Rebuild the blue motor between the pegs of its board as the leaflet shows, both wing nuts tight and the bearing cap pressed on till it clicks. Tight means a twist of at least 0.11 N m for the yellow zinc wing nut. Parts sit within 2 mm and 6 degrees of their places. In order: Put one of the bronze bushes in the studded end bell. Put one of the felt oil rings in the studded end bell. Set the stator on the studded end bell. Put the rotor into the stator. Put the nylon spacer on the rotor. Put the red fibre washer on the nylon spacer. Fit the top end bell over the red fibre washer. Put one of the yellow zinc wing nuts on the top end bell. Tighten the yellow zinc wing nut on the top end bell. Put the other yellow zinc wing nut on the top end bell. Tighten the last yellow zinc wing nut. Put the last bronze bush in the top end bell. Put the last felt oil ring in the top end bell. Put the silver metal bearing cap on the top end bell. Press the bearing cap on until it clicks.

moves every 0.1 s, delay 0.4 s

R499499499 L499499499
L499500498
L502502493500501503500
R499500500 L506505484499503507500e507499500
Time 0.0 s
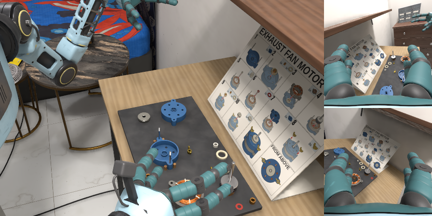C540 R509602331560511579577465446112t519434631i519566631m481566631r481434631e418646278 L495588453569508428429523434112t519566631i519434631m481434631r481566631e418643466

L512509472499505513500e514497500
L516513459500506518500e520496499
L519517447501506524500e524494499
L518522437502505528500e527492499
L515526429505503532500e531490498
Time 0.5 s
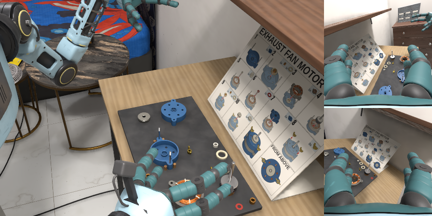C540 R509602331560511579577465447112t519434631i519566631m481566631r481434631e418646278 L496589451568510428427520434112t519566631i519434631m481434631r481566631e418643466

L511530424508500534500e533488498
L505534424511496535500e535485497
L499538427514491533500e535483497
L494541433517486530500e534482497
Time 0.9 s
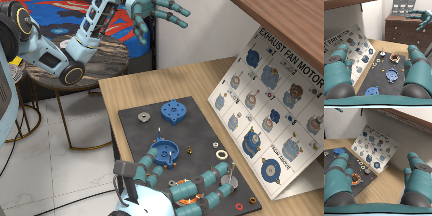C540 R509602331560511579577465446112t519434631i519566631m481566631r481434631e418646278 L503596432557529423420498440112t519566631i519434631m481434631r481566631e428640465

L489543441519481526500e533480497
L486543451520477521500e531478497
L484542463520474515500e528478497
L484540474518473509500e524478498
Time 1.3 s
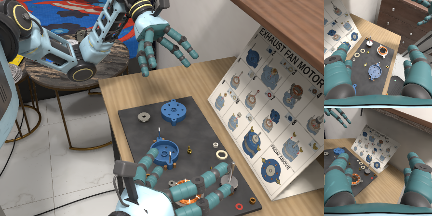C540 R509603331560511579577465446112t519434631i519566631m481566631r481434631e418646278 L504608408543559431428476435112t519566631i519434631m481434631r481566631e440635464

L485537483516473504500e521479499
L486532491514474500500e518480500
L488527497511477497500e514482500
L490522501509480495500e512484500
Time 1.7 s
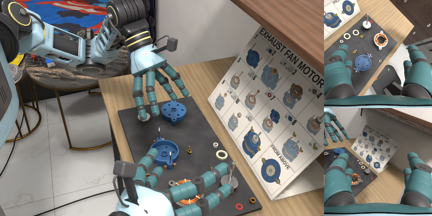C540 R509602331560511579577465446112t519434631i519566631m481566631r481434631e418646278 L500623392540582459454480414112t519566631i519434631m481434631r481566631e449628463

L491518503506484495500e509487501
L493513504504488496500e506490501
L495508504503492497500e504493501
hold
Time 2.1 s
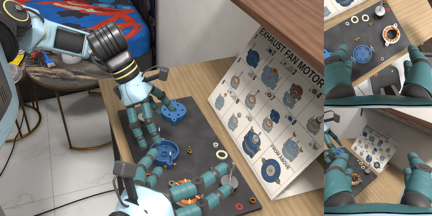C540 R509602331560511579577465446112t519434631i519566631m481566631r481434631e418646278 L497633389548586483478493403112t519566631i519434631m481434631r481566631e453624463

hold
L499500500
hold
hold
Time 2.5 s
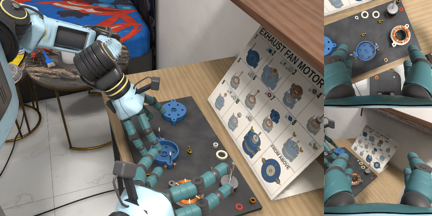C540 R509602331560511579577465446112t519434631i519566631m481566631r481434631e418646278 L495638391554584497495500400112t519566631i519434631m481434631r481566631e456620463

hold
hold
hold
L498499500
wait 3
R498499495 L499502498500502500500t500497500i500504500m500504500r500496500
R498499489 L499506496499505499500t500488500i500512500m500512500r500488500e499495506
R498499478 L499516490499513499500t500488500i500512500m500512500r500488500e495492513
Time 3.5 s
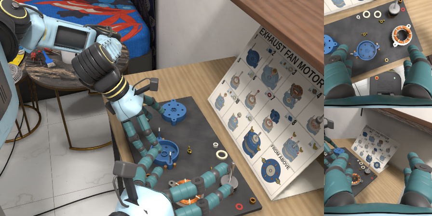C540 R509602331560511579577465447112t519434631i519566631m481566631r481434631e418646278 L494638391554584498495500400112t519566631i519434631m481434631r481566631e456620463

R498500468 L499525485499521499500t500489500i500511500m500511500r500489500
R497500458 L498535481499528497500t500489500i500511500m500511500r500489500
R496500451 L498541479498531496500t500489500i500511500m500511500r500489500
R496499446 L498543483498525496500t500489500i500511500m500511500r500489500
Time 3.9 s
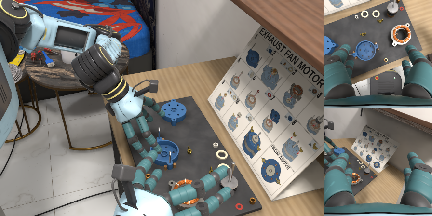C540 R509602327560511579577465447112t519434631i519566631m481566631r481434631e418645277 L495641389555584494490500401097t519556631i519443631m481443631r481557631e456619464

R497499445e498494489 L498541488498517497500t500489500i500511500m500511500r500489500
R497499449 L498533494t500489500i500511500m500511500r500489500
R497499455 L498525498t500489500i500511500m500511500r500489500
R498499466 L498515500t500488500i500512500m500512500r500488500
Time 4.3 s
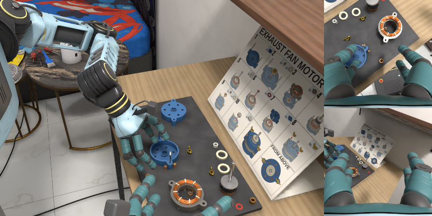C540 R508603314560511579577465447112t519434631i519566631m481566631r481434631e415644274 L494651383553582479463500407076t519545631i519453631m481453631r481547631e452619468

R498499476 L498507501500501500500t500488500i500512500m500512500r500488500
R498499487 Lt500488500i500512500m500512500r500488500
R499499494 Lt500494500i500507500m500508500r500492500
Lt500496499i500506499m500506499r500494499
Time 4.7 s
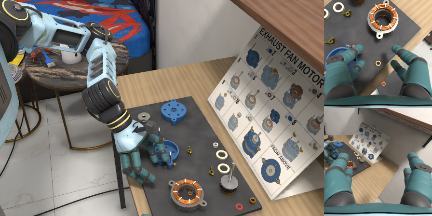C540 R507603297560511579577465447112t519434631i519566631m481566631r481434631e414641270 L494662381552581472453500411048t519531631i519467632m481467632r481533632e448622471

Lt500497499i500504499m500504499r500496499
Lt500493498i500510497m500509497r500491497
Lt500499499i500503499m500503499r500497499
Lt500496499i500507498m500507498r500493498
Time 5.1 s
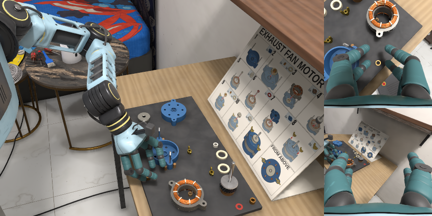C540 R507602293560511579577465447112t519434631i519566631m481566631r481434631e415641269 L494663381552581472453500412027t519520631i519477631m481478631r481522631e448622471

Lt500503501i500498501m500498501r500502501
R498499501
hold
Li500498501m500498501r500502501
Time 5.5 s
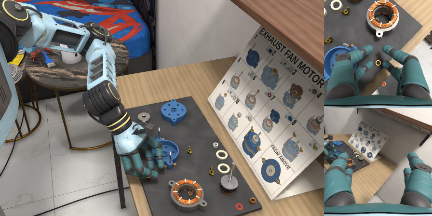C540 R507602293560511579577465446112t519434631i519566631m481566631r481434631e415641269 L494663381552581472453500412015t519516630i519484629m481484629r481516629e448622471

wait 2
L500501500
L500503500
L500505500
L499507500
L499507500
L499507500
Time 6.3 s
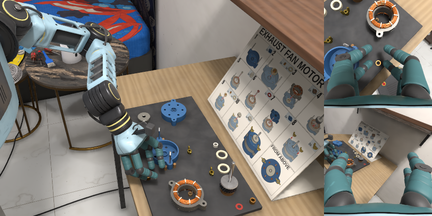C540 R507602293560511579577465446112t519434631i519566631m481566631r481434631e414641269 L494663381552581472453500412021t519518631i519481631m481481631r481519631e448622471

L499506500
L499506500
L499505500
L499504500
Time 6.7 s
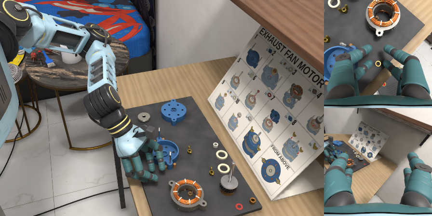C540 R507602293560511579577465446112t519434631i519566631m481566631r481434631e414641269 L494665381552581472453500412021t519518631i519481631m481481631r481519631e447622470

L499500501
hold
hold
hold
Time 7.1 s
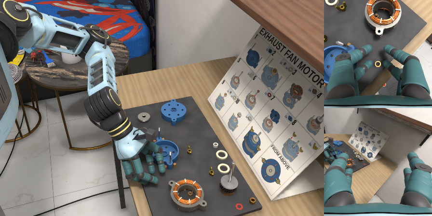C540 R507602293560511579577465446112t519434631i519566631m481566631r481434631e414641269 L494667381552581472453500412021t519518631i519481631m481481631r481519631e447623470

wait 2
L499499500
Lt500496500i500505500m500505500r500495500
hold
Lt500496500i500505500r500495500
Lt500496500i500505500m500505500r500495500
Lt500496500i500505500m500505500r500495500
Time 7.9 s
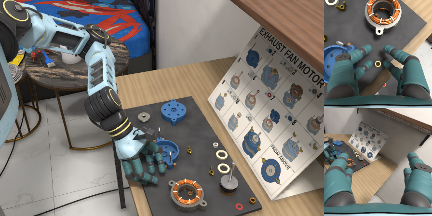C540 R507602293560511579577465446112t519434631i519566631m481566631r481434631e414641269 L494667381552581472453500412021t519518631i519481631m481481631r481519631e447623470

Lt500496500i500505500m500502500r500495500
Lt500496500i500505500m500499500r500500499
Lt500496500i500505500r500500499
Lt500496500i500505500m500500499
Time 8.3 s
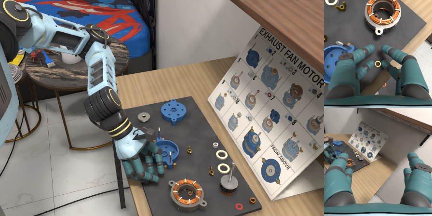C540 R507602293560511579577465446112t519434631i519566631m481566631r481434631e414641269 L494667380552581472453500412010t519513631i519487631m481486631r481514631e447623470

Lt500496500i500504500
Lt500499500i500502499m500504499r500497499
Lt500496498i500507496m500510497r500491497
Lt500498498i500504497m500506498r500495498
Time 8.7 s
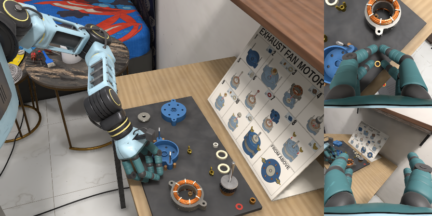C540 R507602293560511579577465446112t519434631i519566631m481566631r481434631e414641269 L494667380552581472453500412000t519508631i519493631m481485631r481514631e447623470

Li500504498
hold
hold
L499494501
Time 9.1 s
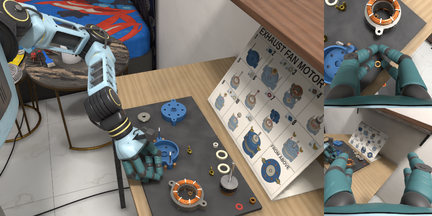C540 R507602293560511579577465446112t519434631i519566631m481566631r481434631e414641269 L494667380552581472453500412000t519507631i519494631m481487631r481513631e447623470

L499487501
L500476501
L500468502
L503464508500504500500
L507466516501510500500
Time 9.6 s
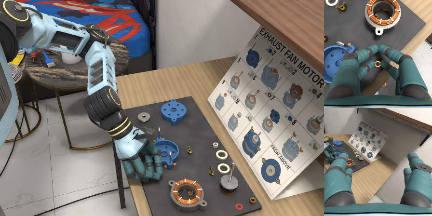C540 R507602293560511579577465446112t519434631i519566631m481566631r481434631e414641269 L494665381552581472453500412000t519507630i519494630m481487631r481513631e447623470

L514475530501519501500
L520485542501527501500
L522495546500531500500
L521503543498529499500
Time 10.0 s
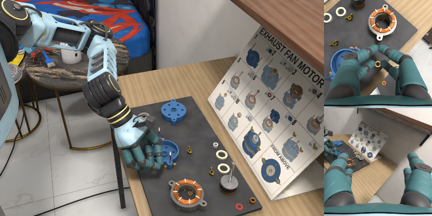C540 R507602293560511579577465446112t519434631i519566631m481566631r481434631e414641269 L495655382550581470449500414000t519507630i519494630m481487631r481513631e449618473

L516515531498520498500
L509525519
L503528509
L500523504
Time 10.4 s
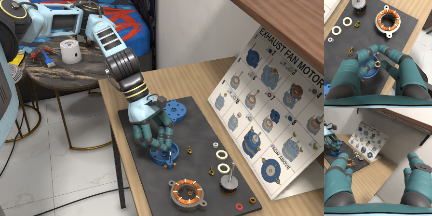C540 R507602293560511579577465446112t519434631i519566631m481566631r481434631e414641269 L501652395538582457425500434000t519507630i519494630m481487631r481513631e440606484

L499514501
L499507500
hold
hold
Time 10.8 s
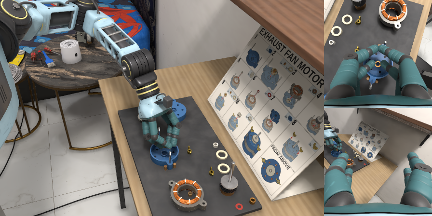C540 R507602293560511579577465446112t519434631i519566631m481566631r481434631e414641269 L504660400535581452419500441000t519507630i519494630m481487631r481513631e437607486

hold
hold
L499501499
L499502498
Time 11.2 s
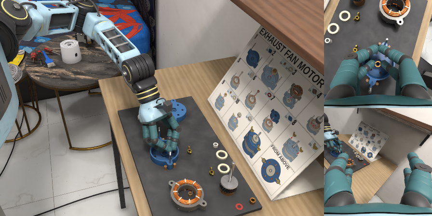C540 R507602293560511579577465446112t519434631i519566631m481566631r481434631e414641269 L504662400535581453419500441000t519507630i519494630m481487631r481513631e437607486

L499505499
L499507500t500499500i500503499
L499508500
L499508500
L499506500t500501499i500500499m500503499r500498499
Lt500506500i500493500m500499500r500502500
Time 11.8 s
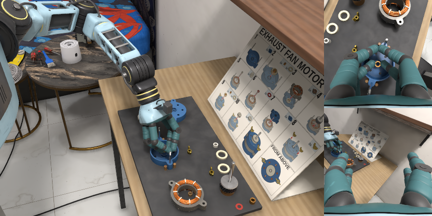C540 R507602293560511579577465446112t519434631i519566631m481566631r481434631e414641269 L504663400535581453419500441000t519507630i519494630m481487631r481513631e438608485

Lt500509500i500489500m500496500r500504500
Lt500508501i500489501r500504501
Lm500496500r500504500
Lm500498500r500502500
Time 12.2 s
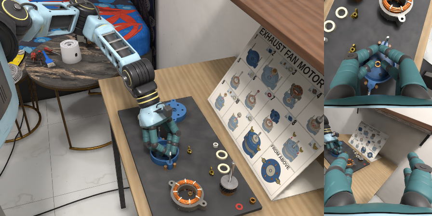C540 R507602293560511579577465446112t519434631i519566631m481566631r481434631e414641269 L504666400535581453419500441000t519508630i519494630m481487631r481513631e438609485

hold
hold
hold
L499493500
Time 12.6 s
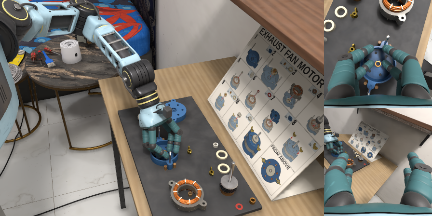C540 R507602293560511579577465446112t519434631i519566631m481566631r481434631e414641269 L504666400535581453419500441018t519517631i519483631m481483631r481518631e438609485

L499485500
L500471500
L504461500500499500500t500505500i500495500m500496500r500504500
L519467501501490501500
L537479501501480502500i500496500m500496500
L553493502502470502500
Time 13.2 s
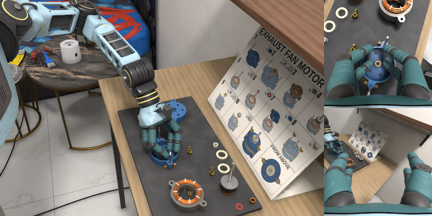C540 R507602293560511579577465446112t519434631i519566631m481566631r481434631e414641269 L504664400535581453419500441018t519517631i519483631m481482631r481518631e438608485

L562502502502465502500
L565506503501463500500
L565508502500463498500
L559511502499466496500
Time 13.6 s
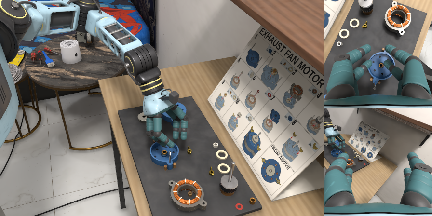C540 R507602293560511579577465446112t519434631i519566631m481566631r481434631e414641269 L509654400538582456425500434027t519522631i519479631m481479631r481521631e441607484

L550513502499471496500
L532516502500481496500
L516517501
L505513501
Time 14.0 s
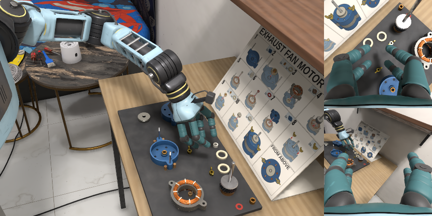C540 R507602293560511579577465446112t519434631i519566631m481566631r481434631e414641269 L533656401551583478461499408028t519522631i519478631m481478631r481522631e455614469

L501508501500498499500
hold
hold
hold
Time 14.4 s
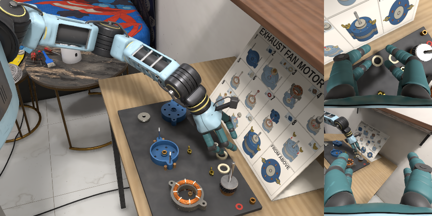C540 R507602293560511579577465446112t519434631i519566631m481566631r481434631e414641269 L544661401557581489481500402028t519522631i519478631m481478631r481522631e459617462

hold
L499503501
L498506501
L499509501
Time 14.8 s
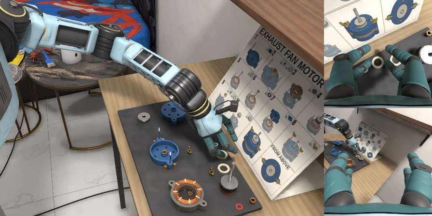C540 R507602293560511579577465446112t519434631i519566631m481566631r481434631e414641269 L545662401558581489482500402028t519522631i519478631m481478631r481522631e459617462

L499509501
L499507501
hold
hold
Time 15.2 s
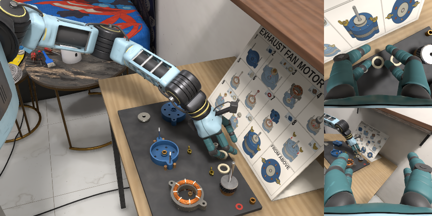C540 R507602293560511579577465446112t519434631i519566631m481566631r481434631e414641269 L545664401558581489482500402028t519522631i519478631m481478631r481522631e459617462

Lt500495500i500505500m500505500r500496500
hold
L499499500t500495500i500505500r500496500
Lt500495500i500505500m500505500r500496500
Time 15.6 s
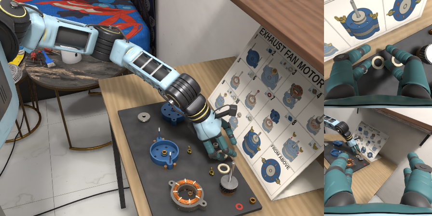C540 R507602293560511579577465446112t519434631i519566631m481566631r481434631e414641269 L545666401558581489482500402028t519522631i519478631m481478631r481522631e458618461

Lt500495500i500505500m500505500r500496500
Lt500495500i500505500r500496500
Lt500495500i500505500m500505500r500496500
Lt500495500i500505500m500500501r500501500
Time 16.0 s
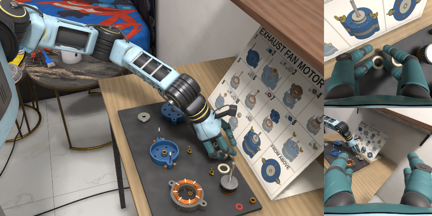C540 R507602293560511579577465446112t519434631i519566631m481566631r481434631e414641269 L545666401558581489482500402018t519517631i519483631m481482631r481518631e458618461

Lt500495500i500505500m500500499
Lt500495500i500505500m500500499
Lt500495500i500505500
Lt500498499i500504498m500505499r500495499
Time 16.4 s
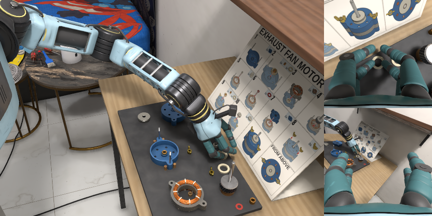C540 R507602293560511579577465446112t519434631i519566631m481566631r481434631e414641269 L545666401558581489482500402005t519510631i519489631m481486632r481515631e458618461

Lt500495497i500509496m500511497r500489497
Lt500497498i500506497m500508498r500493498
Li500505498m500507498r500493498
Lm500507498
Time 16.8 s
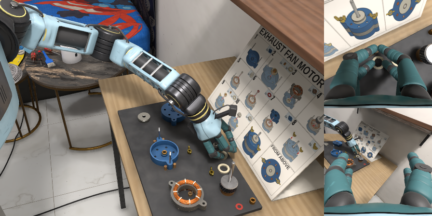C540 R507602293560511579577465446112t519434631i519566631m481566631r481434631e414641269 L545666401558581489482500402000t519506632i519492632m481486631r481516631e458618461

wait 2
L499493500
L496487500500502499500i500504498
L485481500500508500500t500498499
L472479501501517502500
L456478500501527503500
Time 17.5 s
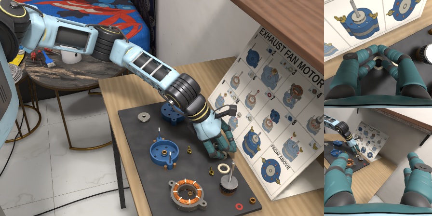C540 R507602293560511579577465446112t519434631i519566631m481566631r481434631e414641269 L545666401558581489482500402000t519506631i519493631m481487631r481515631e458618461

L444479500502535504500
L436480499501539503500
L433481499499541501500
L436485499498542499500
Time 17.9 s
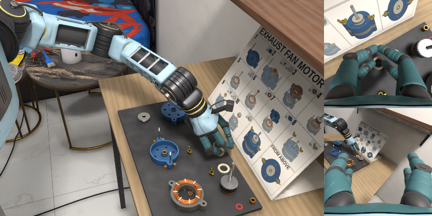C540 R507602293560511579577465447112t519434631i519566631m481566631r481434631e414641269 L539660401556581483471500404000t519506631i519493631m481487631r481515631e455615468

L442491499497540498500
L456506499497530499500
L470520499
L483526499i500503498
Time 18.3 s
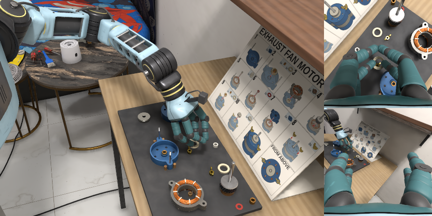C540 R507602293560511579577465447112t519434631i519566631m481566631r481434631e414641269 L519654401543583463434501425000t519506631i519493631m481487631r481515631e444608481

L491524500499503500500t500498499
L496516500
hold
hold
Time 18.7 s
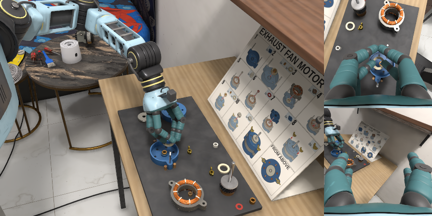C540 R507602293560511579577465447112t519434631i519566631m481566631r481434631e414641269 L505655400531581450414501448000t519506631i519493631m481487631r481515631e438606486

hold
hold
L499501500
L500503500
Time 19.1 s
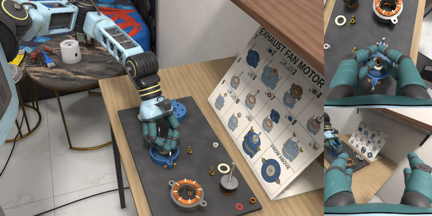C540 R507602293560511579577465446112t519434631i519566631m481566631r481434631e414641269 L503661400530580448413500451000t519506631i519493630m481487631r481515631e437607486

L500505500
L500506500
L499507500
L499508500
Lt500502500i500499500m500503499r500496499
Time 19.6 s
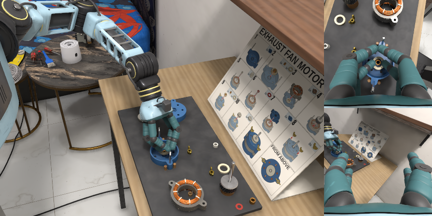C540 R507602293560511579577465446112t519434631i519566631m481566631r481434631e414641269 L503662400530580448413500451000t519506631i519493630m481487631r481515631e437608486

Lt500509500i500492500m500498499r500501499
Lt500513501i500488501m500494500r500504500
Lt500512501i500489501m500493500
Lt500507500
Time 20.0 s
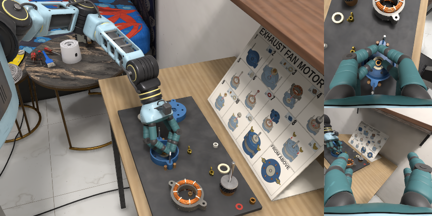C540 R507602293560511579577465446112t519434631i519566631m481566631r481434631e414641269 L504664400529580448413500451000t519506631i519493630m481487631r481515631e437608485

Lm500497500
hold
Lt500499500
hold
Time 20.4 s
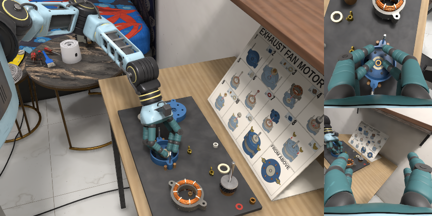C540 R507602293560511579577465446112t519434631i519566631m481566631r481434631e414641269 L504665400530580448413500451018t519517631i519484631m481483631r481517631e437609485

hold
L499493500
L499485500
L499471500
L499460499t500506500i500494500m500494500r500506500e503485503
L501454495500497502500t500518500i500483500m500483500r500518500
L503455490500494504500t500529500i500471500m500471500r500529500
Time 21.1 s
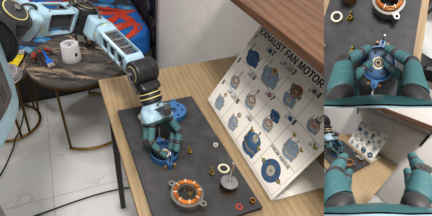C540 R507602293560511579577465446112t519434631i519566631m481566631r481434631e414641269 L504665400530580448413500451022t519519631i519481631m481481631r481519631e437608485

L504466486500484510500t500525500i500474500m500474500r500526500
L505478483501474516500
L506489480501467521500i500492499m500492499
L507495478501464522500
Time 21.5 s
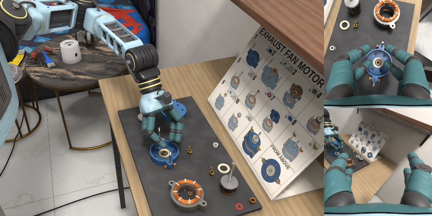C540 R507602293560511579577465446112t519434631i519566631m481566631r481434631e414641269 L504652399530581449414500449041t519529631i519472632m481472632r481528631e439604486

L508498476501463522500
L509500475501463522500
L509501475501462522500
L508501475502462521500
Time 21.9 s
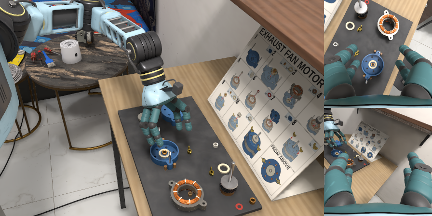C540 R507602293560511579577465446112t519434631i519566631m481566631r481434631e414641269 L506645394527587458433486427083t519549631i519451632m481451631r481549631e449606478

L508501475503461518500
L508501474505460515500
L508502474507459512500
L508502474508458511500
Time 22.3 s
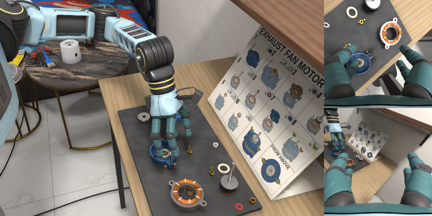C540 R507602293560511579577465446112t519434631i519566631m481566631r481434631e414641269 L509645386519593470475475407083t519550631i519450631m481450631r481549631e461608465

L508503476508458511500
L508503477507459511500
L507505480507460511500
L506509482507463510500
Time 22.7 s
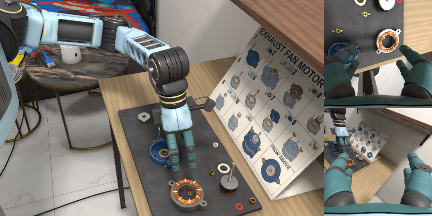C540 R507602293560511579577465446112t519434631i519566631m481566631r481434631e414641269 L512646377513598483523481405083t519550631i519450631m481450631r481549631e469608450

L504519485505474507500
L503529489
L501530494
L500525498500498499500
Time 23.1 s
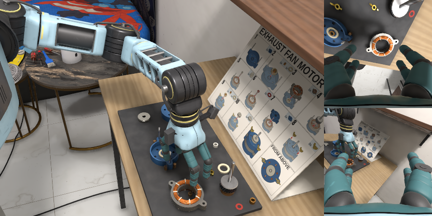C540 R507602293560511579577465446112t519434631i519566631m481566631r481434631e414641269 L514647371505600495562493422083t519550631i519450631m481450631r481549631e472606438

L499515500
hold
hold
hold
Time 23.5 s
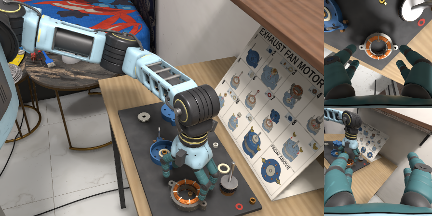C540 R507602293560511579577465446112t519434631i519566631m481566631r481434631e414641269 L516655366499600500578501438083t519550631i519450631m481450631r481549631e473608429

L499500501
hold
hold
hold
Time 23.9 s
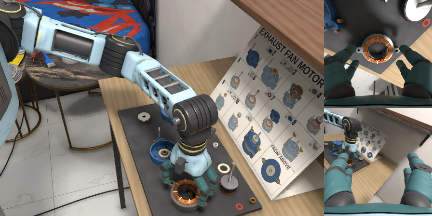C540 R507602293560511579577465446112t519434631i519566631m481566631r481434631e414641269 L516659366500600500579500438083t519550631i519450631m481450631r481549631e472609429

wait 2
L499505502
L499511503
L499515503
L499516502499501500500
L498516501
L498514501
L499509501
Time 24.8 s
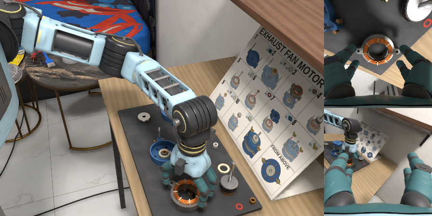C540 R507602293560511579577465446112t519434631i519566631m481566631r481434631e414641269 L516661366500600500579500438083t519550631i519450631m481450631r481549631e472611429

hold
hold
L499500501t500494500i500506500m500506500r500495500
Lt500488500i500512500m500512500r500489500
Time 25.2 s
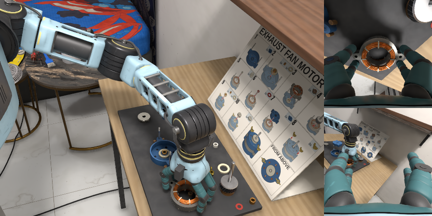C540 R507602293560511579577465446112t519434631i519566631m481566631r481434631e414641269 L515666366500600500578500438083t519550631i519450631m481450631r481549631e471613429

Li500512500m500512500r500489500
Lt500498500i500504500m500505500r500496500
Lt500490499i500515499m500517499r500483499
Lt500480497i500529495m500531495r500469495
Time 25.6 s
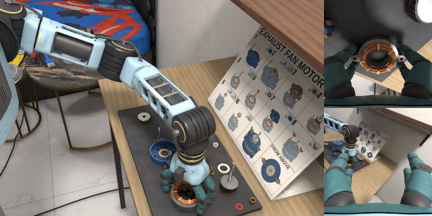C540 R507602293560511579577465446112t519434631i519566631m481566631r481434631e414641269 L515667366500600500578500438079t519547631i519452631m481452631r481548631e471613429

Lt500475496i500536492m500538492r500462492
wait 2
L499493501t499478497
L499486501m500536492
L499473501
L498463502
L496456506
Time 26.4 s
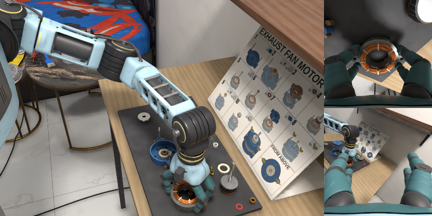C540 R507602293560511579577465446112t519434631i519566631m481566631r481434631e414641269 L515667366500600500578500437065t519541631i519460631m481459631r481542631e471613429

L494456513500503500500
L489463526500511500500
L484471539501519500500
L480480552501526500500
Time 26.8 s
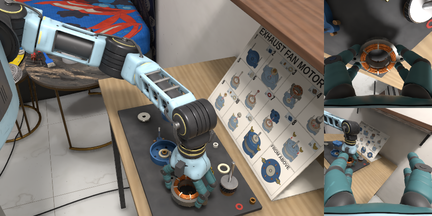C540 R507602293560511579577465446112t519434631i519566631m481566631r481434631e414641269 L515659367500600499578500438065t519541631i519460631m481459631r481542631e472609431

L477486559501528500500e485490559
L475490562501530501500e480489561
L475494560501529501500e476490557
L479503550501524501500
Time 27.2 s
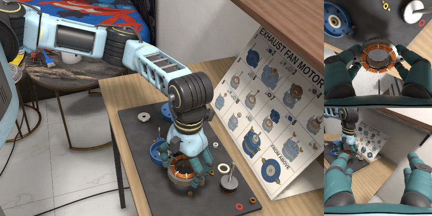C540 R507602293560511579577465446112t519434631i519566631m481566631r481434631e414641269 L513649373500600499572499430065t519541631i519460631m481459631r481542631e472606438

L483512538500517501500
L490518523
L495518512
L497512504501502501500
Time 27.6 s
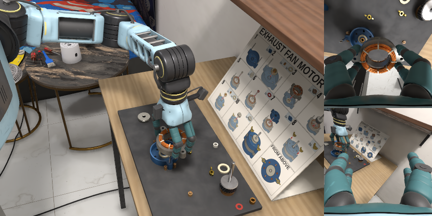C540 R507602293560511579577465447112t519434631i519566631m481566631r481434631e414641269 L505645395501600500542499409065t519541631i519460631m481459631r481542631e465603462

L498505501
hold
hold
hold
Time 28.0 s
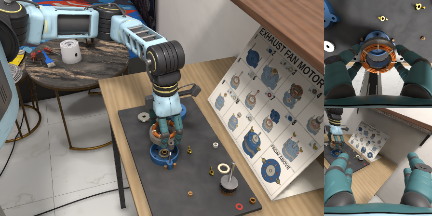C540 R507602293560511579577465446112t519434631i519566631m481566631r481434631e414641269 L502651402500600500532499405065t519541631i519460631m481459631r481542631e461605467

L499498500
L500500500500501499500
L500501500
L500502500
L499503501
L499503501
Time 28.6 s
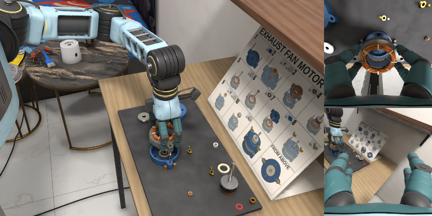C540 R507602293560511579577465446112t519434631i519566631m481566631r481434631e414641269 L502652402500600500531500405065t519541631i519460631m481459631r481542631e461605466

L499502501i501534493m501536492r501464492
hold
hold
hold
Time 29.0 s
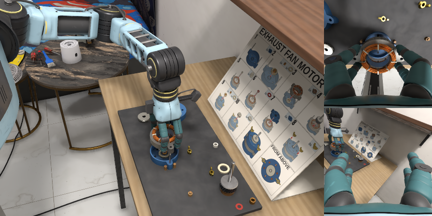C540 R507602293560511579577465446112t519434631i519566631m481566631r481434631e414641269 L502654402501600500530500405065t519541631i519460631m481459631r481542631e461606466

L498498500
hold
L498499500
L499503500
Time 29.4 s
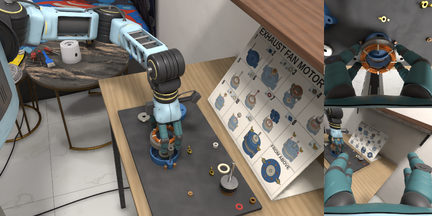C540 R507602293560511579577465446112t519434631i519566631m481566631r481434631e414641269 L502655402501600500530500405065t519541631i519460631m481459631r481542631e461606466

L499509500
L498515500
L498519500i501534493m501536492r501464492
L498518500i501534493m501536492r501464492
L498517500t499483499i501526496m501527496r501472496
L499511501t500494500i500509500m500509500r500491500
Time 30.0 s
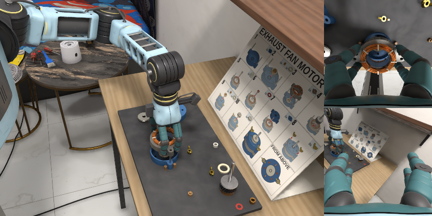C540 R507602293560511579577465446112t519434631i519566631m481566631r481434631e414641269 L502658402500600500530500405065t519541631i519460631m481459631r481542631e460607466

L499505500t500501500i500499500m500499500r500501500
Lt500503500i500497500m500497500r500503500
Lt500505500i500496500m500496500r500505500
Lt500506500i500495500m500495500r500505500
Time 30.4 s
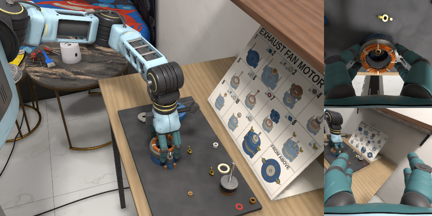C540 R507602293560511579577465446112t519434631i519566631m481566631r481434631e414641269 L502664402500600500530500405066t519541631i519459631m481458631r481542631e460609466

Lt499504500i500495500
L499500501i500497500m500499500r500501500
Lt499500500i500499500r500499500
hold
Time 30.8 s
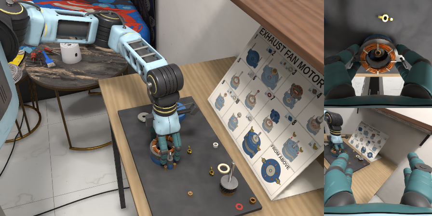C540 R507602293560511579577465446112t519434631i519566631m481566631r481434631e414641269 L502664402501600500530500405073t519545631i519456631m481455631r481546631e460609466

Li500501500
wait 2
L499494500
L499486500
L499473500
L501463499499501499500t500494500i500505500m500505500r500495500
L507458495499504497500t500488500i500511500m500511500r500489500
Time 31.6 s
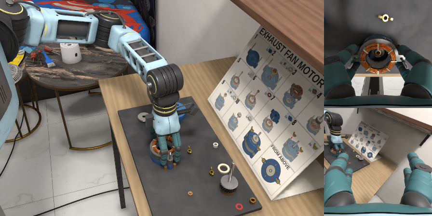C540 R507602293560511579577465446112t519434631i519566631m481566631r481434631e414641269 L502665402501600500530500405079t518548631i519453631m481453631r481547631e459609466

L515459488498508492500t500488500i500511500m500511500r500489500
L525468479497515485500t500488500i500511500m500511500r500489500
L534478472496521478500t500488500i500512500m500511500r500488500
L541486467495525473500t500488500i500512500m500512500r500488500
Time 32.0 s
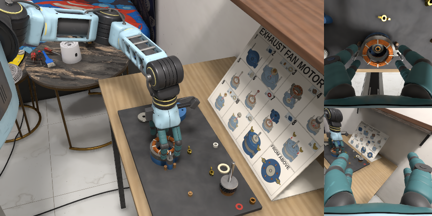C540 R507602293560511579577465446112t519434631i519566631m481566631r481434631e414641269 L502656402501600500530499404074t518545631i519455631m481454631r481545631e461606466

L545491464496527470500t500488500i500512500m500512500r500488500
L547492463498527468500t500489500i500513500m500513500r500487500
L546493463500526466500t500495500i500506499m500508499r500494499
L541495466501524467500t500496500i500506499m500506499r500494499
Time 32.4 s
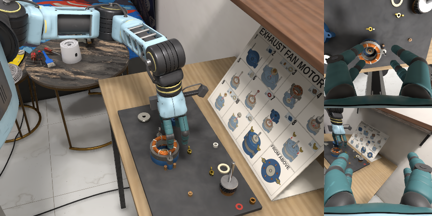C540 R507602293560511579577465446112t519434631i519566631m481566631r481434631e414641269 L511646395518598495512492401045t518529631i519468632m481467632r481532632e464603463

L534497472502521471500i500505499m500504499r500495499
L524501480501515479500t500493498i500512497m500511497r500488497
L515504487t500497499i500504499m500504499r500496499
L508504494t500493498i500510497m500511497r500490497
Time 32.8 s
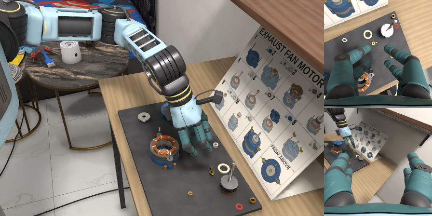C540 R507602293560511579577465446112t519434631i519566631m481566631r481434631e414641269 L526644383543589484483491402023t518518631i519479632m481479631r481521631e466604459

Lt500503501i500496501m500497501r500504501
Li500496502m500496502r500504502
hold
L499500501
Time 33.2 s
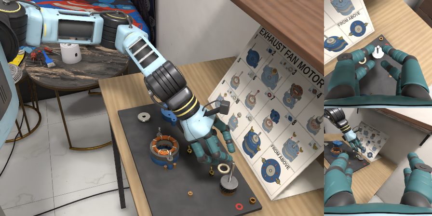C540 R507602293560511579577465446112t519434631i519566631m481566631r481434631e414641269 L536643375561575475463500407010t518514630i519487629m481487629r481513629e467606456

hold
Li500499500
hold
L500502501
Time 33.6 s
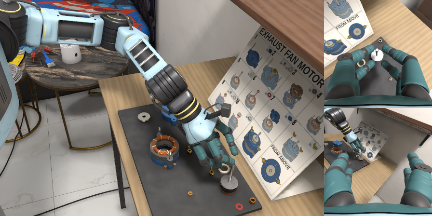C540 R507602293560511579577465446112t519434631i519566631m481566631r481434631e414641269 L537644374562574475462500407016t518516631i519484631m481484631r481516631e467606456

L501507500
L502512500500499500500
L501515500
L500515501
L500514501
L499511501
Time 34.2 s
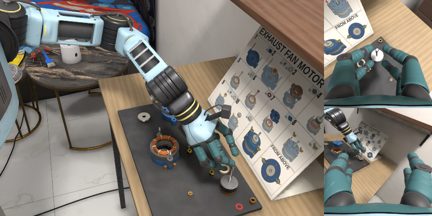C540 R507602293560511579577465446112t519434631i519566631m481566631r481434631e414641269 L537645374562574475462500407017t518516631i519484631m481484631r481516631e467606456

hold
hold
hold
Lt500496500i500505500m500505500r500495500
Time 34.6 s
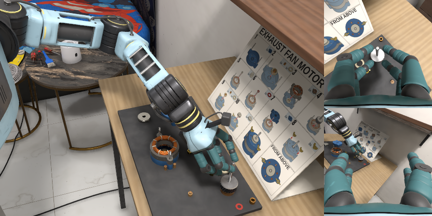C540 R507602293560511579577465446112t519434631i519566631m481566631r481434631e414641269 L538651374562574475463500407017t518516631i519484631m481484631r481516631e466609455

hold
Lt500495500i500505500m500505500r500494500
Lt500495500i500505500m500506500r500494500
Lt500495500i500505500m500505500r500495500
Lt500495500i500501500m500505500r500494500
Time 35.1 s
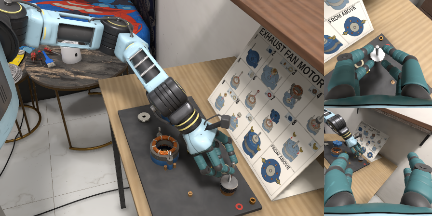C540 R507602293560511579577465446112t519434631i519566631m481566631r481434631e414641269 L537652374562574475463500407013t518515631i519485631m481485631r481514631e466609455

Lt500499500i500502499r500497500
Lt500496498i500509496m500506497r500494497
Lt500493496i500515493m500512494r500489494
Lt500490494i500519491m500515491r500485491
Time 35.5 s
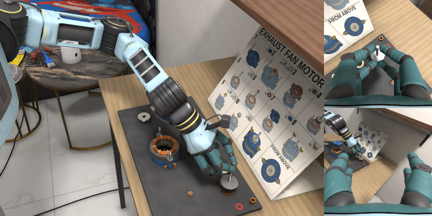C540 R507602293560511579577465446112t519434631i519566631m481566631r481434631e414641269 L537651374562574475463500407005t518510631i519489632m481491631r481508631e466609455

Lt500490495m500514492r500486492
hold
Li500517492m500514493r500486493
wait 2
L499493501
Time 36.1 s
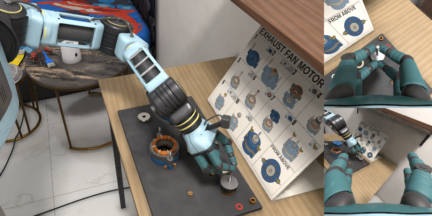C540 R507602293560511579577465446112t519434631i519566631m481566631r481434631e414641269 L538652374562574475463500407002t518509630i519490631m481494630r481505630e466609455

L499485501
L498473502
L493466505500501500500
L480467515500505500500
L467475526500509500500
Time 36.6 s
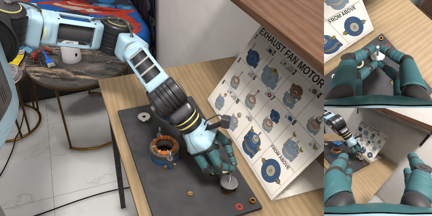C540 R507602293560511579577465446112t519434631i519566631m481566631r481434631e414641269 L538651374562575475463500407002t518509630i519490631m481494630r481505630e466608455

L456483536501512500500
L449488541501513501500
L446490542500514501500
L445491542500514501500
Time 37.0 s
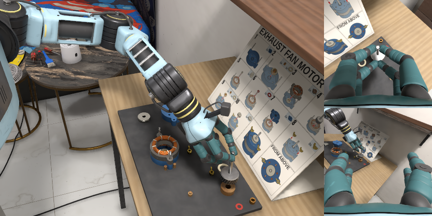C540 R507602293560511579577465446112t519434631i519566631m481566631r481434631e414641269 L534641377561574473460500408002t518509630i519490631m481494630r481505630e464604462

L445491542500514500500
L446494541500514500500
L455503535500512500500
L465514526500509500500
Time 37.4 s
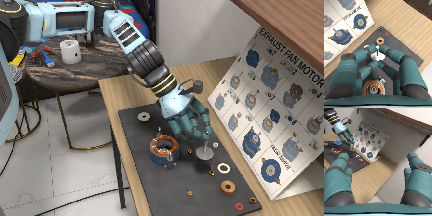C540 R507602293560511579577465447112t519434631i519566631m481566631r481434631e414641269 L518637390557574465447500415002t518509630i519490631m481494630r481505630e450600479

L479520515500506501500
L489520507
L496513502
hold
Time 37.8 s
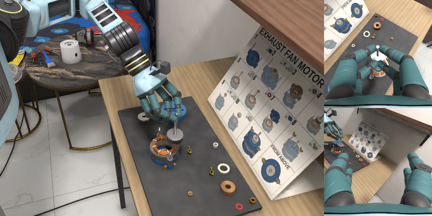C540 R507602293560511579577465447112t519434631i519566631m481566631r481434631e414641269 L502636403552574457436501423002t518509630i519490631m481494630r481505630e431594491

hold
hold
hold
hold
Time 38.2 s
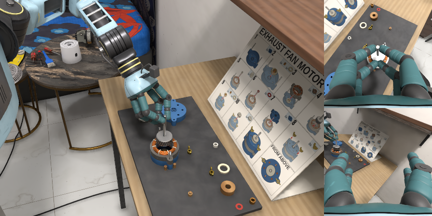C540 R507602293560511579577465446112t519434631i519566631m481566631r481434631e414641269 L499642405550574455433500426002t518509630i519490631m481494630r481505630e428593492

hold
hold
hold
hold
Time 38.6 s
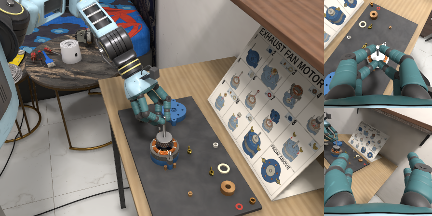C540 R507602293560511579577465446112t519434631i519566631m481566631r481434631e414641269 L499642405549574455433500426002t518509630i519490631m481494630r481505630e428594492

L499500500
L499502499
L499504499
L499505500
L499506500
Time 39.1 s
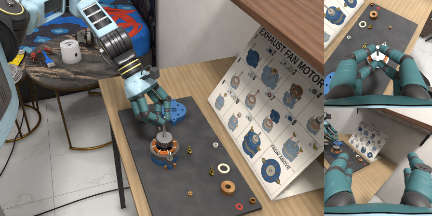C540 R507602293560511579577465446112t519434631i519566631m481566631r481434631e414641269 L499642405549575455433500426002t518509630i519490631m481494630r481505630e428594492

L498506500
L498505500
L499505500
L499506500
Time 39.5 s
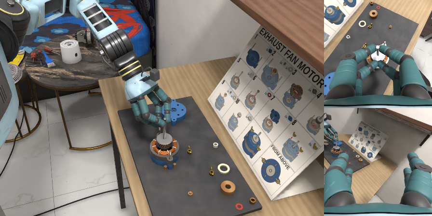C540 R507602293560511579577465446112t519434631i519566631m481566631r481434631e414641269 L499644405549575455433500426002t518509630i519490631m481494630r481505630e428594492

L499506500
L498506500
L498505500
L499505500
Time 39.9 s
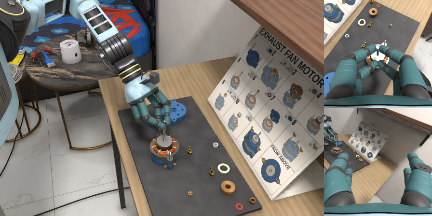C540 R507602293560511579577465446112t519434631i519566631m481566631r481434631e414641269 L499646405549574455433500426002t518509630i519490631m481494630r481505630e428595492

L499506500
L499506500
L499506500
L499504501
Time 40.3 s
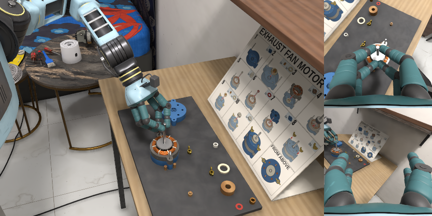C540 R507602293560511579577465446112t519434631i519566631m481566631r481434631e414641269 L499649405549575455433500426002t518509630i519490631m481494630r481505630e429596492

hold
hold
hold
L499500500
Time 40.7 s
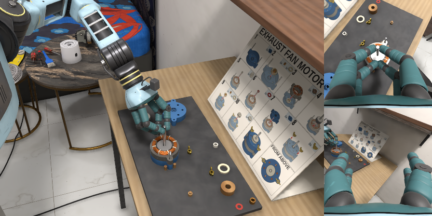C540 R507602293560511579577465446112t519434631i519566631m481566631r481434631e414641269 L499651405549575455433500426002t518509630i519490631m481494630r481505630e429596492

hold
Lt500493497i499513494m500511495r500489495
Lt500498499i500505498m500504498r500496498
L499500500t500501500i500499500m500499500r500501500
Lt500503500i500497500m500497500r500503500
Lt500505500i500495500m500495500r500505500
Lt500507500i500494500m500493500r500508500
Lt500504501i500496500
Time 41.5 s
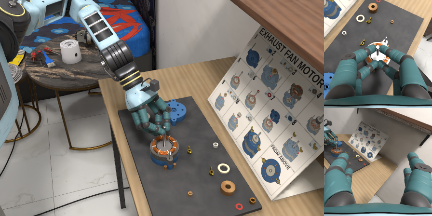C540 R507602293560511579577465446112t519434631i519566631m481566631r481434631e414641269 L499651405549574455433500426004t518510630i519489631m481493630r481506630e429596492

Li500498500m500495501r500506501
hold
hold
Lm500499500r500501500
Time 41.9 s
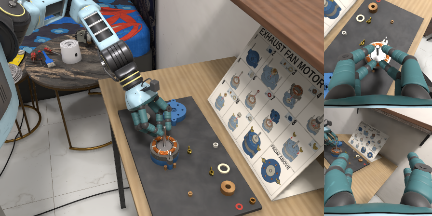C540 R507602293560511579577465446112t519434631i519566631m481566631r481434631e414641269 L499651405549574455433500426015t518515630i519485631m481488630r481511631e429596492

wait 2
L499494500
L499486500
L499473500
L500462500t500503500i500498500m500497500r500503500
L506456501499502499500
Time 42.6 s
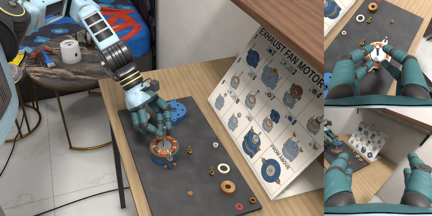C540 R507602293560511579577465446112t519434631i519566631m481566631r481434631e414641269 L499651405549574455433500426016t518516631i519484631m481484631r481516631e429596492

L516459502498504499500
L532478504497510498500
L546499506496515498500e522504492
L555517508495518497500e529511487
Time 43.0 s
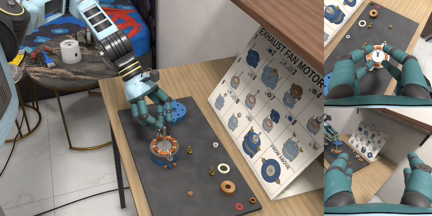C540 R507602293560511579577465446112t519434631i519566631m481566631r481434631e414641269 L499640405550574455432500426019t518518631i519483631m481483631r481518631e428593492

L559526509494518496500
L559530509493517495500
L558532509493516494500
L552533508493515493500
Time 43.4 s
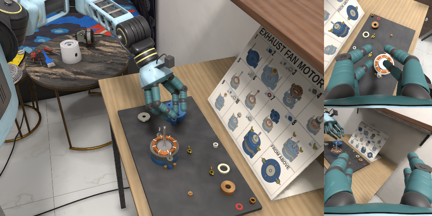C540 R507602293560511579577465446112t519434631i519566631m481566631r481434631e414641269 L512637406543572445422498437021t518519631i519482631m481481631r481519631e434594490

L544535507494513494500
L530538504
L517540502498504497500
L507535501
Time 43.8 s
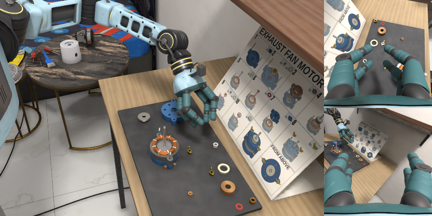C540 R507602293560511579577465446112t519434631i519566631m481566631r481434631e414641269 L531647408534565432411498454021t518519631i519482631m481481631r481519631e446603482

L501527501
L499516501
hold
L499503500
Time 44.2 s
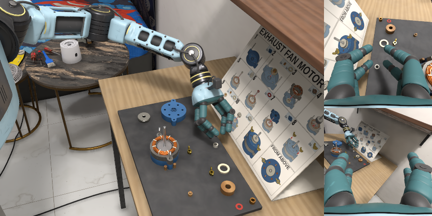C540 R507602293560511579577465446112t519434631i519566631m481566631r481434631e414641269 L540659409530561427408499461021t518519631i519482631m481481631r481519631e452611474

hold
hold
hold
L499503500501500501500
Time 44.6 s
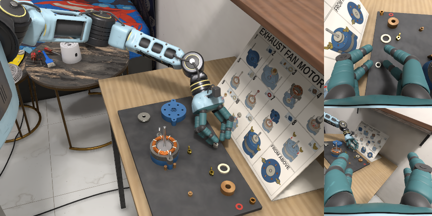C540 R507602293560511579577465446112t519434631i519566631m481566631r481434631e414641269 L540663409531561427408500461021t518519631i519482631m481481631r481519631e452612473

L499506499
L499509499
L499509500
L499507500
hold
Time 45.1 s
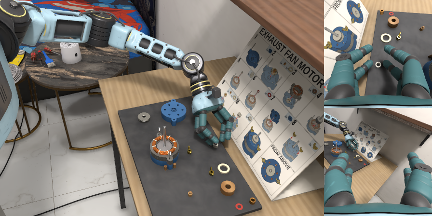C540 R507602293560511579577465446112t519434631i519566631m481566631r481434631e414641269 L540664409531562427408500461021t518519631i519482631m481481631r481519631e452613473

hold
Lt500494500i500505500m500505500r500495500
hold
Lt500494500i500505500r500495500
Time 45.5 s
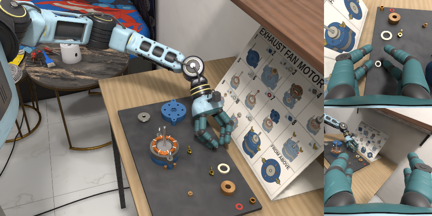C540 R507602293560511579577465446112t519434631i519566631m481566631r481434631e414641269 L540666409531562427408500461021t518519631i519482631m481481631r481519631e452614472

Lt500494500i500505500m500506500r500494500
Lt500494500i500505500m500506500r500493500
Lt500494500i500505500m500506500r500493499
Lt500494500i500505500m500506500r500492499
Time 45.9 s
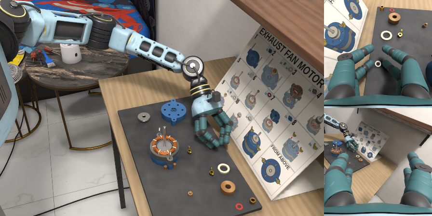C540 R507602293560511579577465446112t519434631i519566631m481566631r481434631e414641269 L540666409531562428408500461011t518514631i519486631m481483632r481517632e452614472

Li500505500m500501500r500496499
Lt500498499i500502499m500504498r500493498
Lt500496497i500507496m500509496r500488495
Lt500497498i500504497m500507497r500491496
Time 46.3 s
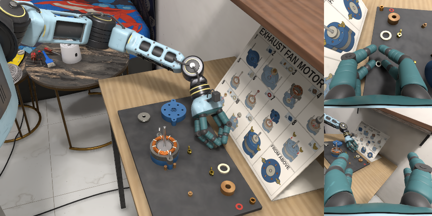C540 R507602293560511579577465446112t519434631i519566631m481566631r481434631e414641269 L539666409530562427408499461000t518507631i519491631m481488632r481516633e452614472

Li500504498
Lr500491497
hold
hold
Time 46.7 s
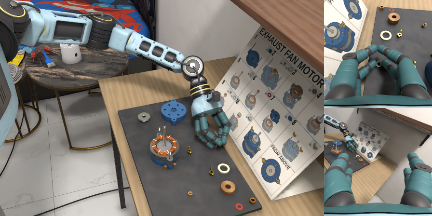C540 R507602293560511579577465446112t519434631i519566631m481566631r481434631e414641269 L539666409530562427408499461000t518505631i519493631m481490631r481515632e452614472

L500496501
L499489501
L498477500
L494467499m500506498
L485462497500501499500
L474462494500502500500
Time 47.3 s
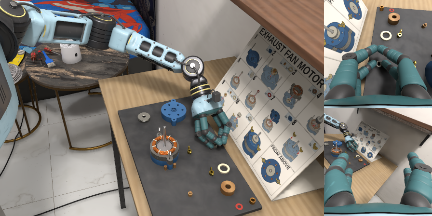C540 R507602293560511579577465446112t519434631i519566631m481566631r481434631e414641269 L540666409530562428408499461000t518505631i519492631m481490631r481515632e452614472

L463462491500503500500
L455463489500504500500
L450464488500504500500
L447464488499505500500
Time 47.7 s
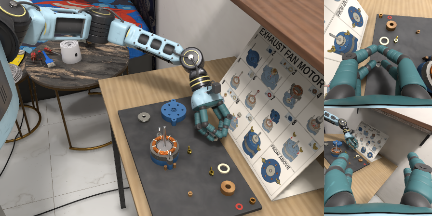C540 R507602293560511579577465447112t519434631i519566631m481566631r481434631e414641269 L538658409531562428408500461000t518505631i519492631m481489631r481514632e451610476

L447464487499505500500t500499499
L448468487499505500500
L455481489
L464496491499503500500
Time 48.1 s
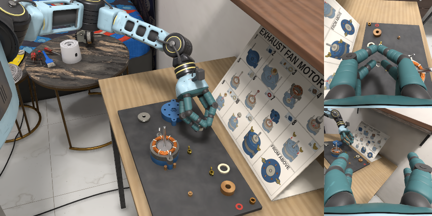C540 R507602293560511579577465447112t519434631i519566631m481566631r481434631e414641269 L525645406529562427407501463000t518505631i519492631m481489632r481514632e443603484

L477507494
L488513497500502501500
Lt500497499
L498506500
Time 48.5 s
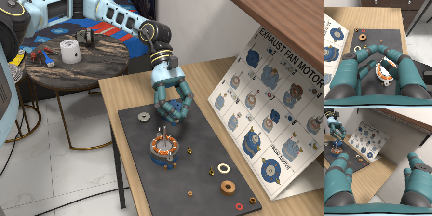C540 R507602293560511579577465447112t519434631i519566631m481566631r481434631e414641269 L507635402526562426405501467000t518506631i519493631m481489632r481514632e432596491

hold
Lt500498499
hold
hold
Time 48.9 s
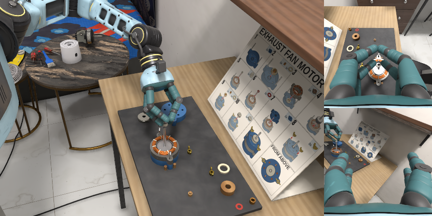C540 R507602293560511579577465446112t519434631i519566631m481566631r481434631e414641269 L503638401525562425405501469000t518506630i519493631m481489632r481514632e431597491

L500501499
L500503498
L500505498
L499508499501500500500
L499514499503500501500e505501498
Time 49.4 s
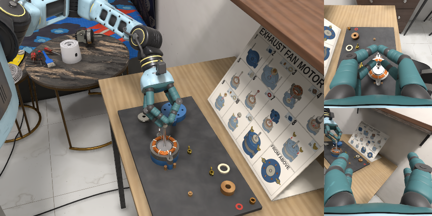C540 R507602293560511579577465446112t519434631i519566631m481566631r481434631e414641269 L503639401524562425405500469000t518506630i519493631m481489632r481514632e431597491

L499519499505500501500
L500523498507500502500i500503498
L500526498507500502500
L500527498508500502500
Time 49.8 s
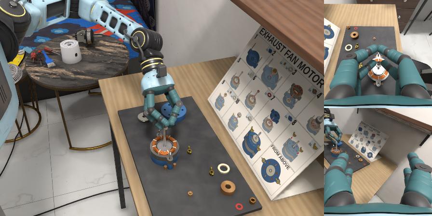C540 R507602293560511579577465446112t519434631i519566631m481566631r481434631e414641269 L503642400524563426405500469000t518506630i519493631m481489632r481514632e432598490

L499527499508500502500i500503499
L499523499507500502500
L499518499506500502500t500499499
L499511499t500502500i500500499m500503498r500495498
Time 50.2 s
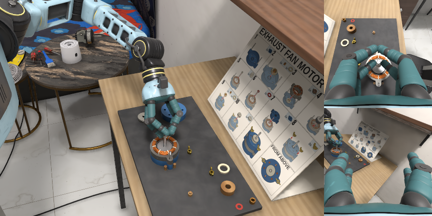C540 R507602293560511579577465446112t519434631i519566631m481566631r481434631e414640269 L503650400522569431405500470000t518506630i519492630m481489632r481514632e435600489

Lt500508501i500494501m500498499r500500499
Lt500512501i500490501m500494499r500503499
Lm500494500r500504500
Lm500494500r500505500
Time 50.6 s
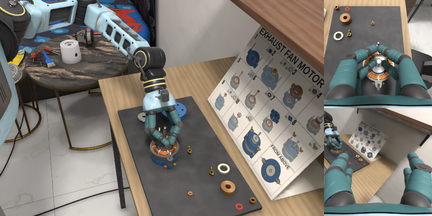C540 R507602293560511579577465446112t519434631i519566631m481566631r481434631e414640269 L503657399521574436405500470000t518506630i519492630m481489632r481514632e438602487

Li500497500
Lr500504500
Lm500497501
Lm500497501
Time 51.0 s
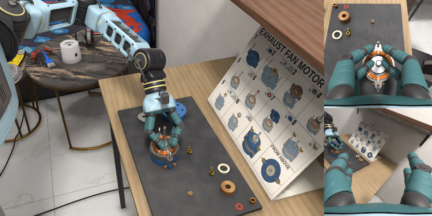C540 R507602293560511579577465446112t519434631i519566631m481566631r481434631e414640269 L503657399521574436405501470017t518517631i519484631m481484631r481516631e438602487

Lm500496501r500502501
hold
hold
Lt500504500i500495500m500491501r500507501
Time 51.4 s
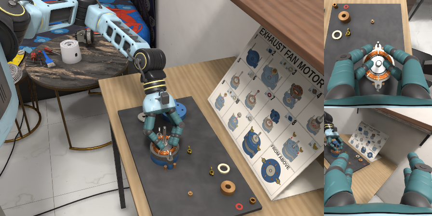C540 R507602293560511579577465446112t519434631i519566631m481566631r481434631e414640269 L503657399521574436405501470020t518518631i519482631m481483631r481518631e438602487

Lm500490501r500508501
L500500500i500496500m500489501r500509501
Lm500488501r500510501
Lm500487502
Lm500485502r500511501
Lr500512502
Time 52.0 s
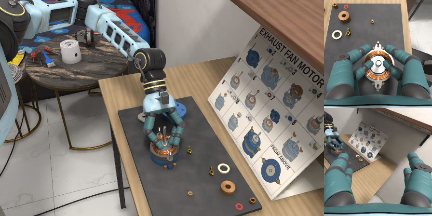C540 R507602293560511579577465446112t519434631i519566631m481566631r481434631e414640269 L503657399521574436405500470027t518521631i519479631m481483630r481519630e438602487

Lm500483503
Lm500482503r500513503
Lm500481503r500514503
Lm500480503r500515503
Lm500479503
Lm500478503r500516503
L500496500m500477503r500517503
L500490500m500476503r500518503
L500479500m500476503
L499472500m500479503r500515502
L499465500m500502500r500501500
L498462500m500514499r500491499
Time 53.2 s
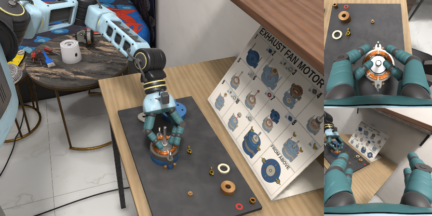C540 R507602293560511579577465446112t519434631i519566631m481566631r481434631e414640269 L503657399521574437405500470028t518522631i519478631m481482630r481519630e438602487

L498468500m500517498r500488498
L499477500
L499487500
hold
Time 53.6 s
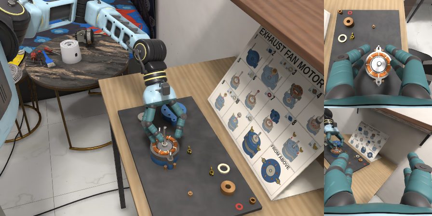C540 R507602293560511579577465446112t519434631i519566631m481566631r481434631e414640269 L504649399521574437405501470028t518522631i519478631m481460633r481535633e437599488

Lr500498500
L499499500
Lr500499500
hold
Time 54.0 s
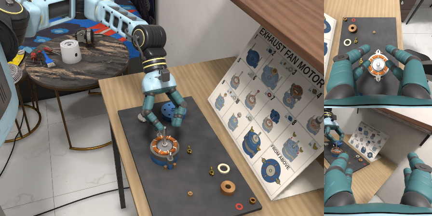C540 R507602293560511579577465446112t519434631i519566631m481566631r481434631e414640269 L503640399521574437405501470028t518522631i519478631m481476631r481524631e437597488

Lt500503501i500498501m500498501r500502501
Lt500513503i500487503m500488503r500513503
Lt500526503i500472503m500472503r500528503
Lt500535500i500463500m500464500r500537500
Lt500532497i500467497m500467497r500533497
Li500478496
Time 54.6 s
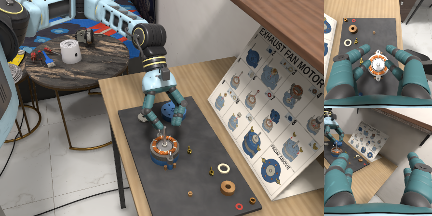C540 R507602293560511579577465446112t519434631i519566631m481566631r481434631e414640269 L503640399521574436405501470030t518523632i519477632m481476632r481523632e437597488

hold
hold
hold
L500494499t500489500i500512500m500512500r500488500
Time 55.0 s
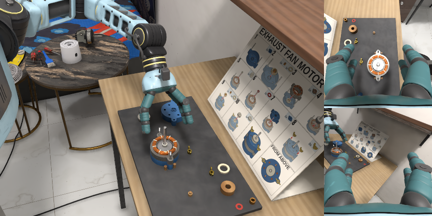C540 R507602293560511579577465446112t519434631i519566631m481566631r481434631e414640269 L503640399521574436405501470103t518561633i519441633m481441633r481559633e437597488

L503491496500499500500r500488500
L513495487501495501500t500489500i500512500m500511500r500489500
L525504478503490502500t500490499i500510499m500510499r500490499e531505482
L535513468504486503500t500489500i500511499m500511499r500489499e542509472
L542518462504483503500t500489495i500511494m500511494r500489495
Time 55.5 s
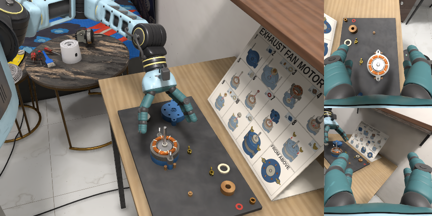C540 R507602293560511579577465446112t519434631i519566631m481566631r481434631e414640269 L503640399521574436405501470112t518564632i519436631m481436631r481564631e437597488

L545520459504482503500t500488488i500513488m500513488r500488488
L546521458504482503500t500484482i500517482m500517482r500483482
L546522458504481502500t500486485i500514485m500514485
L546522458504481501500t500490489i500511488m500511488r500489488
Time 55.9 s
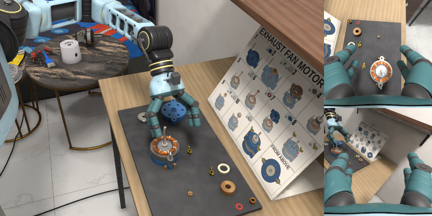C540 R507602293560511579577465446112t519434631i519566631m481566631r481434631e415641269 L512641392525577441409499460078t518547631i519453631m481453631r481547631e450600480

L546522458503481500500t500491494i500509493m500508493r500491493
L546522458503481499500t500492497i500508496m500508496r500492496
L546523458503480499500t500499499i500502499m500502499r500498499
L543523460503481499500t500495496i500508495m500508495r500492495
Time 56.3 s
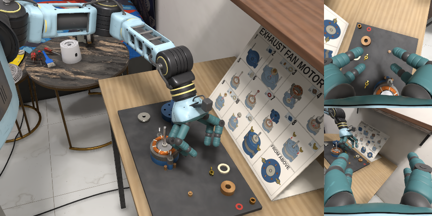C540 R507602293560511579577465446112t519434631i519566631m481566631r481434631e414641269 L528648378532581451419497442042t519529614i519470615m481470615r481530615e464604463

L534526468502485499500t500497499i500504498m500504498r500496498
L523530478501489498500t500493497i500509495m500509495r500491495
L512529489t500501501i500499501m500499501r500501501
L505524496t500501502i500498502m500499502r500501502
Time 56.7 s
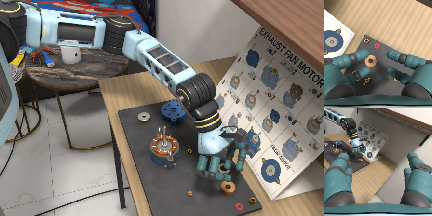C540 R507602293560511579577465446112t519434631i519566631m481566631r481434631e414641269 L544656364540583461433498426029t518522610i519477610m481477610r481523610e472606441

L501514500t500502502i500497503m500497503
hold
L499502501
hold
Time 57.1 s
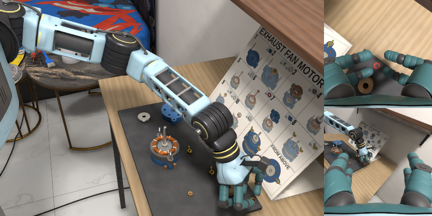C540 R507602293560511579577465446112t519434631i519566631m481566631r481434631e414641269 L551665357544583467441499419017t518517607i519484606m481484606r481517607e473608429

L499500501
hold
hold
hold
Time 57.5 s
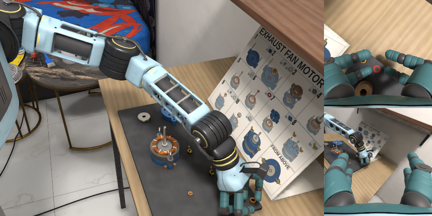C540 R507602293560511579577465446112t519434631i519566631m481566631r481434631e414641269 L552668357546583468442500418022t518519609i519481609m481481609r481519609e472609428

hold
L499499502
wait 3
L498503502
L498506503500500501500
L498509503
L499509502
L499507502
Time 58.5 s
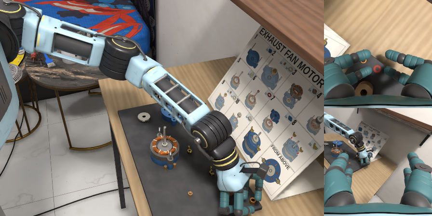C540 R507602293560511579577465446112t519434631i519566631m481566631r481434631e414641269 L552668357546583468442500418022t518519609i519481609m481481609r481519609e472609428

hold
hold
Lt500495500i500505500m500505500r500495500
hold
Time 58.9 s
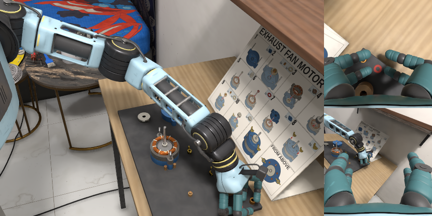C540 R507602293560511579577465446112t519434631i519566631m481566631r481434631e414641269 L552671358545583468442500418022t518519609i519481609m481481609r481519609e472611427

Lt500495500i500505500r500495500
L499501501t500495500i500505500m500505500r500495500
Lt500495500i500505500m500505500r500495500
Lt500495500i500505500m500505500r500495500
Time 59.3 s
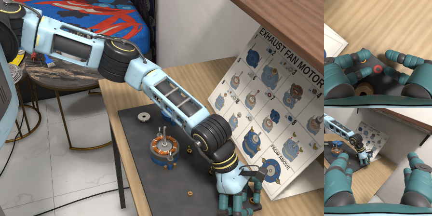C540 R507602293560511579577465446112t519434631i519566631m481566631r481434631e414641269 L552672357545583468442500418019t518517609i519482609m481482609r481518609e472611427

Lt500495500i500505500m500505500r500495500
Lt500495500i500505500m500505500r500495500
Lt500495500i500505500m500500499r500500499
Lt500500499i500501499m500502498r500498498
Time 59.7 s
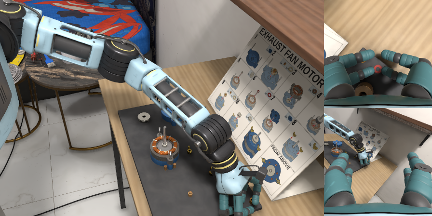C540 R507602293560511579577465446112t519434631i519566631m481566631r481434631e414641269 L552672357545583468442500418007t519511609i519488609m481487609r481513609e472611427

Lt500499498i500502497m500504497r500496497
Lt500500498i500501497m500503498r500497498
Li500502498m500504498r500496498
Li500501500m500503499r500497499
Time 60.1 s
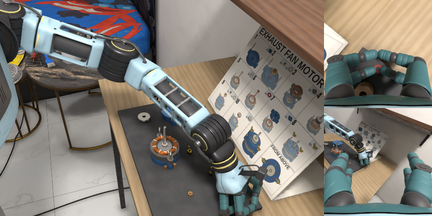C540 R507602293560511579577465446112t519434631i519566631m481566631r481434631e414641269 L552672358545583468442500418000t519506610i519493610m481488609r481512610e472611427

Li500501500
hold
L499500501i500501499
L499495501
L498488502
L494478505
L488471511500499499500
L478469521500497500500
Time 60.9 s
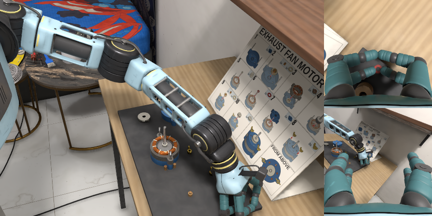C540 R507602293560511579577465446112t519434631i519566631m481566631r481434631e414641269 L552672357545583468442500418000t519506608i519493608m481488609r481512609e472611427

L468470530500496500500
L460472537500495500500
L456474541500495500500r500497498
L454475542500495501500
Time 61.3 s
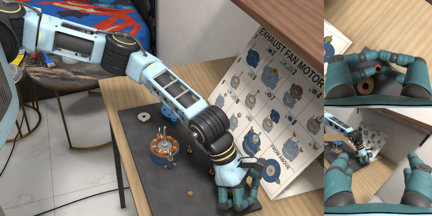C540 R507602293560511579577465446112t519434631i519566631m481566631r481434631e414641269 L549664360546583468443500418000t519506608i519493608m481488609r481512609e473608435

L454475542500494501500
L454475542500494501500
L454475543500494501500
L454475543501494501500m500502499r500498499
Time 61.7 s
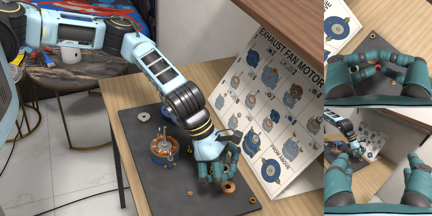C540 R507602293560511579577465447112t519434631i519566631m481566631r481434631e414641269 L537656371548582471447500415000t519506608i519493608m481488609r481512609e470606449

L454476542501495501500t500499500
L457481539501495501500r500499500
L462488534500496501500
L474499523500497501500i500502499
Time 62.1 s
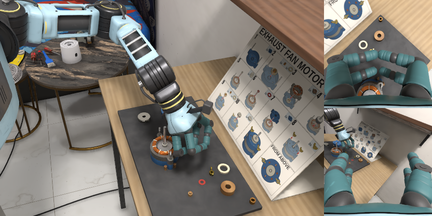C540 R507602293560511579577465447112t519434631i519566631m481566631r481434631e414641269 L523647385550582473453500412000t519506608i519493608m481491608r481509608e462602467

L485507513
L494509505
hold
hold
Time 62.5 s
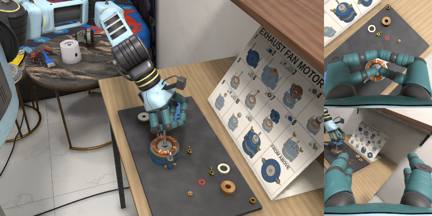C540 R507602293560511579577465447112t519434631i519566631m481566631r481434631e414641269 L509642399552582476458500409000t519506608i519493608m481492608r481508608e448598481

hold
hold
L499494501
L501490499500499500500
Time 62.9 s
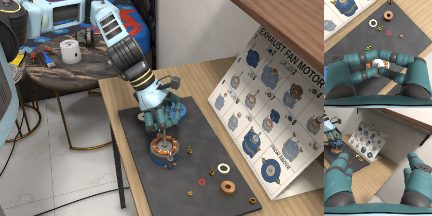C540 R507602293560511579577465446112t519434631i519566631m481566631r481434631e415641269 L507644400551583477459500409000t519506608i519493608m481492608r481508608e447598482

L508490492500498500500t500502500i500498500m500498501r500502501
L517496484500495500500t500509500i500492500m500493501r500507501
L527510475500493500500t500512501i500488501m500489502r500511502
L533522470500491500500t500511501m500490501
L536531467500491500500t500506500
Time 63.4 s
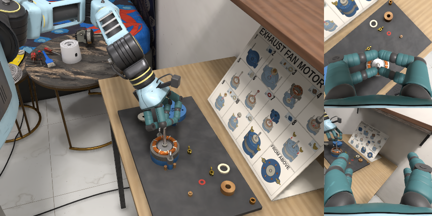C540 R507602293560511579577465446112t519434631i519566631m481566631r481434631e414641269 L508642399551583477460500408000t519507609i519493608m481492608r481509608e448598481

L537535466500490500500r500503500
L535535467500490499500
L532536469500491499500
L524536476500493498500
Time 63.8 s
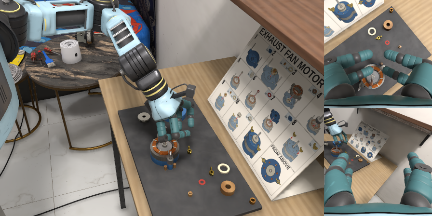C540 R507602293560511579577465446112t519434631i519566631m481566631r481434631e415641269 L518647390552583482468500405021t519519609i519482609m481481609r481518610e459602470

L517535484
L508530492
L503523497
L500514500
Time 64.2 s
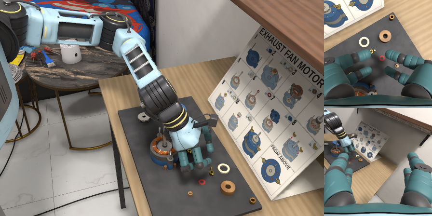C540 R507602293560511579577465446112t519434631i519566631m481566631r481434631e414641269 L530659380553584488478500402022t518519609i519481609m481480609r481520609e466608455

L499507501
hold
L499500501500500500500
hold
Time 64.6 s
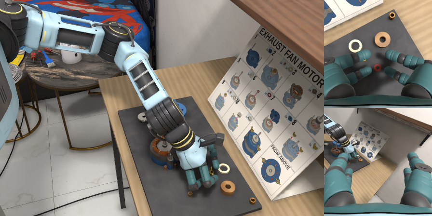C540 R507602293560511579577465446112t519434631i519566631m481566631r481434631e414641269 L532667378554583489480500402022t518519609i519481609m481480609r481520609e467612452

hold
L499503501
L499507501
L499510501
L499510501
L499507501
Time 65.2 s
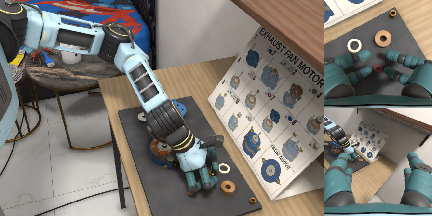C540 R507602293560511579577465446112t519434631i519566631m481566631r481434631e414641269 L532668378555583489480500402022t518519609i519481609m481480609r481520609e467612451

hold
hold
Lt500495500i500505500m500505500r500495500
hold
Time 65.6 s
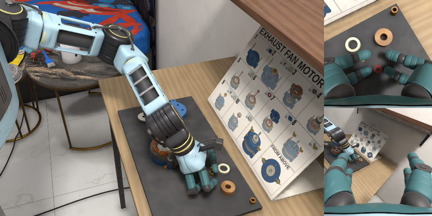C540 R507602293560511579577465446112t519434631i519566631m481566631r481434631e414641269 L532671378555583489480500402022t518519609i519481609m481480609r481520609e466613451

Lt500495500i500505500
Lt500495500i500505500m500505500r500495500
Lt500495500i500505500m500505500r500495500
Lt500495500i500505500
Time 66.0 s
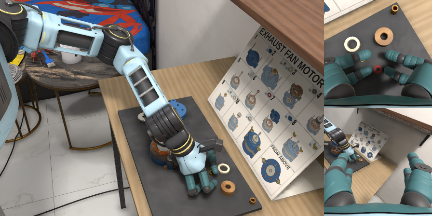C540 R507602293560511579577465446112t519434631i519566631m481566631r481434631e414641269 L532672378555583489480500402018t518517609i519483609m481481609r481519609e466614451

Lt500495500i500505500m500505500r500495500
Lt500495500i500505499m500505500r500495500
Lt500495501i500505500
Lt500500499i500501499m500501499r500499499
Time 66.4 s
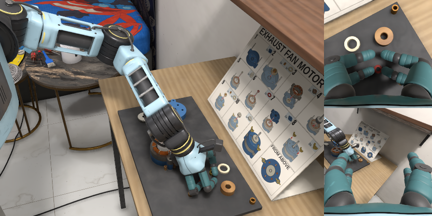C540 R507602293560511579577465446112t519434631i519566631m481566631r481434631e414641269 L532672378554583489480500402005t519510609i519489609m481487609r481513609e466614451

Li500501498m500502498r500498498
Lt500501498
Lt500499499i500502498m500503498r500497498
Lt500498498i500504497m500506497r500494497
Lt500497498i500505497m500507496r500494496
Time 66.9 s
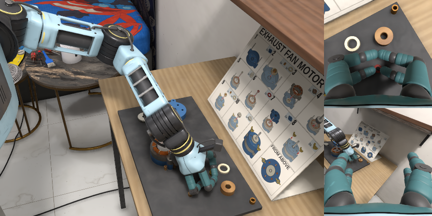C540 R507602293560511579577465446112t519434631i519566631m481566631r481434631e414641269 L532672378554583489480500402000t519506610i519493610m481488610r481512610e466614451

Lt500499499i500502498m500505497r500496497
Lt500500501i500499500m500502499r500498499
L500498501i500499500
L499492501
L499485501
L499477500t500499498i500503498m500505497r500496497e504488502
L499474501t500497498i500505497m500507496r500494496
L499472501
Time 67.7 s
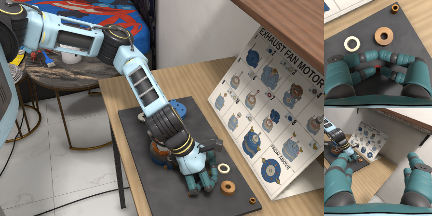C540 R507602293560511579577465446112t519434631i519566631m481566631r481434631e414641269 L532672378554583489480500402000t519507608i519493608m481488609r481512609e466614451

L498472502t500500501i500500501m500502499r500498499
L496472504
L491472508500502500500t500501500
L486472512500504500500
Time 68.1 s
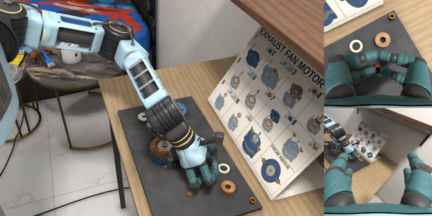C540 R507602293560511579577465446112t519434631i519566631m481566631r481434631e414641269 L532664378555583489480500402000t519506608i519494607m481488609r481512609e467610452

L480473518500506500500i500501499
L473476524500507501500t500498498i500503497m500504497r500495497
L473480525500507501500t500497498i500505496m500506496r500493496
L477485520500506501500i500504497
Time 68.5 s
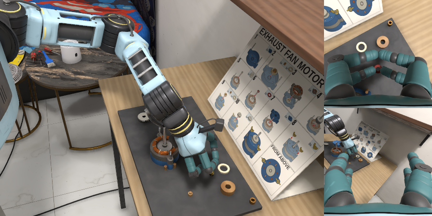C540 R507602293560511579577465446112t519434631i519566631m481566631r481434631e414641269 L530655379555583488478500402000t519507609i519493609m481488609r481512609e467607454

L484491514t500500501i500500501m500502499r500498499
Li500499501
hold
Li500500499
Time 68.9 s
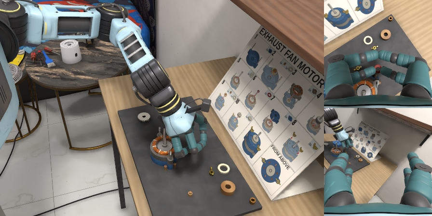C540 R507602293560511579577465447112t519434631i519566631m481566631r481434631e414641269 L523648386554583484471500404000t519507607i519494607m481488609r481512609e463603464

Lt500499499i500501499m500503498r500497498
Lt500498498i500504497m500506496r500494496
L498499501t500497498i500505497
L495498504500501499500t500499499i500502498m500504497r500496497
L491495508500502499500t500501500i500499500m500502498r500498498
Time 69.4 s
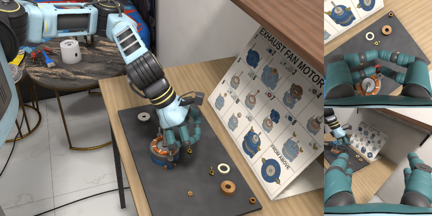C540 R507602293560511579577465446112t519434631i519566631m481566631r481434631e414641269 L520646389553583483469500405000t519507608i519494608m481488609r481512609e460602469

L483492515500504500500
L476488520500506500500r500498499
L471488525500507500500t500499499i500501499m500503498r500497498
L470490526500507500500t500497499i500504498m500506497r500494497
L477498520500505500500t500497498i500505497m500506496r500494496
L486504511
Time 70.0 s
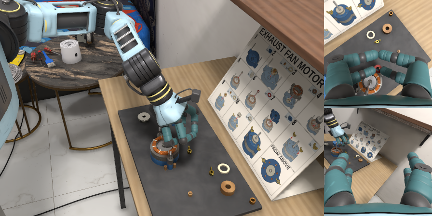C540 R507602293560511579577465446112t519434631i519566631m481566631r481434631e414641269 L516644392553583481466500406000t519508608i519493608m481488609r481512609e456600474

L494506505t500500501i500499501m500502499r500498499
hold
hold
hold
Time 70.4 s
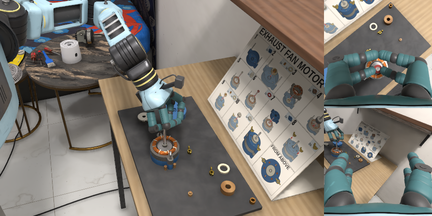C540 R507602293560511579577465447112t519434631i519566631m481566631r481434631e414641269 L508642399552582477460500408000t519506608i519494607m481488609r481512609e448598482

Lt500499498i500503498m500504497r500496497
Lt500497497i500505496m500506496r500494496
L499500500
L499501500t500501500i500499500m500502499r500498499
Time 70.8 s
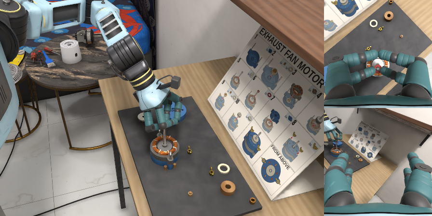C540 R507602293560511579577465446112t519434631i519566631m481566631r481434631e414641269 L507643400551583477459500409000t519507609i519493608m481488609r481512609e447598482

L499503500t500501501i500499501
L498506500
L498509500
L499515500t500498499i500503498m500504497r500496497
L499521501t500497498i500505497m500506496r500494496
L499526500
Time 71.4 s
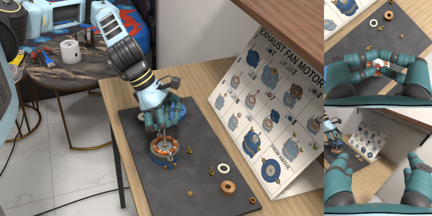C540 R507602293560511579577465446112t519434631i519566631m481566631r481434631e414641269 L507644400551583477459500409000t519507608i519493608m481488609r481512609e447599482

L499528500t500499499i500502498m500504497r500496497
L499527500t500501500i500499500m500502499r500498499
L499524501
L498517501i500499500
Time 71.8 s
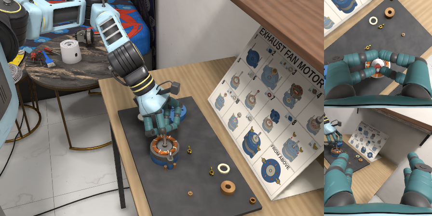C540 R507602293560511579577465446112t519434631i519566631m481566631r481434631e414641269 L507648400551583477460500409000t519507608i519494608m481488609r481512609e447600482

Lt500504501i500495501m500498500r500502500
Lt500509501i500491501m500495500r500505500
L499501500t500510501i500490501m500494500r500506500
hold
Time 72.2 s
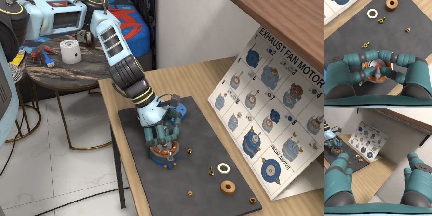C540 R507602293560511579577465446112t519434631i519566631m481566631r481434631e414641269 L507658400551583477459500409000t519508608i519493608m481488609r481512609e447604481

hold
hold
hold
hold
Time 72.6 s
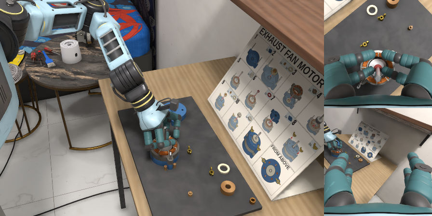C540 R507602293560511579577465446112t519434631i519566631m481566631r481434631e414641269 L507660400551583477459500409012t519515609i519486609m481485609r481515609e446604481

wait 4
L500500500
hold
hold
L499499500
hold
hold
L499493500
L499485500
L499471500
L499459501e502484503
L499449500e504479502
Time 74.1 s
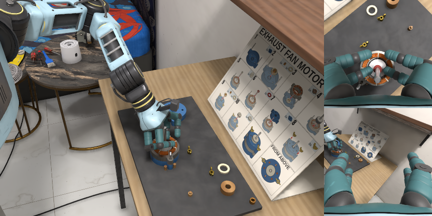C540 R507602293560511579577465446112t519434631i519566631m481566631r481434631e414641269 L507660400551583477459500409020t519518609i519482609m481482609r481518609e447604481

L499446502500500501500t500506500i500494500m500494500r500506500
L500450511500498504500t500516508i500483509m500483509r500517509
L501460523501495509500t500523518i500471522m500471522r500529522
L502481539502491515500t500526520m500476520r500524520
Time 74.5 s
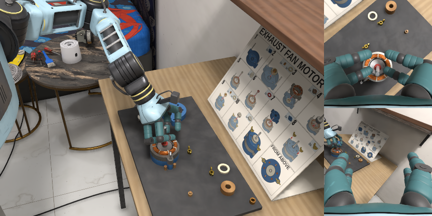C540 R507602293560511579577465446112t519434631i519566631m481566631r481434631e414641269 L507650400552583477460500409020t519518609i519482609m481482609r481518609e447600482

L503501552502488520500i500484513m500484513
L503517560503486523500i500491505m500491505r500509505
L503524563504485524500m500495502r500505502
L503526563505484524500i500497501
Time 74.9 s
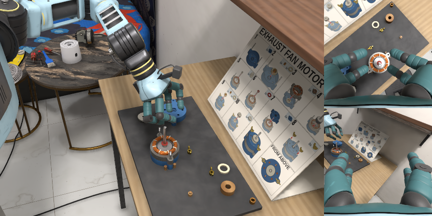C540 R507602293560511579577465446112t519434631i519566631m481566631r481434631e414641269 L507636403549585479461499408047t519532618i519469618m481469618r481531618e447595483

L503527562506484523500
L502529557507484522500
L502531549507486519500
L501535535505490513500
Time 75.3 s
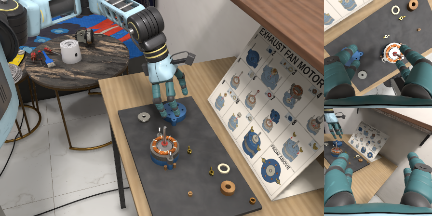C540 R507602293560511579577465446112t519434631i519566631m481566631r481434631e414641269 L509639421530595487476494403082t519550631i519451631m481451631r481549631e443593486

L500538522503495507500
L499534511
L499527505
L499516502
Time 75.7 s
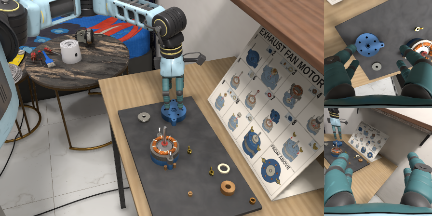C540 R507602293560511579577465446112t519434631i519566631m481566631r481434631e414641269 L510649440506600496494497400084t519550631i519450631m481450631r481550631e443594486

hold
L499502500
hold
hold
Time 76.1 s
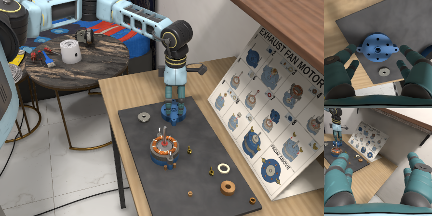C540 R507602293560511579577465446112t519434631i519566631m481566631r481434631e414641269 L510661446500600499499499400084t519550631i519450631m481450631r481550631e444598484

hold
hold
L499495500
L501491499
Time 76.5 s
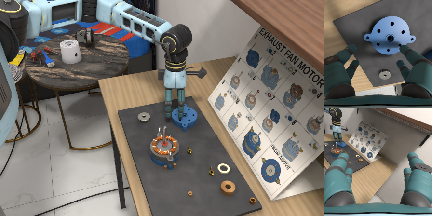C540 R507602293560511579577465446112t519434631i519566631m481566631r481434631e414641269 L510662446500600499499499400084t519550631i519450631m481450631r481550631e444598484

L509488492501501500500
L518488485501502500500e521498486
L524495480501503500500
L524503481
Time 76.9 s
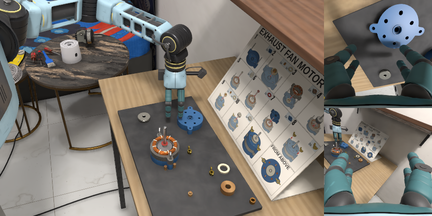C540 R507602293560511579577465446112t519434631i519566631m481566631r481434631e414641269 L510662446500600499499499400084t519550631i519450631m481450631r481550631e444598485

L517509486
L508511493
L502508498500501499500
hold
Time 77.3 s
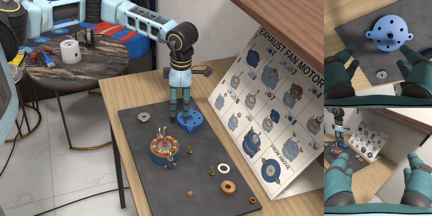C540 R507602293560511579577465446112t519434631i519566631m481566631r481434631e414641269 L516659441500600500497500400084t519550631i519450631m481450631r481550631e451598479

hold
hold
hold
L499496500
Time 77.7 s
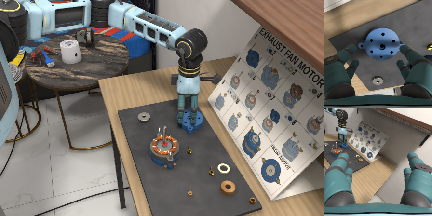C540 R507602293560511579577465446112t519434631i519566631m481566631r481434631e414641269 L519662439500600500496500400084t519550631i519450631m481450631r481550631e453599477

L500493499
L505493496500501500500
L509496492500502500500
L509502493
L506506495
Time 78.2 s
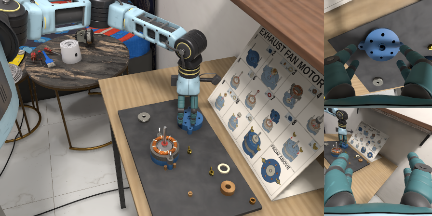C540 R507602293560511579577465446112t519434631i519566631m481566631r481434631e414641269 L519662439500600500495500400084t519550631i519450631m481450631r481550631e453599477

hold
hold
L499501500
hold
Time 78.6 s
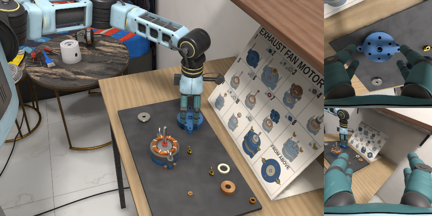C540 R507602293560511579577465446112t519434631i519566631m481566631r481434631e414641269 L522661436500600500494500400084t519550631i519450631m481450631r481550631e456599475

hold
hold
L499503500
L499507500
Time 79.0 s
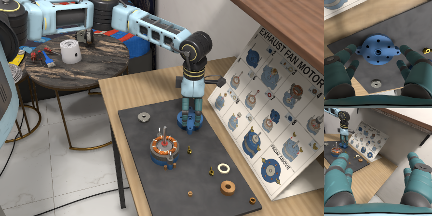C540 R507602293560511579577465446112t519434631i519566631m481566631r481434631e414641269 L522662436500600500494500400084t519550631i519450631m481450631r481550631e456599474

L499511500
L499513500
L499513500
L499511501
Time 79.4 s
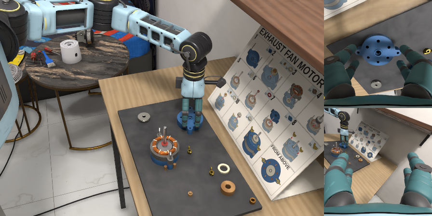C540 R507602293560511579577465446112t519434631i519566631m481566631r481434631e414641269 L522663436500600500493500400084t519550631i519450631m481450631r481550631e456600474

L499507501
hold
hold
Lt500494500i500505500m500506500r500495500
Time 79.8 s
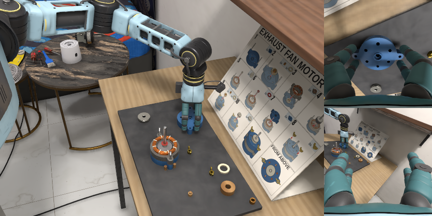C540 R507602293560511579577465446112t519434631i519566631m481566631r481434631e414641269 L522668436500600500494500400084t519550631i519450631m481450631r481550631e456601474

L499500500t500489490i500511490m500512490r500489490
Lt500489489i500511489m500512489r500489489
Lt500494491i500506492m500507491r500493492
Lt500496502i500507502m500508502r500493502
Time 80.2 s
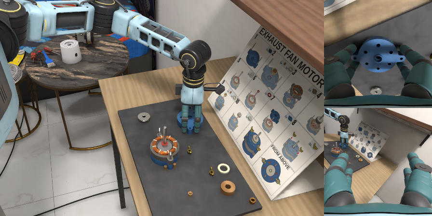C540 R507602293560511579577465446112t519434631i519566631m481566631r481434631e414641269 L522668436500600500494500400082t519549631i519451631m481450631r481550631e456602473

Lt500488504i500519503m500520503r500481503
Lt500483503i500527501m500528501r500473501
Li500525498m500527498r500474498
Lt500481497i500530494m500532494r500469494
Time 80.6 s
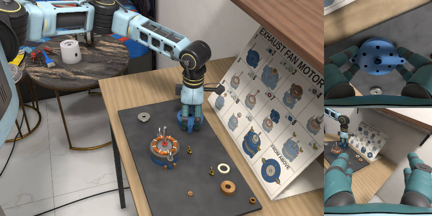C540 R507602293560511579577465446112t519434631i519566631m481566631r481434631e414641269 L522669436500600500494500400068t519542622i519457623m481456623r481543623e456602473

Lt500478496i500534492m500536492r500465492
Lt500477495i500535491m500538490r500464491
Li500536491
Lr500463491
L499496500m500537490
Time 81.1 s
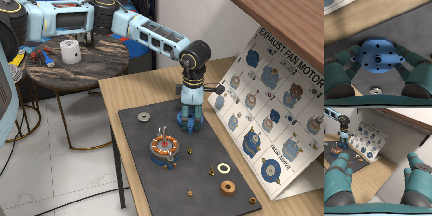C540 R507602293560511579577465446112t519434631i519566631m481566631r481434631e414641269 L522669436500600500493500400064t519540627i519459628m481458628r481541628e456602473

L499490500
L499480500
L499470500
L498461499
L497457496
L492458488500497501500
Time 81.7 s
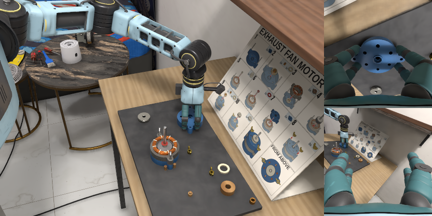C540 R507602293560511579577465446112t519434631i519566631m481566631r481434631e414641269 L522668436500600500493500400064t520540626i519459628m481458628r481541628e456601474

L485462475500492501500
L477466462499487501500
L472468454499485500500
L470468450500484500500
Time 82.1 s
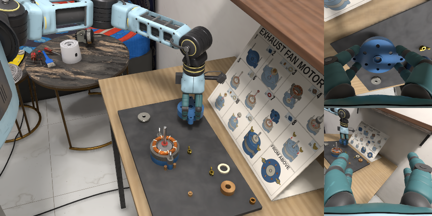C540 R507602293560511579577465447112t519434631i519566631m481566631r481434631e414641269 L522655435501600500494500400064t520540626i519459628m481458628r481541628e456597475

L469469448500484501500
L469471448500484501500e517491482
L470475450499484501500e516492482
L475489459499486501500e514496483
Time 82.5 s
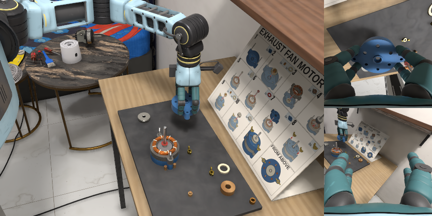C540 R507602293560511579577465446112t519434631i519566631m481566631r481434631e414641269 L515644424501600500507500400064t520540626i519459628m481458628r481541628e457594474

L483510474
L491524487
L496526495
L498520499
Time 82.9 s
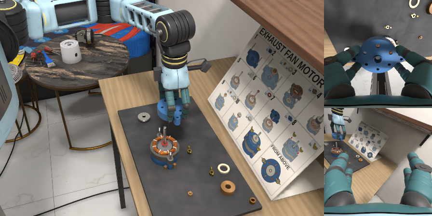C540 R507602293560511579577465446112t519434631i519566631m481566631r481434631e414641269 L505635407501600500525500403064t520540626i519459628m481458628r481541628e462592469

hold
hold
hold
hold
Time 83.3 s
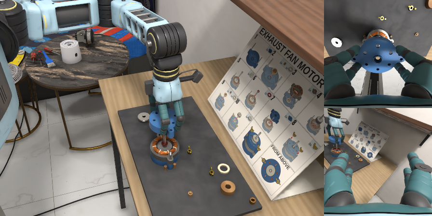C540 R507602293560511579577465446112t519434631i519566631m481566631r481434631e414641269 L502641402500600500531500405064t520540626i519459628m481458628r481541628e463595467

Li501536490m501537490r501464490
L500501501i501536490m501537490r501464490
L501503501501500499500i501536490m501537490r501464490
L501505501i501536490m501537490r501464490
L500506500i501535490m501537490r501464490
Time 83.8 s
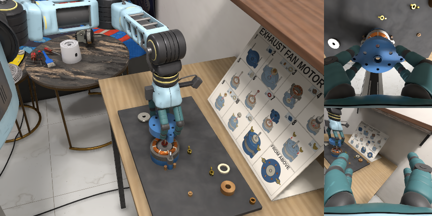C540 R507602293560511579577465446112t519434631i519566631m481566631r481434631e414641269 L502643402500600500531500405064t520540626i519459628m481458628r481541628e462595467

L499507500i501535490m501537490r501464490
L499507500i501535490m501537490r501464490
L499507501i501536490m501537490r501464490
L499506501i501535490m501537490r501464490
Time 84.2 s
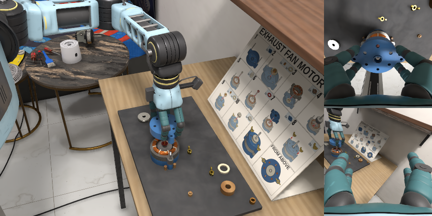C540 R507602293560511579577465446112t519434631i519566631m481566631r481434631e414641269 L503644402500600500531500405064t520540626i519459628m481458628r481541628e463596467

L499506501i501535490m501537490r501464490
L499507500i501535490m501537490r501464490
L499507500i502535490m502537490r502464490
L499507500i502535490m502537490r502464490
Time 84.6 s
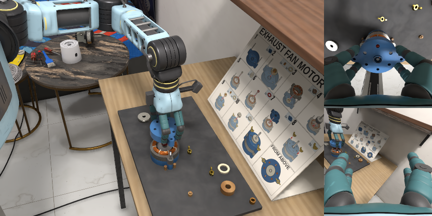C540 R507602293560511579577465446112t519434631i519566631m481566631r481434631e414641269 L503647402500600500531500405064t520540626i519459628m481458628r481541628e463597467

L499507501i502535490m502537490r502464490
L499507501i502535490m502537490r502464490
L499506501i502535490m502537490r502464490
L499506500i502535490m502537490r502464490
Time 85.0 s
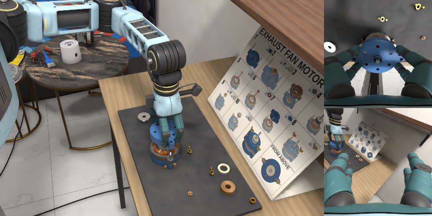C540 R507602293560511579577465446112t519434631i519566631m481566631r481434631e414641269 L503650402500600500531500405064t520540626i519459628m481458628r481541628e462598467

L499507500i502535490m502537490r502464490
L499507500i502535490m502537490r502464490
L499507501i502535490m502537490r502464490
L499507501i502536490m502537490r502464490
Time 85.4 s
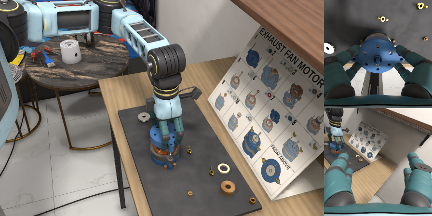C540 R507602293560511579577465446112t519434631i519566631m481566631r481434631e414641269 L503652402500600501531500405064t520540626i519459628m481458628r481541628e462599467

L499507501i502536491m502537491r502464491
L499507500i502535491m502537491r502464491
L499507500i502535491m502537491r502464491
L499507500i502536490m502537490r502464490
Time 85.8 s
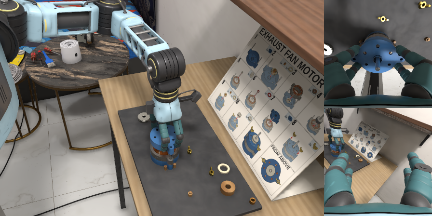C540 R507602293560511579577465446112t519434631i519566631m481566631r481434631e414641269 L503654402500600500530500405064t520539626i519459628m481458628r481541628e462599467

L499507501i502536490m502537490r502464490
L499506501i502536490m502537490r502464490
L499506501i502535490m502537490r502464490
L499505500i502535491m502537491r502464491
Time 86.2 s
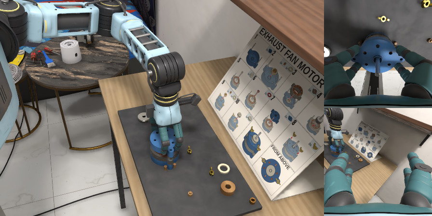C540 R507602293560511579577465446112t519434631i519566631m481566631r481434631e414641269 L503657402500600500530500405064t520539626i519459628m481458628r481541628e462601467

L499504500i502535491m502537491r502464491
Li502536491m502537491r502464491
Li502536490m502537490r502464490
Li502536490m502537490r502464490
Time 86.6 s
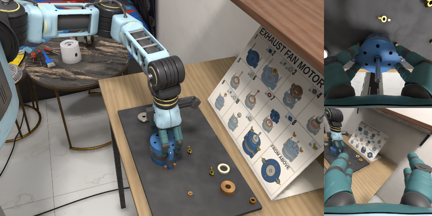C540 R507602293560511579577465446112t519434631i519566631m481566631r481434631e414641269 L502660402500600500531500405064t520539626i519459628m481458628r481541628e462602467

Li502536490m502537490r502464490
Li503536490m502537490r503464490
Lt499489499i501519498m501519498r501481498
Lt500499500i500499500m500500501r500500501
Lt500502504i500498503m500498503r500502503
Lt501502504i500496503m500496503r500504503
Lt501503504
hold
Lt500502501
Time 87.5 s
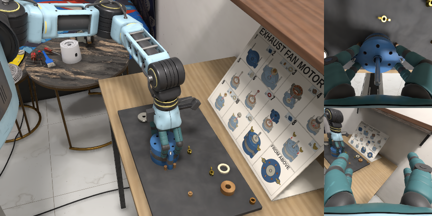C540 R507602293560511579577465446112t519434631i519566631m481566631r481434631e414641269 L503660402500600501531501405067t519541627i519457628m481456628r481543628e462602467

Lt499502500
Lt499502500i500499500r500501500
Lt499502500
hold
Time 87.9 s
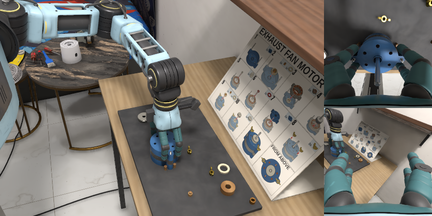C540 R507602293560511579577465446112t519434631i519566631m481566631r481434631e414641269 L502660402500600500531500405076t519546631i519454631m481453631r481546631e462602467

Lt499501500
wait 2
L499496501
L499492501
L499486501
L499481500
L499481500
L499485500
hold
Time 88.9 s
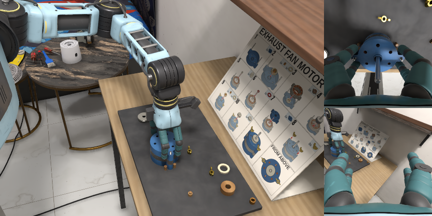C540 R507602293560511579577465446112t519434631i519566631m481566631r481434631e414641269 L502658402501600500531500405077t518547631i519454631m481453631r481547631e462601467

hold
hold
hold
Li500499500
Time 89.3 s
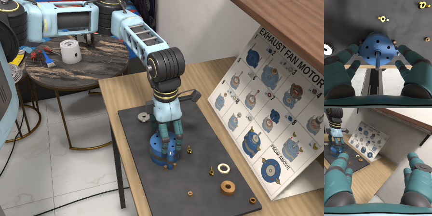C540 R507602293560511579577465446112t519434631i519566631m481566631r481434631e414641269 L503653402501600500531500405077t518547631i519454631m481453631r481547631e462599467

L499499501t500503501i500496501m500497501r500503501
Lt500509501i500490501m500491501r500509501
Lt500514501i500485501m500485501r500515501
Lt500513500i500484500m500484500r500516500
Lt500511499i500489499r500512499
Lm500494499
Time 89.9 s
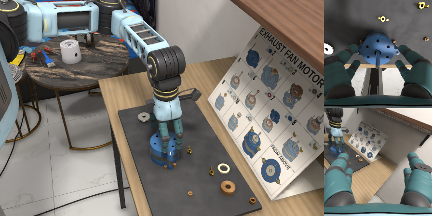C540 R507602293560511579577465446112t519434631i519566631m481566631r481434631e414641269 L503653402500600500531500405084t518550632i519450632m481450632r481550632e462599467

hold
hold
L499493500t500494500i500506500m500506500r500495500
L499485500t500488500i500512500m500512500r500488500
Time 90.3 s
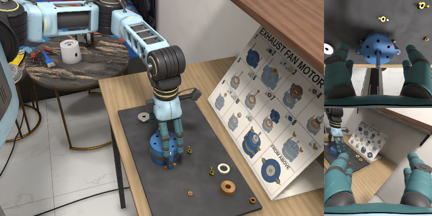C540 R507602293560511579577465446112t519434631i519566631m481566631r481434631e414641269 L503653402500600500531500405112t518565631i519435631m481435632r481565631e462599467

L499472500t500489500i500512500
L501462501500502500500t500489499i500511499m500510499r500489499
L508463501500509500500t500489500i500511500m500510500r500490500
L517473501500519500500t500489500i500511500m500511500r500489500
L528493501500529499500t500488500i500512500m500512500r500488500
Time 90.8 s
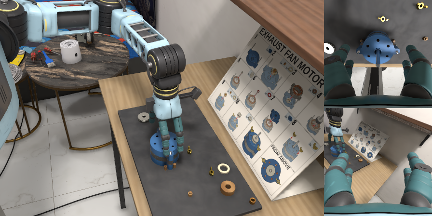C540 R507602293560511579577465446112t519434631i519566631m481566631r481434631e414641269 L503651402500600500531500405105t518560632i519439631m481439632r481561632e462598467

L535510501499536498500t500489500i500512500m500511500r500489500
L539523502499540498500t500489500i500511500m500511500r500489500
L538529502500541498500t500488500i500512500m500511500r500489500
L532533502500535497500t500488500i500512500m500512500r500488500
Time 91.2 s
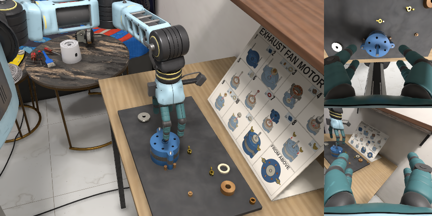C540 R507602293560511579577465446112t519434631i519566631m481566631r481434631e414641269 L506639402501600500518500402074t518545631i519454631m481453631r481547631e464594465

L524537502500526497500t500489500i500512500m500512500r500488500
L514541502t500495500i500505500m500511500r500489500
L507542501500507498500t500496500i500506500m500506500r500494500
L502536501t500497499i500503499m500503499r500497499
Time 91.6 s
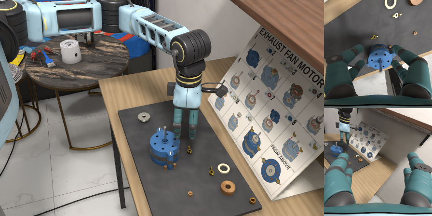C540 R507602293560511579577465446112t519434631i519566631m481566631r481434631e414641269 L519646402501600499474499403048t519531631i519467631m481466631r481534631e467596459

L500528501t500492498i500511497m500509497r500492497
L499517501t500499500i500502500m500502500r500498500
hold
hold
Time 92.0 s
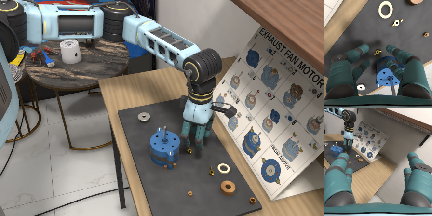C540 R507602293560511579577465446112t519434631i519566631m481566631r481434631e414641269 L524658402502600498458499409032t519523631i519475631m481476632r481524631e468600457

hold
Lt500501500
hold
hold
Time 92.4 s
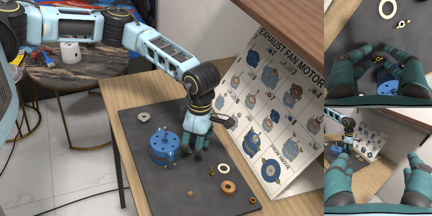C540 R507602293560511579577465446112t519434631i519566631m481566631r481434631e414641269 L524665402503600498457500410023t519520631i519480631m481480631r481520631e468603457

L498503500
L498507500
L498510501500499500500
L499510501t500495500i500505500m500506500r500494500
hold
Lt500495500i500505500
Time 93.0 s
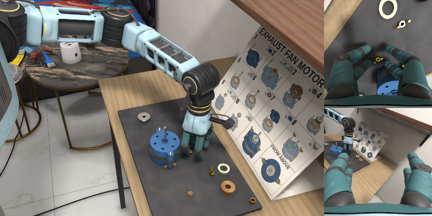C540 R507602293560511579577465446112t519434631i519566631m481566631r481434631e414641269 L524666402503600498457500410027t519522631i519479631m481479631r481521631e467603457

Lt500497499i500505498m500505498r500495498
L499500501500498500500t500493498i500512496m500511496r500489496
L500500502500489500500t500499500i500501500m500500499r500499500
L500500504500477500500i500498501m500498501r500502501
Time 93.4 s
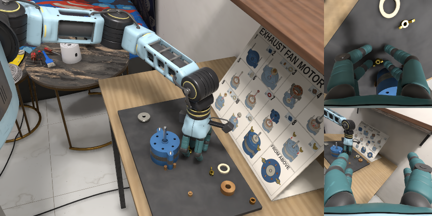C540 R507602293560511579577465446112t519434631i519566631m481566631r481434631e414641269 L524669402503600499458500409019t519517631i519482631m481483631r481517631e467604456

L500500506500466500500m500495502r500505502
L500500507500459500500
L499499508500456500500
L499499507500456500500
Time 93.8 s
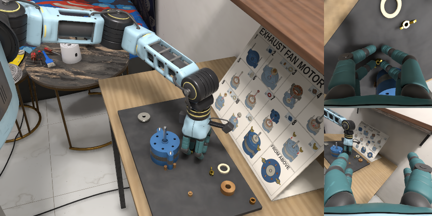C540 R507602293560511579577465446112t519434631i519566631m481566631r481434631e414641269 L524669403503600499461500408007t519513630i519490629m481489629r481511629e467604456

L498499507500459499500
L497499506500464500500
L497500505500476500500
L498500502500489500500
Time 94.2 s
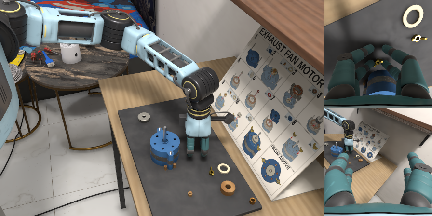C540 R507602293560511579577465446112t519434631i519566631m481566631r481434631e414641269 L524669405503600500503500400014t518515631i519485631m481484631r481516631e467605457

L500500499500510500500
L501499496500528500500
L501499494500542500500
L500499493500549500500
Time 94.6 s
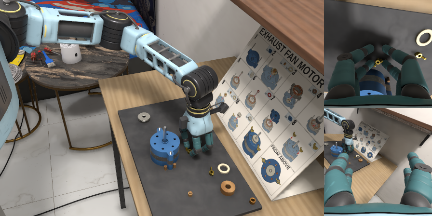C540 R507602293560511579577465446112t519434631i519566631m481566631r481434631e414641269 L524669407503600501545500411014t518515631i519485631m481484631r481516631e466606458

L499500493500549499500
L499500493500544499500
L499500495500530500500
L499500498500516500500
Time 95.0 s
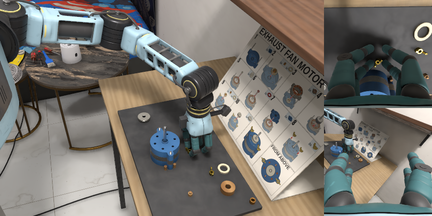C540 R507602293560511579577465446112t519434631i519566631m481566631r481434631e414641269 L524669405503600501515500401014t518515631i519485631m481484631r481516631e467605457

hold
hold
hold
hold
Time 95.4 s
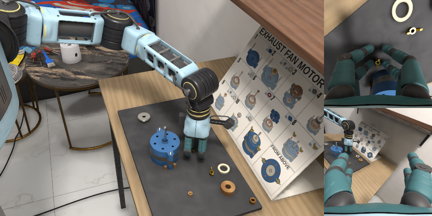C540 R507602293560511579577465446112t519434631i519566631m481566631r481434631e414641269 L524669403503600499470500405014t518515631i519485631m481484631r481516631e467605456

L499500500500502500500
L499500500500504500500
L499501500500505500500
L499501500500504500500
hold
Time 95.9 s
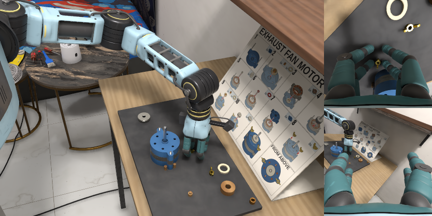C540 R507602293560511579577465446112t519434631i519566631m481566631r481434631e414641269 L524669403503600499467500405014t518515631i519485631m481484631r481516631e467605456

hold
hold
L499500501t500495500i500504500m500505500r500495500
hold
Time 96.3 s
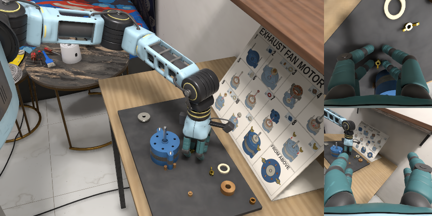C540 R507602293560511579577465446112t519434631i519566631m481566631r481434631e414641269 L524669403503600499463500407014t518515631i519485631m481484631r481516631e467605456

Li500504500m500505500r500494500
Lt500495500i500504500m500506500r500494500
Lt500495500i500504500m500501499r500498499
Lt500495500i500504500m500500499
Lt500496500i500504500m500500499
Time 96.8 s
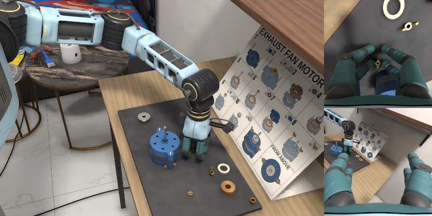C540 R507602293560511579577465446112t519434631i519566631m481566631r481434631e414641269 L524669403503600499462500407007t518511631i519487631m481487631r481514632e467605456

Li500504500r500498499
Lt500498499i500503499m500504499r500495498
Lt500497498i500504498m500506498r500493498
hold
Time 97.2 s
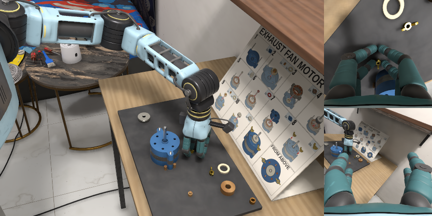C540 R507602293560511579577465446112t519434631i519566631m481566631r481434631e414641269 L524669403503600499463500407000t518506631i519491631m481488631r481514632e467605456

Lt500497499i500505498m500506498r500493498
Lt500497499r500493498
L499497501
L499492501
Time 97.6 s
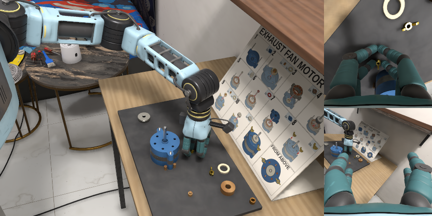C540 R507602293560511579577465446112t519434631i519566631m481566631r481434631e414641269 L524669403503600499463500407000t518505631i519492631m481489631r481513631e467605456

L499482501
L499470500
L498462499
L496458497
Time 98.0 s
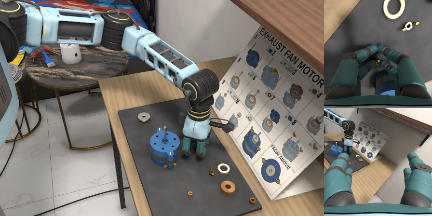C540 R507602293560511579577465446112t519434631i519566631m481566631r481434631e414641269 L524669403503600499463500407000t518505631i519492631m481489631r481513631e467604456

L488461490500497500500i500504498
L476468479499492500500
L468478471500488500500t500498499
L464489467500486500500e503496495
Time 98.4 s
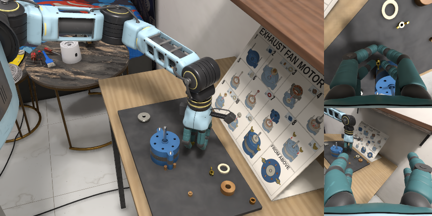C540 R507602293560511579577465446112t519434631i519566631m481566631r481434631e414641269 L524660403503600499462500407000t518505631i519492631m481489631r481513631e468602457

L470499472500489500500
L480508483
L490511493500497501500
hold
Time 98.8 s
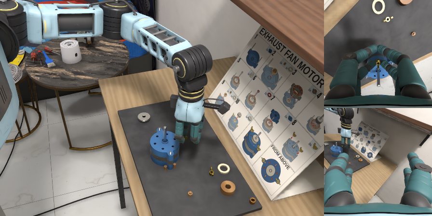C540 R507602293560511579577465446112t519434631i519566631m481566631r481434631e414641269 L515649394504600499473500404000t518505631i519492631m481489631r481513631e468598457

hold
hold
hold
L500502501
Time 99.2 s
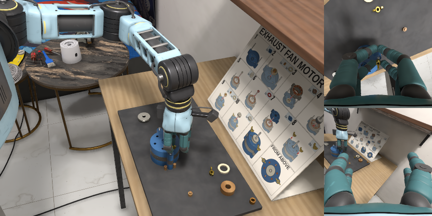C540 R507602293560511579577465446112t519434631i519566631m481566631r481434631e414641269 L510652390504600500479500402000t518505631i519492631m481489631r481513631e469598456

L501504501i500503498
L500505500
L500505500
L499504501
L499502501
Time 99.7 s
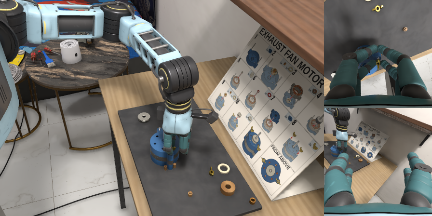C540 R507602293560511579577465446112t519434631i519566631m481566631r481434631e414641269 L511653390504600499479500402000t518505631i519492631m481489631r481513631e469599456

hold
hold
L499501501
hold
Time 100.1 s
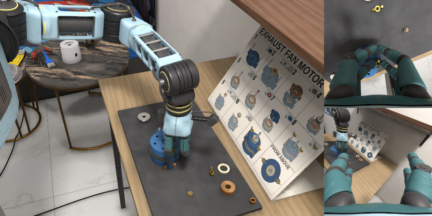C540 R507602293560511579577465446112t519434631i519566631m481566631r481434631e414641269 L511654390504600499479500402000t518505631i519492630m481489631r481513631e469599456

L499501501t500503500i500500499m500502499r500497499
Lt500510500i500492500m500496499r500503499
Lt500515501i500488501m500492500r500507500
Lt500513500i500488501m500492500r500507500
Lr500506500
Li500497500r500503500
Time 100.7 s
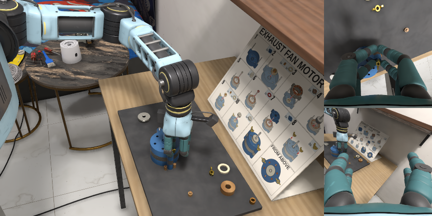C540 R507602293560511579577465446112t519434631i519566631m481566631r481434631e414641269 L511655390504600499479500402001t518508631i519491630m481488631r481513631e469600456

Lt500501500r500501500
Lt500499500
Lt500499500
hold
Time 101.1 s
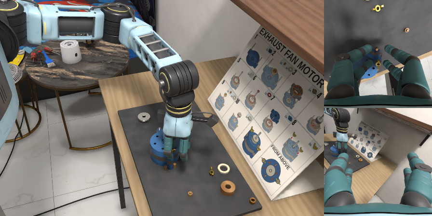C540 R507602293560511579577465446112t519434631i519566631m481566631r481434631e414641269 L511655390504600499479500402025t519521631i519480631m481480631r481520631e469600456

hold
L499494500
L499489501500498500500t500496500i500505500m500505500r500495500
L498485501501491500500
L496485502502481500500t500496500m500505500r500495500
L494489502504465501500t500499500i500501500m500501500r500499500
L492494503506451501500t500494498i500509497m500509497r500491497
L492497502508441501500t500498500i500502500m500502500r500498500
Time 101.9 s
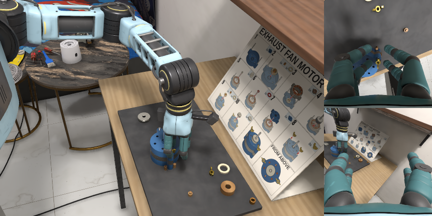C540 R507602293560511579577465446112t519434631i519566631m481566631r481434631e414641269 L511652390504600500482501402019t519517631i519482631m481483631r481517631e469599456

L492499501508437501500t500495498i500509497m500509497r500491497
L492500499506435499500t500502501i500498501m500498501r500502501
L493500498504434496500t500496499i500506498m500507498r500493498
L495500496503434494500t500502502i500496502m500496502r500504502
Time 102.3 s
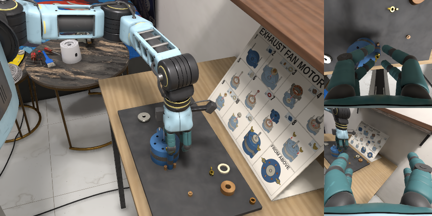C540 R507602293560511579577465446112t519434631i519566631m481566631r481434631e414641269 L509650391502600505521505402011t519514630i519487630m481487630r481513630e469598455

L497500496503434493500t500501501
L499500495503434492500i500496502
L502501495503434492500
L505501495503435493500m500499500r500501500
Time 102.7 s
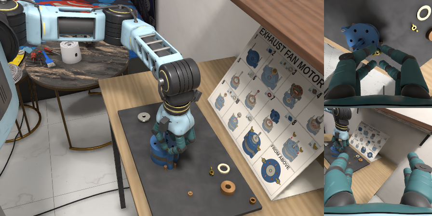C540 R507602293560511579577465446112t519434631i519566631m481566631r481434631e414641269 L507650390497599512587509451004t519511630i519491629m481491629r481509630e471599451

L506501496502438493500e504497491
L505501497502448494500e503494494
L504502499501460495500e502495497
L502505500501476497500
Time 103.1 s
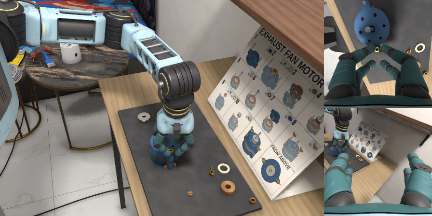C540 R507602293560511579577465446112t519434631i519566631m481566631r481434631e414641269 L507650389496599512597501524011t518513631i519487631m481487631r481513631e471601448

L501509500500488498500
L500511500
L499510500500503500500
L496507499499523502500
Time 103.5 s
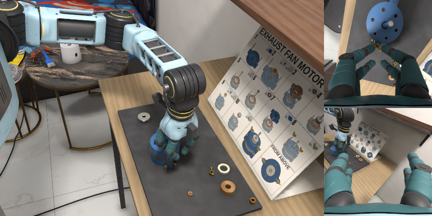C540 R507602293560511579577465446112t519434631i519566631m481566631r481434631e414641269 L509651388496599512575495566011t518513631i519487631m481487631r481513631e472600447

L493504497498546505500
L490501497497562507500
L488500497497570508500
L487499500497572508500
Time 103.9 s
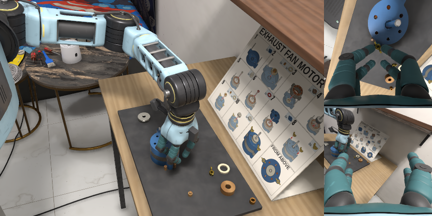C540 R507602293560511579577465446112t519434631i519566631m481566631r481434631e414641269 L509654387496599513573494569011t518513631i519487631m481487631r481513631e472601446

L487499502497573509500
L488498505497573509500
L489498507497573509500
L491498509497573508500
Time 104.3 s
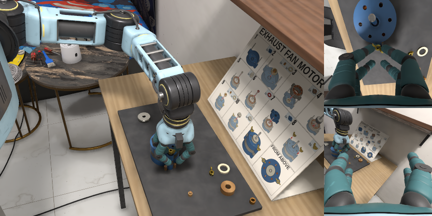C540 R507602293560511579577465446112t519434631i519566631m481566631r481434631e414641269 L506655386497599512600502507011t519514631i519486631m481487631r481513631e472600447

L493498510497572508500
L495498511497572508500i500501499
L497498511498569508500
L498499509498550506500t500499500
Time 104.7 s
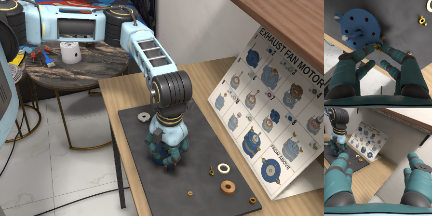C540 R507602293560511579577465446112t519434631i519566631m481566631r481434631e414641269 L502654388497599512564511424012t519514631i519486631m481487631r481513631e471598451

L499499505499528503500
hold
L499499501500501500500
L499497499500489499500
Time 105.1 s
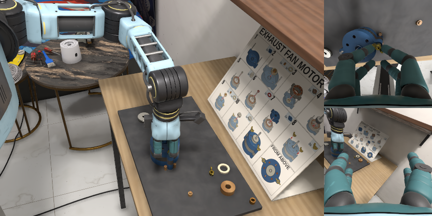C540 R507602293560511579577465446112t519434631i519566631m481566631r481434631e414641269 L501654391497599511499511401012t519514631i519486631m481487631r481513631e470597453

L499495497501475497500
L500492493502456495500
L501490491502440493500
L503492490503429492500
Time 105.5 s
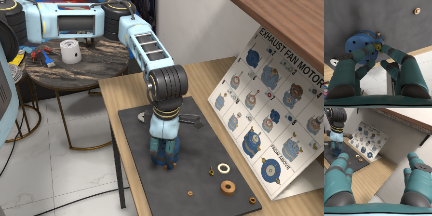C540 R507602293560511579577465446112t519434631i519566631m481566631r481434631e414641269 L501654391497599511486511401011t519514631i519486631m481487631r481513631e470597454

L505495491503425491500
L508499492503423491500t500501500
L509500495503423491500
L510501497503423491500
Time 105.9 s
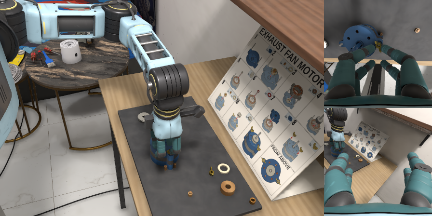C540 R507602293560511579577465446112t519434631i519566631m481566631r481434631e414641269 L502651389497599511545512411010t519513631i519487631m481487631r481513631e471597452

L511500500503423491500
L511500502503423491500
L511499505503423491500
L509499507503423491500
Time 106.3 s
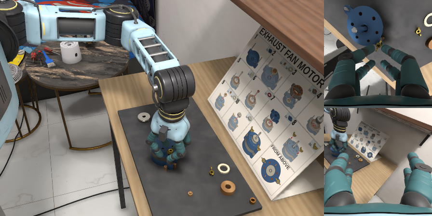C540 R507602293560511579577465446112t519434631i519566631m481566631r481434631e414641269 L505651386496599512598506479011t519514631i519487631m481487631r481513631e472598448

L508499509503423491500
L505500511503423491500
L503502512503425491500
L501507512503434492500
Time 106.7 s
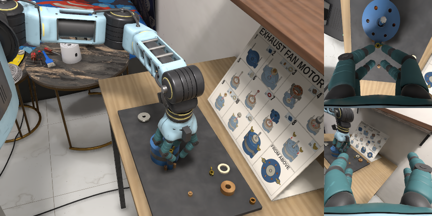C540 R507602293560511579577465446112t519434631i519566631m481566631r481434631e414641269 L509651387496599512578496562011t519514631i519487631m481487631r481513631e472600447

L500511509502452494500
L499510502500491499500
L499507495499531503500
L498503491498560507500
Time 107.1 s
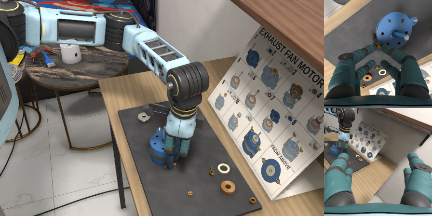C540 R507602293560511579577465446112t519434631i519566631m481566631r481434631e414641269 L510651390495599512514489598011t519514631i519487631m481487631r481513631e471601448

L496501489497572508500
L493500490497576509500t500499500i500500501
L491500492497577509500
L489500494497577509500
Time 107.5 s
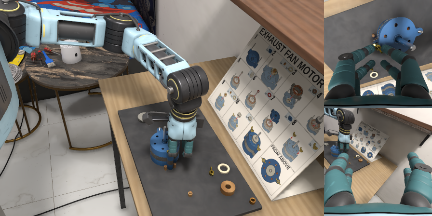C540 R507602293560511579577465446112t519434631i519566631m481566631r481434631e414641269 L510654390496599512518489598011t519514631i519487631m481487631r481513631e471603448

L488500496497577509500
L487499498496577509500
L487499501496577509500
L487499504497577509500i500501499
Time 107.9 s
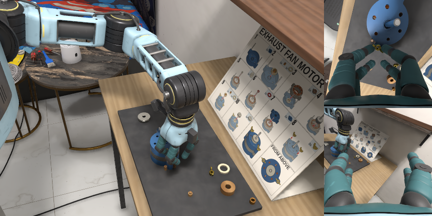C540 R507602293560511579577465446112t519434631i519566631m481566631r481434631e414641269 L509655387496599513581496558012t519514631i519486632m481487631r481513631e472601446

L488499506497577509500
L490498509497577509500
L492498511497577509500
L494498512497577509500
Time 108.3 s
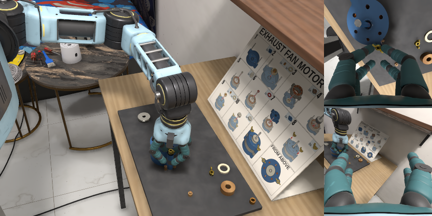C540 R507602293560511579577465446112t519434631i519566631m481566631r481434631e414641269 L504655387497599512593508464012t519514631i519486632m481487631r481513631e472599449

L496498512497573508500i500502499
L498498509498553506500t499499499
hold
hold
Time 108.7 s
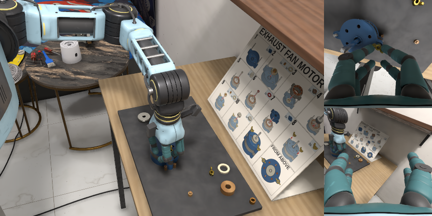C540 R507602293560511579577465446112t519434631i519566631m481566631r481434631e414641269 L502654389497599512530512405012t519514631i519486631m481487631r481513631e470597452

hold
L499499501500501500500t500499500
hold
Lt501499500
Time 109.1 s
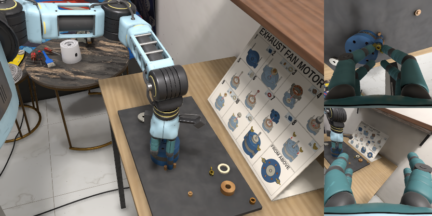C540 R507602293560511579577465446112t519434631i519566631m481566631r481434631e414641269 L501654392497599511484511402011t518514631i519486631m481487631r481513631e470596454

hold
L499498499500494499500
L499497498500483498500
L499494495501466496500
L500490492502447494500t500501500
L502490490503434492500t500501500i500500501e505497489
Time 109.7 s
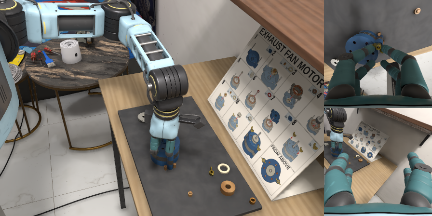C540 R507602293560511579577465446112t519434631i519566631m481566631r481434631e414641269 L501654392497599511483511402011t519513631i519486631m481487631r481513631e470596454

L504494490503427492500
L507498491503424491500
L509500494503423491500
L510500496503423491500
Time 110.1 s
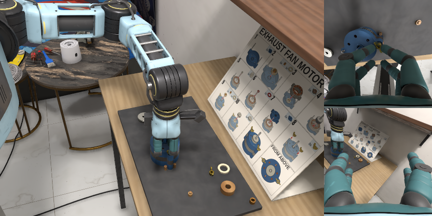C540 R507602293560511579577465446112t519434631i519566631m481566631r481434631e414641269 L501652390497599511525512404010t519513631i519487630m481487631r481513631e471596452

L511500499503423491500
L511500501503423490500
L511500503503423490500
L510500506503423491500
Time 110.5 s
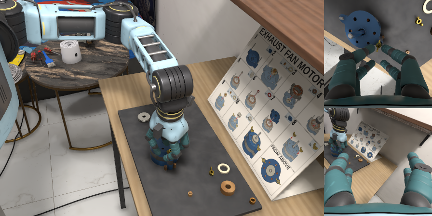C540 R507602293560511579577465446112t519434631i519566631m481566631r481434631e414641269 L504651387496599512590509458011t519514631i519487631m481487631r481513631e472597448

L508499508503423491500
L506499510503423491500
L504500512503423491500
L502504512503429491500
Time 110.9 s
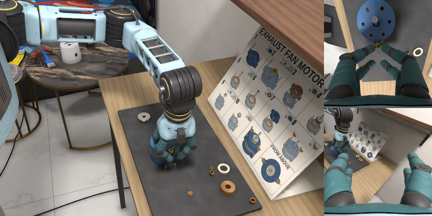C540 R507602293560511579577465446112t519434631i519566631m481566631r481434631e414641269 L508651387496599512590498543011t519514631i519487632m481487631r481513631e472598447

L501509511502440493500
L500511506501470496500
L499509499499512501500
L498505493498547505500
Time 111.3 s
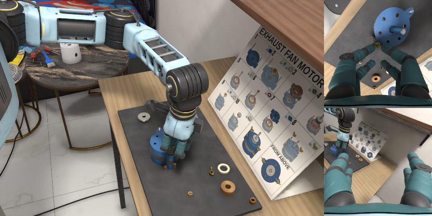C540 R507602293560511579577465446112t519434631i519566631m481566631r481434631e414641269 L510651390495599512524489597011t519514631i519487632m481487631r481513631e472600448

L496502490497567508500
L494501489497575508500
L492500490497577509500i500500499
L490500493497577508500
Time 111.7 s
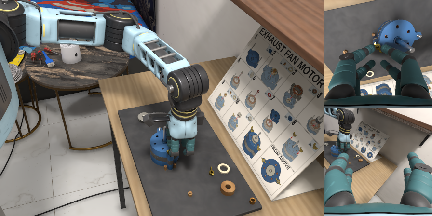C540 R507602293560511579577465446112t519434631i519566631m481566631r481434631e414641269 L511654391496599512492488599011t519514631i519487632m481487631r481513631e471602449

L489500495497577509500
L487499497497577509500t499499500
L487499500497577509500
L487499502497577509500
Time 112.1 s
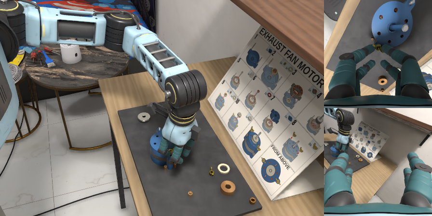C540 R507602293560511579577465446112t519434631i519566631m481566631r481434631e414641269 L509655388496599512566494574012t519514631i519486632m481487631r481513631e472601447

L488499505497577509500
L489498507497577509500
L490498510497577509500
L493498512497577509500
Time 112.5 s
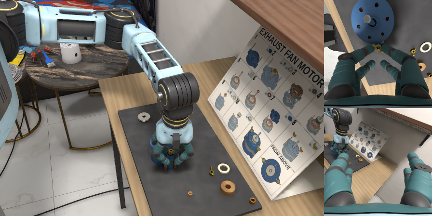C540 R507602293560511579577465446112t519434631i519566631m481566631r481434631e414641269 L506655386497599512600504496012t518514631i519486631m481487631r481513631e472599448

L495498512497577509500i500502500
L497498511497564508500t500499500
L498499507498541505500
L499499504t501499500
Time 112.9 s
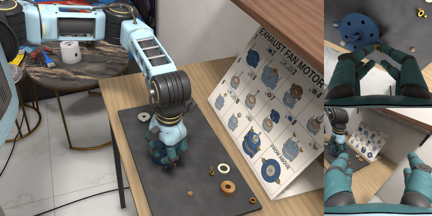C540 R507602293560511579577465446112t519434631i519566631m481566631r481434631e414641269 L502654388497599512550512414012t518514631i519486631m481487631r481513631e471597452

hold
L499498500500495499500
L499497498501483498500
L499494495502466496500i500502499
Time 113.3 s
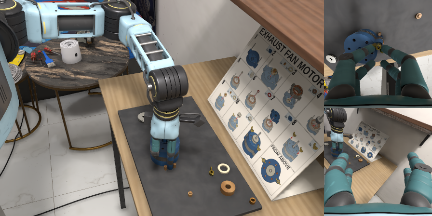C540 R507602293560511579577465446112t519434631i519566631m481566631r481434631e414641269 L501654391497599511489511401011t518514631i519486631m481487631r481513631e470596454

L500490492502447494500i500501499
L502490490502434492500i500499500
L505494490503426491500t500501500i500499500e505498488
L507498492503424491500
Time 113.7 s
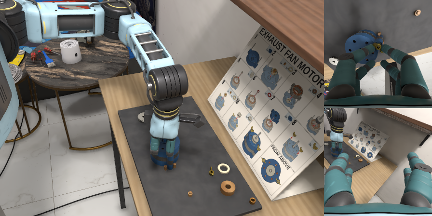C540 R507602293560511579577465446112t519434631i519566631m481566631r481434631e414641269 L501653391497599511494511401010t519513631i519487631m481487631r481513631e470596454

L509500494503423491500
L510500496503423491500
L511500498503423491500
L511500500503423491500
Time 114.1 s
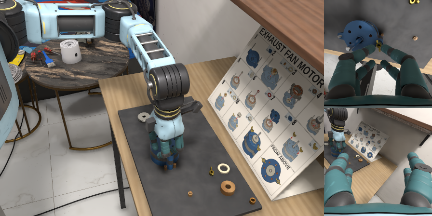C540 R507602293560511579577465446112t519434631i519566631m481566631r481434631e414641269 L502651388497599512563511423010t519513631i519487631m481487631r481513631e472596450

L511500503503423491500
L510499506503423491500
L508499509503423490500
L506499511503423490500
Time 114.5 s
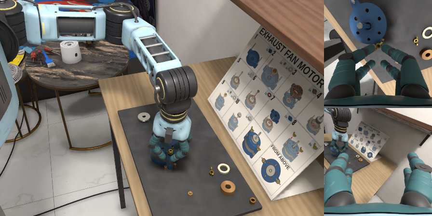C540 R507602293560511579577465446112t519434631i519566631m481566631r481434631e414641269 L506651386496599512599505490011t519514631i519487631m481487631r481513631e472596448

L504500512503423491500
L503504512502429492500
L501510510502440493500
L499512505501471496500
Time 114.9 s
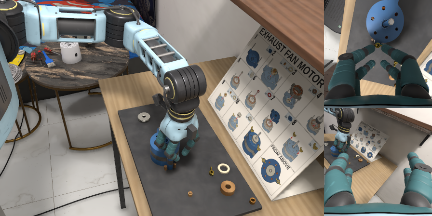C540 R507602293560511579577465446112t519434631i519566631m481566631r481434631e414641269 L509651388496599512571494570011t519514631i519487631m481487631r481513631e472598447

L499508498500512501500
L498504493498547505500
L497502490497567508500
L494501490497575509500
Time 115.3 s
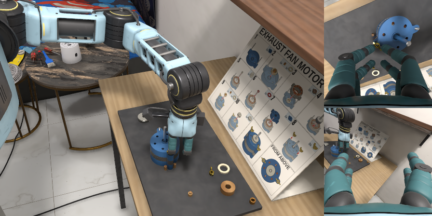C540 R507602293560511579577465446112t519434631i519566631m481566631r481434631e414641269 L511652391495599512497488599011t519514631i519487631m481487631r481513631e471600449

L492500491497577509500t499499500
L490500493497577509500
L488500495497577509500
L487499497497577508500
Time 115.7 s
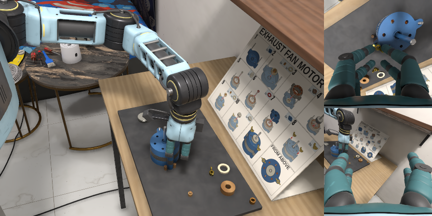C540 R507602293560511579577465446112t519434631i519566631m481566631r481434631e414641269 L510655389496599512528490595011t519514631i519487631m481487631r481513631e472600448

L487499500497577509500
L487499502497577509500i500501501
L488499505497577509500
L489499507497577509500i500501500
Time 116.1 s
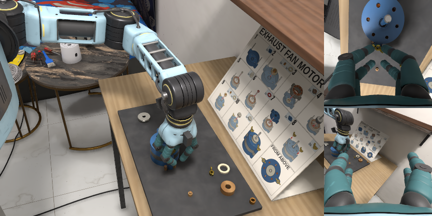C540 R507602293560511579577465446112t519434631i519566631m481566631r481434631e414641269 L507655386496599512596500529012t518514631i519486631m481487631r481513631e472599447

L491498510497577509500
L493498511497577509500
L495498513497577509500t500499499
L497498511497564508500i500502499
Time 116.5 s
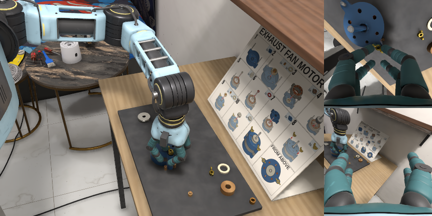C540 R507602293560511579577465446112t519434631i519566631m481566631r481434631e414641269 L504655387497599512588508454012t518514631i519486632m481487631r481513631e472597449

L498499507498541505500
hold
hold
L499499501
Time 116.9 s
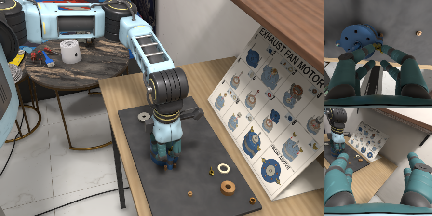C540 R507602293560511579577465446112t519434631i519566631m481566631r481434631e414641269 L501654390497599511519512403012t518514631i519486632m481487631r481513631e470596453

Lt501500500
hold
L499499500500498500500
L499497499501488499500
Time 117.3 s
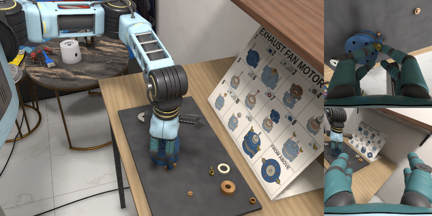C540 R507602293560511579577465446112t519434631i519566631m481566631r481434631e414641269 L501654392497599511483510402011t518513631i519486631m481487631r481513631e470595455

L499495497501475497500
L500492493502456495500t499500500
L501490491502440493500i500499500
L503492490503430492500i500499500
L506496491503425491500e505499488
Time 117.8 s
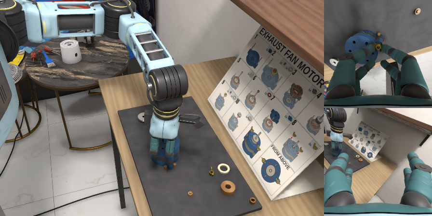C540 R507602293560511579577465446112t519434631i519566631m481566631r481434631e414641269 L501654392496599511487510401011t519514631i519487631m481487631r481513631e470595455

L508499492503424491500
L510500495503423491500
L510500497503423491500
L511500500503423491500
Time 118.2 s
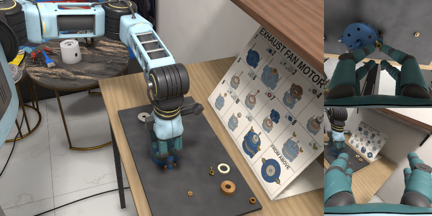C540 R507602293560511579577465446112t519434631i519566631m481566631r481434631e414641269 L502651388497599511554511417011t518514631i519486631m481487631r481513631e471595451

L511500502503423491500
L510500505503423491500
L509499507503423491500
L508499510503423491500
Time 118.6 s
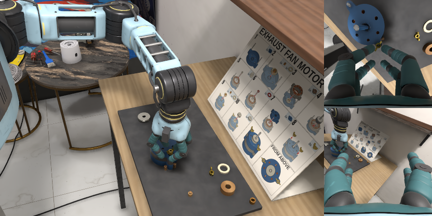C540 R507602293560511579577465446112t519434631i519566631m481566631r481434631e414641269 L505651386496599512599505489011t518514631i519486631m481487631r481513631e472596448

L506499511503423491500
L503501512503424491500
L501507511503434492500
L499512509502452494500
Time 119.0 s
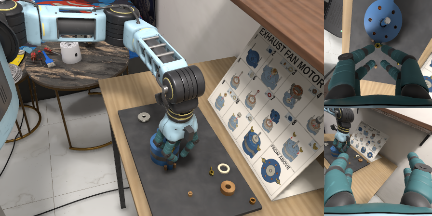C540 R507602293560511579577465446112t519434631i519566631m481566631r481434631e414641269 L509651388496599512571495570011t518514631i519486631m481487631r481513631e472597447

L499510502500492499500
L499507496499531503500
L498503491498559507500
L496501489497572508500
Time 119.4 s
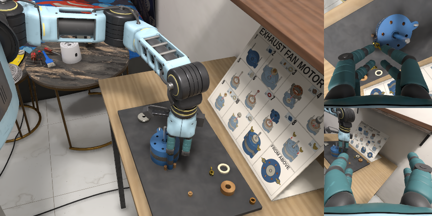C540 R507602293560511579577465446112t519434631i519566631m481566631r481434631e414641269 L511652391495599512505488599011t518514631i519486631m481487631r481513631e472599449

L493501490497576509500
L491500491497577509500
L489500494497577509500
L488500496497577509500i500501500
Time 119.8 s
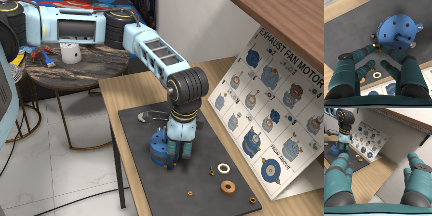C540 R507602293560511579577465446112t519434631i519566631m481566631r481434631e414641269 L510655390496599512528489595012t518514631i519486631m481487631r481513631e472599447

L487499498496577509500
L487499501496577509500t500499501
L487499504497577509500
L488498506497577509500i500502500
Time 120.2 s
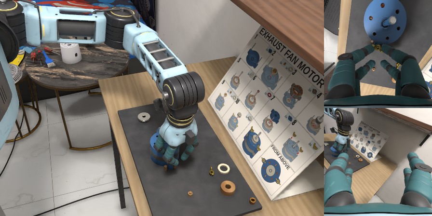C540 R507602293560511579577465446112t519434631i519566631m481566631r481434631e414641269 L508655387496599513592499539012t518514631i519486631m481487631r481513631e472598447

L490498509497577509500
L492498511497577509500
L494498512497577509500t501499499
L496498512497573508500
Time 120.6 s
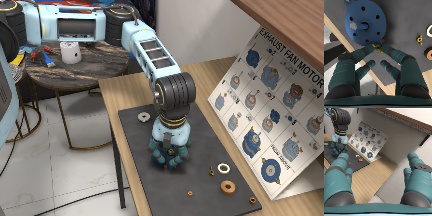C540 R507602293560511579577465446112t519434631i519566631m481566631r481434631e414641269 L504655387497599512593507463012t518514632i519486631m481487631r481513631e472597449

L498498509498553506500
Li500502499
hold
L499499501500501500500t499499499
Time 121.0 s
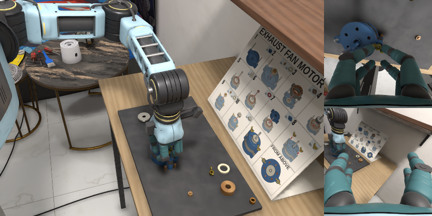C540 R507602293560511579577465446112t519434631i519566631m481566631r481434631e414641269 L502654390497599512530512405011t519514632i519486632m481487631r481513631e471596453

L499498499500489499500
L499495497501476497500e502497496
L500492493501456495500e503496494
L501489491502440493500
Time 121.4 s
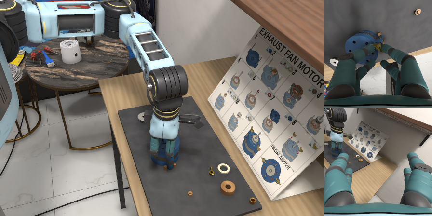C540 R507602293560511579577465446112t519434631i519566631m481566631r481434631e414641269 L501654392497599511484511402011t519514631i519487631m481487631r481513631e470595455

L503492490503429492500t500501501i500499500
L506496491503425491500
L508499492503424491500
L509501494503423491500
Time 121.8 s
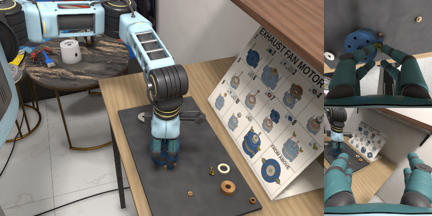C540 R507602293560511579577465446112t519434631i519566631m481566631r481434631e414641269 L501652390497599511516512402009t519513630i519488631m481487631r481513631e471594453

L510500497503423491500
L511500500503423491500
L511500503503423491500
L510500505503423491500
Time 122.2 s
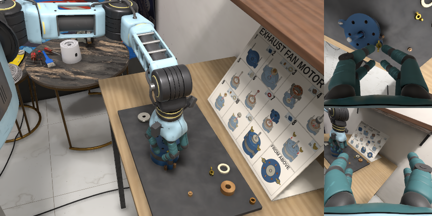C540 R507602293560511579577465446112t519434631i519566631m481566631r481434631e414641269 L504651387497599512585509448011t518514631i519487631m481487631r481513631e472595449

L509499507503423491500
L508499509503423491500
L505500511503423491500
L503501512503425491500
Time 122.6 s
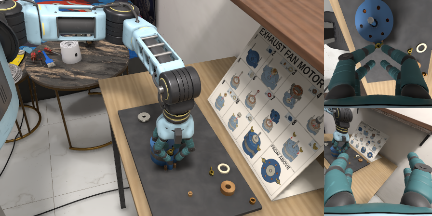C540 R507602293560511579577465446112t519434631i519566631m481566631r481434631e414641269 L507651386496599512597501522011t518514631i519487631m481487631r481513631e473596447

L501506512503434492500
L500511509502452494500
L499511502500491499500
L499507495499531503500
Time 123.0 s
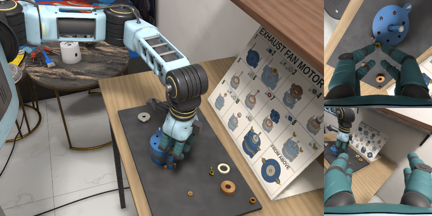C540 R507602293560511579577465446112t519434631i519566631m481566631r481434631e414641269 L510651389495599512534490594011t518514631i519487631m481487631r481513631e472598448

L497503491498560507500
L496501489497572508500
L493500490497576509500
L491500492497577509500
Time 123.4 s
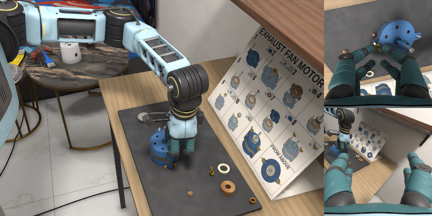C540 R507602293560511579577465446112t519434631i519566631m481566631r481434631e414641269 L511654391495599512488488599011t518514631i519487631m481487631r481513631e471599449

L489500494497577509500t500499499
L488500496497577509500
L487499498496577509500i500501500
L487499501496577509500e499493506
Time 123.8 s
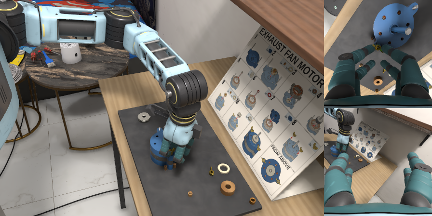C540 R507602293560511579577465446112t519434631i519566631m481566631r481434631e414641269 L510655388496599512558492581012t519514631i519486631m481487631r481513631e472599447

L487498504497577509500t500499500
L488498506497577509500
L490498509497577509500i500502500
L492498511497577509500
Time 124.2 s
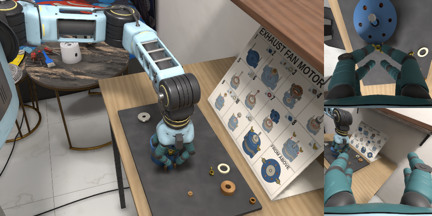C540 R507602293560511579577465446112t519434631i519566631m481566631r481434631e414641269 L506655386496599512600504496012t519514631i519486631m481487631r481513631e472597448

L494498512497577509500
L496498512497573508500
L498499509498553506500i500502499
hold
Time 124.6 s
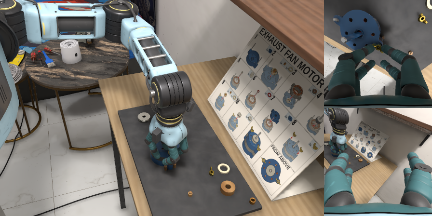C540 R507602293560511579577465446112t519434631i519566631m481566631r481434631e414641269 L502655388497599512559511420012t519514631i519486632m481487631r481513631e471595452

hold
hold
hold
hold
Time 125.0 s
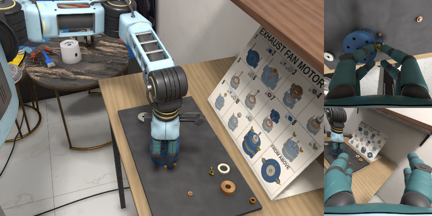C540 R507602293560511579577465446112t519434631i519566631m481566631r481434631e414641269 L501654391497599511489511401011t519514631i519486631m481487631r481513631e470594454

L499497499500489499500
L499495497501475497500
L500491493502456495500
L501490491502440493500
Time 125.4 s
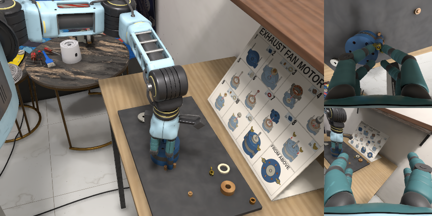C540 R507602293560511579577465446112t519434631i519566631m481566631r481434631e414641269 L501654392497599511483511402011t519514631i519486631m481487631r481513631e470594455

L503492490502429492500i500499500
L505496491503425491500t500501500
L507499493503423491500
L509500495503423491500e504500489
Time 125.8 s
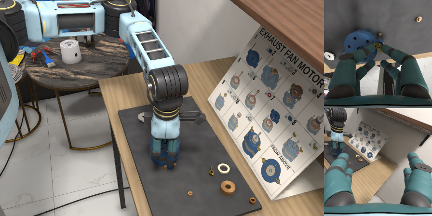C540 R507602293560511579577465446112t519434631i519566631m481566631r481434631e414641269 L501652390497599512516512402009t519513631i519487631m481487631r481513631e471594453

L511500497503423491500
L512500499503423491500
L511500502503423491500
L510500504503423491500
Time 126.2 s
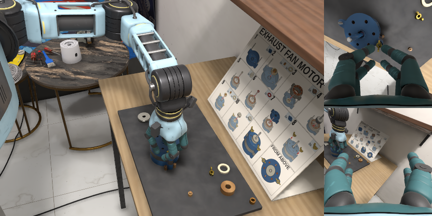C540 R507602293560511579577465446112t519434631i519566631m481566631r481434631e414641269 L503651387497599512579510439011t519514631i519487631m481487631r481513631e472594450

L509499507503423490500
L508499510503423490500
L506500512503423491500
L503501512503425491500
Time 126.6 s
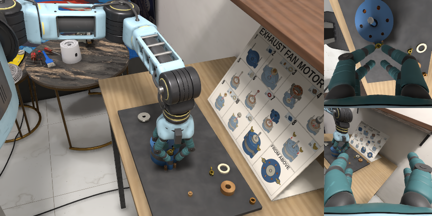C540 R507602293560511579577465446112t519434631i519566631m481566631r481434631e414641269 L507651386496599512597501522011t519514631i519486631m481487631r481513631e473595447

L501506511502434492500
L500511508502452494500
L499510502500491499500
L499507496499531504500
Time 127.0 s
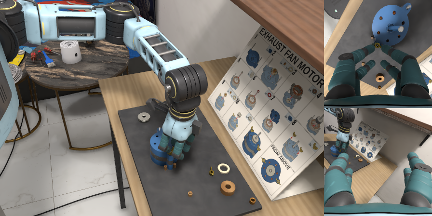C540 R507602293560511579577465446112t519434631i519566631m481566631r481434631e414641269 L510651389496599512534490594011t519514631i519486631m481487631r481513631e472596448

L497503491497560507500
L496501490497572508500
L493501490497576509500
L491500491497577509500t500499500
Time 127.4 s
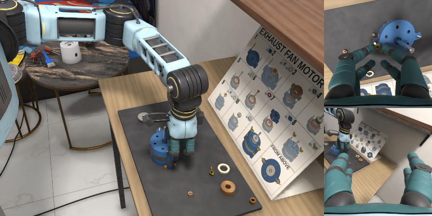C540 R507602293560511579577465446112t519434631i519566631m481566631r481434631e414641269 L511654391496599512492488599011t519514631i519486631m481487631r481513631e472598449

L489500494497577509500
L488500496497577508500
L487499499497577509500i500501500
L487499501497577509500
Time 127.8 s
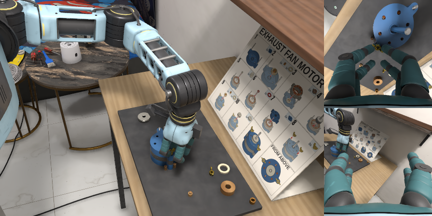C540 R507602293560511579577465446112t519434631i519566631m481566631r481434631e414641269 L510655388496599512558492581012t519514631i519486631m481487631r481513631e472597447

L487499504497577509500
L488499506497577509500i500502500
L490498509497577509500
L492498511497577509500
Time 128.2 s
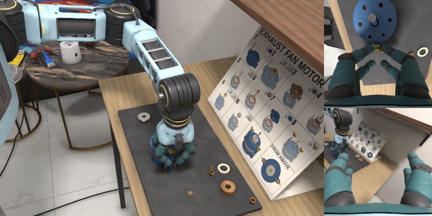C540 R507602293560511579577465446112t519434631i519566631m481566631r481434631e414641269 L506655386497599512600502507012t519514631i519486631m481487631r481513631e472596447

L494498512497577509500t499499500
L496498512497573509500i500502499
L498498509498553506500
L499499506499529504500t500499500
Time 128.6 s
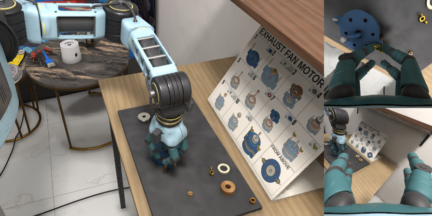C540 R507602293560511579577465446112t519434631i519566631m481566631r481434631e414641269 L502655388497599512559511420012t519514631i519486632m481487631r481513631e471595452

hold
L499499501500501500500
L499497499500489499500
L499495497501475497500e502495497
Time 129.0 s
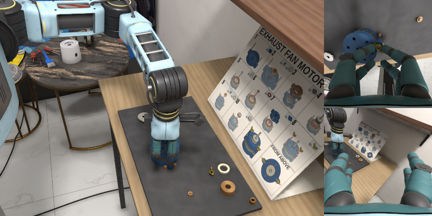C540 R507602293560511579577465446112t519434631i519566631m481566631r481434631e414641269 L501654391497599511493511401011t518514631i519487631m481487631r481513631e470594454

L499492493502456495500
L501490491502440493500i500499500
L503492490503430492500t500501500i500499500
L506495491503425491500t500501500
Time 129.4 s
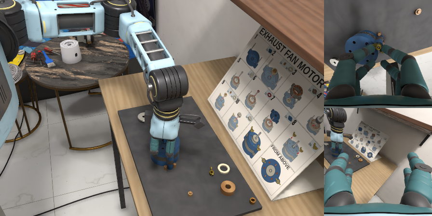C540 R507602293560511579577465446112t519434631i519566631m481566631r481434631e414641269 L501654392497599511487511401011t518514631i519487631m481487631r481513631e470594454

L508499492503424491500
L509500494503423491500
L510501497503423491500
L511500500503423491500
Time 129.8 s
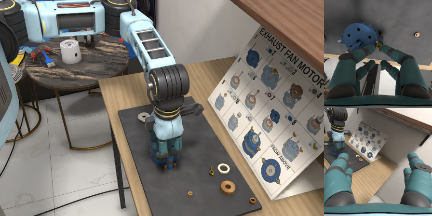C540 R507602293560511579577465446112t519434631i519566631m481566631r481434631e414641269 L502651388496599512554512417010t518513631i519487631m481487631r481513631e472593451

L511500502503423490500
L511499505503423490500
L509499507503423491500
L508499510503423491500
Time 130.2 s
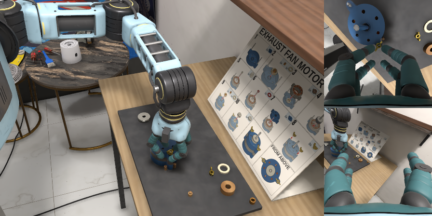C540 R507602293560511579577465446112t519434631i519566631m481566631r481434631e414641269 L505651386496599512599505489011t518514631i519486631m481487631r481513631e473594448

L505500511503423491500
L503501512503425491500
L501506511502434492500
L500511509502451494500
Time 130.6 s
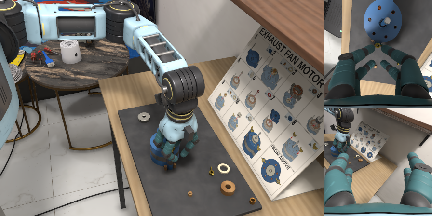C540 R507602293560511579577465446112t519434631i519566631m481566631r481434631e414641269 L509651388496599512571494570011t518514631i519486631m481487631r481513631e473595447

L499511502500491499500
L499507496499531504500
L498503491497560507500
L496501489497572508500
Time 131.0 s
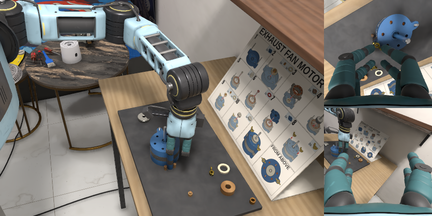C540 R507602293560511579577465446112t519434631i519566631m481566631r481434631e414641269 L511652391496599512505488599011t518514631i519486631m481487631r481513631e472596449

L493501490497576508500
L491500491497577508500
L489500494497577509500
L487500496497577509500t500499500e500493502
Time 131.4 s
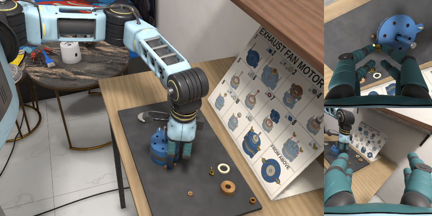C540 R507602293560511579577465446112t519434631i519566631m481566631r481434631e414641269 L510655390495599512528490595012t518514631i519486631m481487631r481513631e472597448

L487499499497577509500i500501500
L487499501497577509500
L487499504497577509500
L488498506497577509500
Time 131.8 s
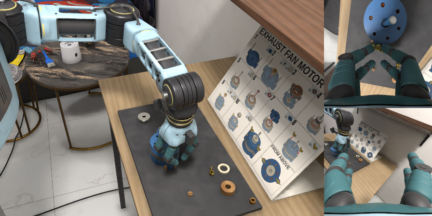C540 R507602293560511579577465446112t519434631i519566631m481566631r481434631e414641269 L508655387496599512592499539012t518514631i519486631m481487631r481513631e473596447

L490498509497577509500t501499499i500502500
L492498511497577509500
L494498512497577509500
L496498512497573509500
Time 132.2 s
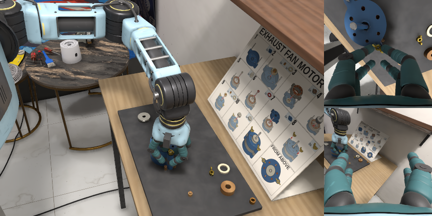C540 R507602293560511579577465446112t519434631i519566631m481566631r481434631e414641269 L504655387497599512588508454012t518514631i519486631m481487631r481513631e472594450

L498498509498553506500
Lt499499500i500502499
hold
hold
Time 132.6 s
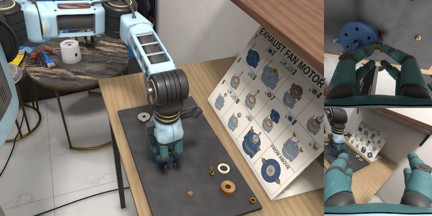C540 R507602293560511579577465446112t519434631i519566631m481566631r481434631e414641269 L501655390497599511530512405011t519513631i519486632m481487631r481513631e471593453

L499500501500501500500
Li500501499
hold
hold
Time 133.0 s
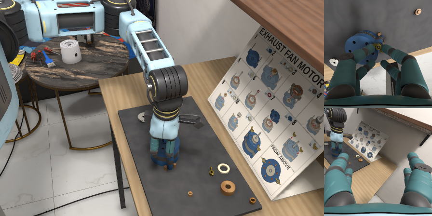C540 R507602293560511579577465446112t519434631i519566631m481566631r481434631e414641269 L501654392497599511484511402011t519513631i519487631m481487631r481513631e470593455

hold
L499497499500489499500
L499495497501475497500
L500491493502455495500
L501490491502439493500i500500501
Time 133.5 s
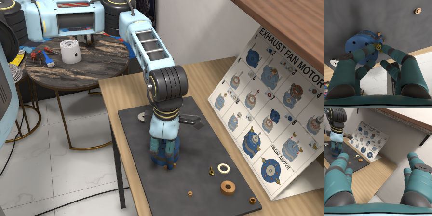C540 R507602293560511579577465446112t519434631i519566631m481566631r481434631e414641269 L501654392497599511483511402011t519513631i519487631m481487631r481513631e470593455

L503492490502429492500t500501500
L505496491503425491500
L507499492503424491500e505499487
L509500494503423491500
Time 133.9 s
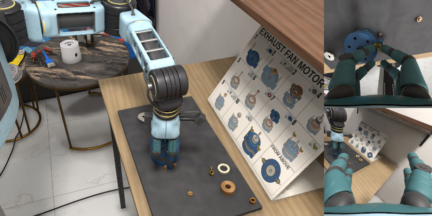C540 R507602293560511579577465446112t519434631i519566631m481566631r481434631e414641269 L501653390497599511516512402009t518513631i519487630m481487631r481513631e471593453

L511500497503423491500
L511500500503423491500
L511500502503423491500
L511499505503423491500
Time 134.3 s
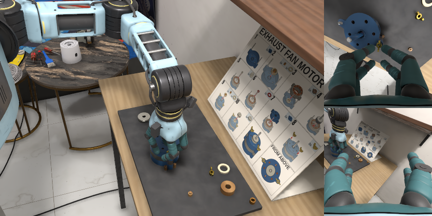C540 R507602293560511579577465446112t519434631i519566631m481566631r481434631e414641269 L503651387497599512585509448011t518514631i519487632m481487631r481513631e472593449

L510499508503423491500
L508499510503423491500
L505500511503423491500
L503501512503425491500
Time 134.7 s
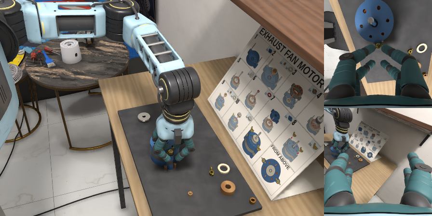C540 R507602293560511579577465446112t519434631i519566631m481566631r481434631e414641269 L507652387496599512594500533011t518514631i519487632m481487631r481513631e473593447

L501506511503434492500
L500511508502452494500
L499511502500491499500
L499507496499531503500
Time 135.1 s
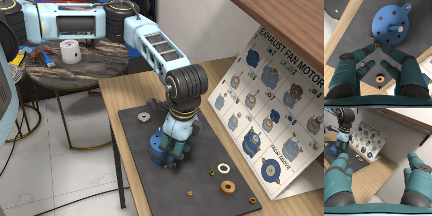C540 R507602293560511579577465446112t519434631i519566631m481566631r481434631e414641269 L510651389496599512544491589011t518514631i519487632m481487631r481513631e473594448

L497503491498560507500
L496501490497572508500
L493501490497576509500i500500499
L491500492497577509500
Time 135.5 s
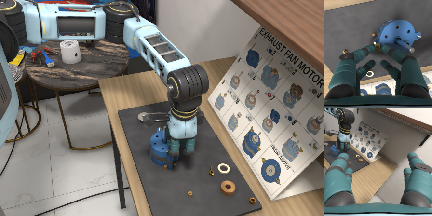C540 R507602293560511579577465446112t519434631i519566631m481566631r481434631e414641269 L511654391495599512492488599011t518514631i519487632m481487631r481513631e472596449

L489500494497577509500
L488499496497577509500t500499500
L487499498497577509500
L487499501496577509500
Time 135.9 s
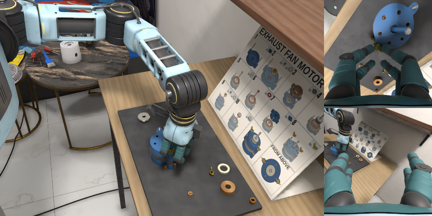C540 R507602293560511579577465446112t519434631i519566631m481566631r481434631e414641269 L509655388496599512566493574012t519514631i519486631m481487631r481513631e473596447

L487499504496577509500
L488498507497577509500e497494510
L490498509497577509500i500502499e497494510
L491498511497577509500e497493510
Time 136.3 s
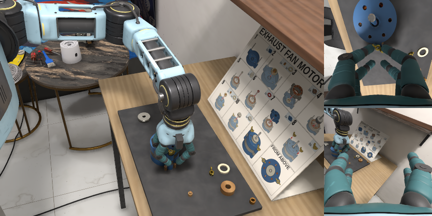C540 R507602293560511579577465446112t519434631i519566631m481566631r481434631e414641269 L506655386497599512600504496012t519514631i519485631m481487631r481513631e472595448

L494498512497577509500t500499500
L496498512497573508500i500502500
L498498509498553506500i500503500
L499499506
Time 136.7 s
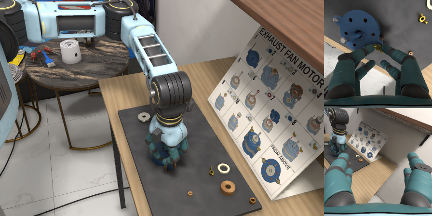C540 R507602293560511579577465446112t519434631i519566631m481566631r481434631e414641269 L502655388497599512559511420012t519514631i519485631m481487631r481513631e471593452

hold
Li500503499
L499500500500495500500
L499500499500487499500t499498499
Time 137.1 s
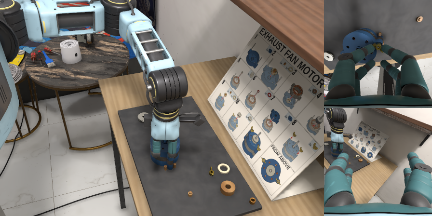C540 R507602293560511579577465446112t519434631i519566631m481566631r481434631e414641269 L501654391497599511489511401013t519514632i519486631m481487631r481513631e470592454

L499499497501476497500
L499497495501468496500t499497499
L500491495501467496500
L501485495501468496500
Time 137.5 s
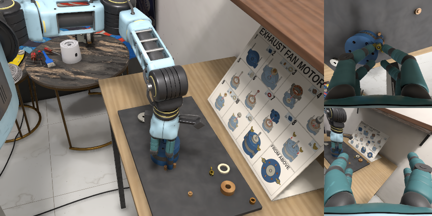C540 R507602293560511579577465446112t519434631i519566631m481566631r481434631e414641269 L501654392496599511487511401012t519514632i519486631m481487631r481513631e470592454

L502487495502461495500t501500500i500499500
L504492495502450494500t501502500
L505497494502440493500
L507500494502434492500
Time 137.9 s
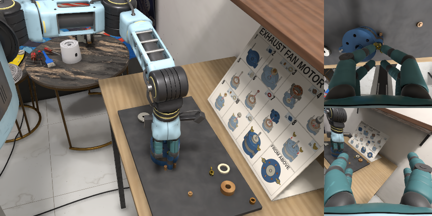C540 R507602293560511579577465446112t519434631i519566631m481566631r481434631e414641269 L501653390497599511520512403008t518512631i519488631m481487631r481513631e471592453

L508500495503430492500
L508500497503429492500
L508500499503429492500e503499492
L509500502503429492500
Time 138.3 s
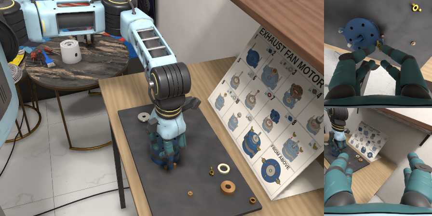C540 R507602293560511579577465446112t519434631i519566631m481566631r481434631e414641269 L503650388497599512571510430010t519513631i519487631m481487631r481513631e472592450

L509500503503429491500
L509499505503429491500
L507499507502429491500
L505499509502428491500
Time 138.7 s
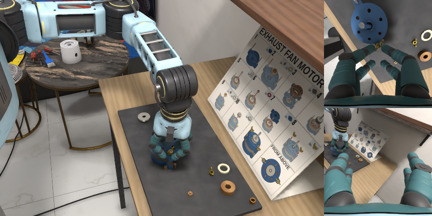C540 R507602293560511579577465446112t519434631i519566631m481566631r481434631e414641269 L506651387496599512600503503011t519514631i519487631m481487631r481513631e473592448

L504499510502429492500
L503499510503433492500
L502502509502444494500
L501506507502457495500
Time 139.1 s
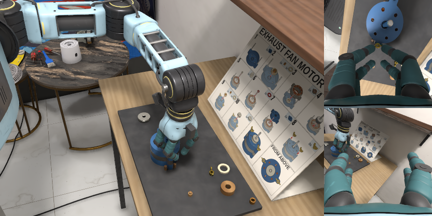C540 R507602293560511579577465446112t519434631i519566631m481566631r481434631e415641269 L509650388496599512566493575011t519514631i519487631m481487631r481513631e473592448

L500510505501474497500
L500513503500490499500
L499510500499509501500
L499506497499524503500
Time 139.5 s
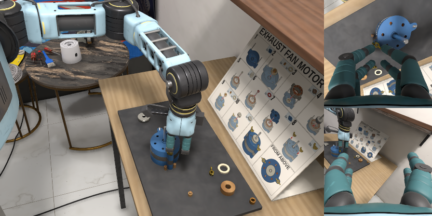C540 R507602293560511579577465446112t519434631i519566631m481566631r481434631e415641269 L510651391496599512499488599011t519514631i519487631m481487631r481513631e472594450

L499502494499534503500
L499501494498539504500
L498501494498541504500
L497501494498541505500
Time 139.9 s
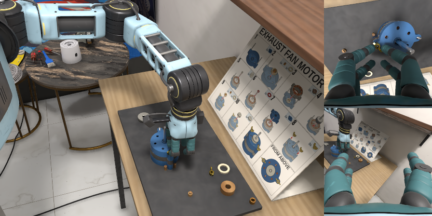C540 R507602293560511579577465446112t519434631i519566631m481566631r481434631e415641269 L511654392495599512486487598011t519514631i519487631m481487631r481513631e472595450

L496500495498541505500t499499500
L495500495498540505500
L494500496498541504500t499498500
L494500496499539504500i500501500
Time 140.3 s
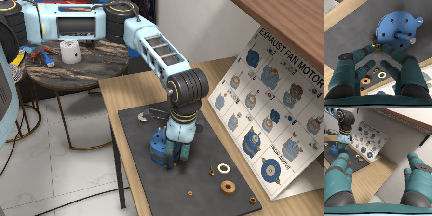C540 R507602293560511579577465446112t519434631i519566631m481566631r481434631e414641269 L510655390496599512527490596012t519515631i519486631m481487631r481513631e472595448

L496500498499528503500t499498500
L497500499t498498500
Li500502500
Lt498498500
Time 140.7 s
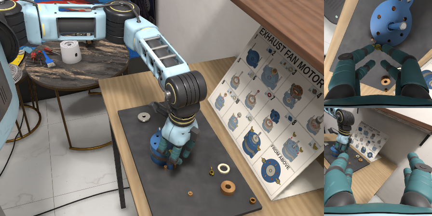C540 R507602293560511579577465446112t519434631i519566631m481566631r481434631e415641269 L509655388496599512572495569013t519515631i519485631m481487631r481513631e473595447

Li500503499
hold
L500500502500488498500t499497499i500504499
L503500505501466496500
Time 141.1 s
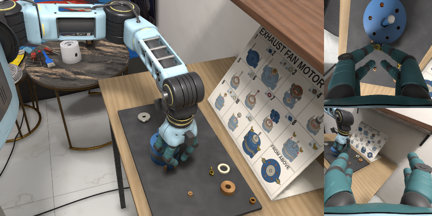C540 R507602293560511579577465446112t519434631i519566631m481566631r481434631e414641269 L508655387496599512584497555013t519514631i519485632m481487631r481513631e473594447

L504500506502458495500i500504499
L503500504501469497500
Li500503498
L500500501500495499500
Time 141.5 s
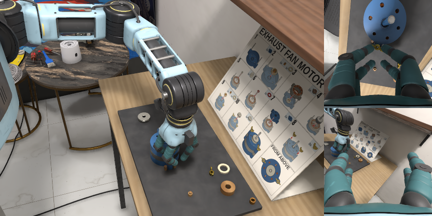C540 R507602293560511579577465446112t519434631i519566631m481566631r481434631e415641269 L509655387496599512579496561012t518514632i519485632m481487631r481513631e473595447

Lt500500499
Li500501500
Lt501501500
L499498501i500500501
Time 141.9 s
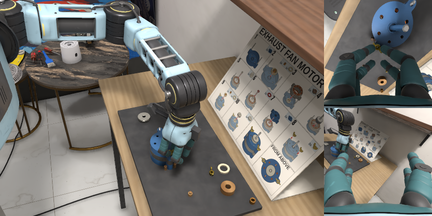C540 R507602293560511579577465446112t519434631i519566631m481566631r481434631e415641269 L510655388496599512556492583008t518512631i519488631m481487631r481513631e473595447

L499493501
L500486501t500504500i500496500m500496500r500504500
L504478502499504500500i500495500
L509473502499510501500
L516480503498522501500
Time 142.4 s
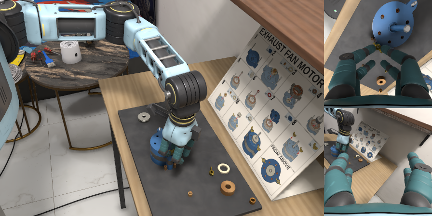C540 R507602293560511579577465446112t519434631i519566631m481566631r481434631e415641269 L510655388496599512555492583009t518513631i519488631m481487631r481513631e473595447

L522492503497532502500
L528502504496540502500
L531508504495543502500
L532511505496544501500
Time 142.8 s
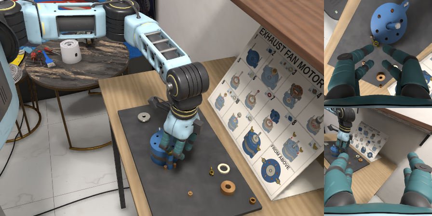C540 R507602293560511579577465446112t519434631i519566631m481566631r481434631e414641269 L511649388496599512558493581016t518517631i519484631m481483631r481517631e473593447

L531512505496544500500
L529514505496544500500
L525517504496541500500
L519526503497530499500
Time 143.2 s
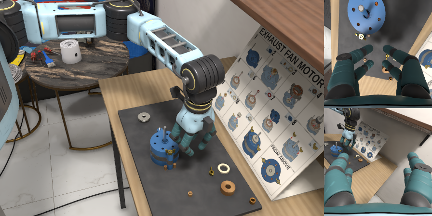C540 R507602293560511579577465446112t519434631i519566631m481566631r481434631e414641269 L521649389497600508589499546018t518517631i519483631m481483631r481517631e474592444

L513534503
L507533502
L502527501
L500517500
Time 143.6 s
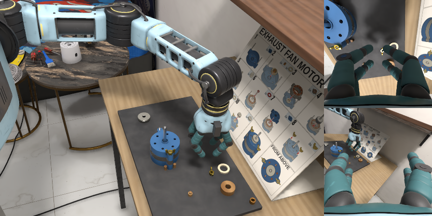C540 R507602293560511579577465446112t519434631i519566631m481566631r481434631e414641269 L531654390499600504600501500018t518517631i519483631m481483631r481517631e475594439

hold
hold
hold
hold
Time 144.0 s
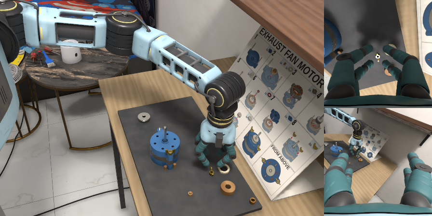C540 R507602293560511579577465446112t519434631i519566631m481566631r481434631e414641269 L534664390500600503600500490018t518517631i519483631m481483631r481517631e475598437

hold
hold
L498499502
hold
hold
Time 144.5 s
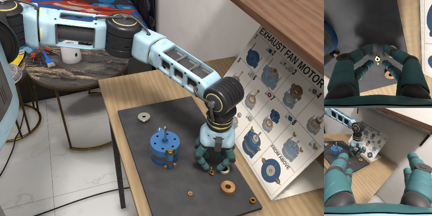C540 R507602293560511579577465446112t519434631i519566631m481566631r481434631e414641269 L534665390500600503600500490018t518517631i519483631m481483631r481517631e475599437

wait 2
L498504500
L498509500501501500500
L498512500
L498512501
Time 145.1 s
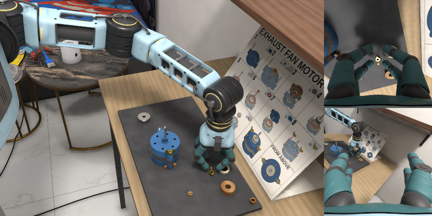C540 R507602293560511579577465446112t519434631i519566631m481566631r481434631e414641269 L534665391501600503600500491018t518517631i519483631m481483631r481517631e474599437

L498508501
hold
hold
Lt500496500i500505500m500505500r500495500
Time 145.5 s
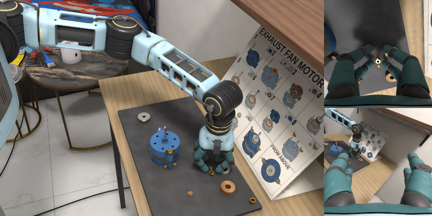C540 R507602293560511579577465446112t519434631i519566631m481566631r481434631e414641269 L533668390500600504599500490018t518517631i519483631m481483631r481517631e474600436

hold
Lt500496500i500505500m500505500
Lt500496500i500505500m500505500r500494499
Lt500496500i500505500m500505500r500494499
Lt500496500i500505500m500505500r500494499
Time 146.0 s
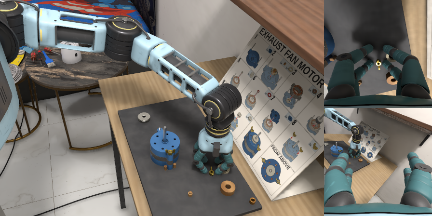C540 R507602293560511579577465446112t519434631i519566631m481566631r481434631e414641269 L533669391500600504599500490017t518516631i519483631m481483631r481517631e474601436

Lt500496501i500505500m500500499r500499500
Lt500496500i500505500m500500499
Lt500495500r500499499
Lt500498499i500504498m500507498r500493498
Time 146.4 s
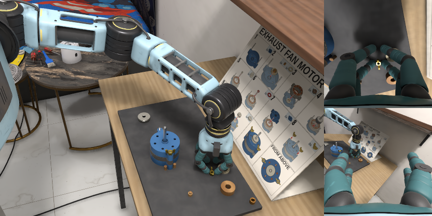C540 R507602293560511579577465446112t519434631i519566631m481566631r481434631e414641269 L533669390501600504599500490004t518510631i519490631m481488632r481514632e474601436

Lm500508498r500493498
Lt500499498i500504497r500493498
Li500504498
hold
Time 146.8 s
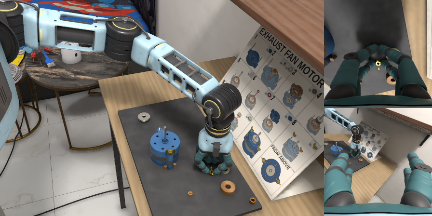C540 R507602293560511579577465446112t519434631i519566631m481566631r481434631e414641269 L533669391501600504599500490000t518507632i519493632m481488631r481514631e474601436

hold
L499495501
L499487501
L499475501
L498465501
L495459504
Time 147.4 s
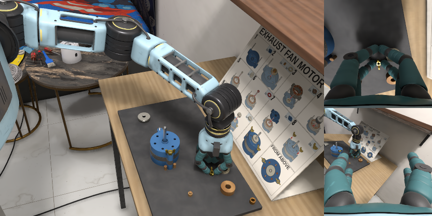C540 R507602293560511579577465446112t519434631i519566631m481566631r481434631e414641269 L533669390501600504599500490000t518508630i519494630m481489631r481514632e474601436

L490458507500499501500
L480460515500496501500
L469463523499492501500e490482540
L460467531500489501500
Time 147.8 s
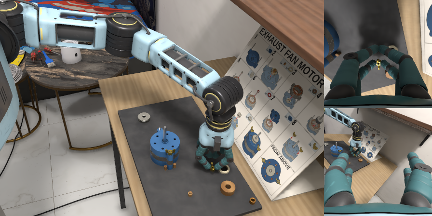C540 R507602293560511579577465446112t519434631i519566631m481566631r481434631e414641269 L533663391501600504599500490000t518508630i519494630m481489631r481513631e475598438

L453471536500487501500
L449474538500487501500
L448476539500487501500
L449478538500487502500
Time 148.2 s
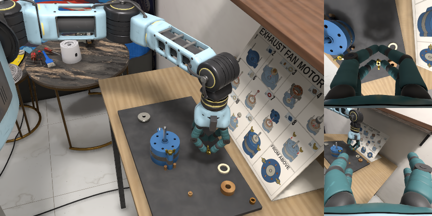C540 R507602293560511579577465446112t519434631i519566631m481566631r481434631e414641269 L527648395501600504600499495000t518508630i519495630m481489632r481513631e472590451

L451485537500487502500
L460501530500490502500
L471518521500493502500
L483533512
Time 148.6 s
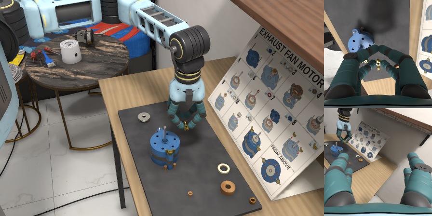C540 R507602293560511579577465447112t519434631i519566631m481566631r481434631e414641269 L511639408501600503600499510000t518508630i519495630m481489632r481513631e462587469

L492539506
L496535502
L498526501
L498515500
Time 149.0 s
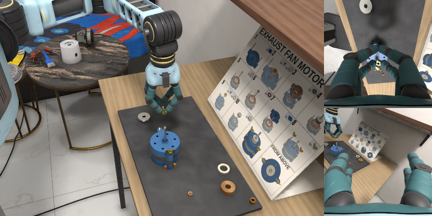C540 R507602293560511579577465447112t519434631i519566631m481566631r481434631e414641269 L499639417500600503598499520000t518508630i519495630m481489632r481513631e455588477

hold
hold
hold
hold
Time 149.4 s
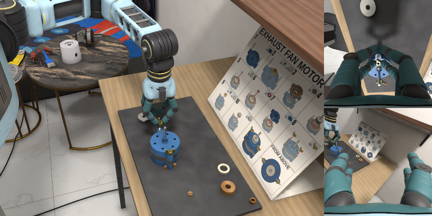C540 R507602293560511579577465446112t519434631i519566631m481566631r481434631e414641269 L498651418498600503598501521000t518508630i519495630m481489632r481513631e453592478

hold
hold
L500499500
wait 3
L500500501498500504500
L500500502496500508500
L500501502496500508500
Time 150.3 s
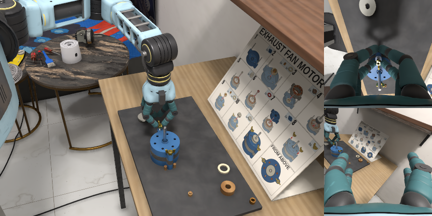C540 R507602293560511579577465446112t519434631i519566631m481566631r481434631e414641269 L498652418498600503598501521000t518508630i519495630m481489632r481513631e453592478

L500503501498500505500
L499504501
L498505500500500501500
hold
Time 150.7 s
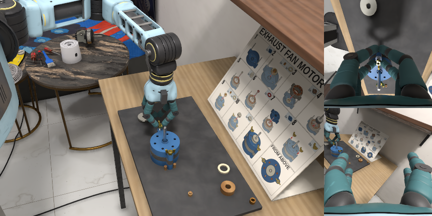C540 R507602293560511579577465446112t519434631i519566631m481566631r481434631e414641269 L498653418492600500597508521000t518508630i519495630m481489632r481513631e454593477

L499502500
hold
hold
L500501500
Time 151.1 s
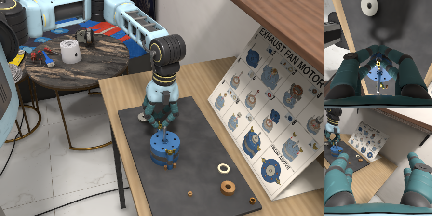C540 R507602293560511579577465446112t519434631i519566631m481566631r481434631e414641269 L498654418490599500597510521000t518508630i519495630m481489632r481513631e454593477

hold
Lt500501500i500499499m500503498r500497498
L499501500t500508500i500491500m500497499r500503499
Lt500512501i500486501m500492500r500507500
Li500487501m500492500r500508500
hold
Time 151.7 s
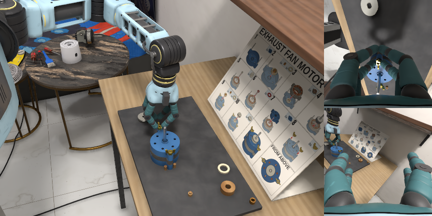C540 R507602293560511579577465446112t519434631i519566631m481566631r481434631e414641269 L498655418490599500597510521000t518508630i519494630m481488632r481512631e454594477

Lr500503500
hold
hold
hold
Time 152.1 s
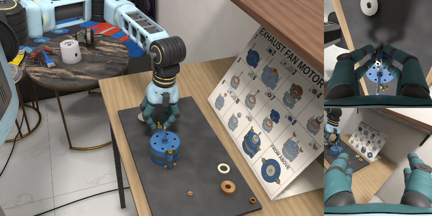C540 R507602293560511579577465446112t519434631i519566631m481566631r481434631e414641269 L498655418490599500597510521022t518519631i519481631m481481632r481519631e454594477

L499499502494499492500t500497499i500504499m500504499r500497499
L499499502488503486500t500490497i500515495m500516495r500486496
L501498503488521485500t500497499i500504499m500505499r500497499
L504498502493543488500t500490497i500515495m500515494r500486495e488498509
L508498499499558490500t500490496i500514494m500515493r500486494e500498500
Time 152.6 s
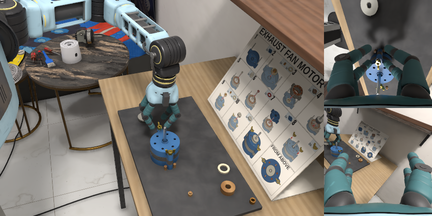C540 R507602293560511579577465446112t519434631i519566631m481566631r481434631e414641269 L498655418492600498597509521023t518519631i519480631m481480631r481520631e453594478

L510499497501565492500i500514494m500515493r500485494e506498496
L510499495502567492500t500507503i500490504m500492503r500508504e509497494
L508499494502568492500m500489505r500510505
L507499493503569491500m500487505r500509504
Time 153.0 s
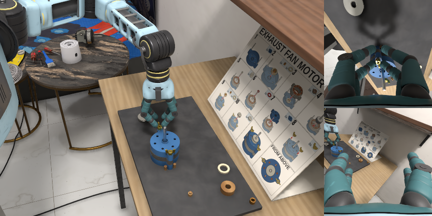C540 R507602293560511579577465447112t519434631i519566631m481566631r481434631e414640269 L499655418503599489599495484000t518509628i519494627m481492628r481507627e448593482

L505499492503569491500m500488505
L503498490502568491500i500498501m500497501
L501498490502565492500m500502499
L499498492502547494500
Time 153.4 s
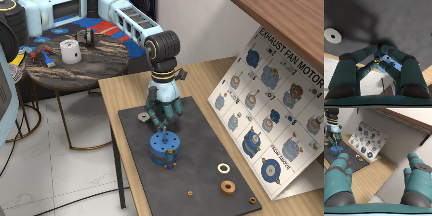C540 R507602293560511579577465446112t519434631i519566631m481566631r481434631e415641269 L502654416503599488558489419012t518515631i519487630m481485631r481514631e451593480

hold
hold
L499499500500501500500m500502500
L499497502499489501500m500503500
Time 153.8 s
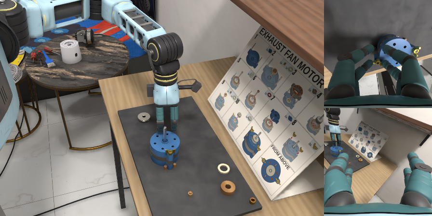C540 R507602293560511579577465446112t519434631i519566631m481566631r481434631e415641269 L504654413503599488489489401015t518516631i519484631m481482632r481516631e453593479

L499495505499475503500
L498491508498456505500m500503499
L497490510497440507500t500499500i500501500m500503499r500499500e494495505
L495492510497429508500t500496499i500507498m500507498r500494498e493495506
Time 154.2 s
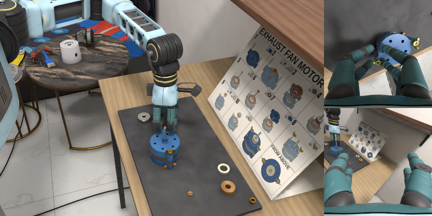C540 R507602293560511579577465446112t519434631i519566631m481566631r481434631e415641269 L504654413504599489482489402015t518516631i519484631m481483631r481516631e453593478

L493496510497425509500t500492497i500513495m500512495r500487495e492495507
L490499509497424509500t500498499i500504499m500503499r500496499
L489500507497423510500t500501501i500497501m500496501r500502501
L488500504497423509500r500506503
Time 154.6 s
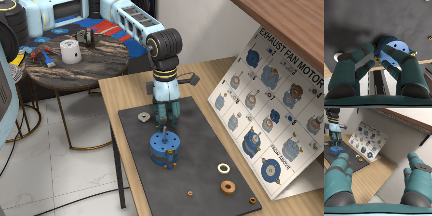C540 R507602293560511579577465446112t519434631i519566631m481566631r481434631e414641269 L503651416504599488543488410013t518515631i519486631m481487631r481515631e451592480

L487500502497423510500m500495502
L487500499497423510500
L487500497497423510500
L489499494497423509500e500498500
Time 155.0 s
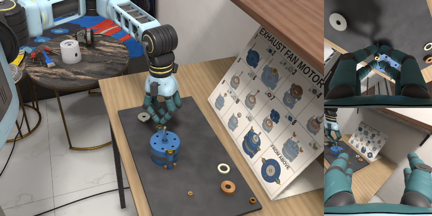C540 R507602293560511579577465447112t519434631i519566631m481566631r481434631e415641268 L500651418504599488597493476008t518513631i519489630m481489630r481511630e448592483

L490499492497423509500
L492500490497423509500
L494501489497425509500
L497507490497434508500
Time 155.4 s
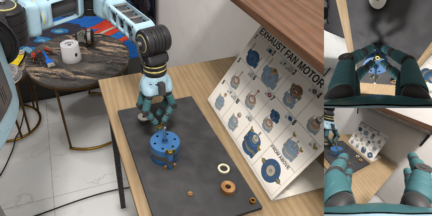C540 R507602293560511579577465447112t519434631i519566631m481566631r481434631e415641268 L496651417504599488580504560010t518513631i519487631m481486631r481513631e446592484

L499511493498451506500
L499511499499491501500
L499506505501531496500
L501503510502560493500e495496504
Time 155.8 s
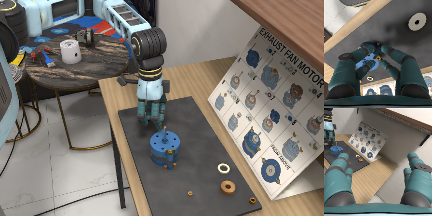C540 R507602293560511579577465446112t519434631i519566631m481566631r481434631e415641269 L494651414504599489507511599010t518513631i519487631m481486631r481513631e448593483

L503501511503572492500
L505501511503576491500
L507501509503577491500
L509500507503577491500m500501500
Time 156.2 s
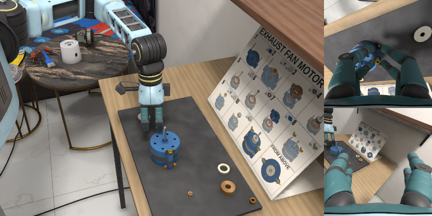C540 R507602293560511579577465447112t519434631i519566631m481566631r481434631e415641269 L494654415504599488520511597010t518513631i519487631m481486631r481514631e447593483

L510500505503577491500r500500499
L511499503503577490500
L511499500503577490500r500499499e507499495
L511499497503577490500r500499500e509496494
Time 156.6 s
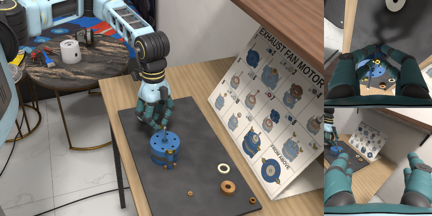C540 R507602293560511579577465446112t519434631i519566631m481566631r481434631e414641269 L497655418503599488588503547010t518513631i519487631m481486631r481514631e447593483

L510499495503577490500
L508498493503577490500
L506498491503577490500
L504498490503577491500
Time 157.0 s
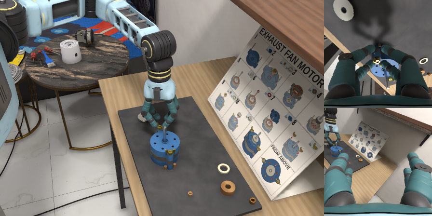C540 R507602293560511579577465446112t519434631i519566631m481566631r481434631e414641269 L500654418503599488596494472010t518513631i519487631m481486631r481514631e448593482

L502498489503573491500m500501500
L500499492502553493500
hold
hold
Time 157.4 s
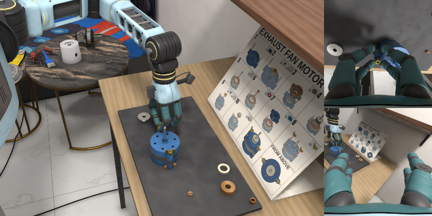C540 R507602293560511579577465446112t519434631i519566631m481566631r481434631e414641269 L503654415503599488528488405010t518513631i519487631m481486631r481514631e452592479

Lm500501499
L499499500500501500500
hold
hold
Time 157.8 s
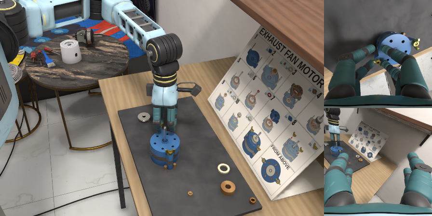C540 R507602293560511579577465446112t519434631i519566631m481566631r481434631e414641269 L503654413504599489482489402010t518513631i519487631m481487631r481514631e453593478

L500497502499489501500
L500495504499475503500r500498500
L499492508498455505500m500501500r500499500e496494504
L497490510498439507500
L494492511497429508500m500500501
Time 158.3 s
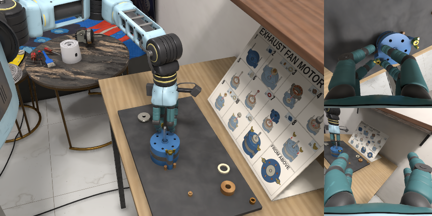C540 R507602293560511579577465446112t519434631i519566631m481566631r481434631e414641269 L503654413504599489481489402010t518513631i519487631m481487631r481514631e453593478

L492496510497425509500r500501500
L491499509497424509500m500499500
L489500507497423509500
L488500504497423510500
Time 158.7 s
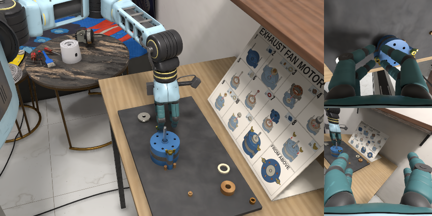C540 R507602293560511579577465446112t519434631i519566631m481566631r481434631e414641269 L503652415504599488523488403010t518513631i519487631m481487631r481513631e452591480

L487500502497423510500e494497505
L487500499497423509500
L487500496497423509500
L489499494497423509500
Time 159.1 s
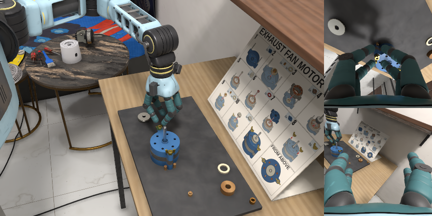C540 R507602293560511579577465447112t519434631i519566631m481566631r481434631e414641269 L501651418504599488589491456010t518513631i519487631m481487631r481514631e448592482

L490499492497423510500
L493499490496423510500
L494501489497425509500
L497507490497434508500
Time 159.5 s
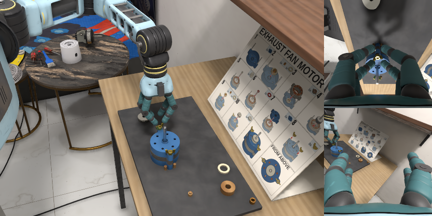C540 R507602293560511579577465447112t519434631i519566631m481566631r481434631e415641268 L497651418504599489591501541010t518513631i519487631m481486631r481514631e446591484

L498511492498451506500
L499511499499491501500e502500498
L499507506501531496500
L501503510502560492500
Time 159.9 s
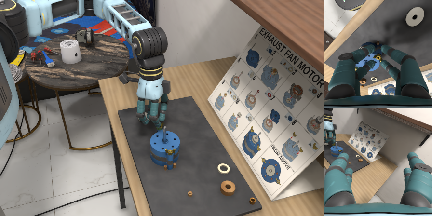C540 R507602293560511579577465446112t519434631i519566631m481566631r481434631e415641268 L494651415503599488526510596010t518513631i519487631m481486631r481514631e447592483

L502501511503572491500
L505500510503576491500
L507500509503577491500
L509500508503577491500
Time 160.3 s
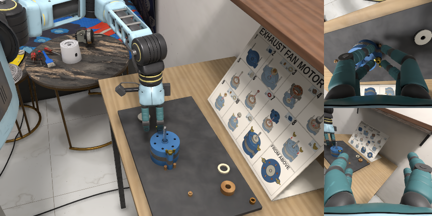C540 R507602293560511579577465446112t519434631i519566631m481566631r481434631e414641269 L494654414503599488510511599010t518513631i519487631m481486631r481514631e447593483

L510500506503577491500e504496498
L511500503503577490500m500501500r500499499
L512499500503577490500r500498499
L511498497503577490500r500499500
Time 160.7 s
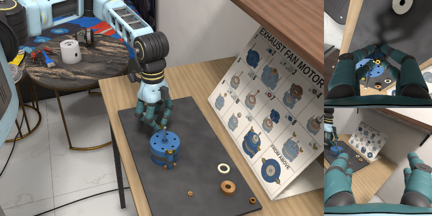C540 R507602293560511579577465446112t519434631i519566631m481566631r481434631e414641269 L496655417503599488576505565010t518513631i519487631m481486631r481514631e447593483

L510498495503577490500
L508498493503577490500
L506498490503577490500
L504499489503577491500m500502500e510498492
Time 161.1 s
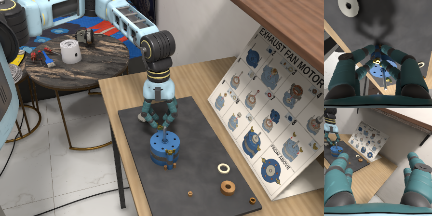C540 R507602293560511579577465446112t519434631i519566631m481566631r481434631e415641268 L500655418503599488596494472010t518513631i519487631m481486631r481514631e449592482

L502499489503573491500e509498492
L500499492502553493500e506497495
hold
Lm500501500
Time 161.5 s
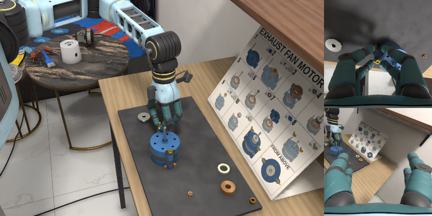C540 R507602293560511579577465446112t519434631i519566631m481566631r481434631e415641269 L503654415503599488538488408010t518513631i519487631m481486631r481514631e452592479

L499499500500502500500
L499497502499490501500
L499495504499476503500
L499492507498456505500
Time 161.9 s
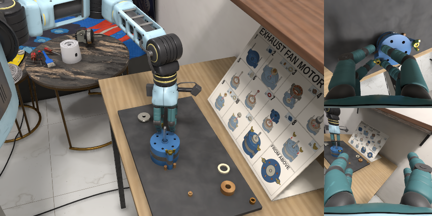C540 R507602293560511579577465446112t519434631i519566631m481566631r481434631e414641269 L503654413504599489482489402010t518513631i519487631m481487631r481514631e453592478

L497490510498439507500m500500499
L495492511497429508500m500499500
L493495511497425509500
L491499509497424509500e492499506
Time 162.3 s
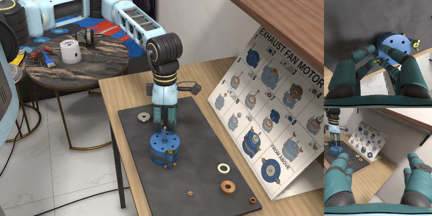C540 R507602293560511579577465446112t519434631i519566631m481566631r481434631e415641269 L503653414504599488497488401010t518513631i519487631m481487631r481514631e452591479

L489500507497423509500e492498506
L487501504497423509500e493498505
L487500502497423509500e494500504
L487500499497423510500e496499503
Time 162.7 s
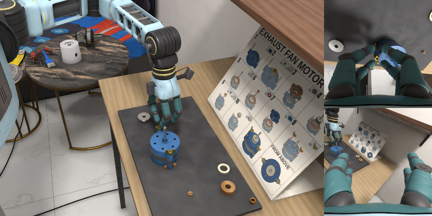C540 R507602293560511579577465447112t519434631i519566631m481566631r481434631e414641269 L502651416504599488561488422010t518513631i519487631m481487631r481514631e450591481

L488499496497423510500
L489499494497423510500
L490499492497423509500
L492500490497423509500
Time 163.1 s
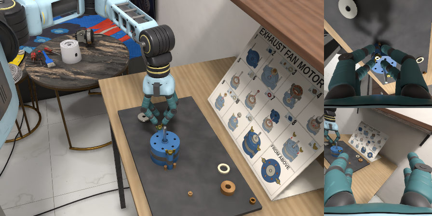C540 R507602293560511579577465446112t519434631i519566631m481566631r481434631e414641269 L499651418504599488600496498010t518513631i519487631m481487631r481514631e447591483

L494501489497424509500
L497507490497434508500
L499511493498451506500
L499511499499491501500e502502498
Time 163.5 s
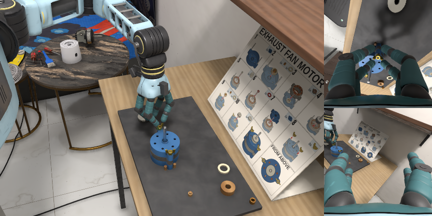C540 R507602293560511579577465446112t519434631i519566631m481566631r481434631e414641269 L495651416504599489556507583010t518513631i519487631m481487631r481514631e447591483

L499507505501531496500e497497503
L500503510502560493500
L502501511502572491500
L505500510503576491500
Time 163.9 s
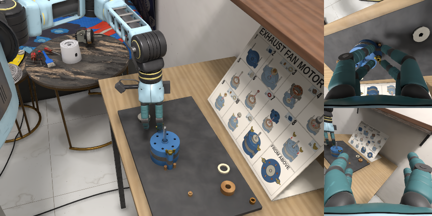C540 R507602293560511579577465446112t519434631i519566631m481566631r481434631e414641269 L494653413503599489490511599010t518513631i519487631m481487631r481514631e448593482

L507500509503577491500
L509500507503577491500
L511499505503577491500e504499497
L511499503503577490500m500501499e506496496
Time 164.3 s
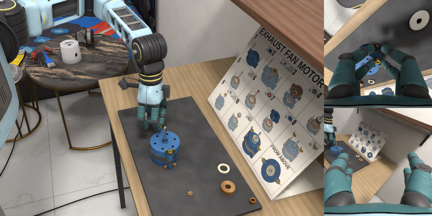C540 R507602293560511579577465446112t519434631i519566631m481566631r481434631e415641269 L494655416503599488541509591010t518513631i519487631m481486631r481514631e447592483

L511499500503577490500r500499499
L511499497503577490500
L510498495503577490500
L508498493503577490500
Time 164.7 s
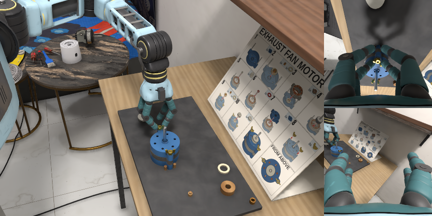C540 R507602293560511579577465446112t519434631i519566631m481566631r481434631e415641269 L498655418503599488596500527010t518513631i519487631m481486631r481514631e447592483

L506498491503577490500
L504498489503577491500
L502498489503573491500r500499500e509497493
L500499492502553494500
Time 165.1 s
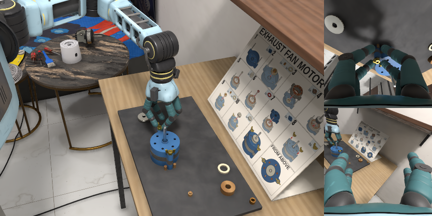C540 R507602293560511579577465446112t519434631i519566631m481566631r481434631e415641269 L502654417503599488574490434010t518513631i519487631m481486631r481514631e450592481

L499499496501530496500
hold
hold
Lm500502500
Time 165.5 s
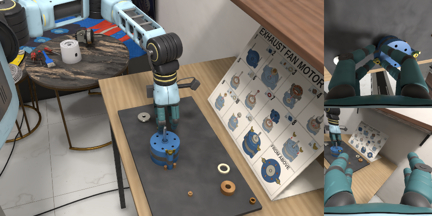C540 R507602293560511579577465446112t519434631i519566631m481566631r481434631e415641269 L503654414503599489507489401010t518513631i519487631m481486631r481514631e453592479

hold
L499498501499493501500
L500496503499482502500m500501500
L499493506498466504500r500498500
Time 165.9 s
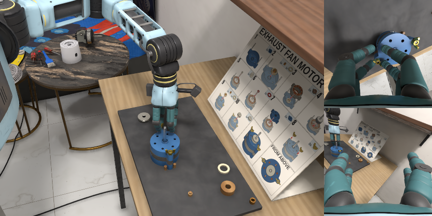C540 R507602293560511579577465446112t519434631i519566631m481566631r481434631e415641268 L503654413504599489480490402010t518513631i519487631m481486631r481514631e453591478

L498490508498448506500r500499500
L496491510498434508500m500499500
L494494511497426509500m500499500r500501500
L491498510497424509500e491498507
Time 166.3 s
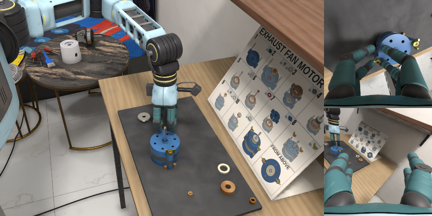C540 R507602293560511579577465446112t519434631i519566631m481566631r481434631e415641268 L503654413503599488488489401010t518513631i519487631m481487631r481514631e453591479

L489500508497423509500e491497507
L488501505497423509500
L488500503497423509500
L487500500497423510500
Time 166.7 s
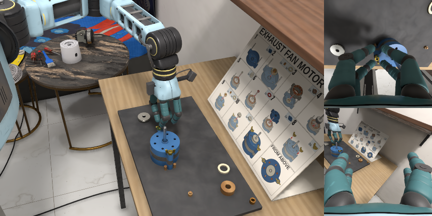C540 R507602293560511579577465446112t519434631i519566631m481566631r481434631e415641268 L502651416504599488561488422010t518513631i519487631m481487631r481513631e450591481

L487500498497423510500
L488499495497423510500
L489499493497423509500e502499498
L492499491497423509500e503499498
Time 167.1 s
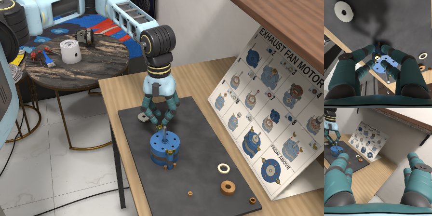C540 R507602293560511579577465446112t519434631i519566631m481566631r481434631e415641269 L499651418504599488600496498010t518513631i519487631m481486631r481514631e447591483

L494500489497423509500e505500497
L496504489497429509500e507503495
L497510491497440507500e507504494
L499511496498470504500
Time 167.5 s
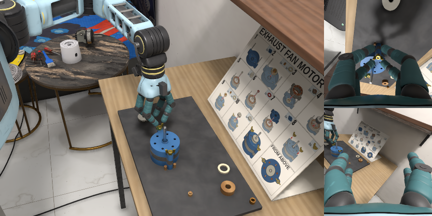C540 R507602293560511579577465447112t519434631i519566631m481566631r481434631e414641269 L495651417504599489565506576010t518513631i519487631m481486631r481514631e447591483

L499509503500512499500
L500504508501547494500
L501502511502567492500
L503501511503575491500
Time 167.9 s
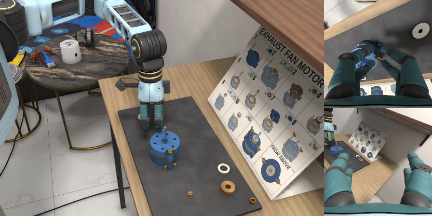C540 R507602293560511579577465446112t519434631i519566631m481566631r481434631e414640269 L494653413504599489493512599010t518513631i519487631m481486631r481514631e449592482

L506501510503577491500
L508500508503577491500r500499500e501497500
L510500506503577490500e503497498
L511499504503577490500m500501500e505497497
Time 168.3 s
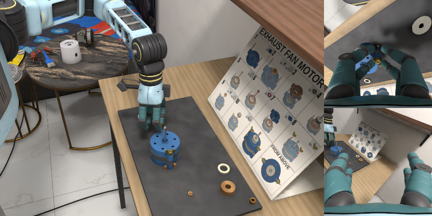C540 R507602293560511579577465447112t519434631i519566631m481566631r481434631e414640269 L495655416503599488540510591010t518513631i519487631m481486631r481514631e447592483

L511499501503577490500e507499495
L511499498503577490500e508500494
L510498496503577490500e509500493
L509498494503577490500r500498499e509500493
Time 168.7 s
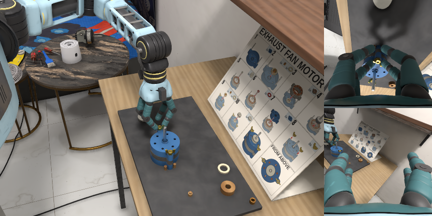C540 R507602293560511579577465446112t519434631i519566631m481566631r481434631e414640269 L498655418503599488596500526010t518513631i519487631m481486631r481514631e447591483

L507498492503577490500e510500492
L505498490503577490500m500502499e510499492
L503498489503577491500e509499493
L501498490502564492500e508500493
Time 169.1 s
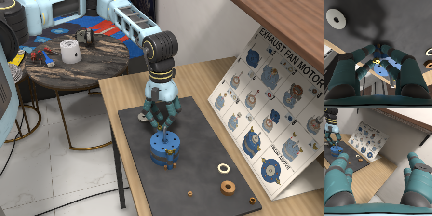C540 R507602293560511579577465446112t519434631i519566631m481566631r481434631e414640269 L501655417503599488581491442010t518513631i519487631m481486631r481514631e450591481

L500499494501541495500e505498496
L499499497e502500498
hold
L499498501500495500500
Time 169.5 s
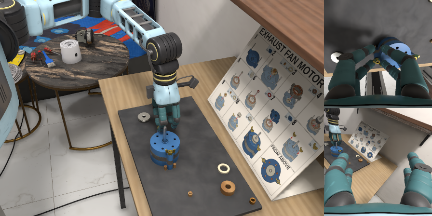C540 R507602293560511579577465446112t519434631i519566631m481566631r481434631e414641269 L503654414503599489517488402010t518513631i519487631m481486631r481514631e452591479

L499497503499483502500
L499493506499466504500m500501500
L498490509498447506500
L496490510498434508500r500501500
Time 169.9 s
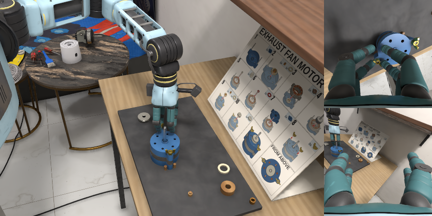C540 R507602293560511579577465447112t519434631i519566631m481566631r481434631e414640269 L503654413503599488481489402010t518513631i519487631m481486631r481513631e453591478

L494494511497427508500m500499500e492496507
L491498510497424509500
L490500508497423509500
L488500505497423510500
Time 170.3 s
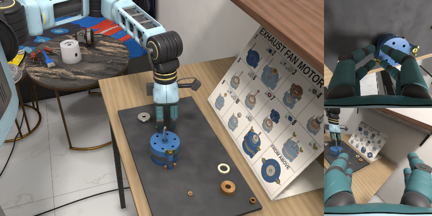C540 R507602293560511579577465446112t519434631i519566631m481566631r481434631e414640269 L503652415503599488523488403010t518513631i519487631m481487631r481513631e451591480

L487500503497423510500
L487500500497423510500
L487500498497423509500e497498502
L488500495497423509500
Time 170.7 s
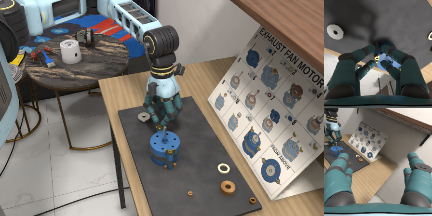C540 R507602293560511579577465447112t519434631i519566631m481566631r481434631e415641269 L501651418504599488589491456010t518513631i519487631m481486631r481514631e448590482

L490499493497423509500
L492499491497423510500
L494500489497423510500
L495504489497429509500
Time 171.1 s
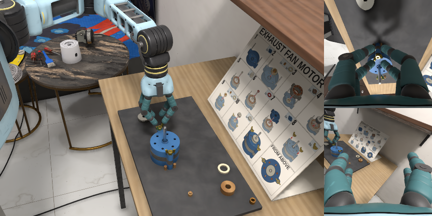C540 R507602293560511579577465447112t519434631i519566631m481566631r481434631e415641269 L497651418504599488591501541010t518513631i519487631m481486631r481514631e446590484

L497509491497440507500
L498511496498470503500
L499508503500512498500e499501500
L500505508502547494500e497497502
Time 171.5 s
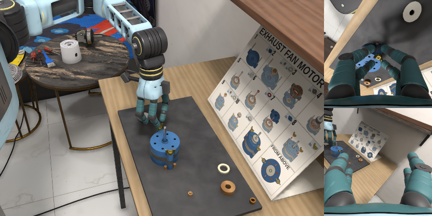C540 R507602293560511579577465446112t519434631i519566631m481566631r481434631e415641269 L494651415503599489526510596010t518513631i519487631m481486631r481514631e448591483

L502502511503567492500
L504501511503575491500
L506501510503577491500
L508500508503577491500
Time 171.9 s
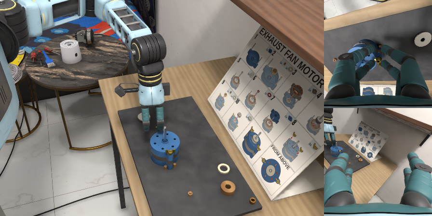C540 R507602293560511579577465446112t519434631i519566631m481566631r481434631e415641269 L494654413504599488495512599010t518513631i519487631m481486631r481514631e448592482

L510500506503577491500
L511499504503577491500m500501500e506498496
L511499501503577490500r500499500e507498495
L511499498503577490500e508496495
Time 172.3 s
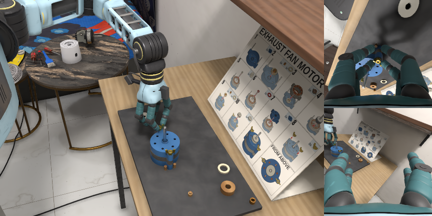C540 R507602293560511579577465446112t519434631i519566631m481566631r481434631e414641269 L496655417503599488576505565010t518513631i519487631m481486631r481514631e447591483

L510499496503577490500r500498501
L509498493503577490500
L507498491503577490500
L505498490503577490500
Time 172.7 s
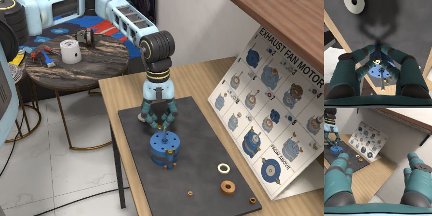C540 R507602293560511579577465446112t519434631i519566631m481566631r481434631e414641269 L499655418503599488600496494010t518513631i519487631m481486631r481514631e448591483

L503498489503577490500m500502500r500498499
L501498490502564492500
L500499494501541495500
hold
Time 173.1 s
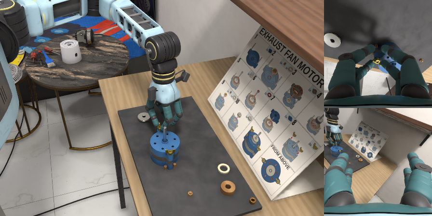C540 R507602293560511579577465446112t519434631i519566631m481566631r481434631e415641269 L502654416503599488558489419010t518513631i519487631m481486631r481514632e451591480

hold
hold
hold
L499497502500488501500r500500499e500497500
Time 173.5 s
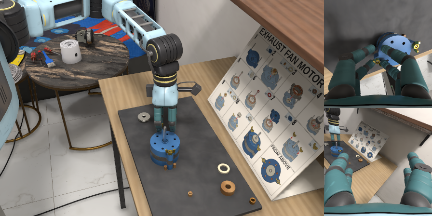C540 R507602293560511579577465446112t519434631i519566631m481566631r481434631e415641269 L503654413503599488484489402010t518513631i519487631m481486631r481513631e453591478

L499495504499475503500
L498491507498455505500
L497490510498440507500r500501500
L495492511498429508500m500499500e493497506
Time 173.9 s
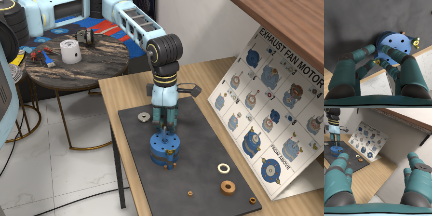C540 R507602293560511579577465446112t519434631i519566631m481566631r481434631e415641269 L503654413503599488481489402010t518513631i519487631m481487631r481513631e453591478

L493496511497425509500e492495507
L490499509497423509500
L489500507497423509500
L488500504497423509500
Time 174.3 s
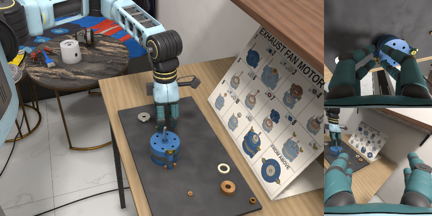C540 R507602293560511579577465446112t519434631i519566631m481566631r481434631e414641269 L503651415504599488533488406010t518513631i519487631m481487631r481513631e451590480

L487500501497423510500
L487500499497423510500
L487500496497423510500
L489499494497423509500e500498500
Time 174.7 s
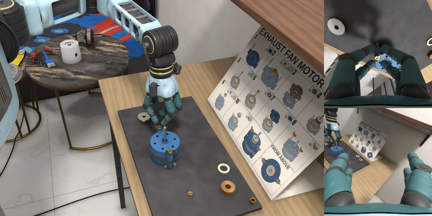C540 R507602293560511579577465447112t519434631i519566631m481566631r481434631e415641269 L500651418504599488594492466010t518513631i519487631m481486631r481513631e448589483

L490499492497423509500
L493499490497423509500
L494501489497425509500
L497507490497434508500
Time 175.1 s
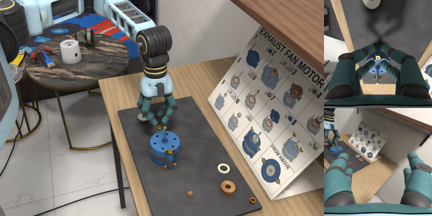C540 R507602293560511579577465447112t519434631i519566631m481566631r481434631e415641269 L497651418503599488591502541010t518513631i519487631m481486631r481513631e447590483

L498512493498452506500
L499511499499491501500
L499506506501531496500
L500503510502559493500e495497504
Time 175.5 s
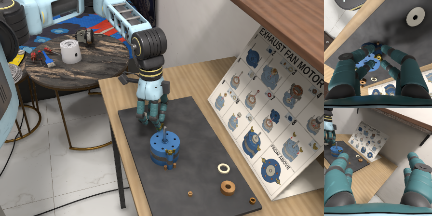C540 R507602293560511579577465446112t519434631i519566631m481566631r481434631e414641269 L494651414504599489516511598010t518513631i519487631m481486631r481513631e448590482

L502501511503572491500e496495503
L505501510503576491500
L508500509503577491500
L509500507503577491500
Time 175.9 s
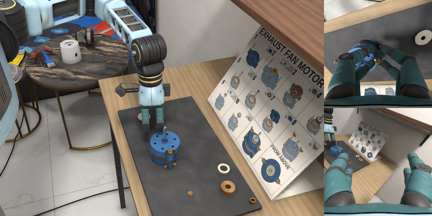C540 R507602293560511579577465446112t519434631i519566631m481566631r481434631e414641269 L494655414503599488511511599010t518513631i519487631m481486631r481513631e448591483

L511500505503577491500r500499500
L511499502503577490500m500501499
L511499500503577490500e508499494
L510498497503577490500e508498494
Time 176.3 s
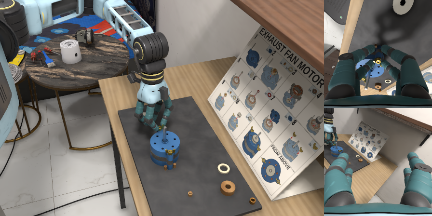C540 R507602293560511579577465446112t519434631i519566631m481566631r481434631e414641269 L496655417503599488582504556010t518513631i519487631m481486631r481514631e447591483

L510498494503577490500e510496493
L508498492503577491500m500502500
L506498490503578491500r500498500
L504498489503578490500
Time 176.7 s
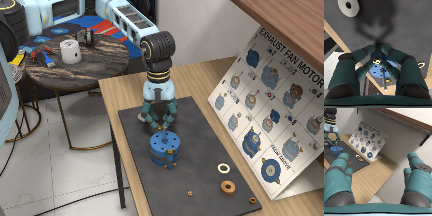C540 R507602293560511579577465446112t519434631i519566631m481566631r481434631e414641269 L499655418503599488598495483010t518513631i519487631m481486631r481514631e448591482

L501498489502573491500
L500498492502552493500
L499499496501529496500
hold
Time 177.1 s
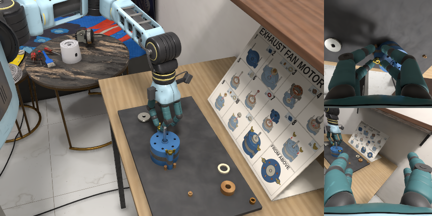C540 R507602293560511579577465446112t519434631i519566631m481566631r481434631e414641269 L503655416503599489548489413010t518513631i519487631m481486631r481514631e452590480

L499499500500502500500
L500497502499489501500m500502499
L500495504499475503500
L498492508498456505500
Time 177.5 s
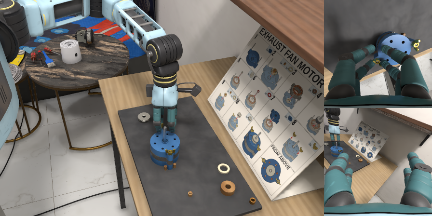C540 R507602293560511579577465446112t519434631i519566631m481566631r481434631e415641269 L503654413504599489482490402010t518513631i519487631m481486631r481513631e453590478

L497490510498440507500m500502499r500500499e494493506
L495492511497429508500m500501500r500501500
L493495510497425509500m500499500
L491499508497424509500
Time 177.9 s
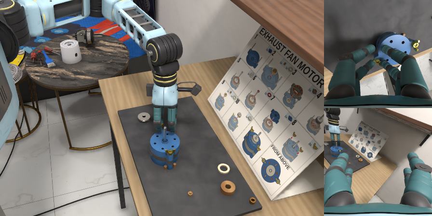C540 R507602293560511579577465446112t519434631i519566631m481566631r481434631e415641269 L503653413503599488498489401010t518513631i519487631m481487631r481513631e453590479

L489500507497423509500
L488501504497423509500
L487500502497423510500
L487500499497423510500e496498503
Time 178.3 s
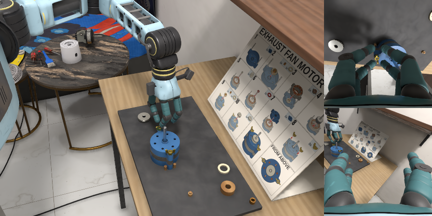C540 R507602293560511579577465447112t519434631i519566631m481566631r481434631e415641268 L502651417504599488570489429010t518513631i519487631m481488631r481513631e450589481

L487499496497423510500
L489499494497423509500
L490500492497423509500
L492500490497423509500
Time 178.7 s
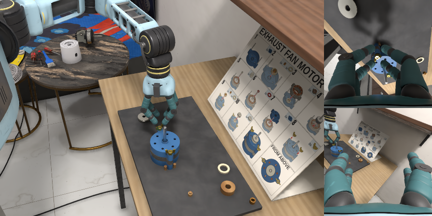C540 R507602293560511579577465447112t519434631i519566631m481566631r481434631e415641268 L499651418504599488600496498010t518513631i519487631m481487631r481513631e447590483

L494501489497425509500e506501496
L497506490497434508500e507501495
L499511493498451506500
L499510499499491501500
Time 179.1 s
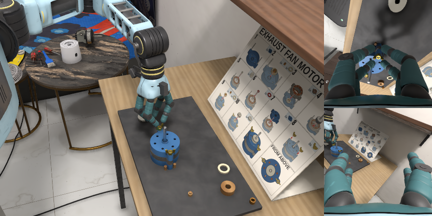C540 R507602293560511579577465446112t519434631i519566631m481566631r481434631e414641269 L495651416504599488565506576010t518513631i519487631m481487631r481513631e447589484

L499507506501531496500
L500503510502560493500
L502502511503572492500
L505501510503576491500e498496502
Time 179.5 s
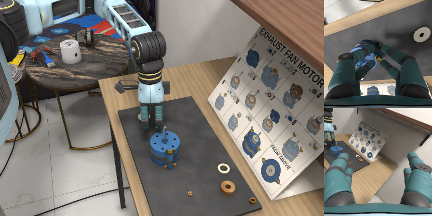C540 R507602293560511579577465446112t519434631i519566631m481566631r481434631e414641269 L494653413503599489493512599010t518513631i519487631m481487631r481513631e449590482

L507500509503577491500
L509500507503577491500
L511499505503577491500m500500501
L511499502503577490500r500499499
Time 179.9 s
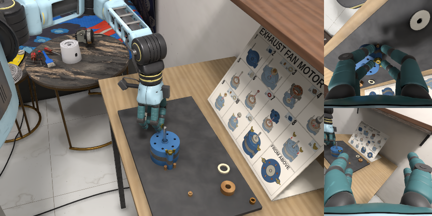C540 R507602293560511579577465447112t519434631i519566631m481566631r481434631e414641269 L494655415503599488541509591010t518513631i519487631m481486631r481514631e447591483

L511499500503577490500
L511499497503577490500m500501500
L510498494503577490500r500498499e510499492
L508498492503577490500e510498492
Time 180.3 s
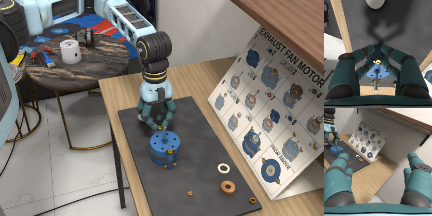C540 R507602293560511579577465446112t519434631i519566631m481566631r481434631e415641269 L498655418503599488599499516010t518513631i519487631m481486631r481514632e448590483

L506498490503577490500e510498492
L503498489503577491500m500502499r500498500e510498492
L502498489503573491500e509497493
L500498492502553494500e505498496
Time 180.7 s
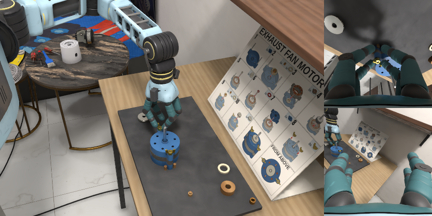C540 R507602293560511579577465446112t519434631i519566631m481566631r481434631e414641269 L501655417503599488581491442010t518513631i519487631m481486632r481514631e450591481

Lm500502499
L499499498500512499500m500502499
Lm500503499
hold
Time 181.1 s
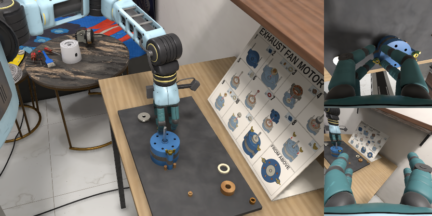C540 R507602293560511579577465446112t519434631i519566631m481566631r481434631e414641269 L503654414503599489507489401010t518513631i519487631m481486632r481514631e453590479

hold
hold
L499497502499488501500
L499495505499474502500
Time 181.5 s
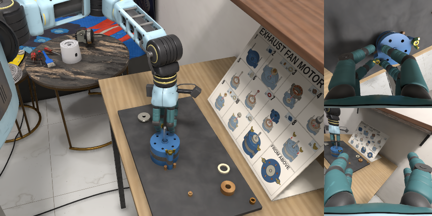C540 R507602293560511579577465446112t519434631i519566631m481566631r481434631e414641269 L503654413503599489480489403010t518513631i519487631m481486631r481513631e454589478

L498491508498455505500
L497490510498440507500r500501500
L495492511497429509500m500499500
L493496510497425509500
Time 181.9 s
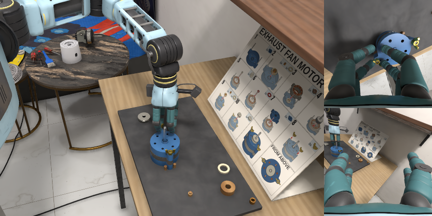C540 R507602293560511579577465446112t519434631i519566631m481566631r481434631e414641269 L503654413503599488483489402010t518513631i519487631m481486631r481513631e454589478

L491499509497423509500e492499506
L489500507497423509500e492498506
L487500504497423510500e493498505
L487500502497423510500e494498505
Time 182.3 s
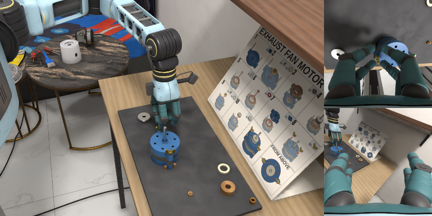C540 R507602293560511579577465446112t519434631i519566631m481566631r481434631e414641269 L503651415504599488543488410010t518513631i519487631m481488631r481513631e451589480

L487500499497423510500
L488500496497423509500
L489500494497423510500
L490499492497423510500
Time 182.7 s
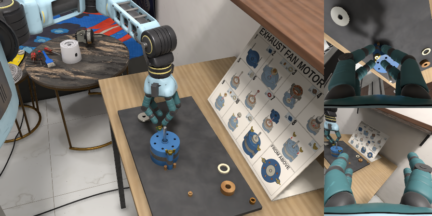C540 R507602293560511579577465447112t519434631i519566631m481566631r481434631e414640269 L499651418504599488599495487010t518513631i519487631m481487631r481514631e447589483

L492499490497423510500
L494501489497425509500e506499496
L497507490497434508500
L499511492498451506500
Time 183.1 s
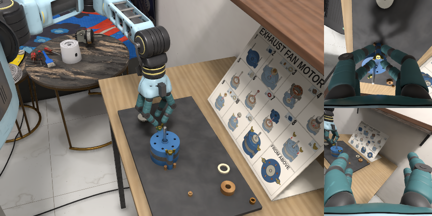C540 R507602293560511579577465447112t519434631i519566631m481566631r481434631e415641269 L496651417504599488580504560010t518513631i519487631m481487631r481514631e447589484

L499510499500490501500
L499507505501529496500
L500503510502557493500
L502501511502568492500
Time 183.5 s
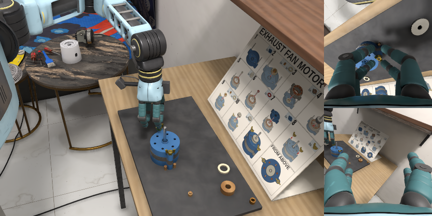C540 R507602293560511579577465446112t519434631i519566631m481566631r481434631e414641269 L494652414503599488507511599010t518513631i519487631m481487631r481514631e448589483

L505500510503572491500
L507500509503573491500e499497501
L508500507503574491500r500499500e501495500
L509500506503573491500
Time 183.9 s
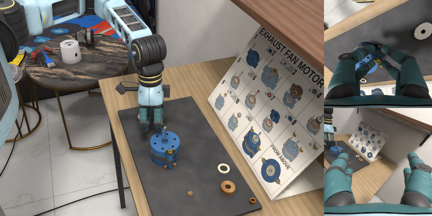C540 R507602293560511579577465447112t519434631i519566631m481566631r481434631e414641269 L494655415503599488528510595010t518513631i519487631m481486631r481514631e447590483

L510499503503573491500
L511499501503573491500
L511499498503574491500
L510499496503574491500r500498499
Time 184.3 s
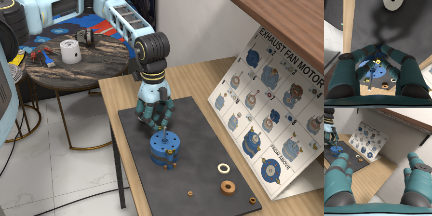C540 R507602293560511579577465446112t519434631i519566631m481566631r481434631e414641269 L497655418503599488590502543010t518513631i519487631m481486631r481514631e447589483

L508498494503574491500m500501500
L507498492503573491500e509499493
L505498490502573491500e509497493
L503498490502569491500e508498493
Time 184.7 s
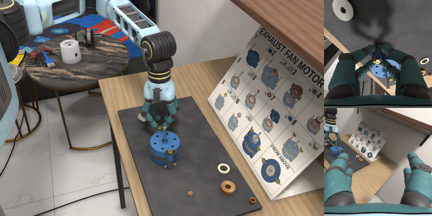C540 R507602293560511579577465446112t519434631i519566631m481566631r481434631e414641269 L500655418503599488592493461010t518513631i519487631m481486631r481514631e450590481

L501499492501550493500m500501500e506498495
L500499496501528496500
Lm500502500
L499499500500502500500
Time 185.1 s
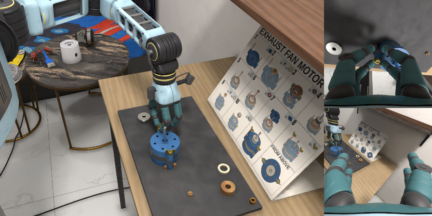C540 R507602293560511579577465446112t519434631i519566631m481566631r481434631e414640269 L503655415503599489532488406010t518513631i519487631m481486631r481514631e453589479

L499500501499495501500r500498499
L499500502499487501500
L499500504499477502500
L498498504499470503500r500498500
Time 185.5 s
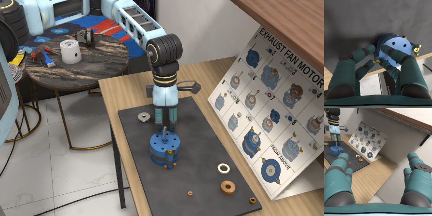C540 R507602293560511579577465446112t519434631i519566631m481566631r481434631e414641269 L503654413503599489498489401010t518513631i519487631m481486631r481514631e453589478

L496491503499475503500r500499500
L493484501m500502499r500501500
L487485498m500500499r500501500
L480491494m500499500
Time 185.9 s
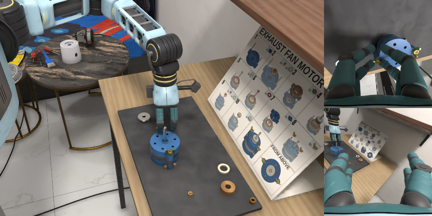C540 R507602293560511579577465446112t519434631i519566631m481566631r481434631e414641269 L503654414504599488515488402010t518513631i519487631m481486632r481513630e452589479

L477499493
L478505493
L484511495
L491514498500502500500
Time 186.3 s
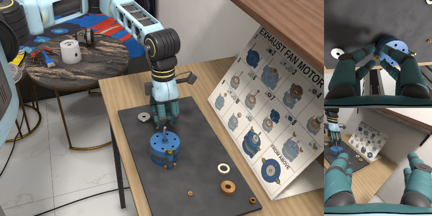C540 R507602293560511579577465446112t519434631i519566631m481566631r481434631e414641269 L501651414504599488532488406010t518513631i519487631m481488631r481513631e451588480

L496511501501514499500
L498506504501527497500
L498502506501537496500
L499501507501542495500
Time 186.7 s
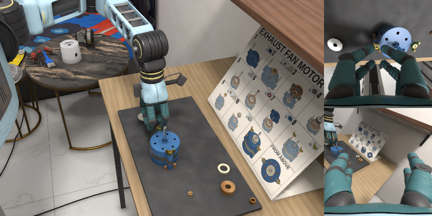C540 R507602293560511579577465446112t519434631i519566631m481566631r481434631e414641269 L495652412504599488532488406010t518513631i519487631m481487631r481513631e450589481

L500501507502543495500e497497503
L501501507502543495500e498495502
L501500507502543495500e498498501
L502500507502544495500e497498503
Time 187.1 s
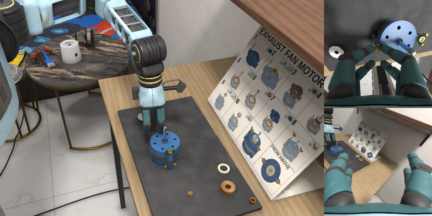C540 R507602293560511579577465446112t519434631i519566631m481566631r481434631e414641269 L494655413503599488502488401011t518513631i519486631m481487631r481513631e448590482

L503500507501544495500
L504500506501544495500
L505500505502543495500i500502500
L505500504502543494500
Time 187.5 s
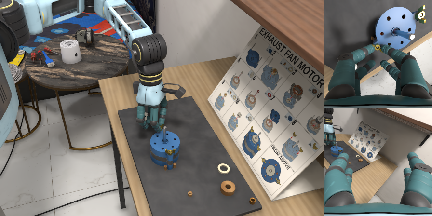C540 R507602293560511579577465446112t519434631i519566631m481566631r481434631e414640269 L494655416503599489454491412012t519514631i519486631m481487631r481513631e447589483

L506500504502544494500
L506500503502544494500
L506500502502544495500
L506500501502544495500
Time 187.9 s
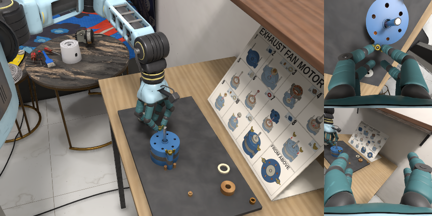C540 R507602293560511579577465446112t519434631i519566631m481566631r481434631e414641269 L496655417503599488421495439012t519514631i519485631m481487631r481513631e447589483

L506500500501544495500i500503499
L506500499501542495500e505496497
L504499499501530496500i500504499e504497497
L502499499t499498500
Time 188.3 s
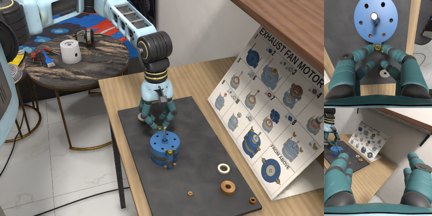C540 R507602293560511579577465446112t519434631i519566631m481566631r481434631e414641269 L498655418503599489400502491013t519514631i519485632m481487631r481513631e448589483

Lt499498499i500505498
hold
Lt498497499
Li500505498
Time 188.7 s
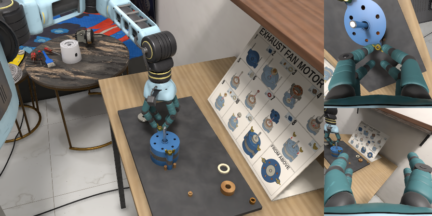C540 R507602293560511579577465446112t519434631i519566631m481566631r481434631e414641269 L500655418503599488405507530013t519514631i519485632m481487631r481513631e449589482

L497500500499488501500
L494500501499466504500i500506497
L493500501498459505500
L494500501499469503500
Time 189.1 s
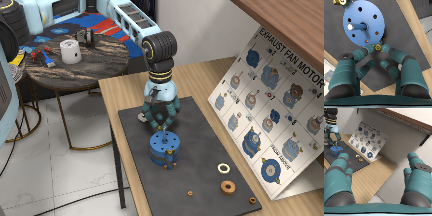C540 R507602293560511579577465446112t519434631i519566631m481566631r481434631e414641269 L500655418503599489407507535013t519515631i519485632m481487631r481513631e449589482

hold
hold
Li500501500
Lt501499500
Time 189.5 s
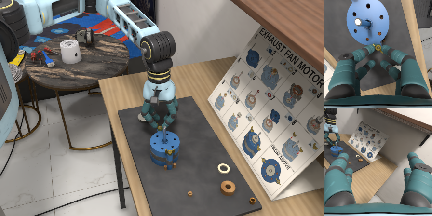C540 R507602293560511579577465446112t519434631i519566631m481566631r481434631e414641269 L499655418503599488400504503009t517513631i519488630m481487631r481513631e448589483

L499498500i500500501
L499493500i500499501
L499485500
L499471500t501500500i500499501
L500459499500499500500t500507500i500493501m500495500r500506501
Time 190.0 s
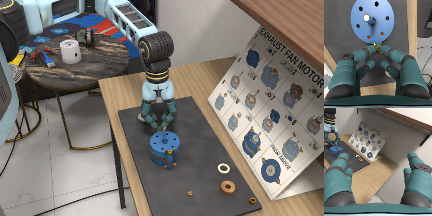C540 R507602293560511579577465446112t519434631i519566631m481566631r481434631e414641269 L498655418504599489400503495007t517513631i519489630m481487631r481513631e448589483

L506454494499496499500m500494500
L514458487498492498500i500494500m500495500e511486492
L526476476496484495500r500503500e520490484
L537495466495476492500e526496479
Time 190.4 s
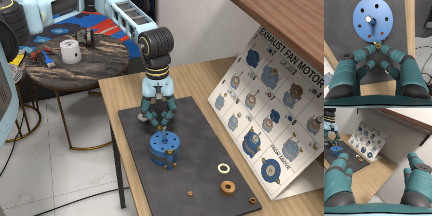C540 R507602293560511579577465446112t519434631i519566631m481566631r481434631e414641269 L498649418504599489400503495008t519512631i519488631m481486631r481513631e447587483

L543512459494471490500e531502472
L546518456493469489500
L547522455492469488500
L547522455492469488500
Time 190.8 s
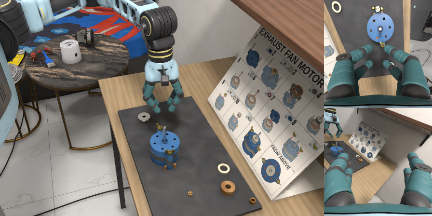C540 R507602293560511579577465446112t519434631i519566631m481566631r481434631e414640269 L503638414507599487401505487021t518519631i519482631m481481631r481518631e450584481

L547522455490470488500
L547523455488471488500
L547523456486471488500
L547523456485472487500
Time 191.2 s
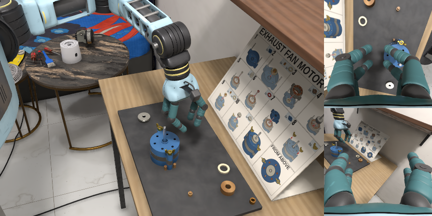C540 R507602293560511579577465446112t519434631i519566631m481566631r481434631e414641269 L520643399524596486415514450022t518519631i519481631m481481631r481519631e463586467

L547524456484472487500
L546524456484473488500
L542522459484474488500
L537520465485476489500
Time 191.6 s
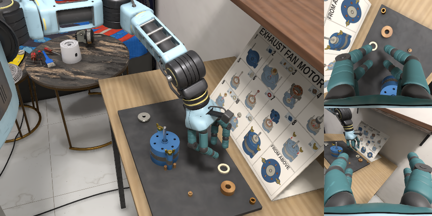C540 R507602293560511579577465446112t519434631i519566631m481566631r481434631e414641269 L536651384540590485438514423022t518519631i519481631m481481631r481519631e471592452

L527517474489483491500
L516515484
L507510493
hold
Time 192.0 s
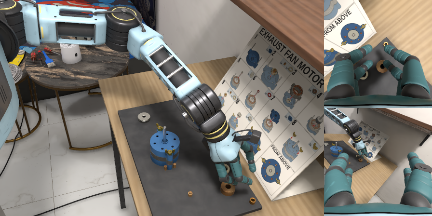C540 R507602293560511579577465446112t519434631i519566631m481566631r481434631e414641269 L552658369555582484466505406022t518519631i519481631m481481631r481519631e475599435

L500502500
hold
hold
hold
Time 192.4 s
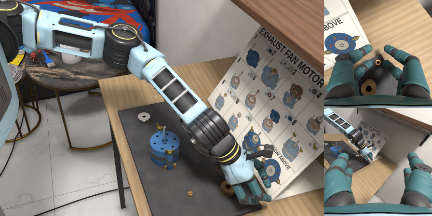C540 R507602293560511579577465446112t519434631i519566631m481566631r481434631e414641269 L558663363561578485477500403022t518519631i519481631m481481631r481519631e474602428

L500503501500499500500
L500506502
L500509502
L499509501501500500500
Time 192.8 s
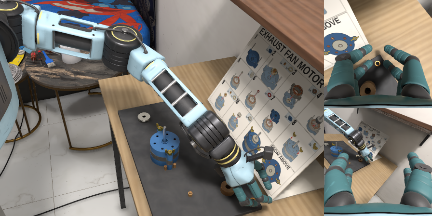C540 R507602293560511579577465446112t519434631i519566631m481566631r481434631e414641269 L558663363561578485477500403022t518519631i519481631m481481631r481519631e474603427

L499507501
hold
hold
Lt500495500i500505500m500505500r500495500
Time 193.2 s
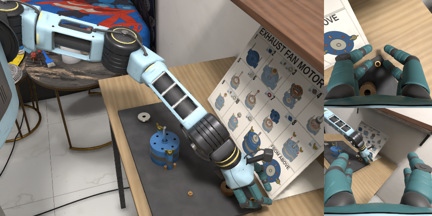C540 R507602293560511579577465446112t519434631i519566631m481566631r481434631e414641269 L558665363561578486478500402022t518519631i519481631m481481631r481519631e474603426

hold
Li500505500m500506500r500495500
Lt500495500i500505500m500506500r500495500
Lt500495500i500505500m500506500r500495500
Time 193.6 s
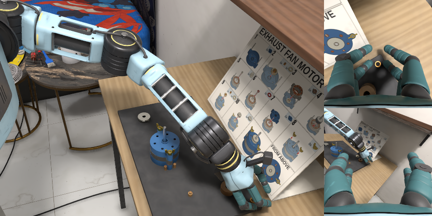C540 R507602293560511579577465446112t519434631i519566631m481566631r481434631e414641269 L558667363561578486478500403020t518518631i519482631m481481631r481519631e474604425

Lt500495500i500505500m500501500r500497500
Lt500495500i500505500r500500499
Lt500495500i500505500m500500499r500500499
Lt500495500i500505500
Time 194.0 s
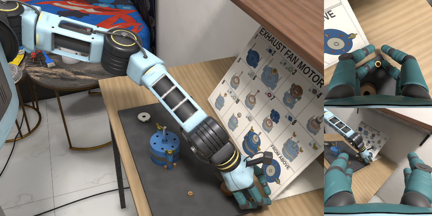C540 R507602293560511579577465446112t519434631i519566631m481566631r481434631e414641269 L558667363561578486478501403008t518512631i519488631m481487632r481514632e474604425

Lt500499499i500504498m500507498r500493498
Lt500496497i500509495m500513495r500487496
Lt500499498i500504497m500507498r500493498
hold
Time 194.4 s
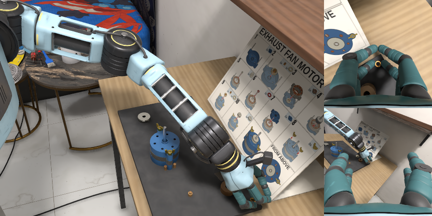C540 R507602293560511579577465446112t519434631i519566631m481566631r481434631e414641269 L558667363561578486478501403000t518507631i519493632m481486632r481514631e474604425

Li500502499
hold
hold
hold
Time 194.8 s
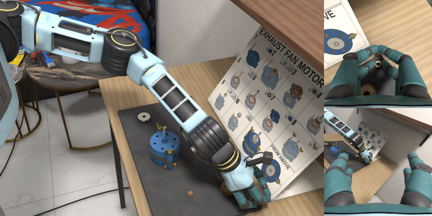C540 R507602293560511579577465446112t519434631i519566631m481566631r481434631e414641269 L558667363561578486478500403000t518507630i519494630m481488631r481513631e474604425

hold
L498499502
hold
hold
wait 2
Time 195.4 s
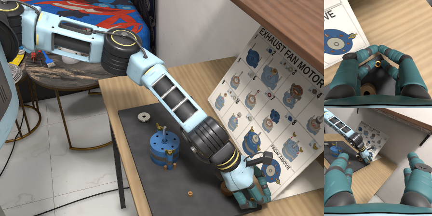C540 R507602293560511579577465446112t519434631i519566631m481566631r481434631e414641269 L558667363561578486478500403000t518507630i519494630m481487632r481513631e474604426

L499493501
L497487502
L489479508500502500500
L478475516500504500500
L466472524500507500500
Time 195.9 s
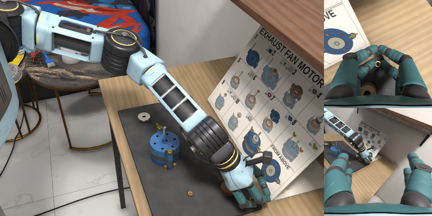C540 R507602293560511579577465446112t519434631i519566631m481566631r481434631e414641269 L558667364561578486478501403000t518507630i519494630m481487632r481513631e474604426

L456472531500509501500
L451472534500511501500
L449473535500511502500
L448473535500511502500e476482557
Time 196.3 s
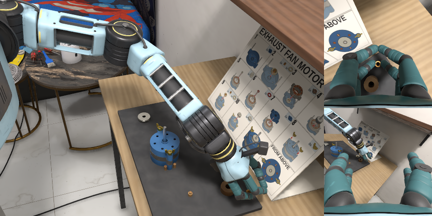C540 R507602293560511579577465446112t519434631i519566631m481566631r481434631e414641269 L553659367561578484474501403000t518507630i519494630m481487632r481513631e474600437

L448473535500511502500e471482555
L448473535500511501500e466484553
L447473535500512501500e461484551
L447473535499512501500
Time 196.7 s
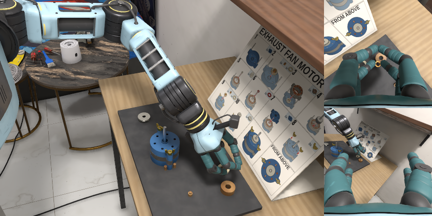C540 R507602293560511579577465447112t519434631i519566631m481566631r481434631e414641269 L537650379558578477463501407000t518507630i519494630m481487632r481513631e468595458

L448474535499511501500
L451479532500510500500
L457486528500509500500
L471498519500507500500
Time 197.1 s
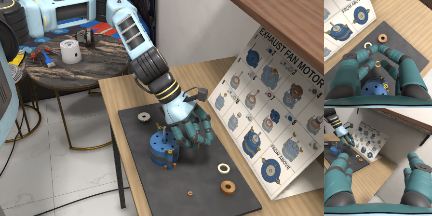C540 R507602293560511579577465447112t519434631i519566631m481566631r481434631e414641269 L522642389556578470453500412000t518507630i519494630m481487632r481513631e460591471

L484507510500504501500
L493509504
hold
hold
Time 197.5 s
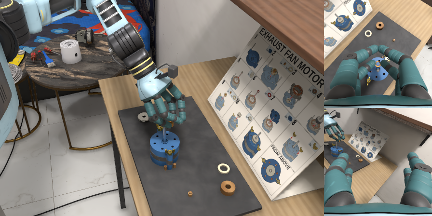C540 R507602293560511579577465447112t519434631i519566631m481566631r481434631e414641269 L506636400552577463442500418000t518507630i519494630m481487632r481513631e441588487

hold
hold
hold
L500501500
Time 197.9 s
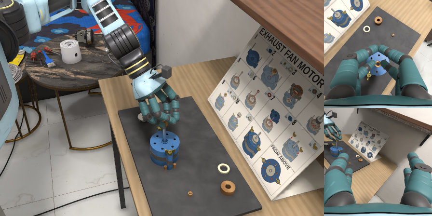C540 R507602293560511579577465446112t519434631i519566631m481566631r481434631e415641269 L504638401551578463441500419000t518507630i519494630m481487632r481513631e440589488

L501503500
L501506500
L500508500
L499514500
L499520500
L499525500
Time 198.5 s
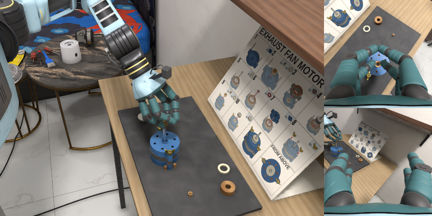C540 R507602293560511579577465446112t519434631i519566631m481566631r481434631e414641269 L505639401551578463441500419000t518507630i519494630m481487632r481513631e440589488

L499526500
L498524500
L498519500t500499500
L498512500t500502500i500499499m500504498r500496498
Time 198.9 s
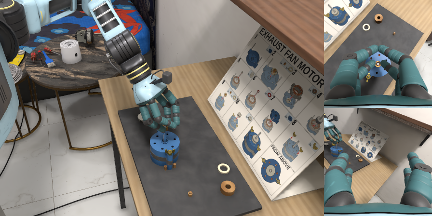C540 R507602293560511579577465446112t519434631i519566631m481566631r481434631e414641269 L505644400551578463441500419000t518507630i519494630m481487632r481513631e440591487

Lt500507500i500493500m500499499r500501499
Lt500510501i500489501m500495500r500504500
Lm500495500r500504500
Lr500504500
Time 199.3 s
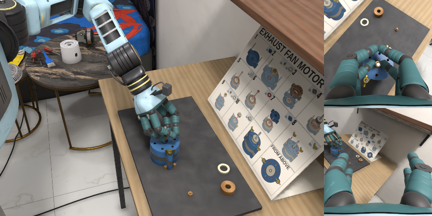C540 R507602293560511579577465446112t519434631i519566631m481566631r481434631e414641269 L505651400551578463441499419000t518507630i519494630m481487632r481513631e441593487

Lr500502500
hold
hold
hold
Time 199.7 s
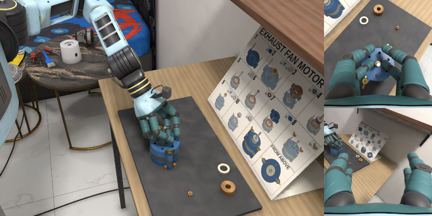C540 R507602293560511579577465446112t519434631i519566631m481566631r481434631e414641269 L505652400551578463441500419014t518516631i519485631m481484631r481516631e441593487

hold
hold
L500500500
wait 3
L499494500
L499487500
L499474500
L502464499500499500500t500505500i500495500m500496500r500504500
L512465497500495500500e511488494
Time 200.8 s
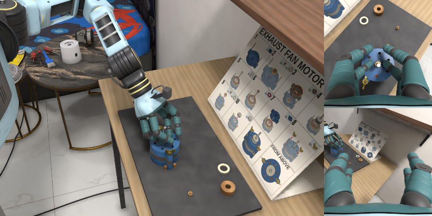C540 R507602293560511579577465446112t519434631i519566631m481566631r481434631e414641269 L505652400551578463441500419018t518517631i519483631m481482631r481518631e441593487

L525473493500490501500r500504500e524489486
L539493489501485501500
L547511486501481501500
L552524484501479500500
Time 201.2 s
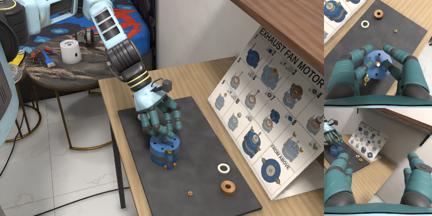C540 R507602293560511579577465446112t519434631i519566631m481566631r481434631e414641269 L505646400551578463441500419020t518518631i519482631m481482631r481518631e441591487

L553529484500478499500
L553531484500478498500
L551532485500478498500
L544531487500481498500
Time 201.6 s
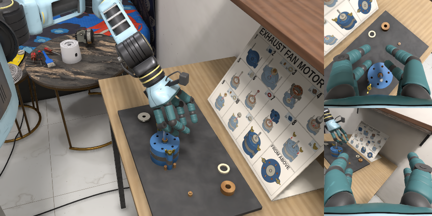C540 R507602293560511579577465446112t519434631i519566631m481566631r481434631e414641269 L518642397555579473456499410028t518522631i519478631m481478631r481522631e454591477

L535530489500485497500e521515460
L522526494
L510521497500495498500
L503513500
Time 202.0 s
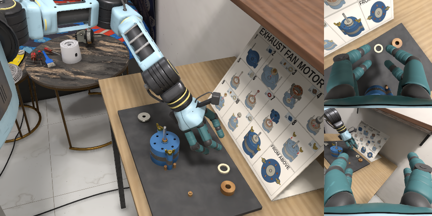C540 R507602293560511579577465446112t519434631i519566631m481566631r481434631e414641269 L536653392560579487480500402028t518522631i519478631m481478631r481522631e466597462

hold
L499503501
hold
hold
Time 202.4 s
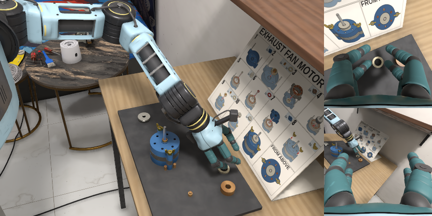C540 R507602293560511579577465446112t519434631i519566631m481566631r481434631e414641269 L544660389562578494490500401028t518522631i519478631m481478631r481522631e469599455

hold
L499503501
L498506502
L498509502
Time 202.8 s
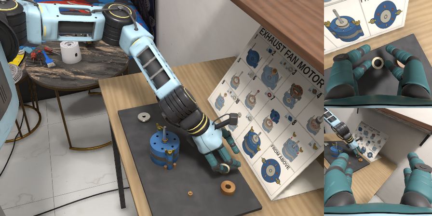C540 R507602293560511579577465446112t519434631i519566631m481566631r481434631e414641269 L544662389563578494491500400028t518522631i519478631m481478631r481522631e469600455

L498509501
L499507501
hold
hold
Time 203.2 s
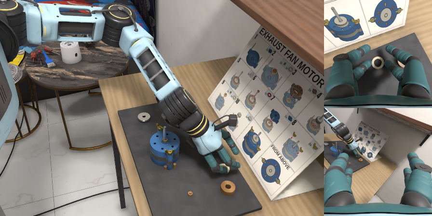C540 R507602293560511579577465446112t519434631i519566631m481566631r481434631e414641269 L544664389563578494491500400028t518522631i519478631m481478631r481522631e469601455

Lt500494500i500505500m500506500r500495500
hold
L499499500t500494500i500505500r500495500
Lt500494500i500505500m500506500r500495500
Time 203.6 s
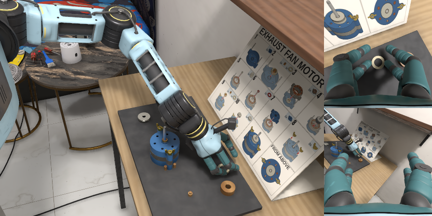C540 R507602293560511579577465446112t519434631i519566631m481566631r481434631e414641269 L544666389563578494490500400028t518522631i519478631m481478631r481522631e469602455

Lt500494500i500505500m500506500r500495500
Lt500494500i500505500m500506500r500495500
Lt500494500i500505500m500506500r500495500
Lt500494500i500505500m500501499r500500499
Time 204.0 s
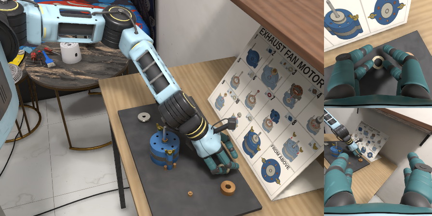C540 R507602293560511579577465446112t519434631i519566631m481566631r481434631e414641269 L544666389563578494491500400016t518515631i519483631m481484631r481517631e469602454

Lt500494500i500505500r500500499
Li500505500
Li500505500
Lt500498499i500503499m500504499r500497499
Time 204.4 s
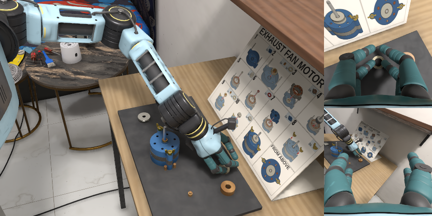C540 R507602293560511579577465446112t519434631i519566631m481566631r481434631e414641269 L544666389563578494491500400003t518508631i519489631m481487632r481515632e469602454

Lt500496498i500505497m500507498r500494498
hold
hold
L499493501m500506498
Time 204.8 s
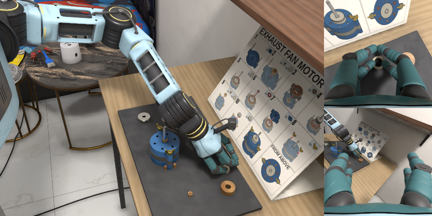C540 R507602293560511579577465446112t519434631i519566631m481566631r481434631e414641269 L544666389563578494491500400000t518505632i519492632m481487631r481516631e469602454

L498485501500501500500
L493474503
L485466505500503500500
L472460510500506500500
L460457513500510501500i500504498
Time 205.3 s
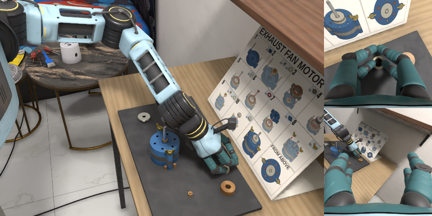C540 R507602293560511579577465446112t519434631i519566631m481566631r481434631e414641269 L544665389563578494491500400000t518504631i519492631m481487631r481516631e469601455

L451456515500512501500
L447456516500513501500t500498498
L445456517500513501500
L445457517500513501500t500498499
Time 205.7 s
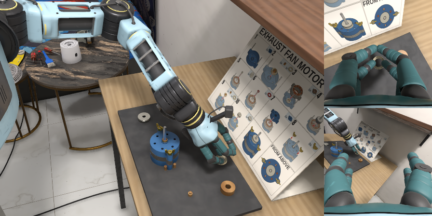C540 R507602293560511579577465446112t519434631i519566631m481566631r481434631e414641269 L538654391563577491486500401000t518504631i519492631m481488631r481515631e465596463

L446464517500513501500
L449474515500513500500
L461497511500510500500
L475520507i500503499e482502511
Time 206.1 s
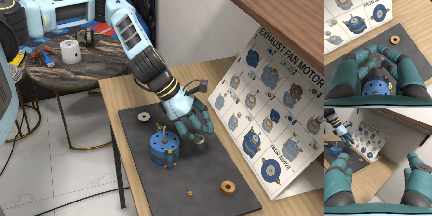C540 R507602293560511579577465447112t519434631i519566631m481566631r481434631e414641269 L521639396561578482472500404000t518505630i519492630m481488631r481515631e454590477

L488537504e492508505
L495543502
L497538501
L497529500
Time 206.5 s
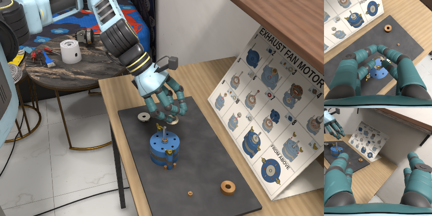C540 R507602293560511579577465447112t519434631i519566631m481566631r481434631e414641269 L506633401558577474460500408000t518505631i519492630m481488631r481515631e444588486

L498517501
L498508500
hold
L499500500
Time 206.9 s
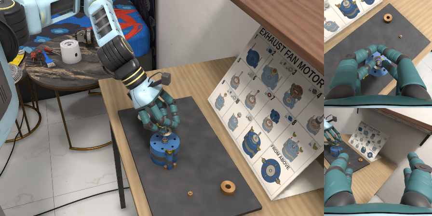C540 R507602293560511579577465446112t519434631i519566631m481566631r481434631e414641269 L505646401557578474459500409000t518504631i519491631m481488631r481515631e443592486

hold
hold
L500502501
L500504501
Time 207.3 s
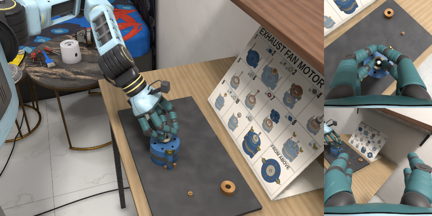C540 R507602293560511579577465446112t519434631i519566631m481566631r481434631e414641269 L504649401557578474459500409000t518504631i519491631m481488631r481515631e443593485

L500507501
L499508501t500498499
Lt500503500i500500499m500503499r500497499
L499503500t500510500i500493500m500497499r500501499
Lt500515501i500489501m500494500r500503500
Lt500513500m500493500r500504500
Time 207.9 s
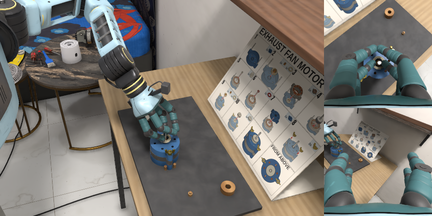C540 R507602293560511579577465446112t519434631i519566631m481566631r481434631e414641269 L505650402557578474459500409000t518504631i519491631m481488631r481515631e443593485

Lt500507500
Li500497500
Lm500499500
hold
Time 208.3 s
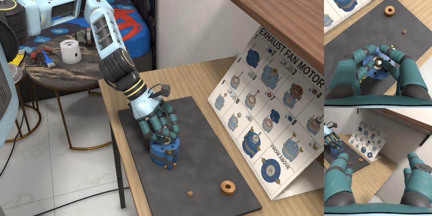C540 R507602293560511579577465446112t519434631i519566631m481566631r481434631e414641269 L504652402557578474459500409010t518513631i519487631m481486631r481516631e444594485

hold
L499493500
L499485500
L499471500
L498460502t500506500i500494500m500494500r500506500
L495458510501501501500t500512500i500487500m500487500r500513500
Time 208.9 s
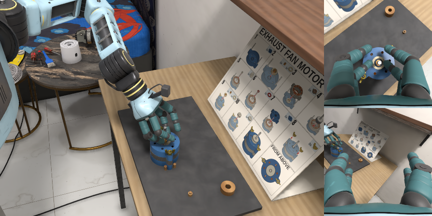C540 R507602293560511579577465446112t519434631i519566631m481566631r481434631e414641269 L505652402557578474459500409023t518520631i519480631m481481631r481519631e444594485

L492465521501502502500i500488500r500512500
L487488534501503503500
L483512545502503503500t500503500
L480529550502504503500
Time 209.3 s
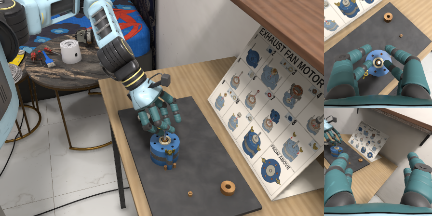C540 R507602293560511579577465446112t519434631i519566631m481566631r481434631e414641269 L504640403557578474459500409032t518525631i519476631m481476631r481524631e442590487

L478537552502504504500
L476540552502504504500
L476540551502504504500
L478538546502504504500
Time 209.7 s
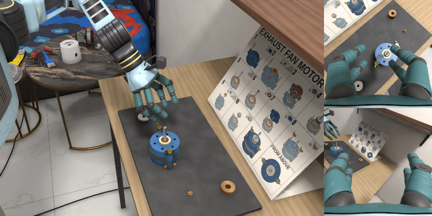C540 R507602293560511579577465447112t519434631i519566631m481566631r481434631e414641269 L500641415554580473455500411047t518532631i519468631m481468631r481532631e427589493

L481536538502503503500
L487530525502502502500
L493524513
L497515505
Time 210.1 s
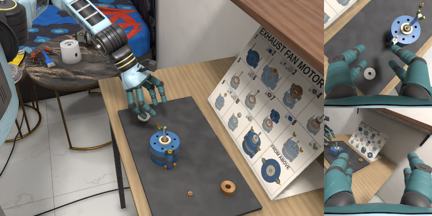C540 R507602293560511579577465447112t519434631i519566631m481566631r481434631e415641269 L492654432549583472451500413048t518532631i519468631m481468631r481532631e410588496

hold
hold
hold
hold
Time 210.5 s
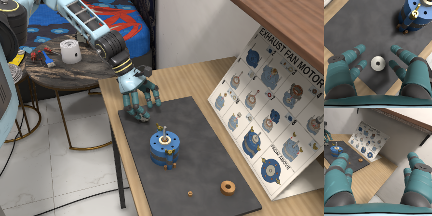C540 R507602293560511579577465446112t519434631i519566631m481566631r481434631e415641269 L489663438547584472449500414048t518532631i519468631m481468631r481532631e407587496

L498503499
L498507499
L498510499499500500500
L499510500
L499507500
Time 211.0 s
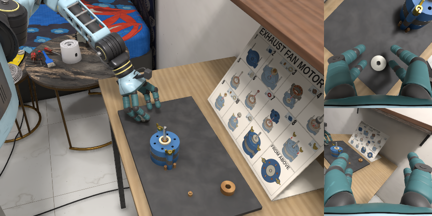C540 R507602293560511579577465447112t519434631i519566631m481566631r481434631e415641269 L489664438547584473449500414048t518532631i519468631m481468631r481532631e407587496

hold
L499501500
Lt500494500i500506500m500506500r500494500
Lt500488500i500512500m500512500r500488500
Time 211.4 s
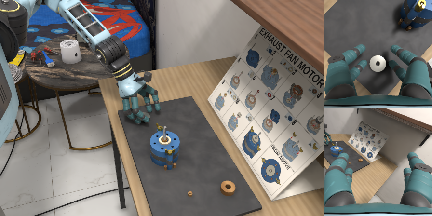C540 R507602293560511579577465446112t519434631i519566631m481566631r481434631e415641269 L489667438547584472449499414048t518532631i519468631m481468631r481532631e409588496

Lt500488500i500512500m500512500r500488500
L498500500500500500500t500489500i500512500m500513500r500488500
L498501499t500495500i500506500m500510500r500498500
Lt500499499i500502499m500504498r500498499
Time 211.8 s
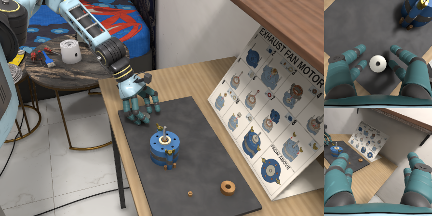C540 R507602293560511579577465446112t519434631i519566631m481566631r481434631e415641269 L489667438547584472449500414043t518529631i519470631m481468631r481530631e409588496

Lt500498499i500504498m500510497r500493498
Lt500494497i500510496m500516495r500486495
Lt500491497i500514495m500520494r500482494
Lm500520494
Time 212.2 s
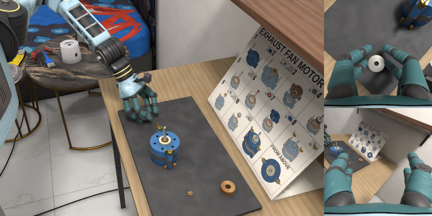C540 R507602293560511579577465446112t519434631i519566631m481566631r481434631e415641269 L489667439547584473449501414019t518517631i519482631m481471633r481523632e408588496

hold
Li500502499
hold
hold
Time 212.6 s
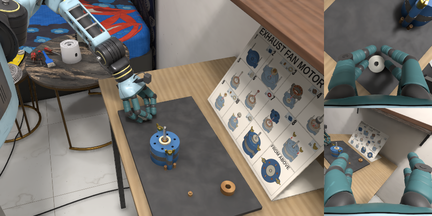C540 R507602293560511579577465446112t519434631i519566631m481566631r481434631e415641269 L489667438547584472449500414003t518511628i519491628m481472631r481521631e409588496

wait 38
L499495500
L499488499
L502478495
L504470490
L509465479
L513463468
L517463459
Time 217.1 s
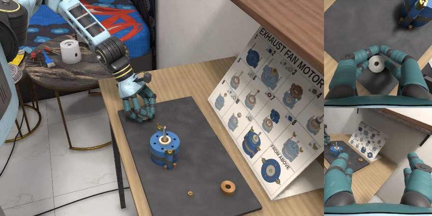C540 R507602293560511579577465447112t519434631i519566631m481566631r481434631e415641269 L489665438547584472449500414000t518509628i519495626m481473631r481522631e407587496

L519463454
L520463452e554502491
L520463451e557498487
L520463452500499499500e557494483
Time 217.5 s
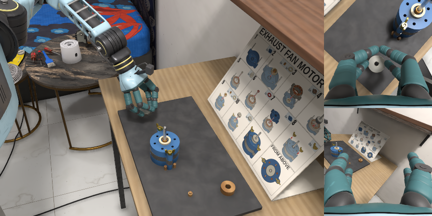C540 R507602293560511579577465446112t519434631i519566631m481566631r481434631e415641269 L492654431547584472449500414000t518509628i519495626m481473631r481522631e414588496

L519466453e555493478
L517479459e547494478
L513494468e536497481
L507507480
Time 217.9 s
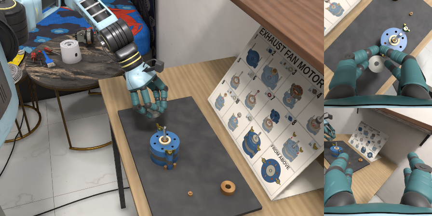C540 R507602293560511579577465446112t519434631i519566631m481566631r481434631e414640269 L498643417546584472449500414000t518509628i519495626m481473631r481522631e427589493

L502512491
L500510497
hold
hold
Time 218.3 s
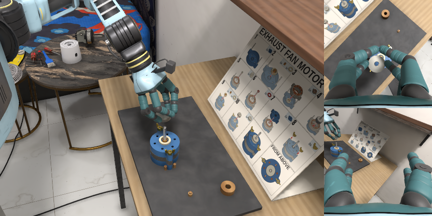C540 R507602293560511579577465446112t519434631i519566631m481566631r481434631e414641269 L505636402547584473450500413000t518509628i519495626m481473631r481522631e445587485

hold
hold
L498500499
L498501498
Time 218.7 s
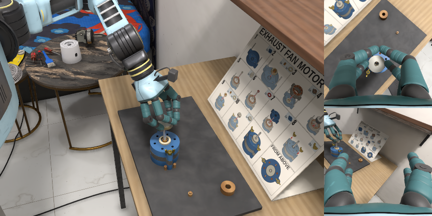C540 R507602293560511579577465446112t519434631i519566631m481566631r481434631e414641269 L505639401547584473450500413000t518509628i519495626m481473631r481522631e446588484

L498503497
L498506498
L499508499
L499509500
L499511501
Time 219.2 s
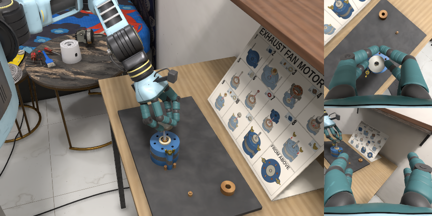C540 R507602293560511579577465446112t519434631i519566631m481566631r481434631e414641269 L505639400547584473450500413000t518509628i519495626m481473631r481522631e446588484

L499514501
L499520501
L499524500
L499523500
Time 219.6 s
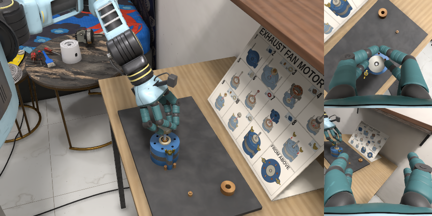C540 R507602293560511579577465446112t519434631i519566631m481566631r481434631e414641269 L505643400547584473450500413000t518509628i519495626m481473631r481522631e446589484

L499519500t501500500m500518495
L498512500t500505501i500495501m500514496r500489496
Lt500514503i500484504m500504499r500500499
Lt500520503i500476505m500498500r500508500
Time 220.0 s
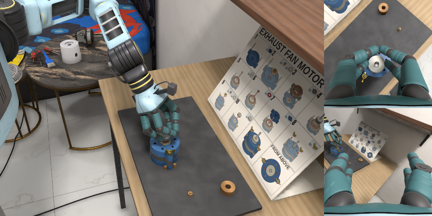C540 R507602293560511579577465446112t519434631i519566631m481566631r481434631e414641269 L505650400547584473450500413000t518509628i519495626m481473631r481522631e447592483

Lt500517502i500479504m500497500r500509500
L499499500m500497500r500509500
Lr500504500
Lt500501500
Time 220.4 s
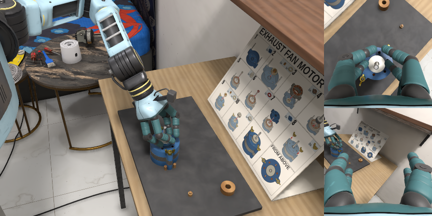C540 R507602293560511579577465447112t519434631i519566631m481566631r481434631e414641269 L505653400547584473450500413022t519521630i519483629m481472631r481524631e447593483

hold
hold
L500496502
L501492503
L500489503
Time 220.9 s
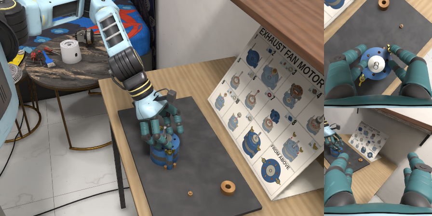C540 R507602293560511579577465446112t519434631i519566631m481566631r481434631e414641269 L505653400547584473450500413044t519531631i519470631m481469631r481531631e447593483

L500490502
L499493501
hold
hold
Lt500494500i500506500m500506500r500494500
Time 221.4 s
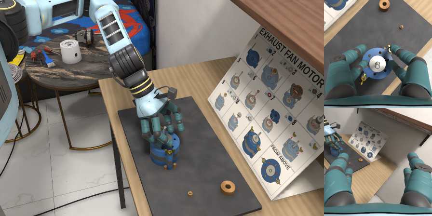C540 R507602293560511579577465446112t519434631i519566631m481566631r481434631e414641269 L505650400547584473450500413045t519531631i519470631m481469631r481531631e446592484

Lt500488500i500512500m500512500r500488500
Li500512500m500512500
Lt500489500i500511500m500512500r500488500
Lt500497499i500506498m500506498r500495499
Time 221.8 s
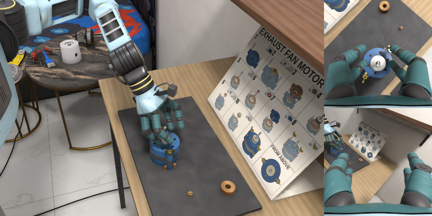C540 R507602293560511579577465446112t519434631i519566631m481566631r481434631e414641269 L505649400547584473450500413044t519530631i519470631m481469631r481531631e446592484

Lt500490496i500517493m500516494r500484494
Lt500498500i500504499m500504499r500497499
Lt500491497i500514495m500513495r500487495
Lt500487494i500519490m500520490r500480490
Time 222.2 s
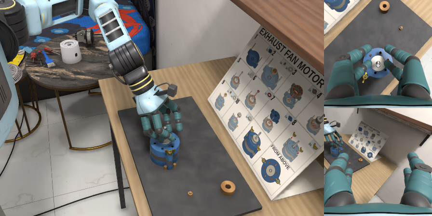C540 R507602293560511579577465446112t519434631i519566631m481566631r481434631e414641269 L505649400547584473450500413019t519517631i519482631m481482631r481518631e446592484

Lt500486493i500521489m500522489r500478489
Lt500493497i500511494m500516492r500484492
L499501501t500507504i500488505m500493503r500506503
L499504501t500508504i500487505m500492504r500507504
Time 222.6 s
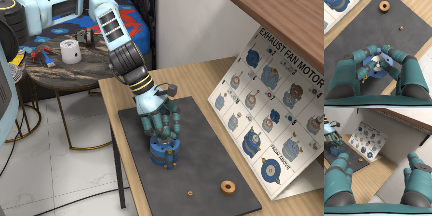C540 R507602293560511579577465446112t519434631i519566631m481566631r481434631e414641269 L505649400547584473450500413001t519510629i519493627m481490628r481511628e446592484

L499506501m500491504r500507504
L500506500t500503501m500495502
L499507500i500498501m500498501r500502501
L500509500m500498501r500503501
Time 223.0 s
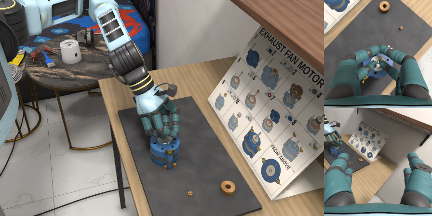C540 R507602293560511579577465446112t519434631i519566631m481566631r481434631e414641269 L505649400547584473450500413000t519510629i519494628m481489629r481511629e446592484

Lt500499500m500498501
hold
Lr500504502
L500508501
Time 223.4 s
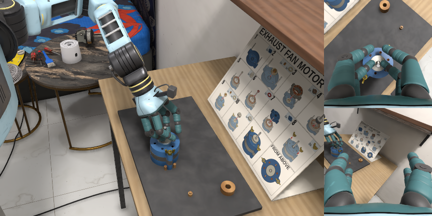C540 R507602293560511579577465446112t519434631i519566631m481566631r481434631e414641269 L505650400548584473450500413014t519515631i519485631m481486631r481513631e446592484

Lr500505502
hold
L500505501
L500500501m500498502r500506502
L499491501t500513500i500488500m500484502r500520502
L499479500499500500500t500524500i500477500m500468500r500535500
L498464501r500530499
L497452504m500486499r500513499e495482505
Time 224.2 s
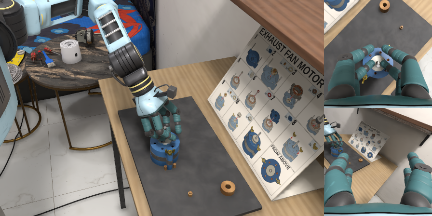C540 R507602293560511579577465446112t519434631i519566631m481566631r481434631e415641269 L505650400547584473450501414013t519514631i519485631m481486631r481513630e446592484

L494446513m500498499r500500499e485481509
L489448526m500503500r500495500e472483515
L486454535m500503500
L484460539
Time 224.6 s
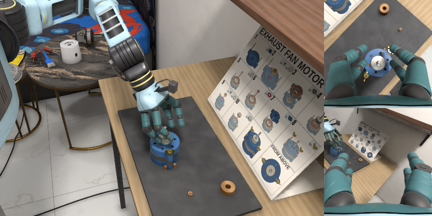C540 R507602293560511579577465446112t519434631i519566631m481566631r481434631e414641269 L505643401547584472450500413053t519536631i519466631m481460632r481542632e445589485

L485468535
L489476527
L493485517
hold
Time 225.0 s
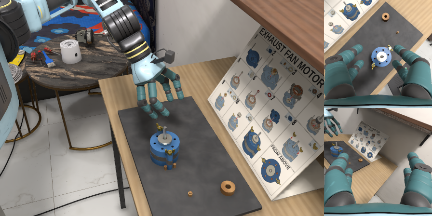C540 R507602293560511579577465447112t519434631i519566631m481566631r481434631e414641269 L503628407548583472450500413060t519538631i519462631m481461631r481539631e438585489

hold
hold
hold
hold
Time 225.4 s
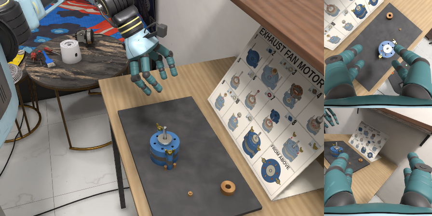C540 R507602293560511579577465447112t519434631i519566631m481566631r481434631e415641269 L499619417547584472450500414060t519538631i519462631m481462631r481539631e427584493

hold
hold
hold
hold
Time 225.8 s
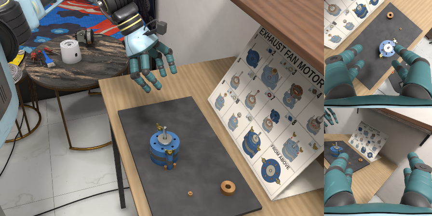C540 R507602293560511579577465446112t519434631i519566631m481566631r481434631e415641269 L499619418547584472450500414060t519538631i519462631m481462631r481539631e427584493

hold
hold
hold
hold
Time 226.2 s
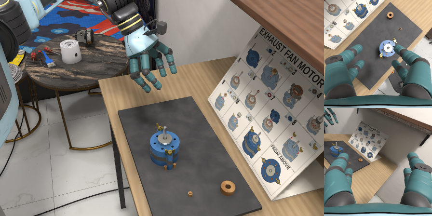C540 R507602293560511579577465446112t519434631i519566631m481566631r481434631e415641269 L499619418547584472450500413060t519538631i519462631m481462631r481539631e427584493

hold
hold
hold
hold
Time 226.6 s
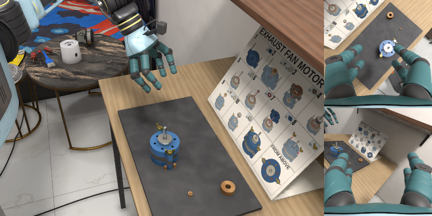C540 R507602293560511579577465446112t519434631i519566631m481566631r481434631e415641269 L499619418547584472450500413060t519538631i519462631m481462631r481539631e427584493

done
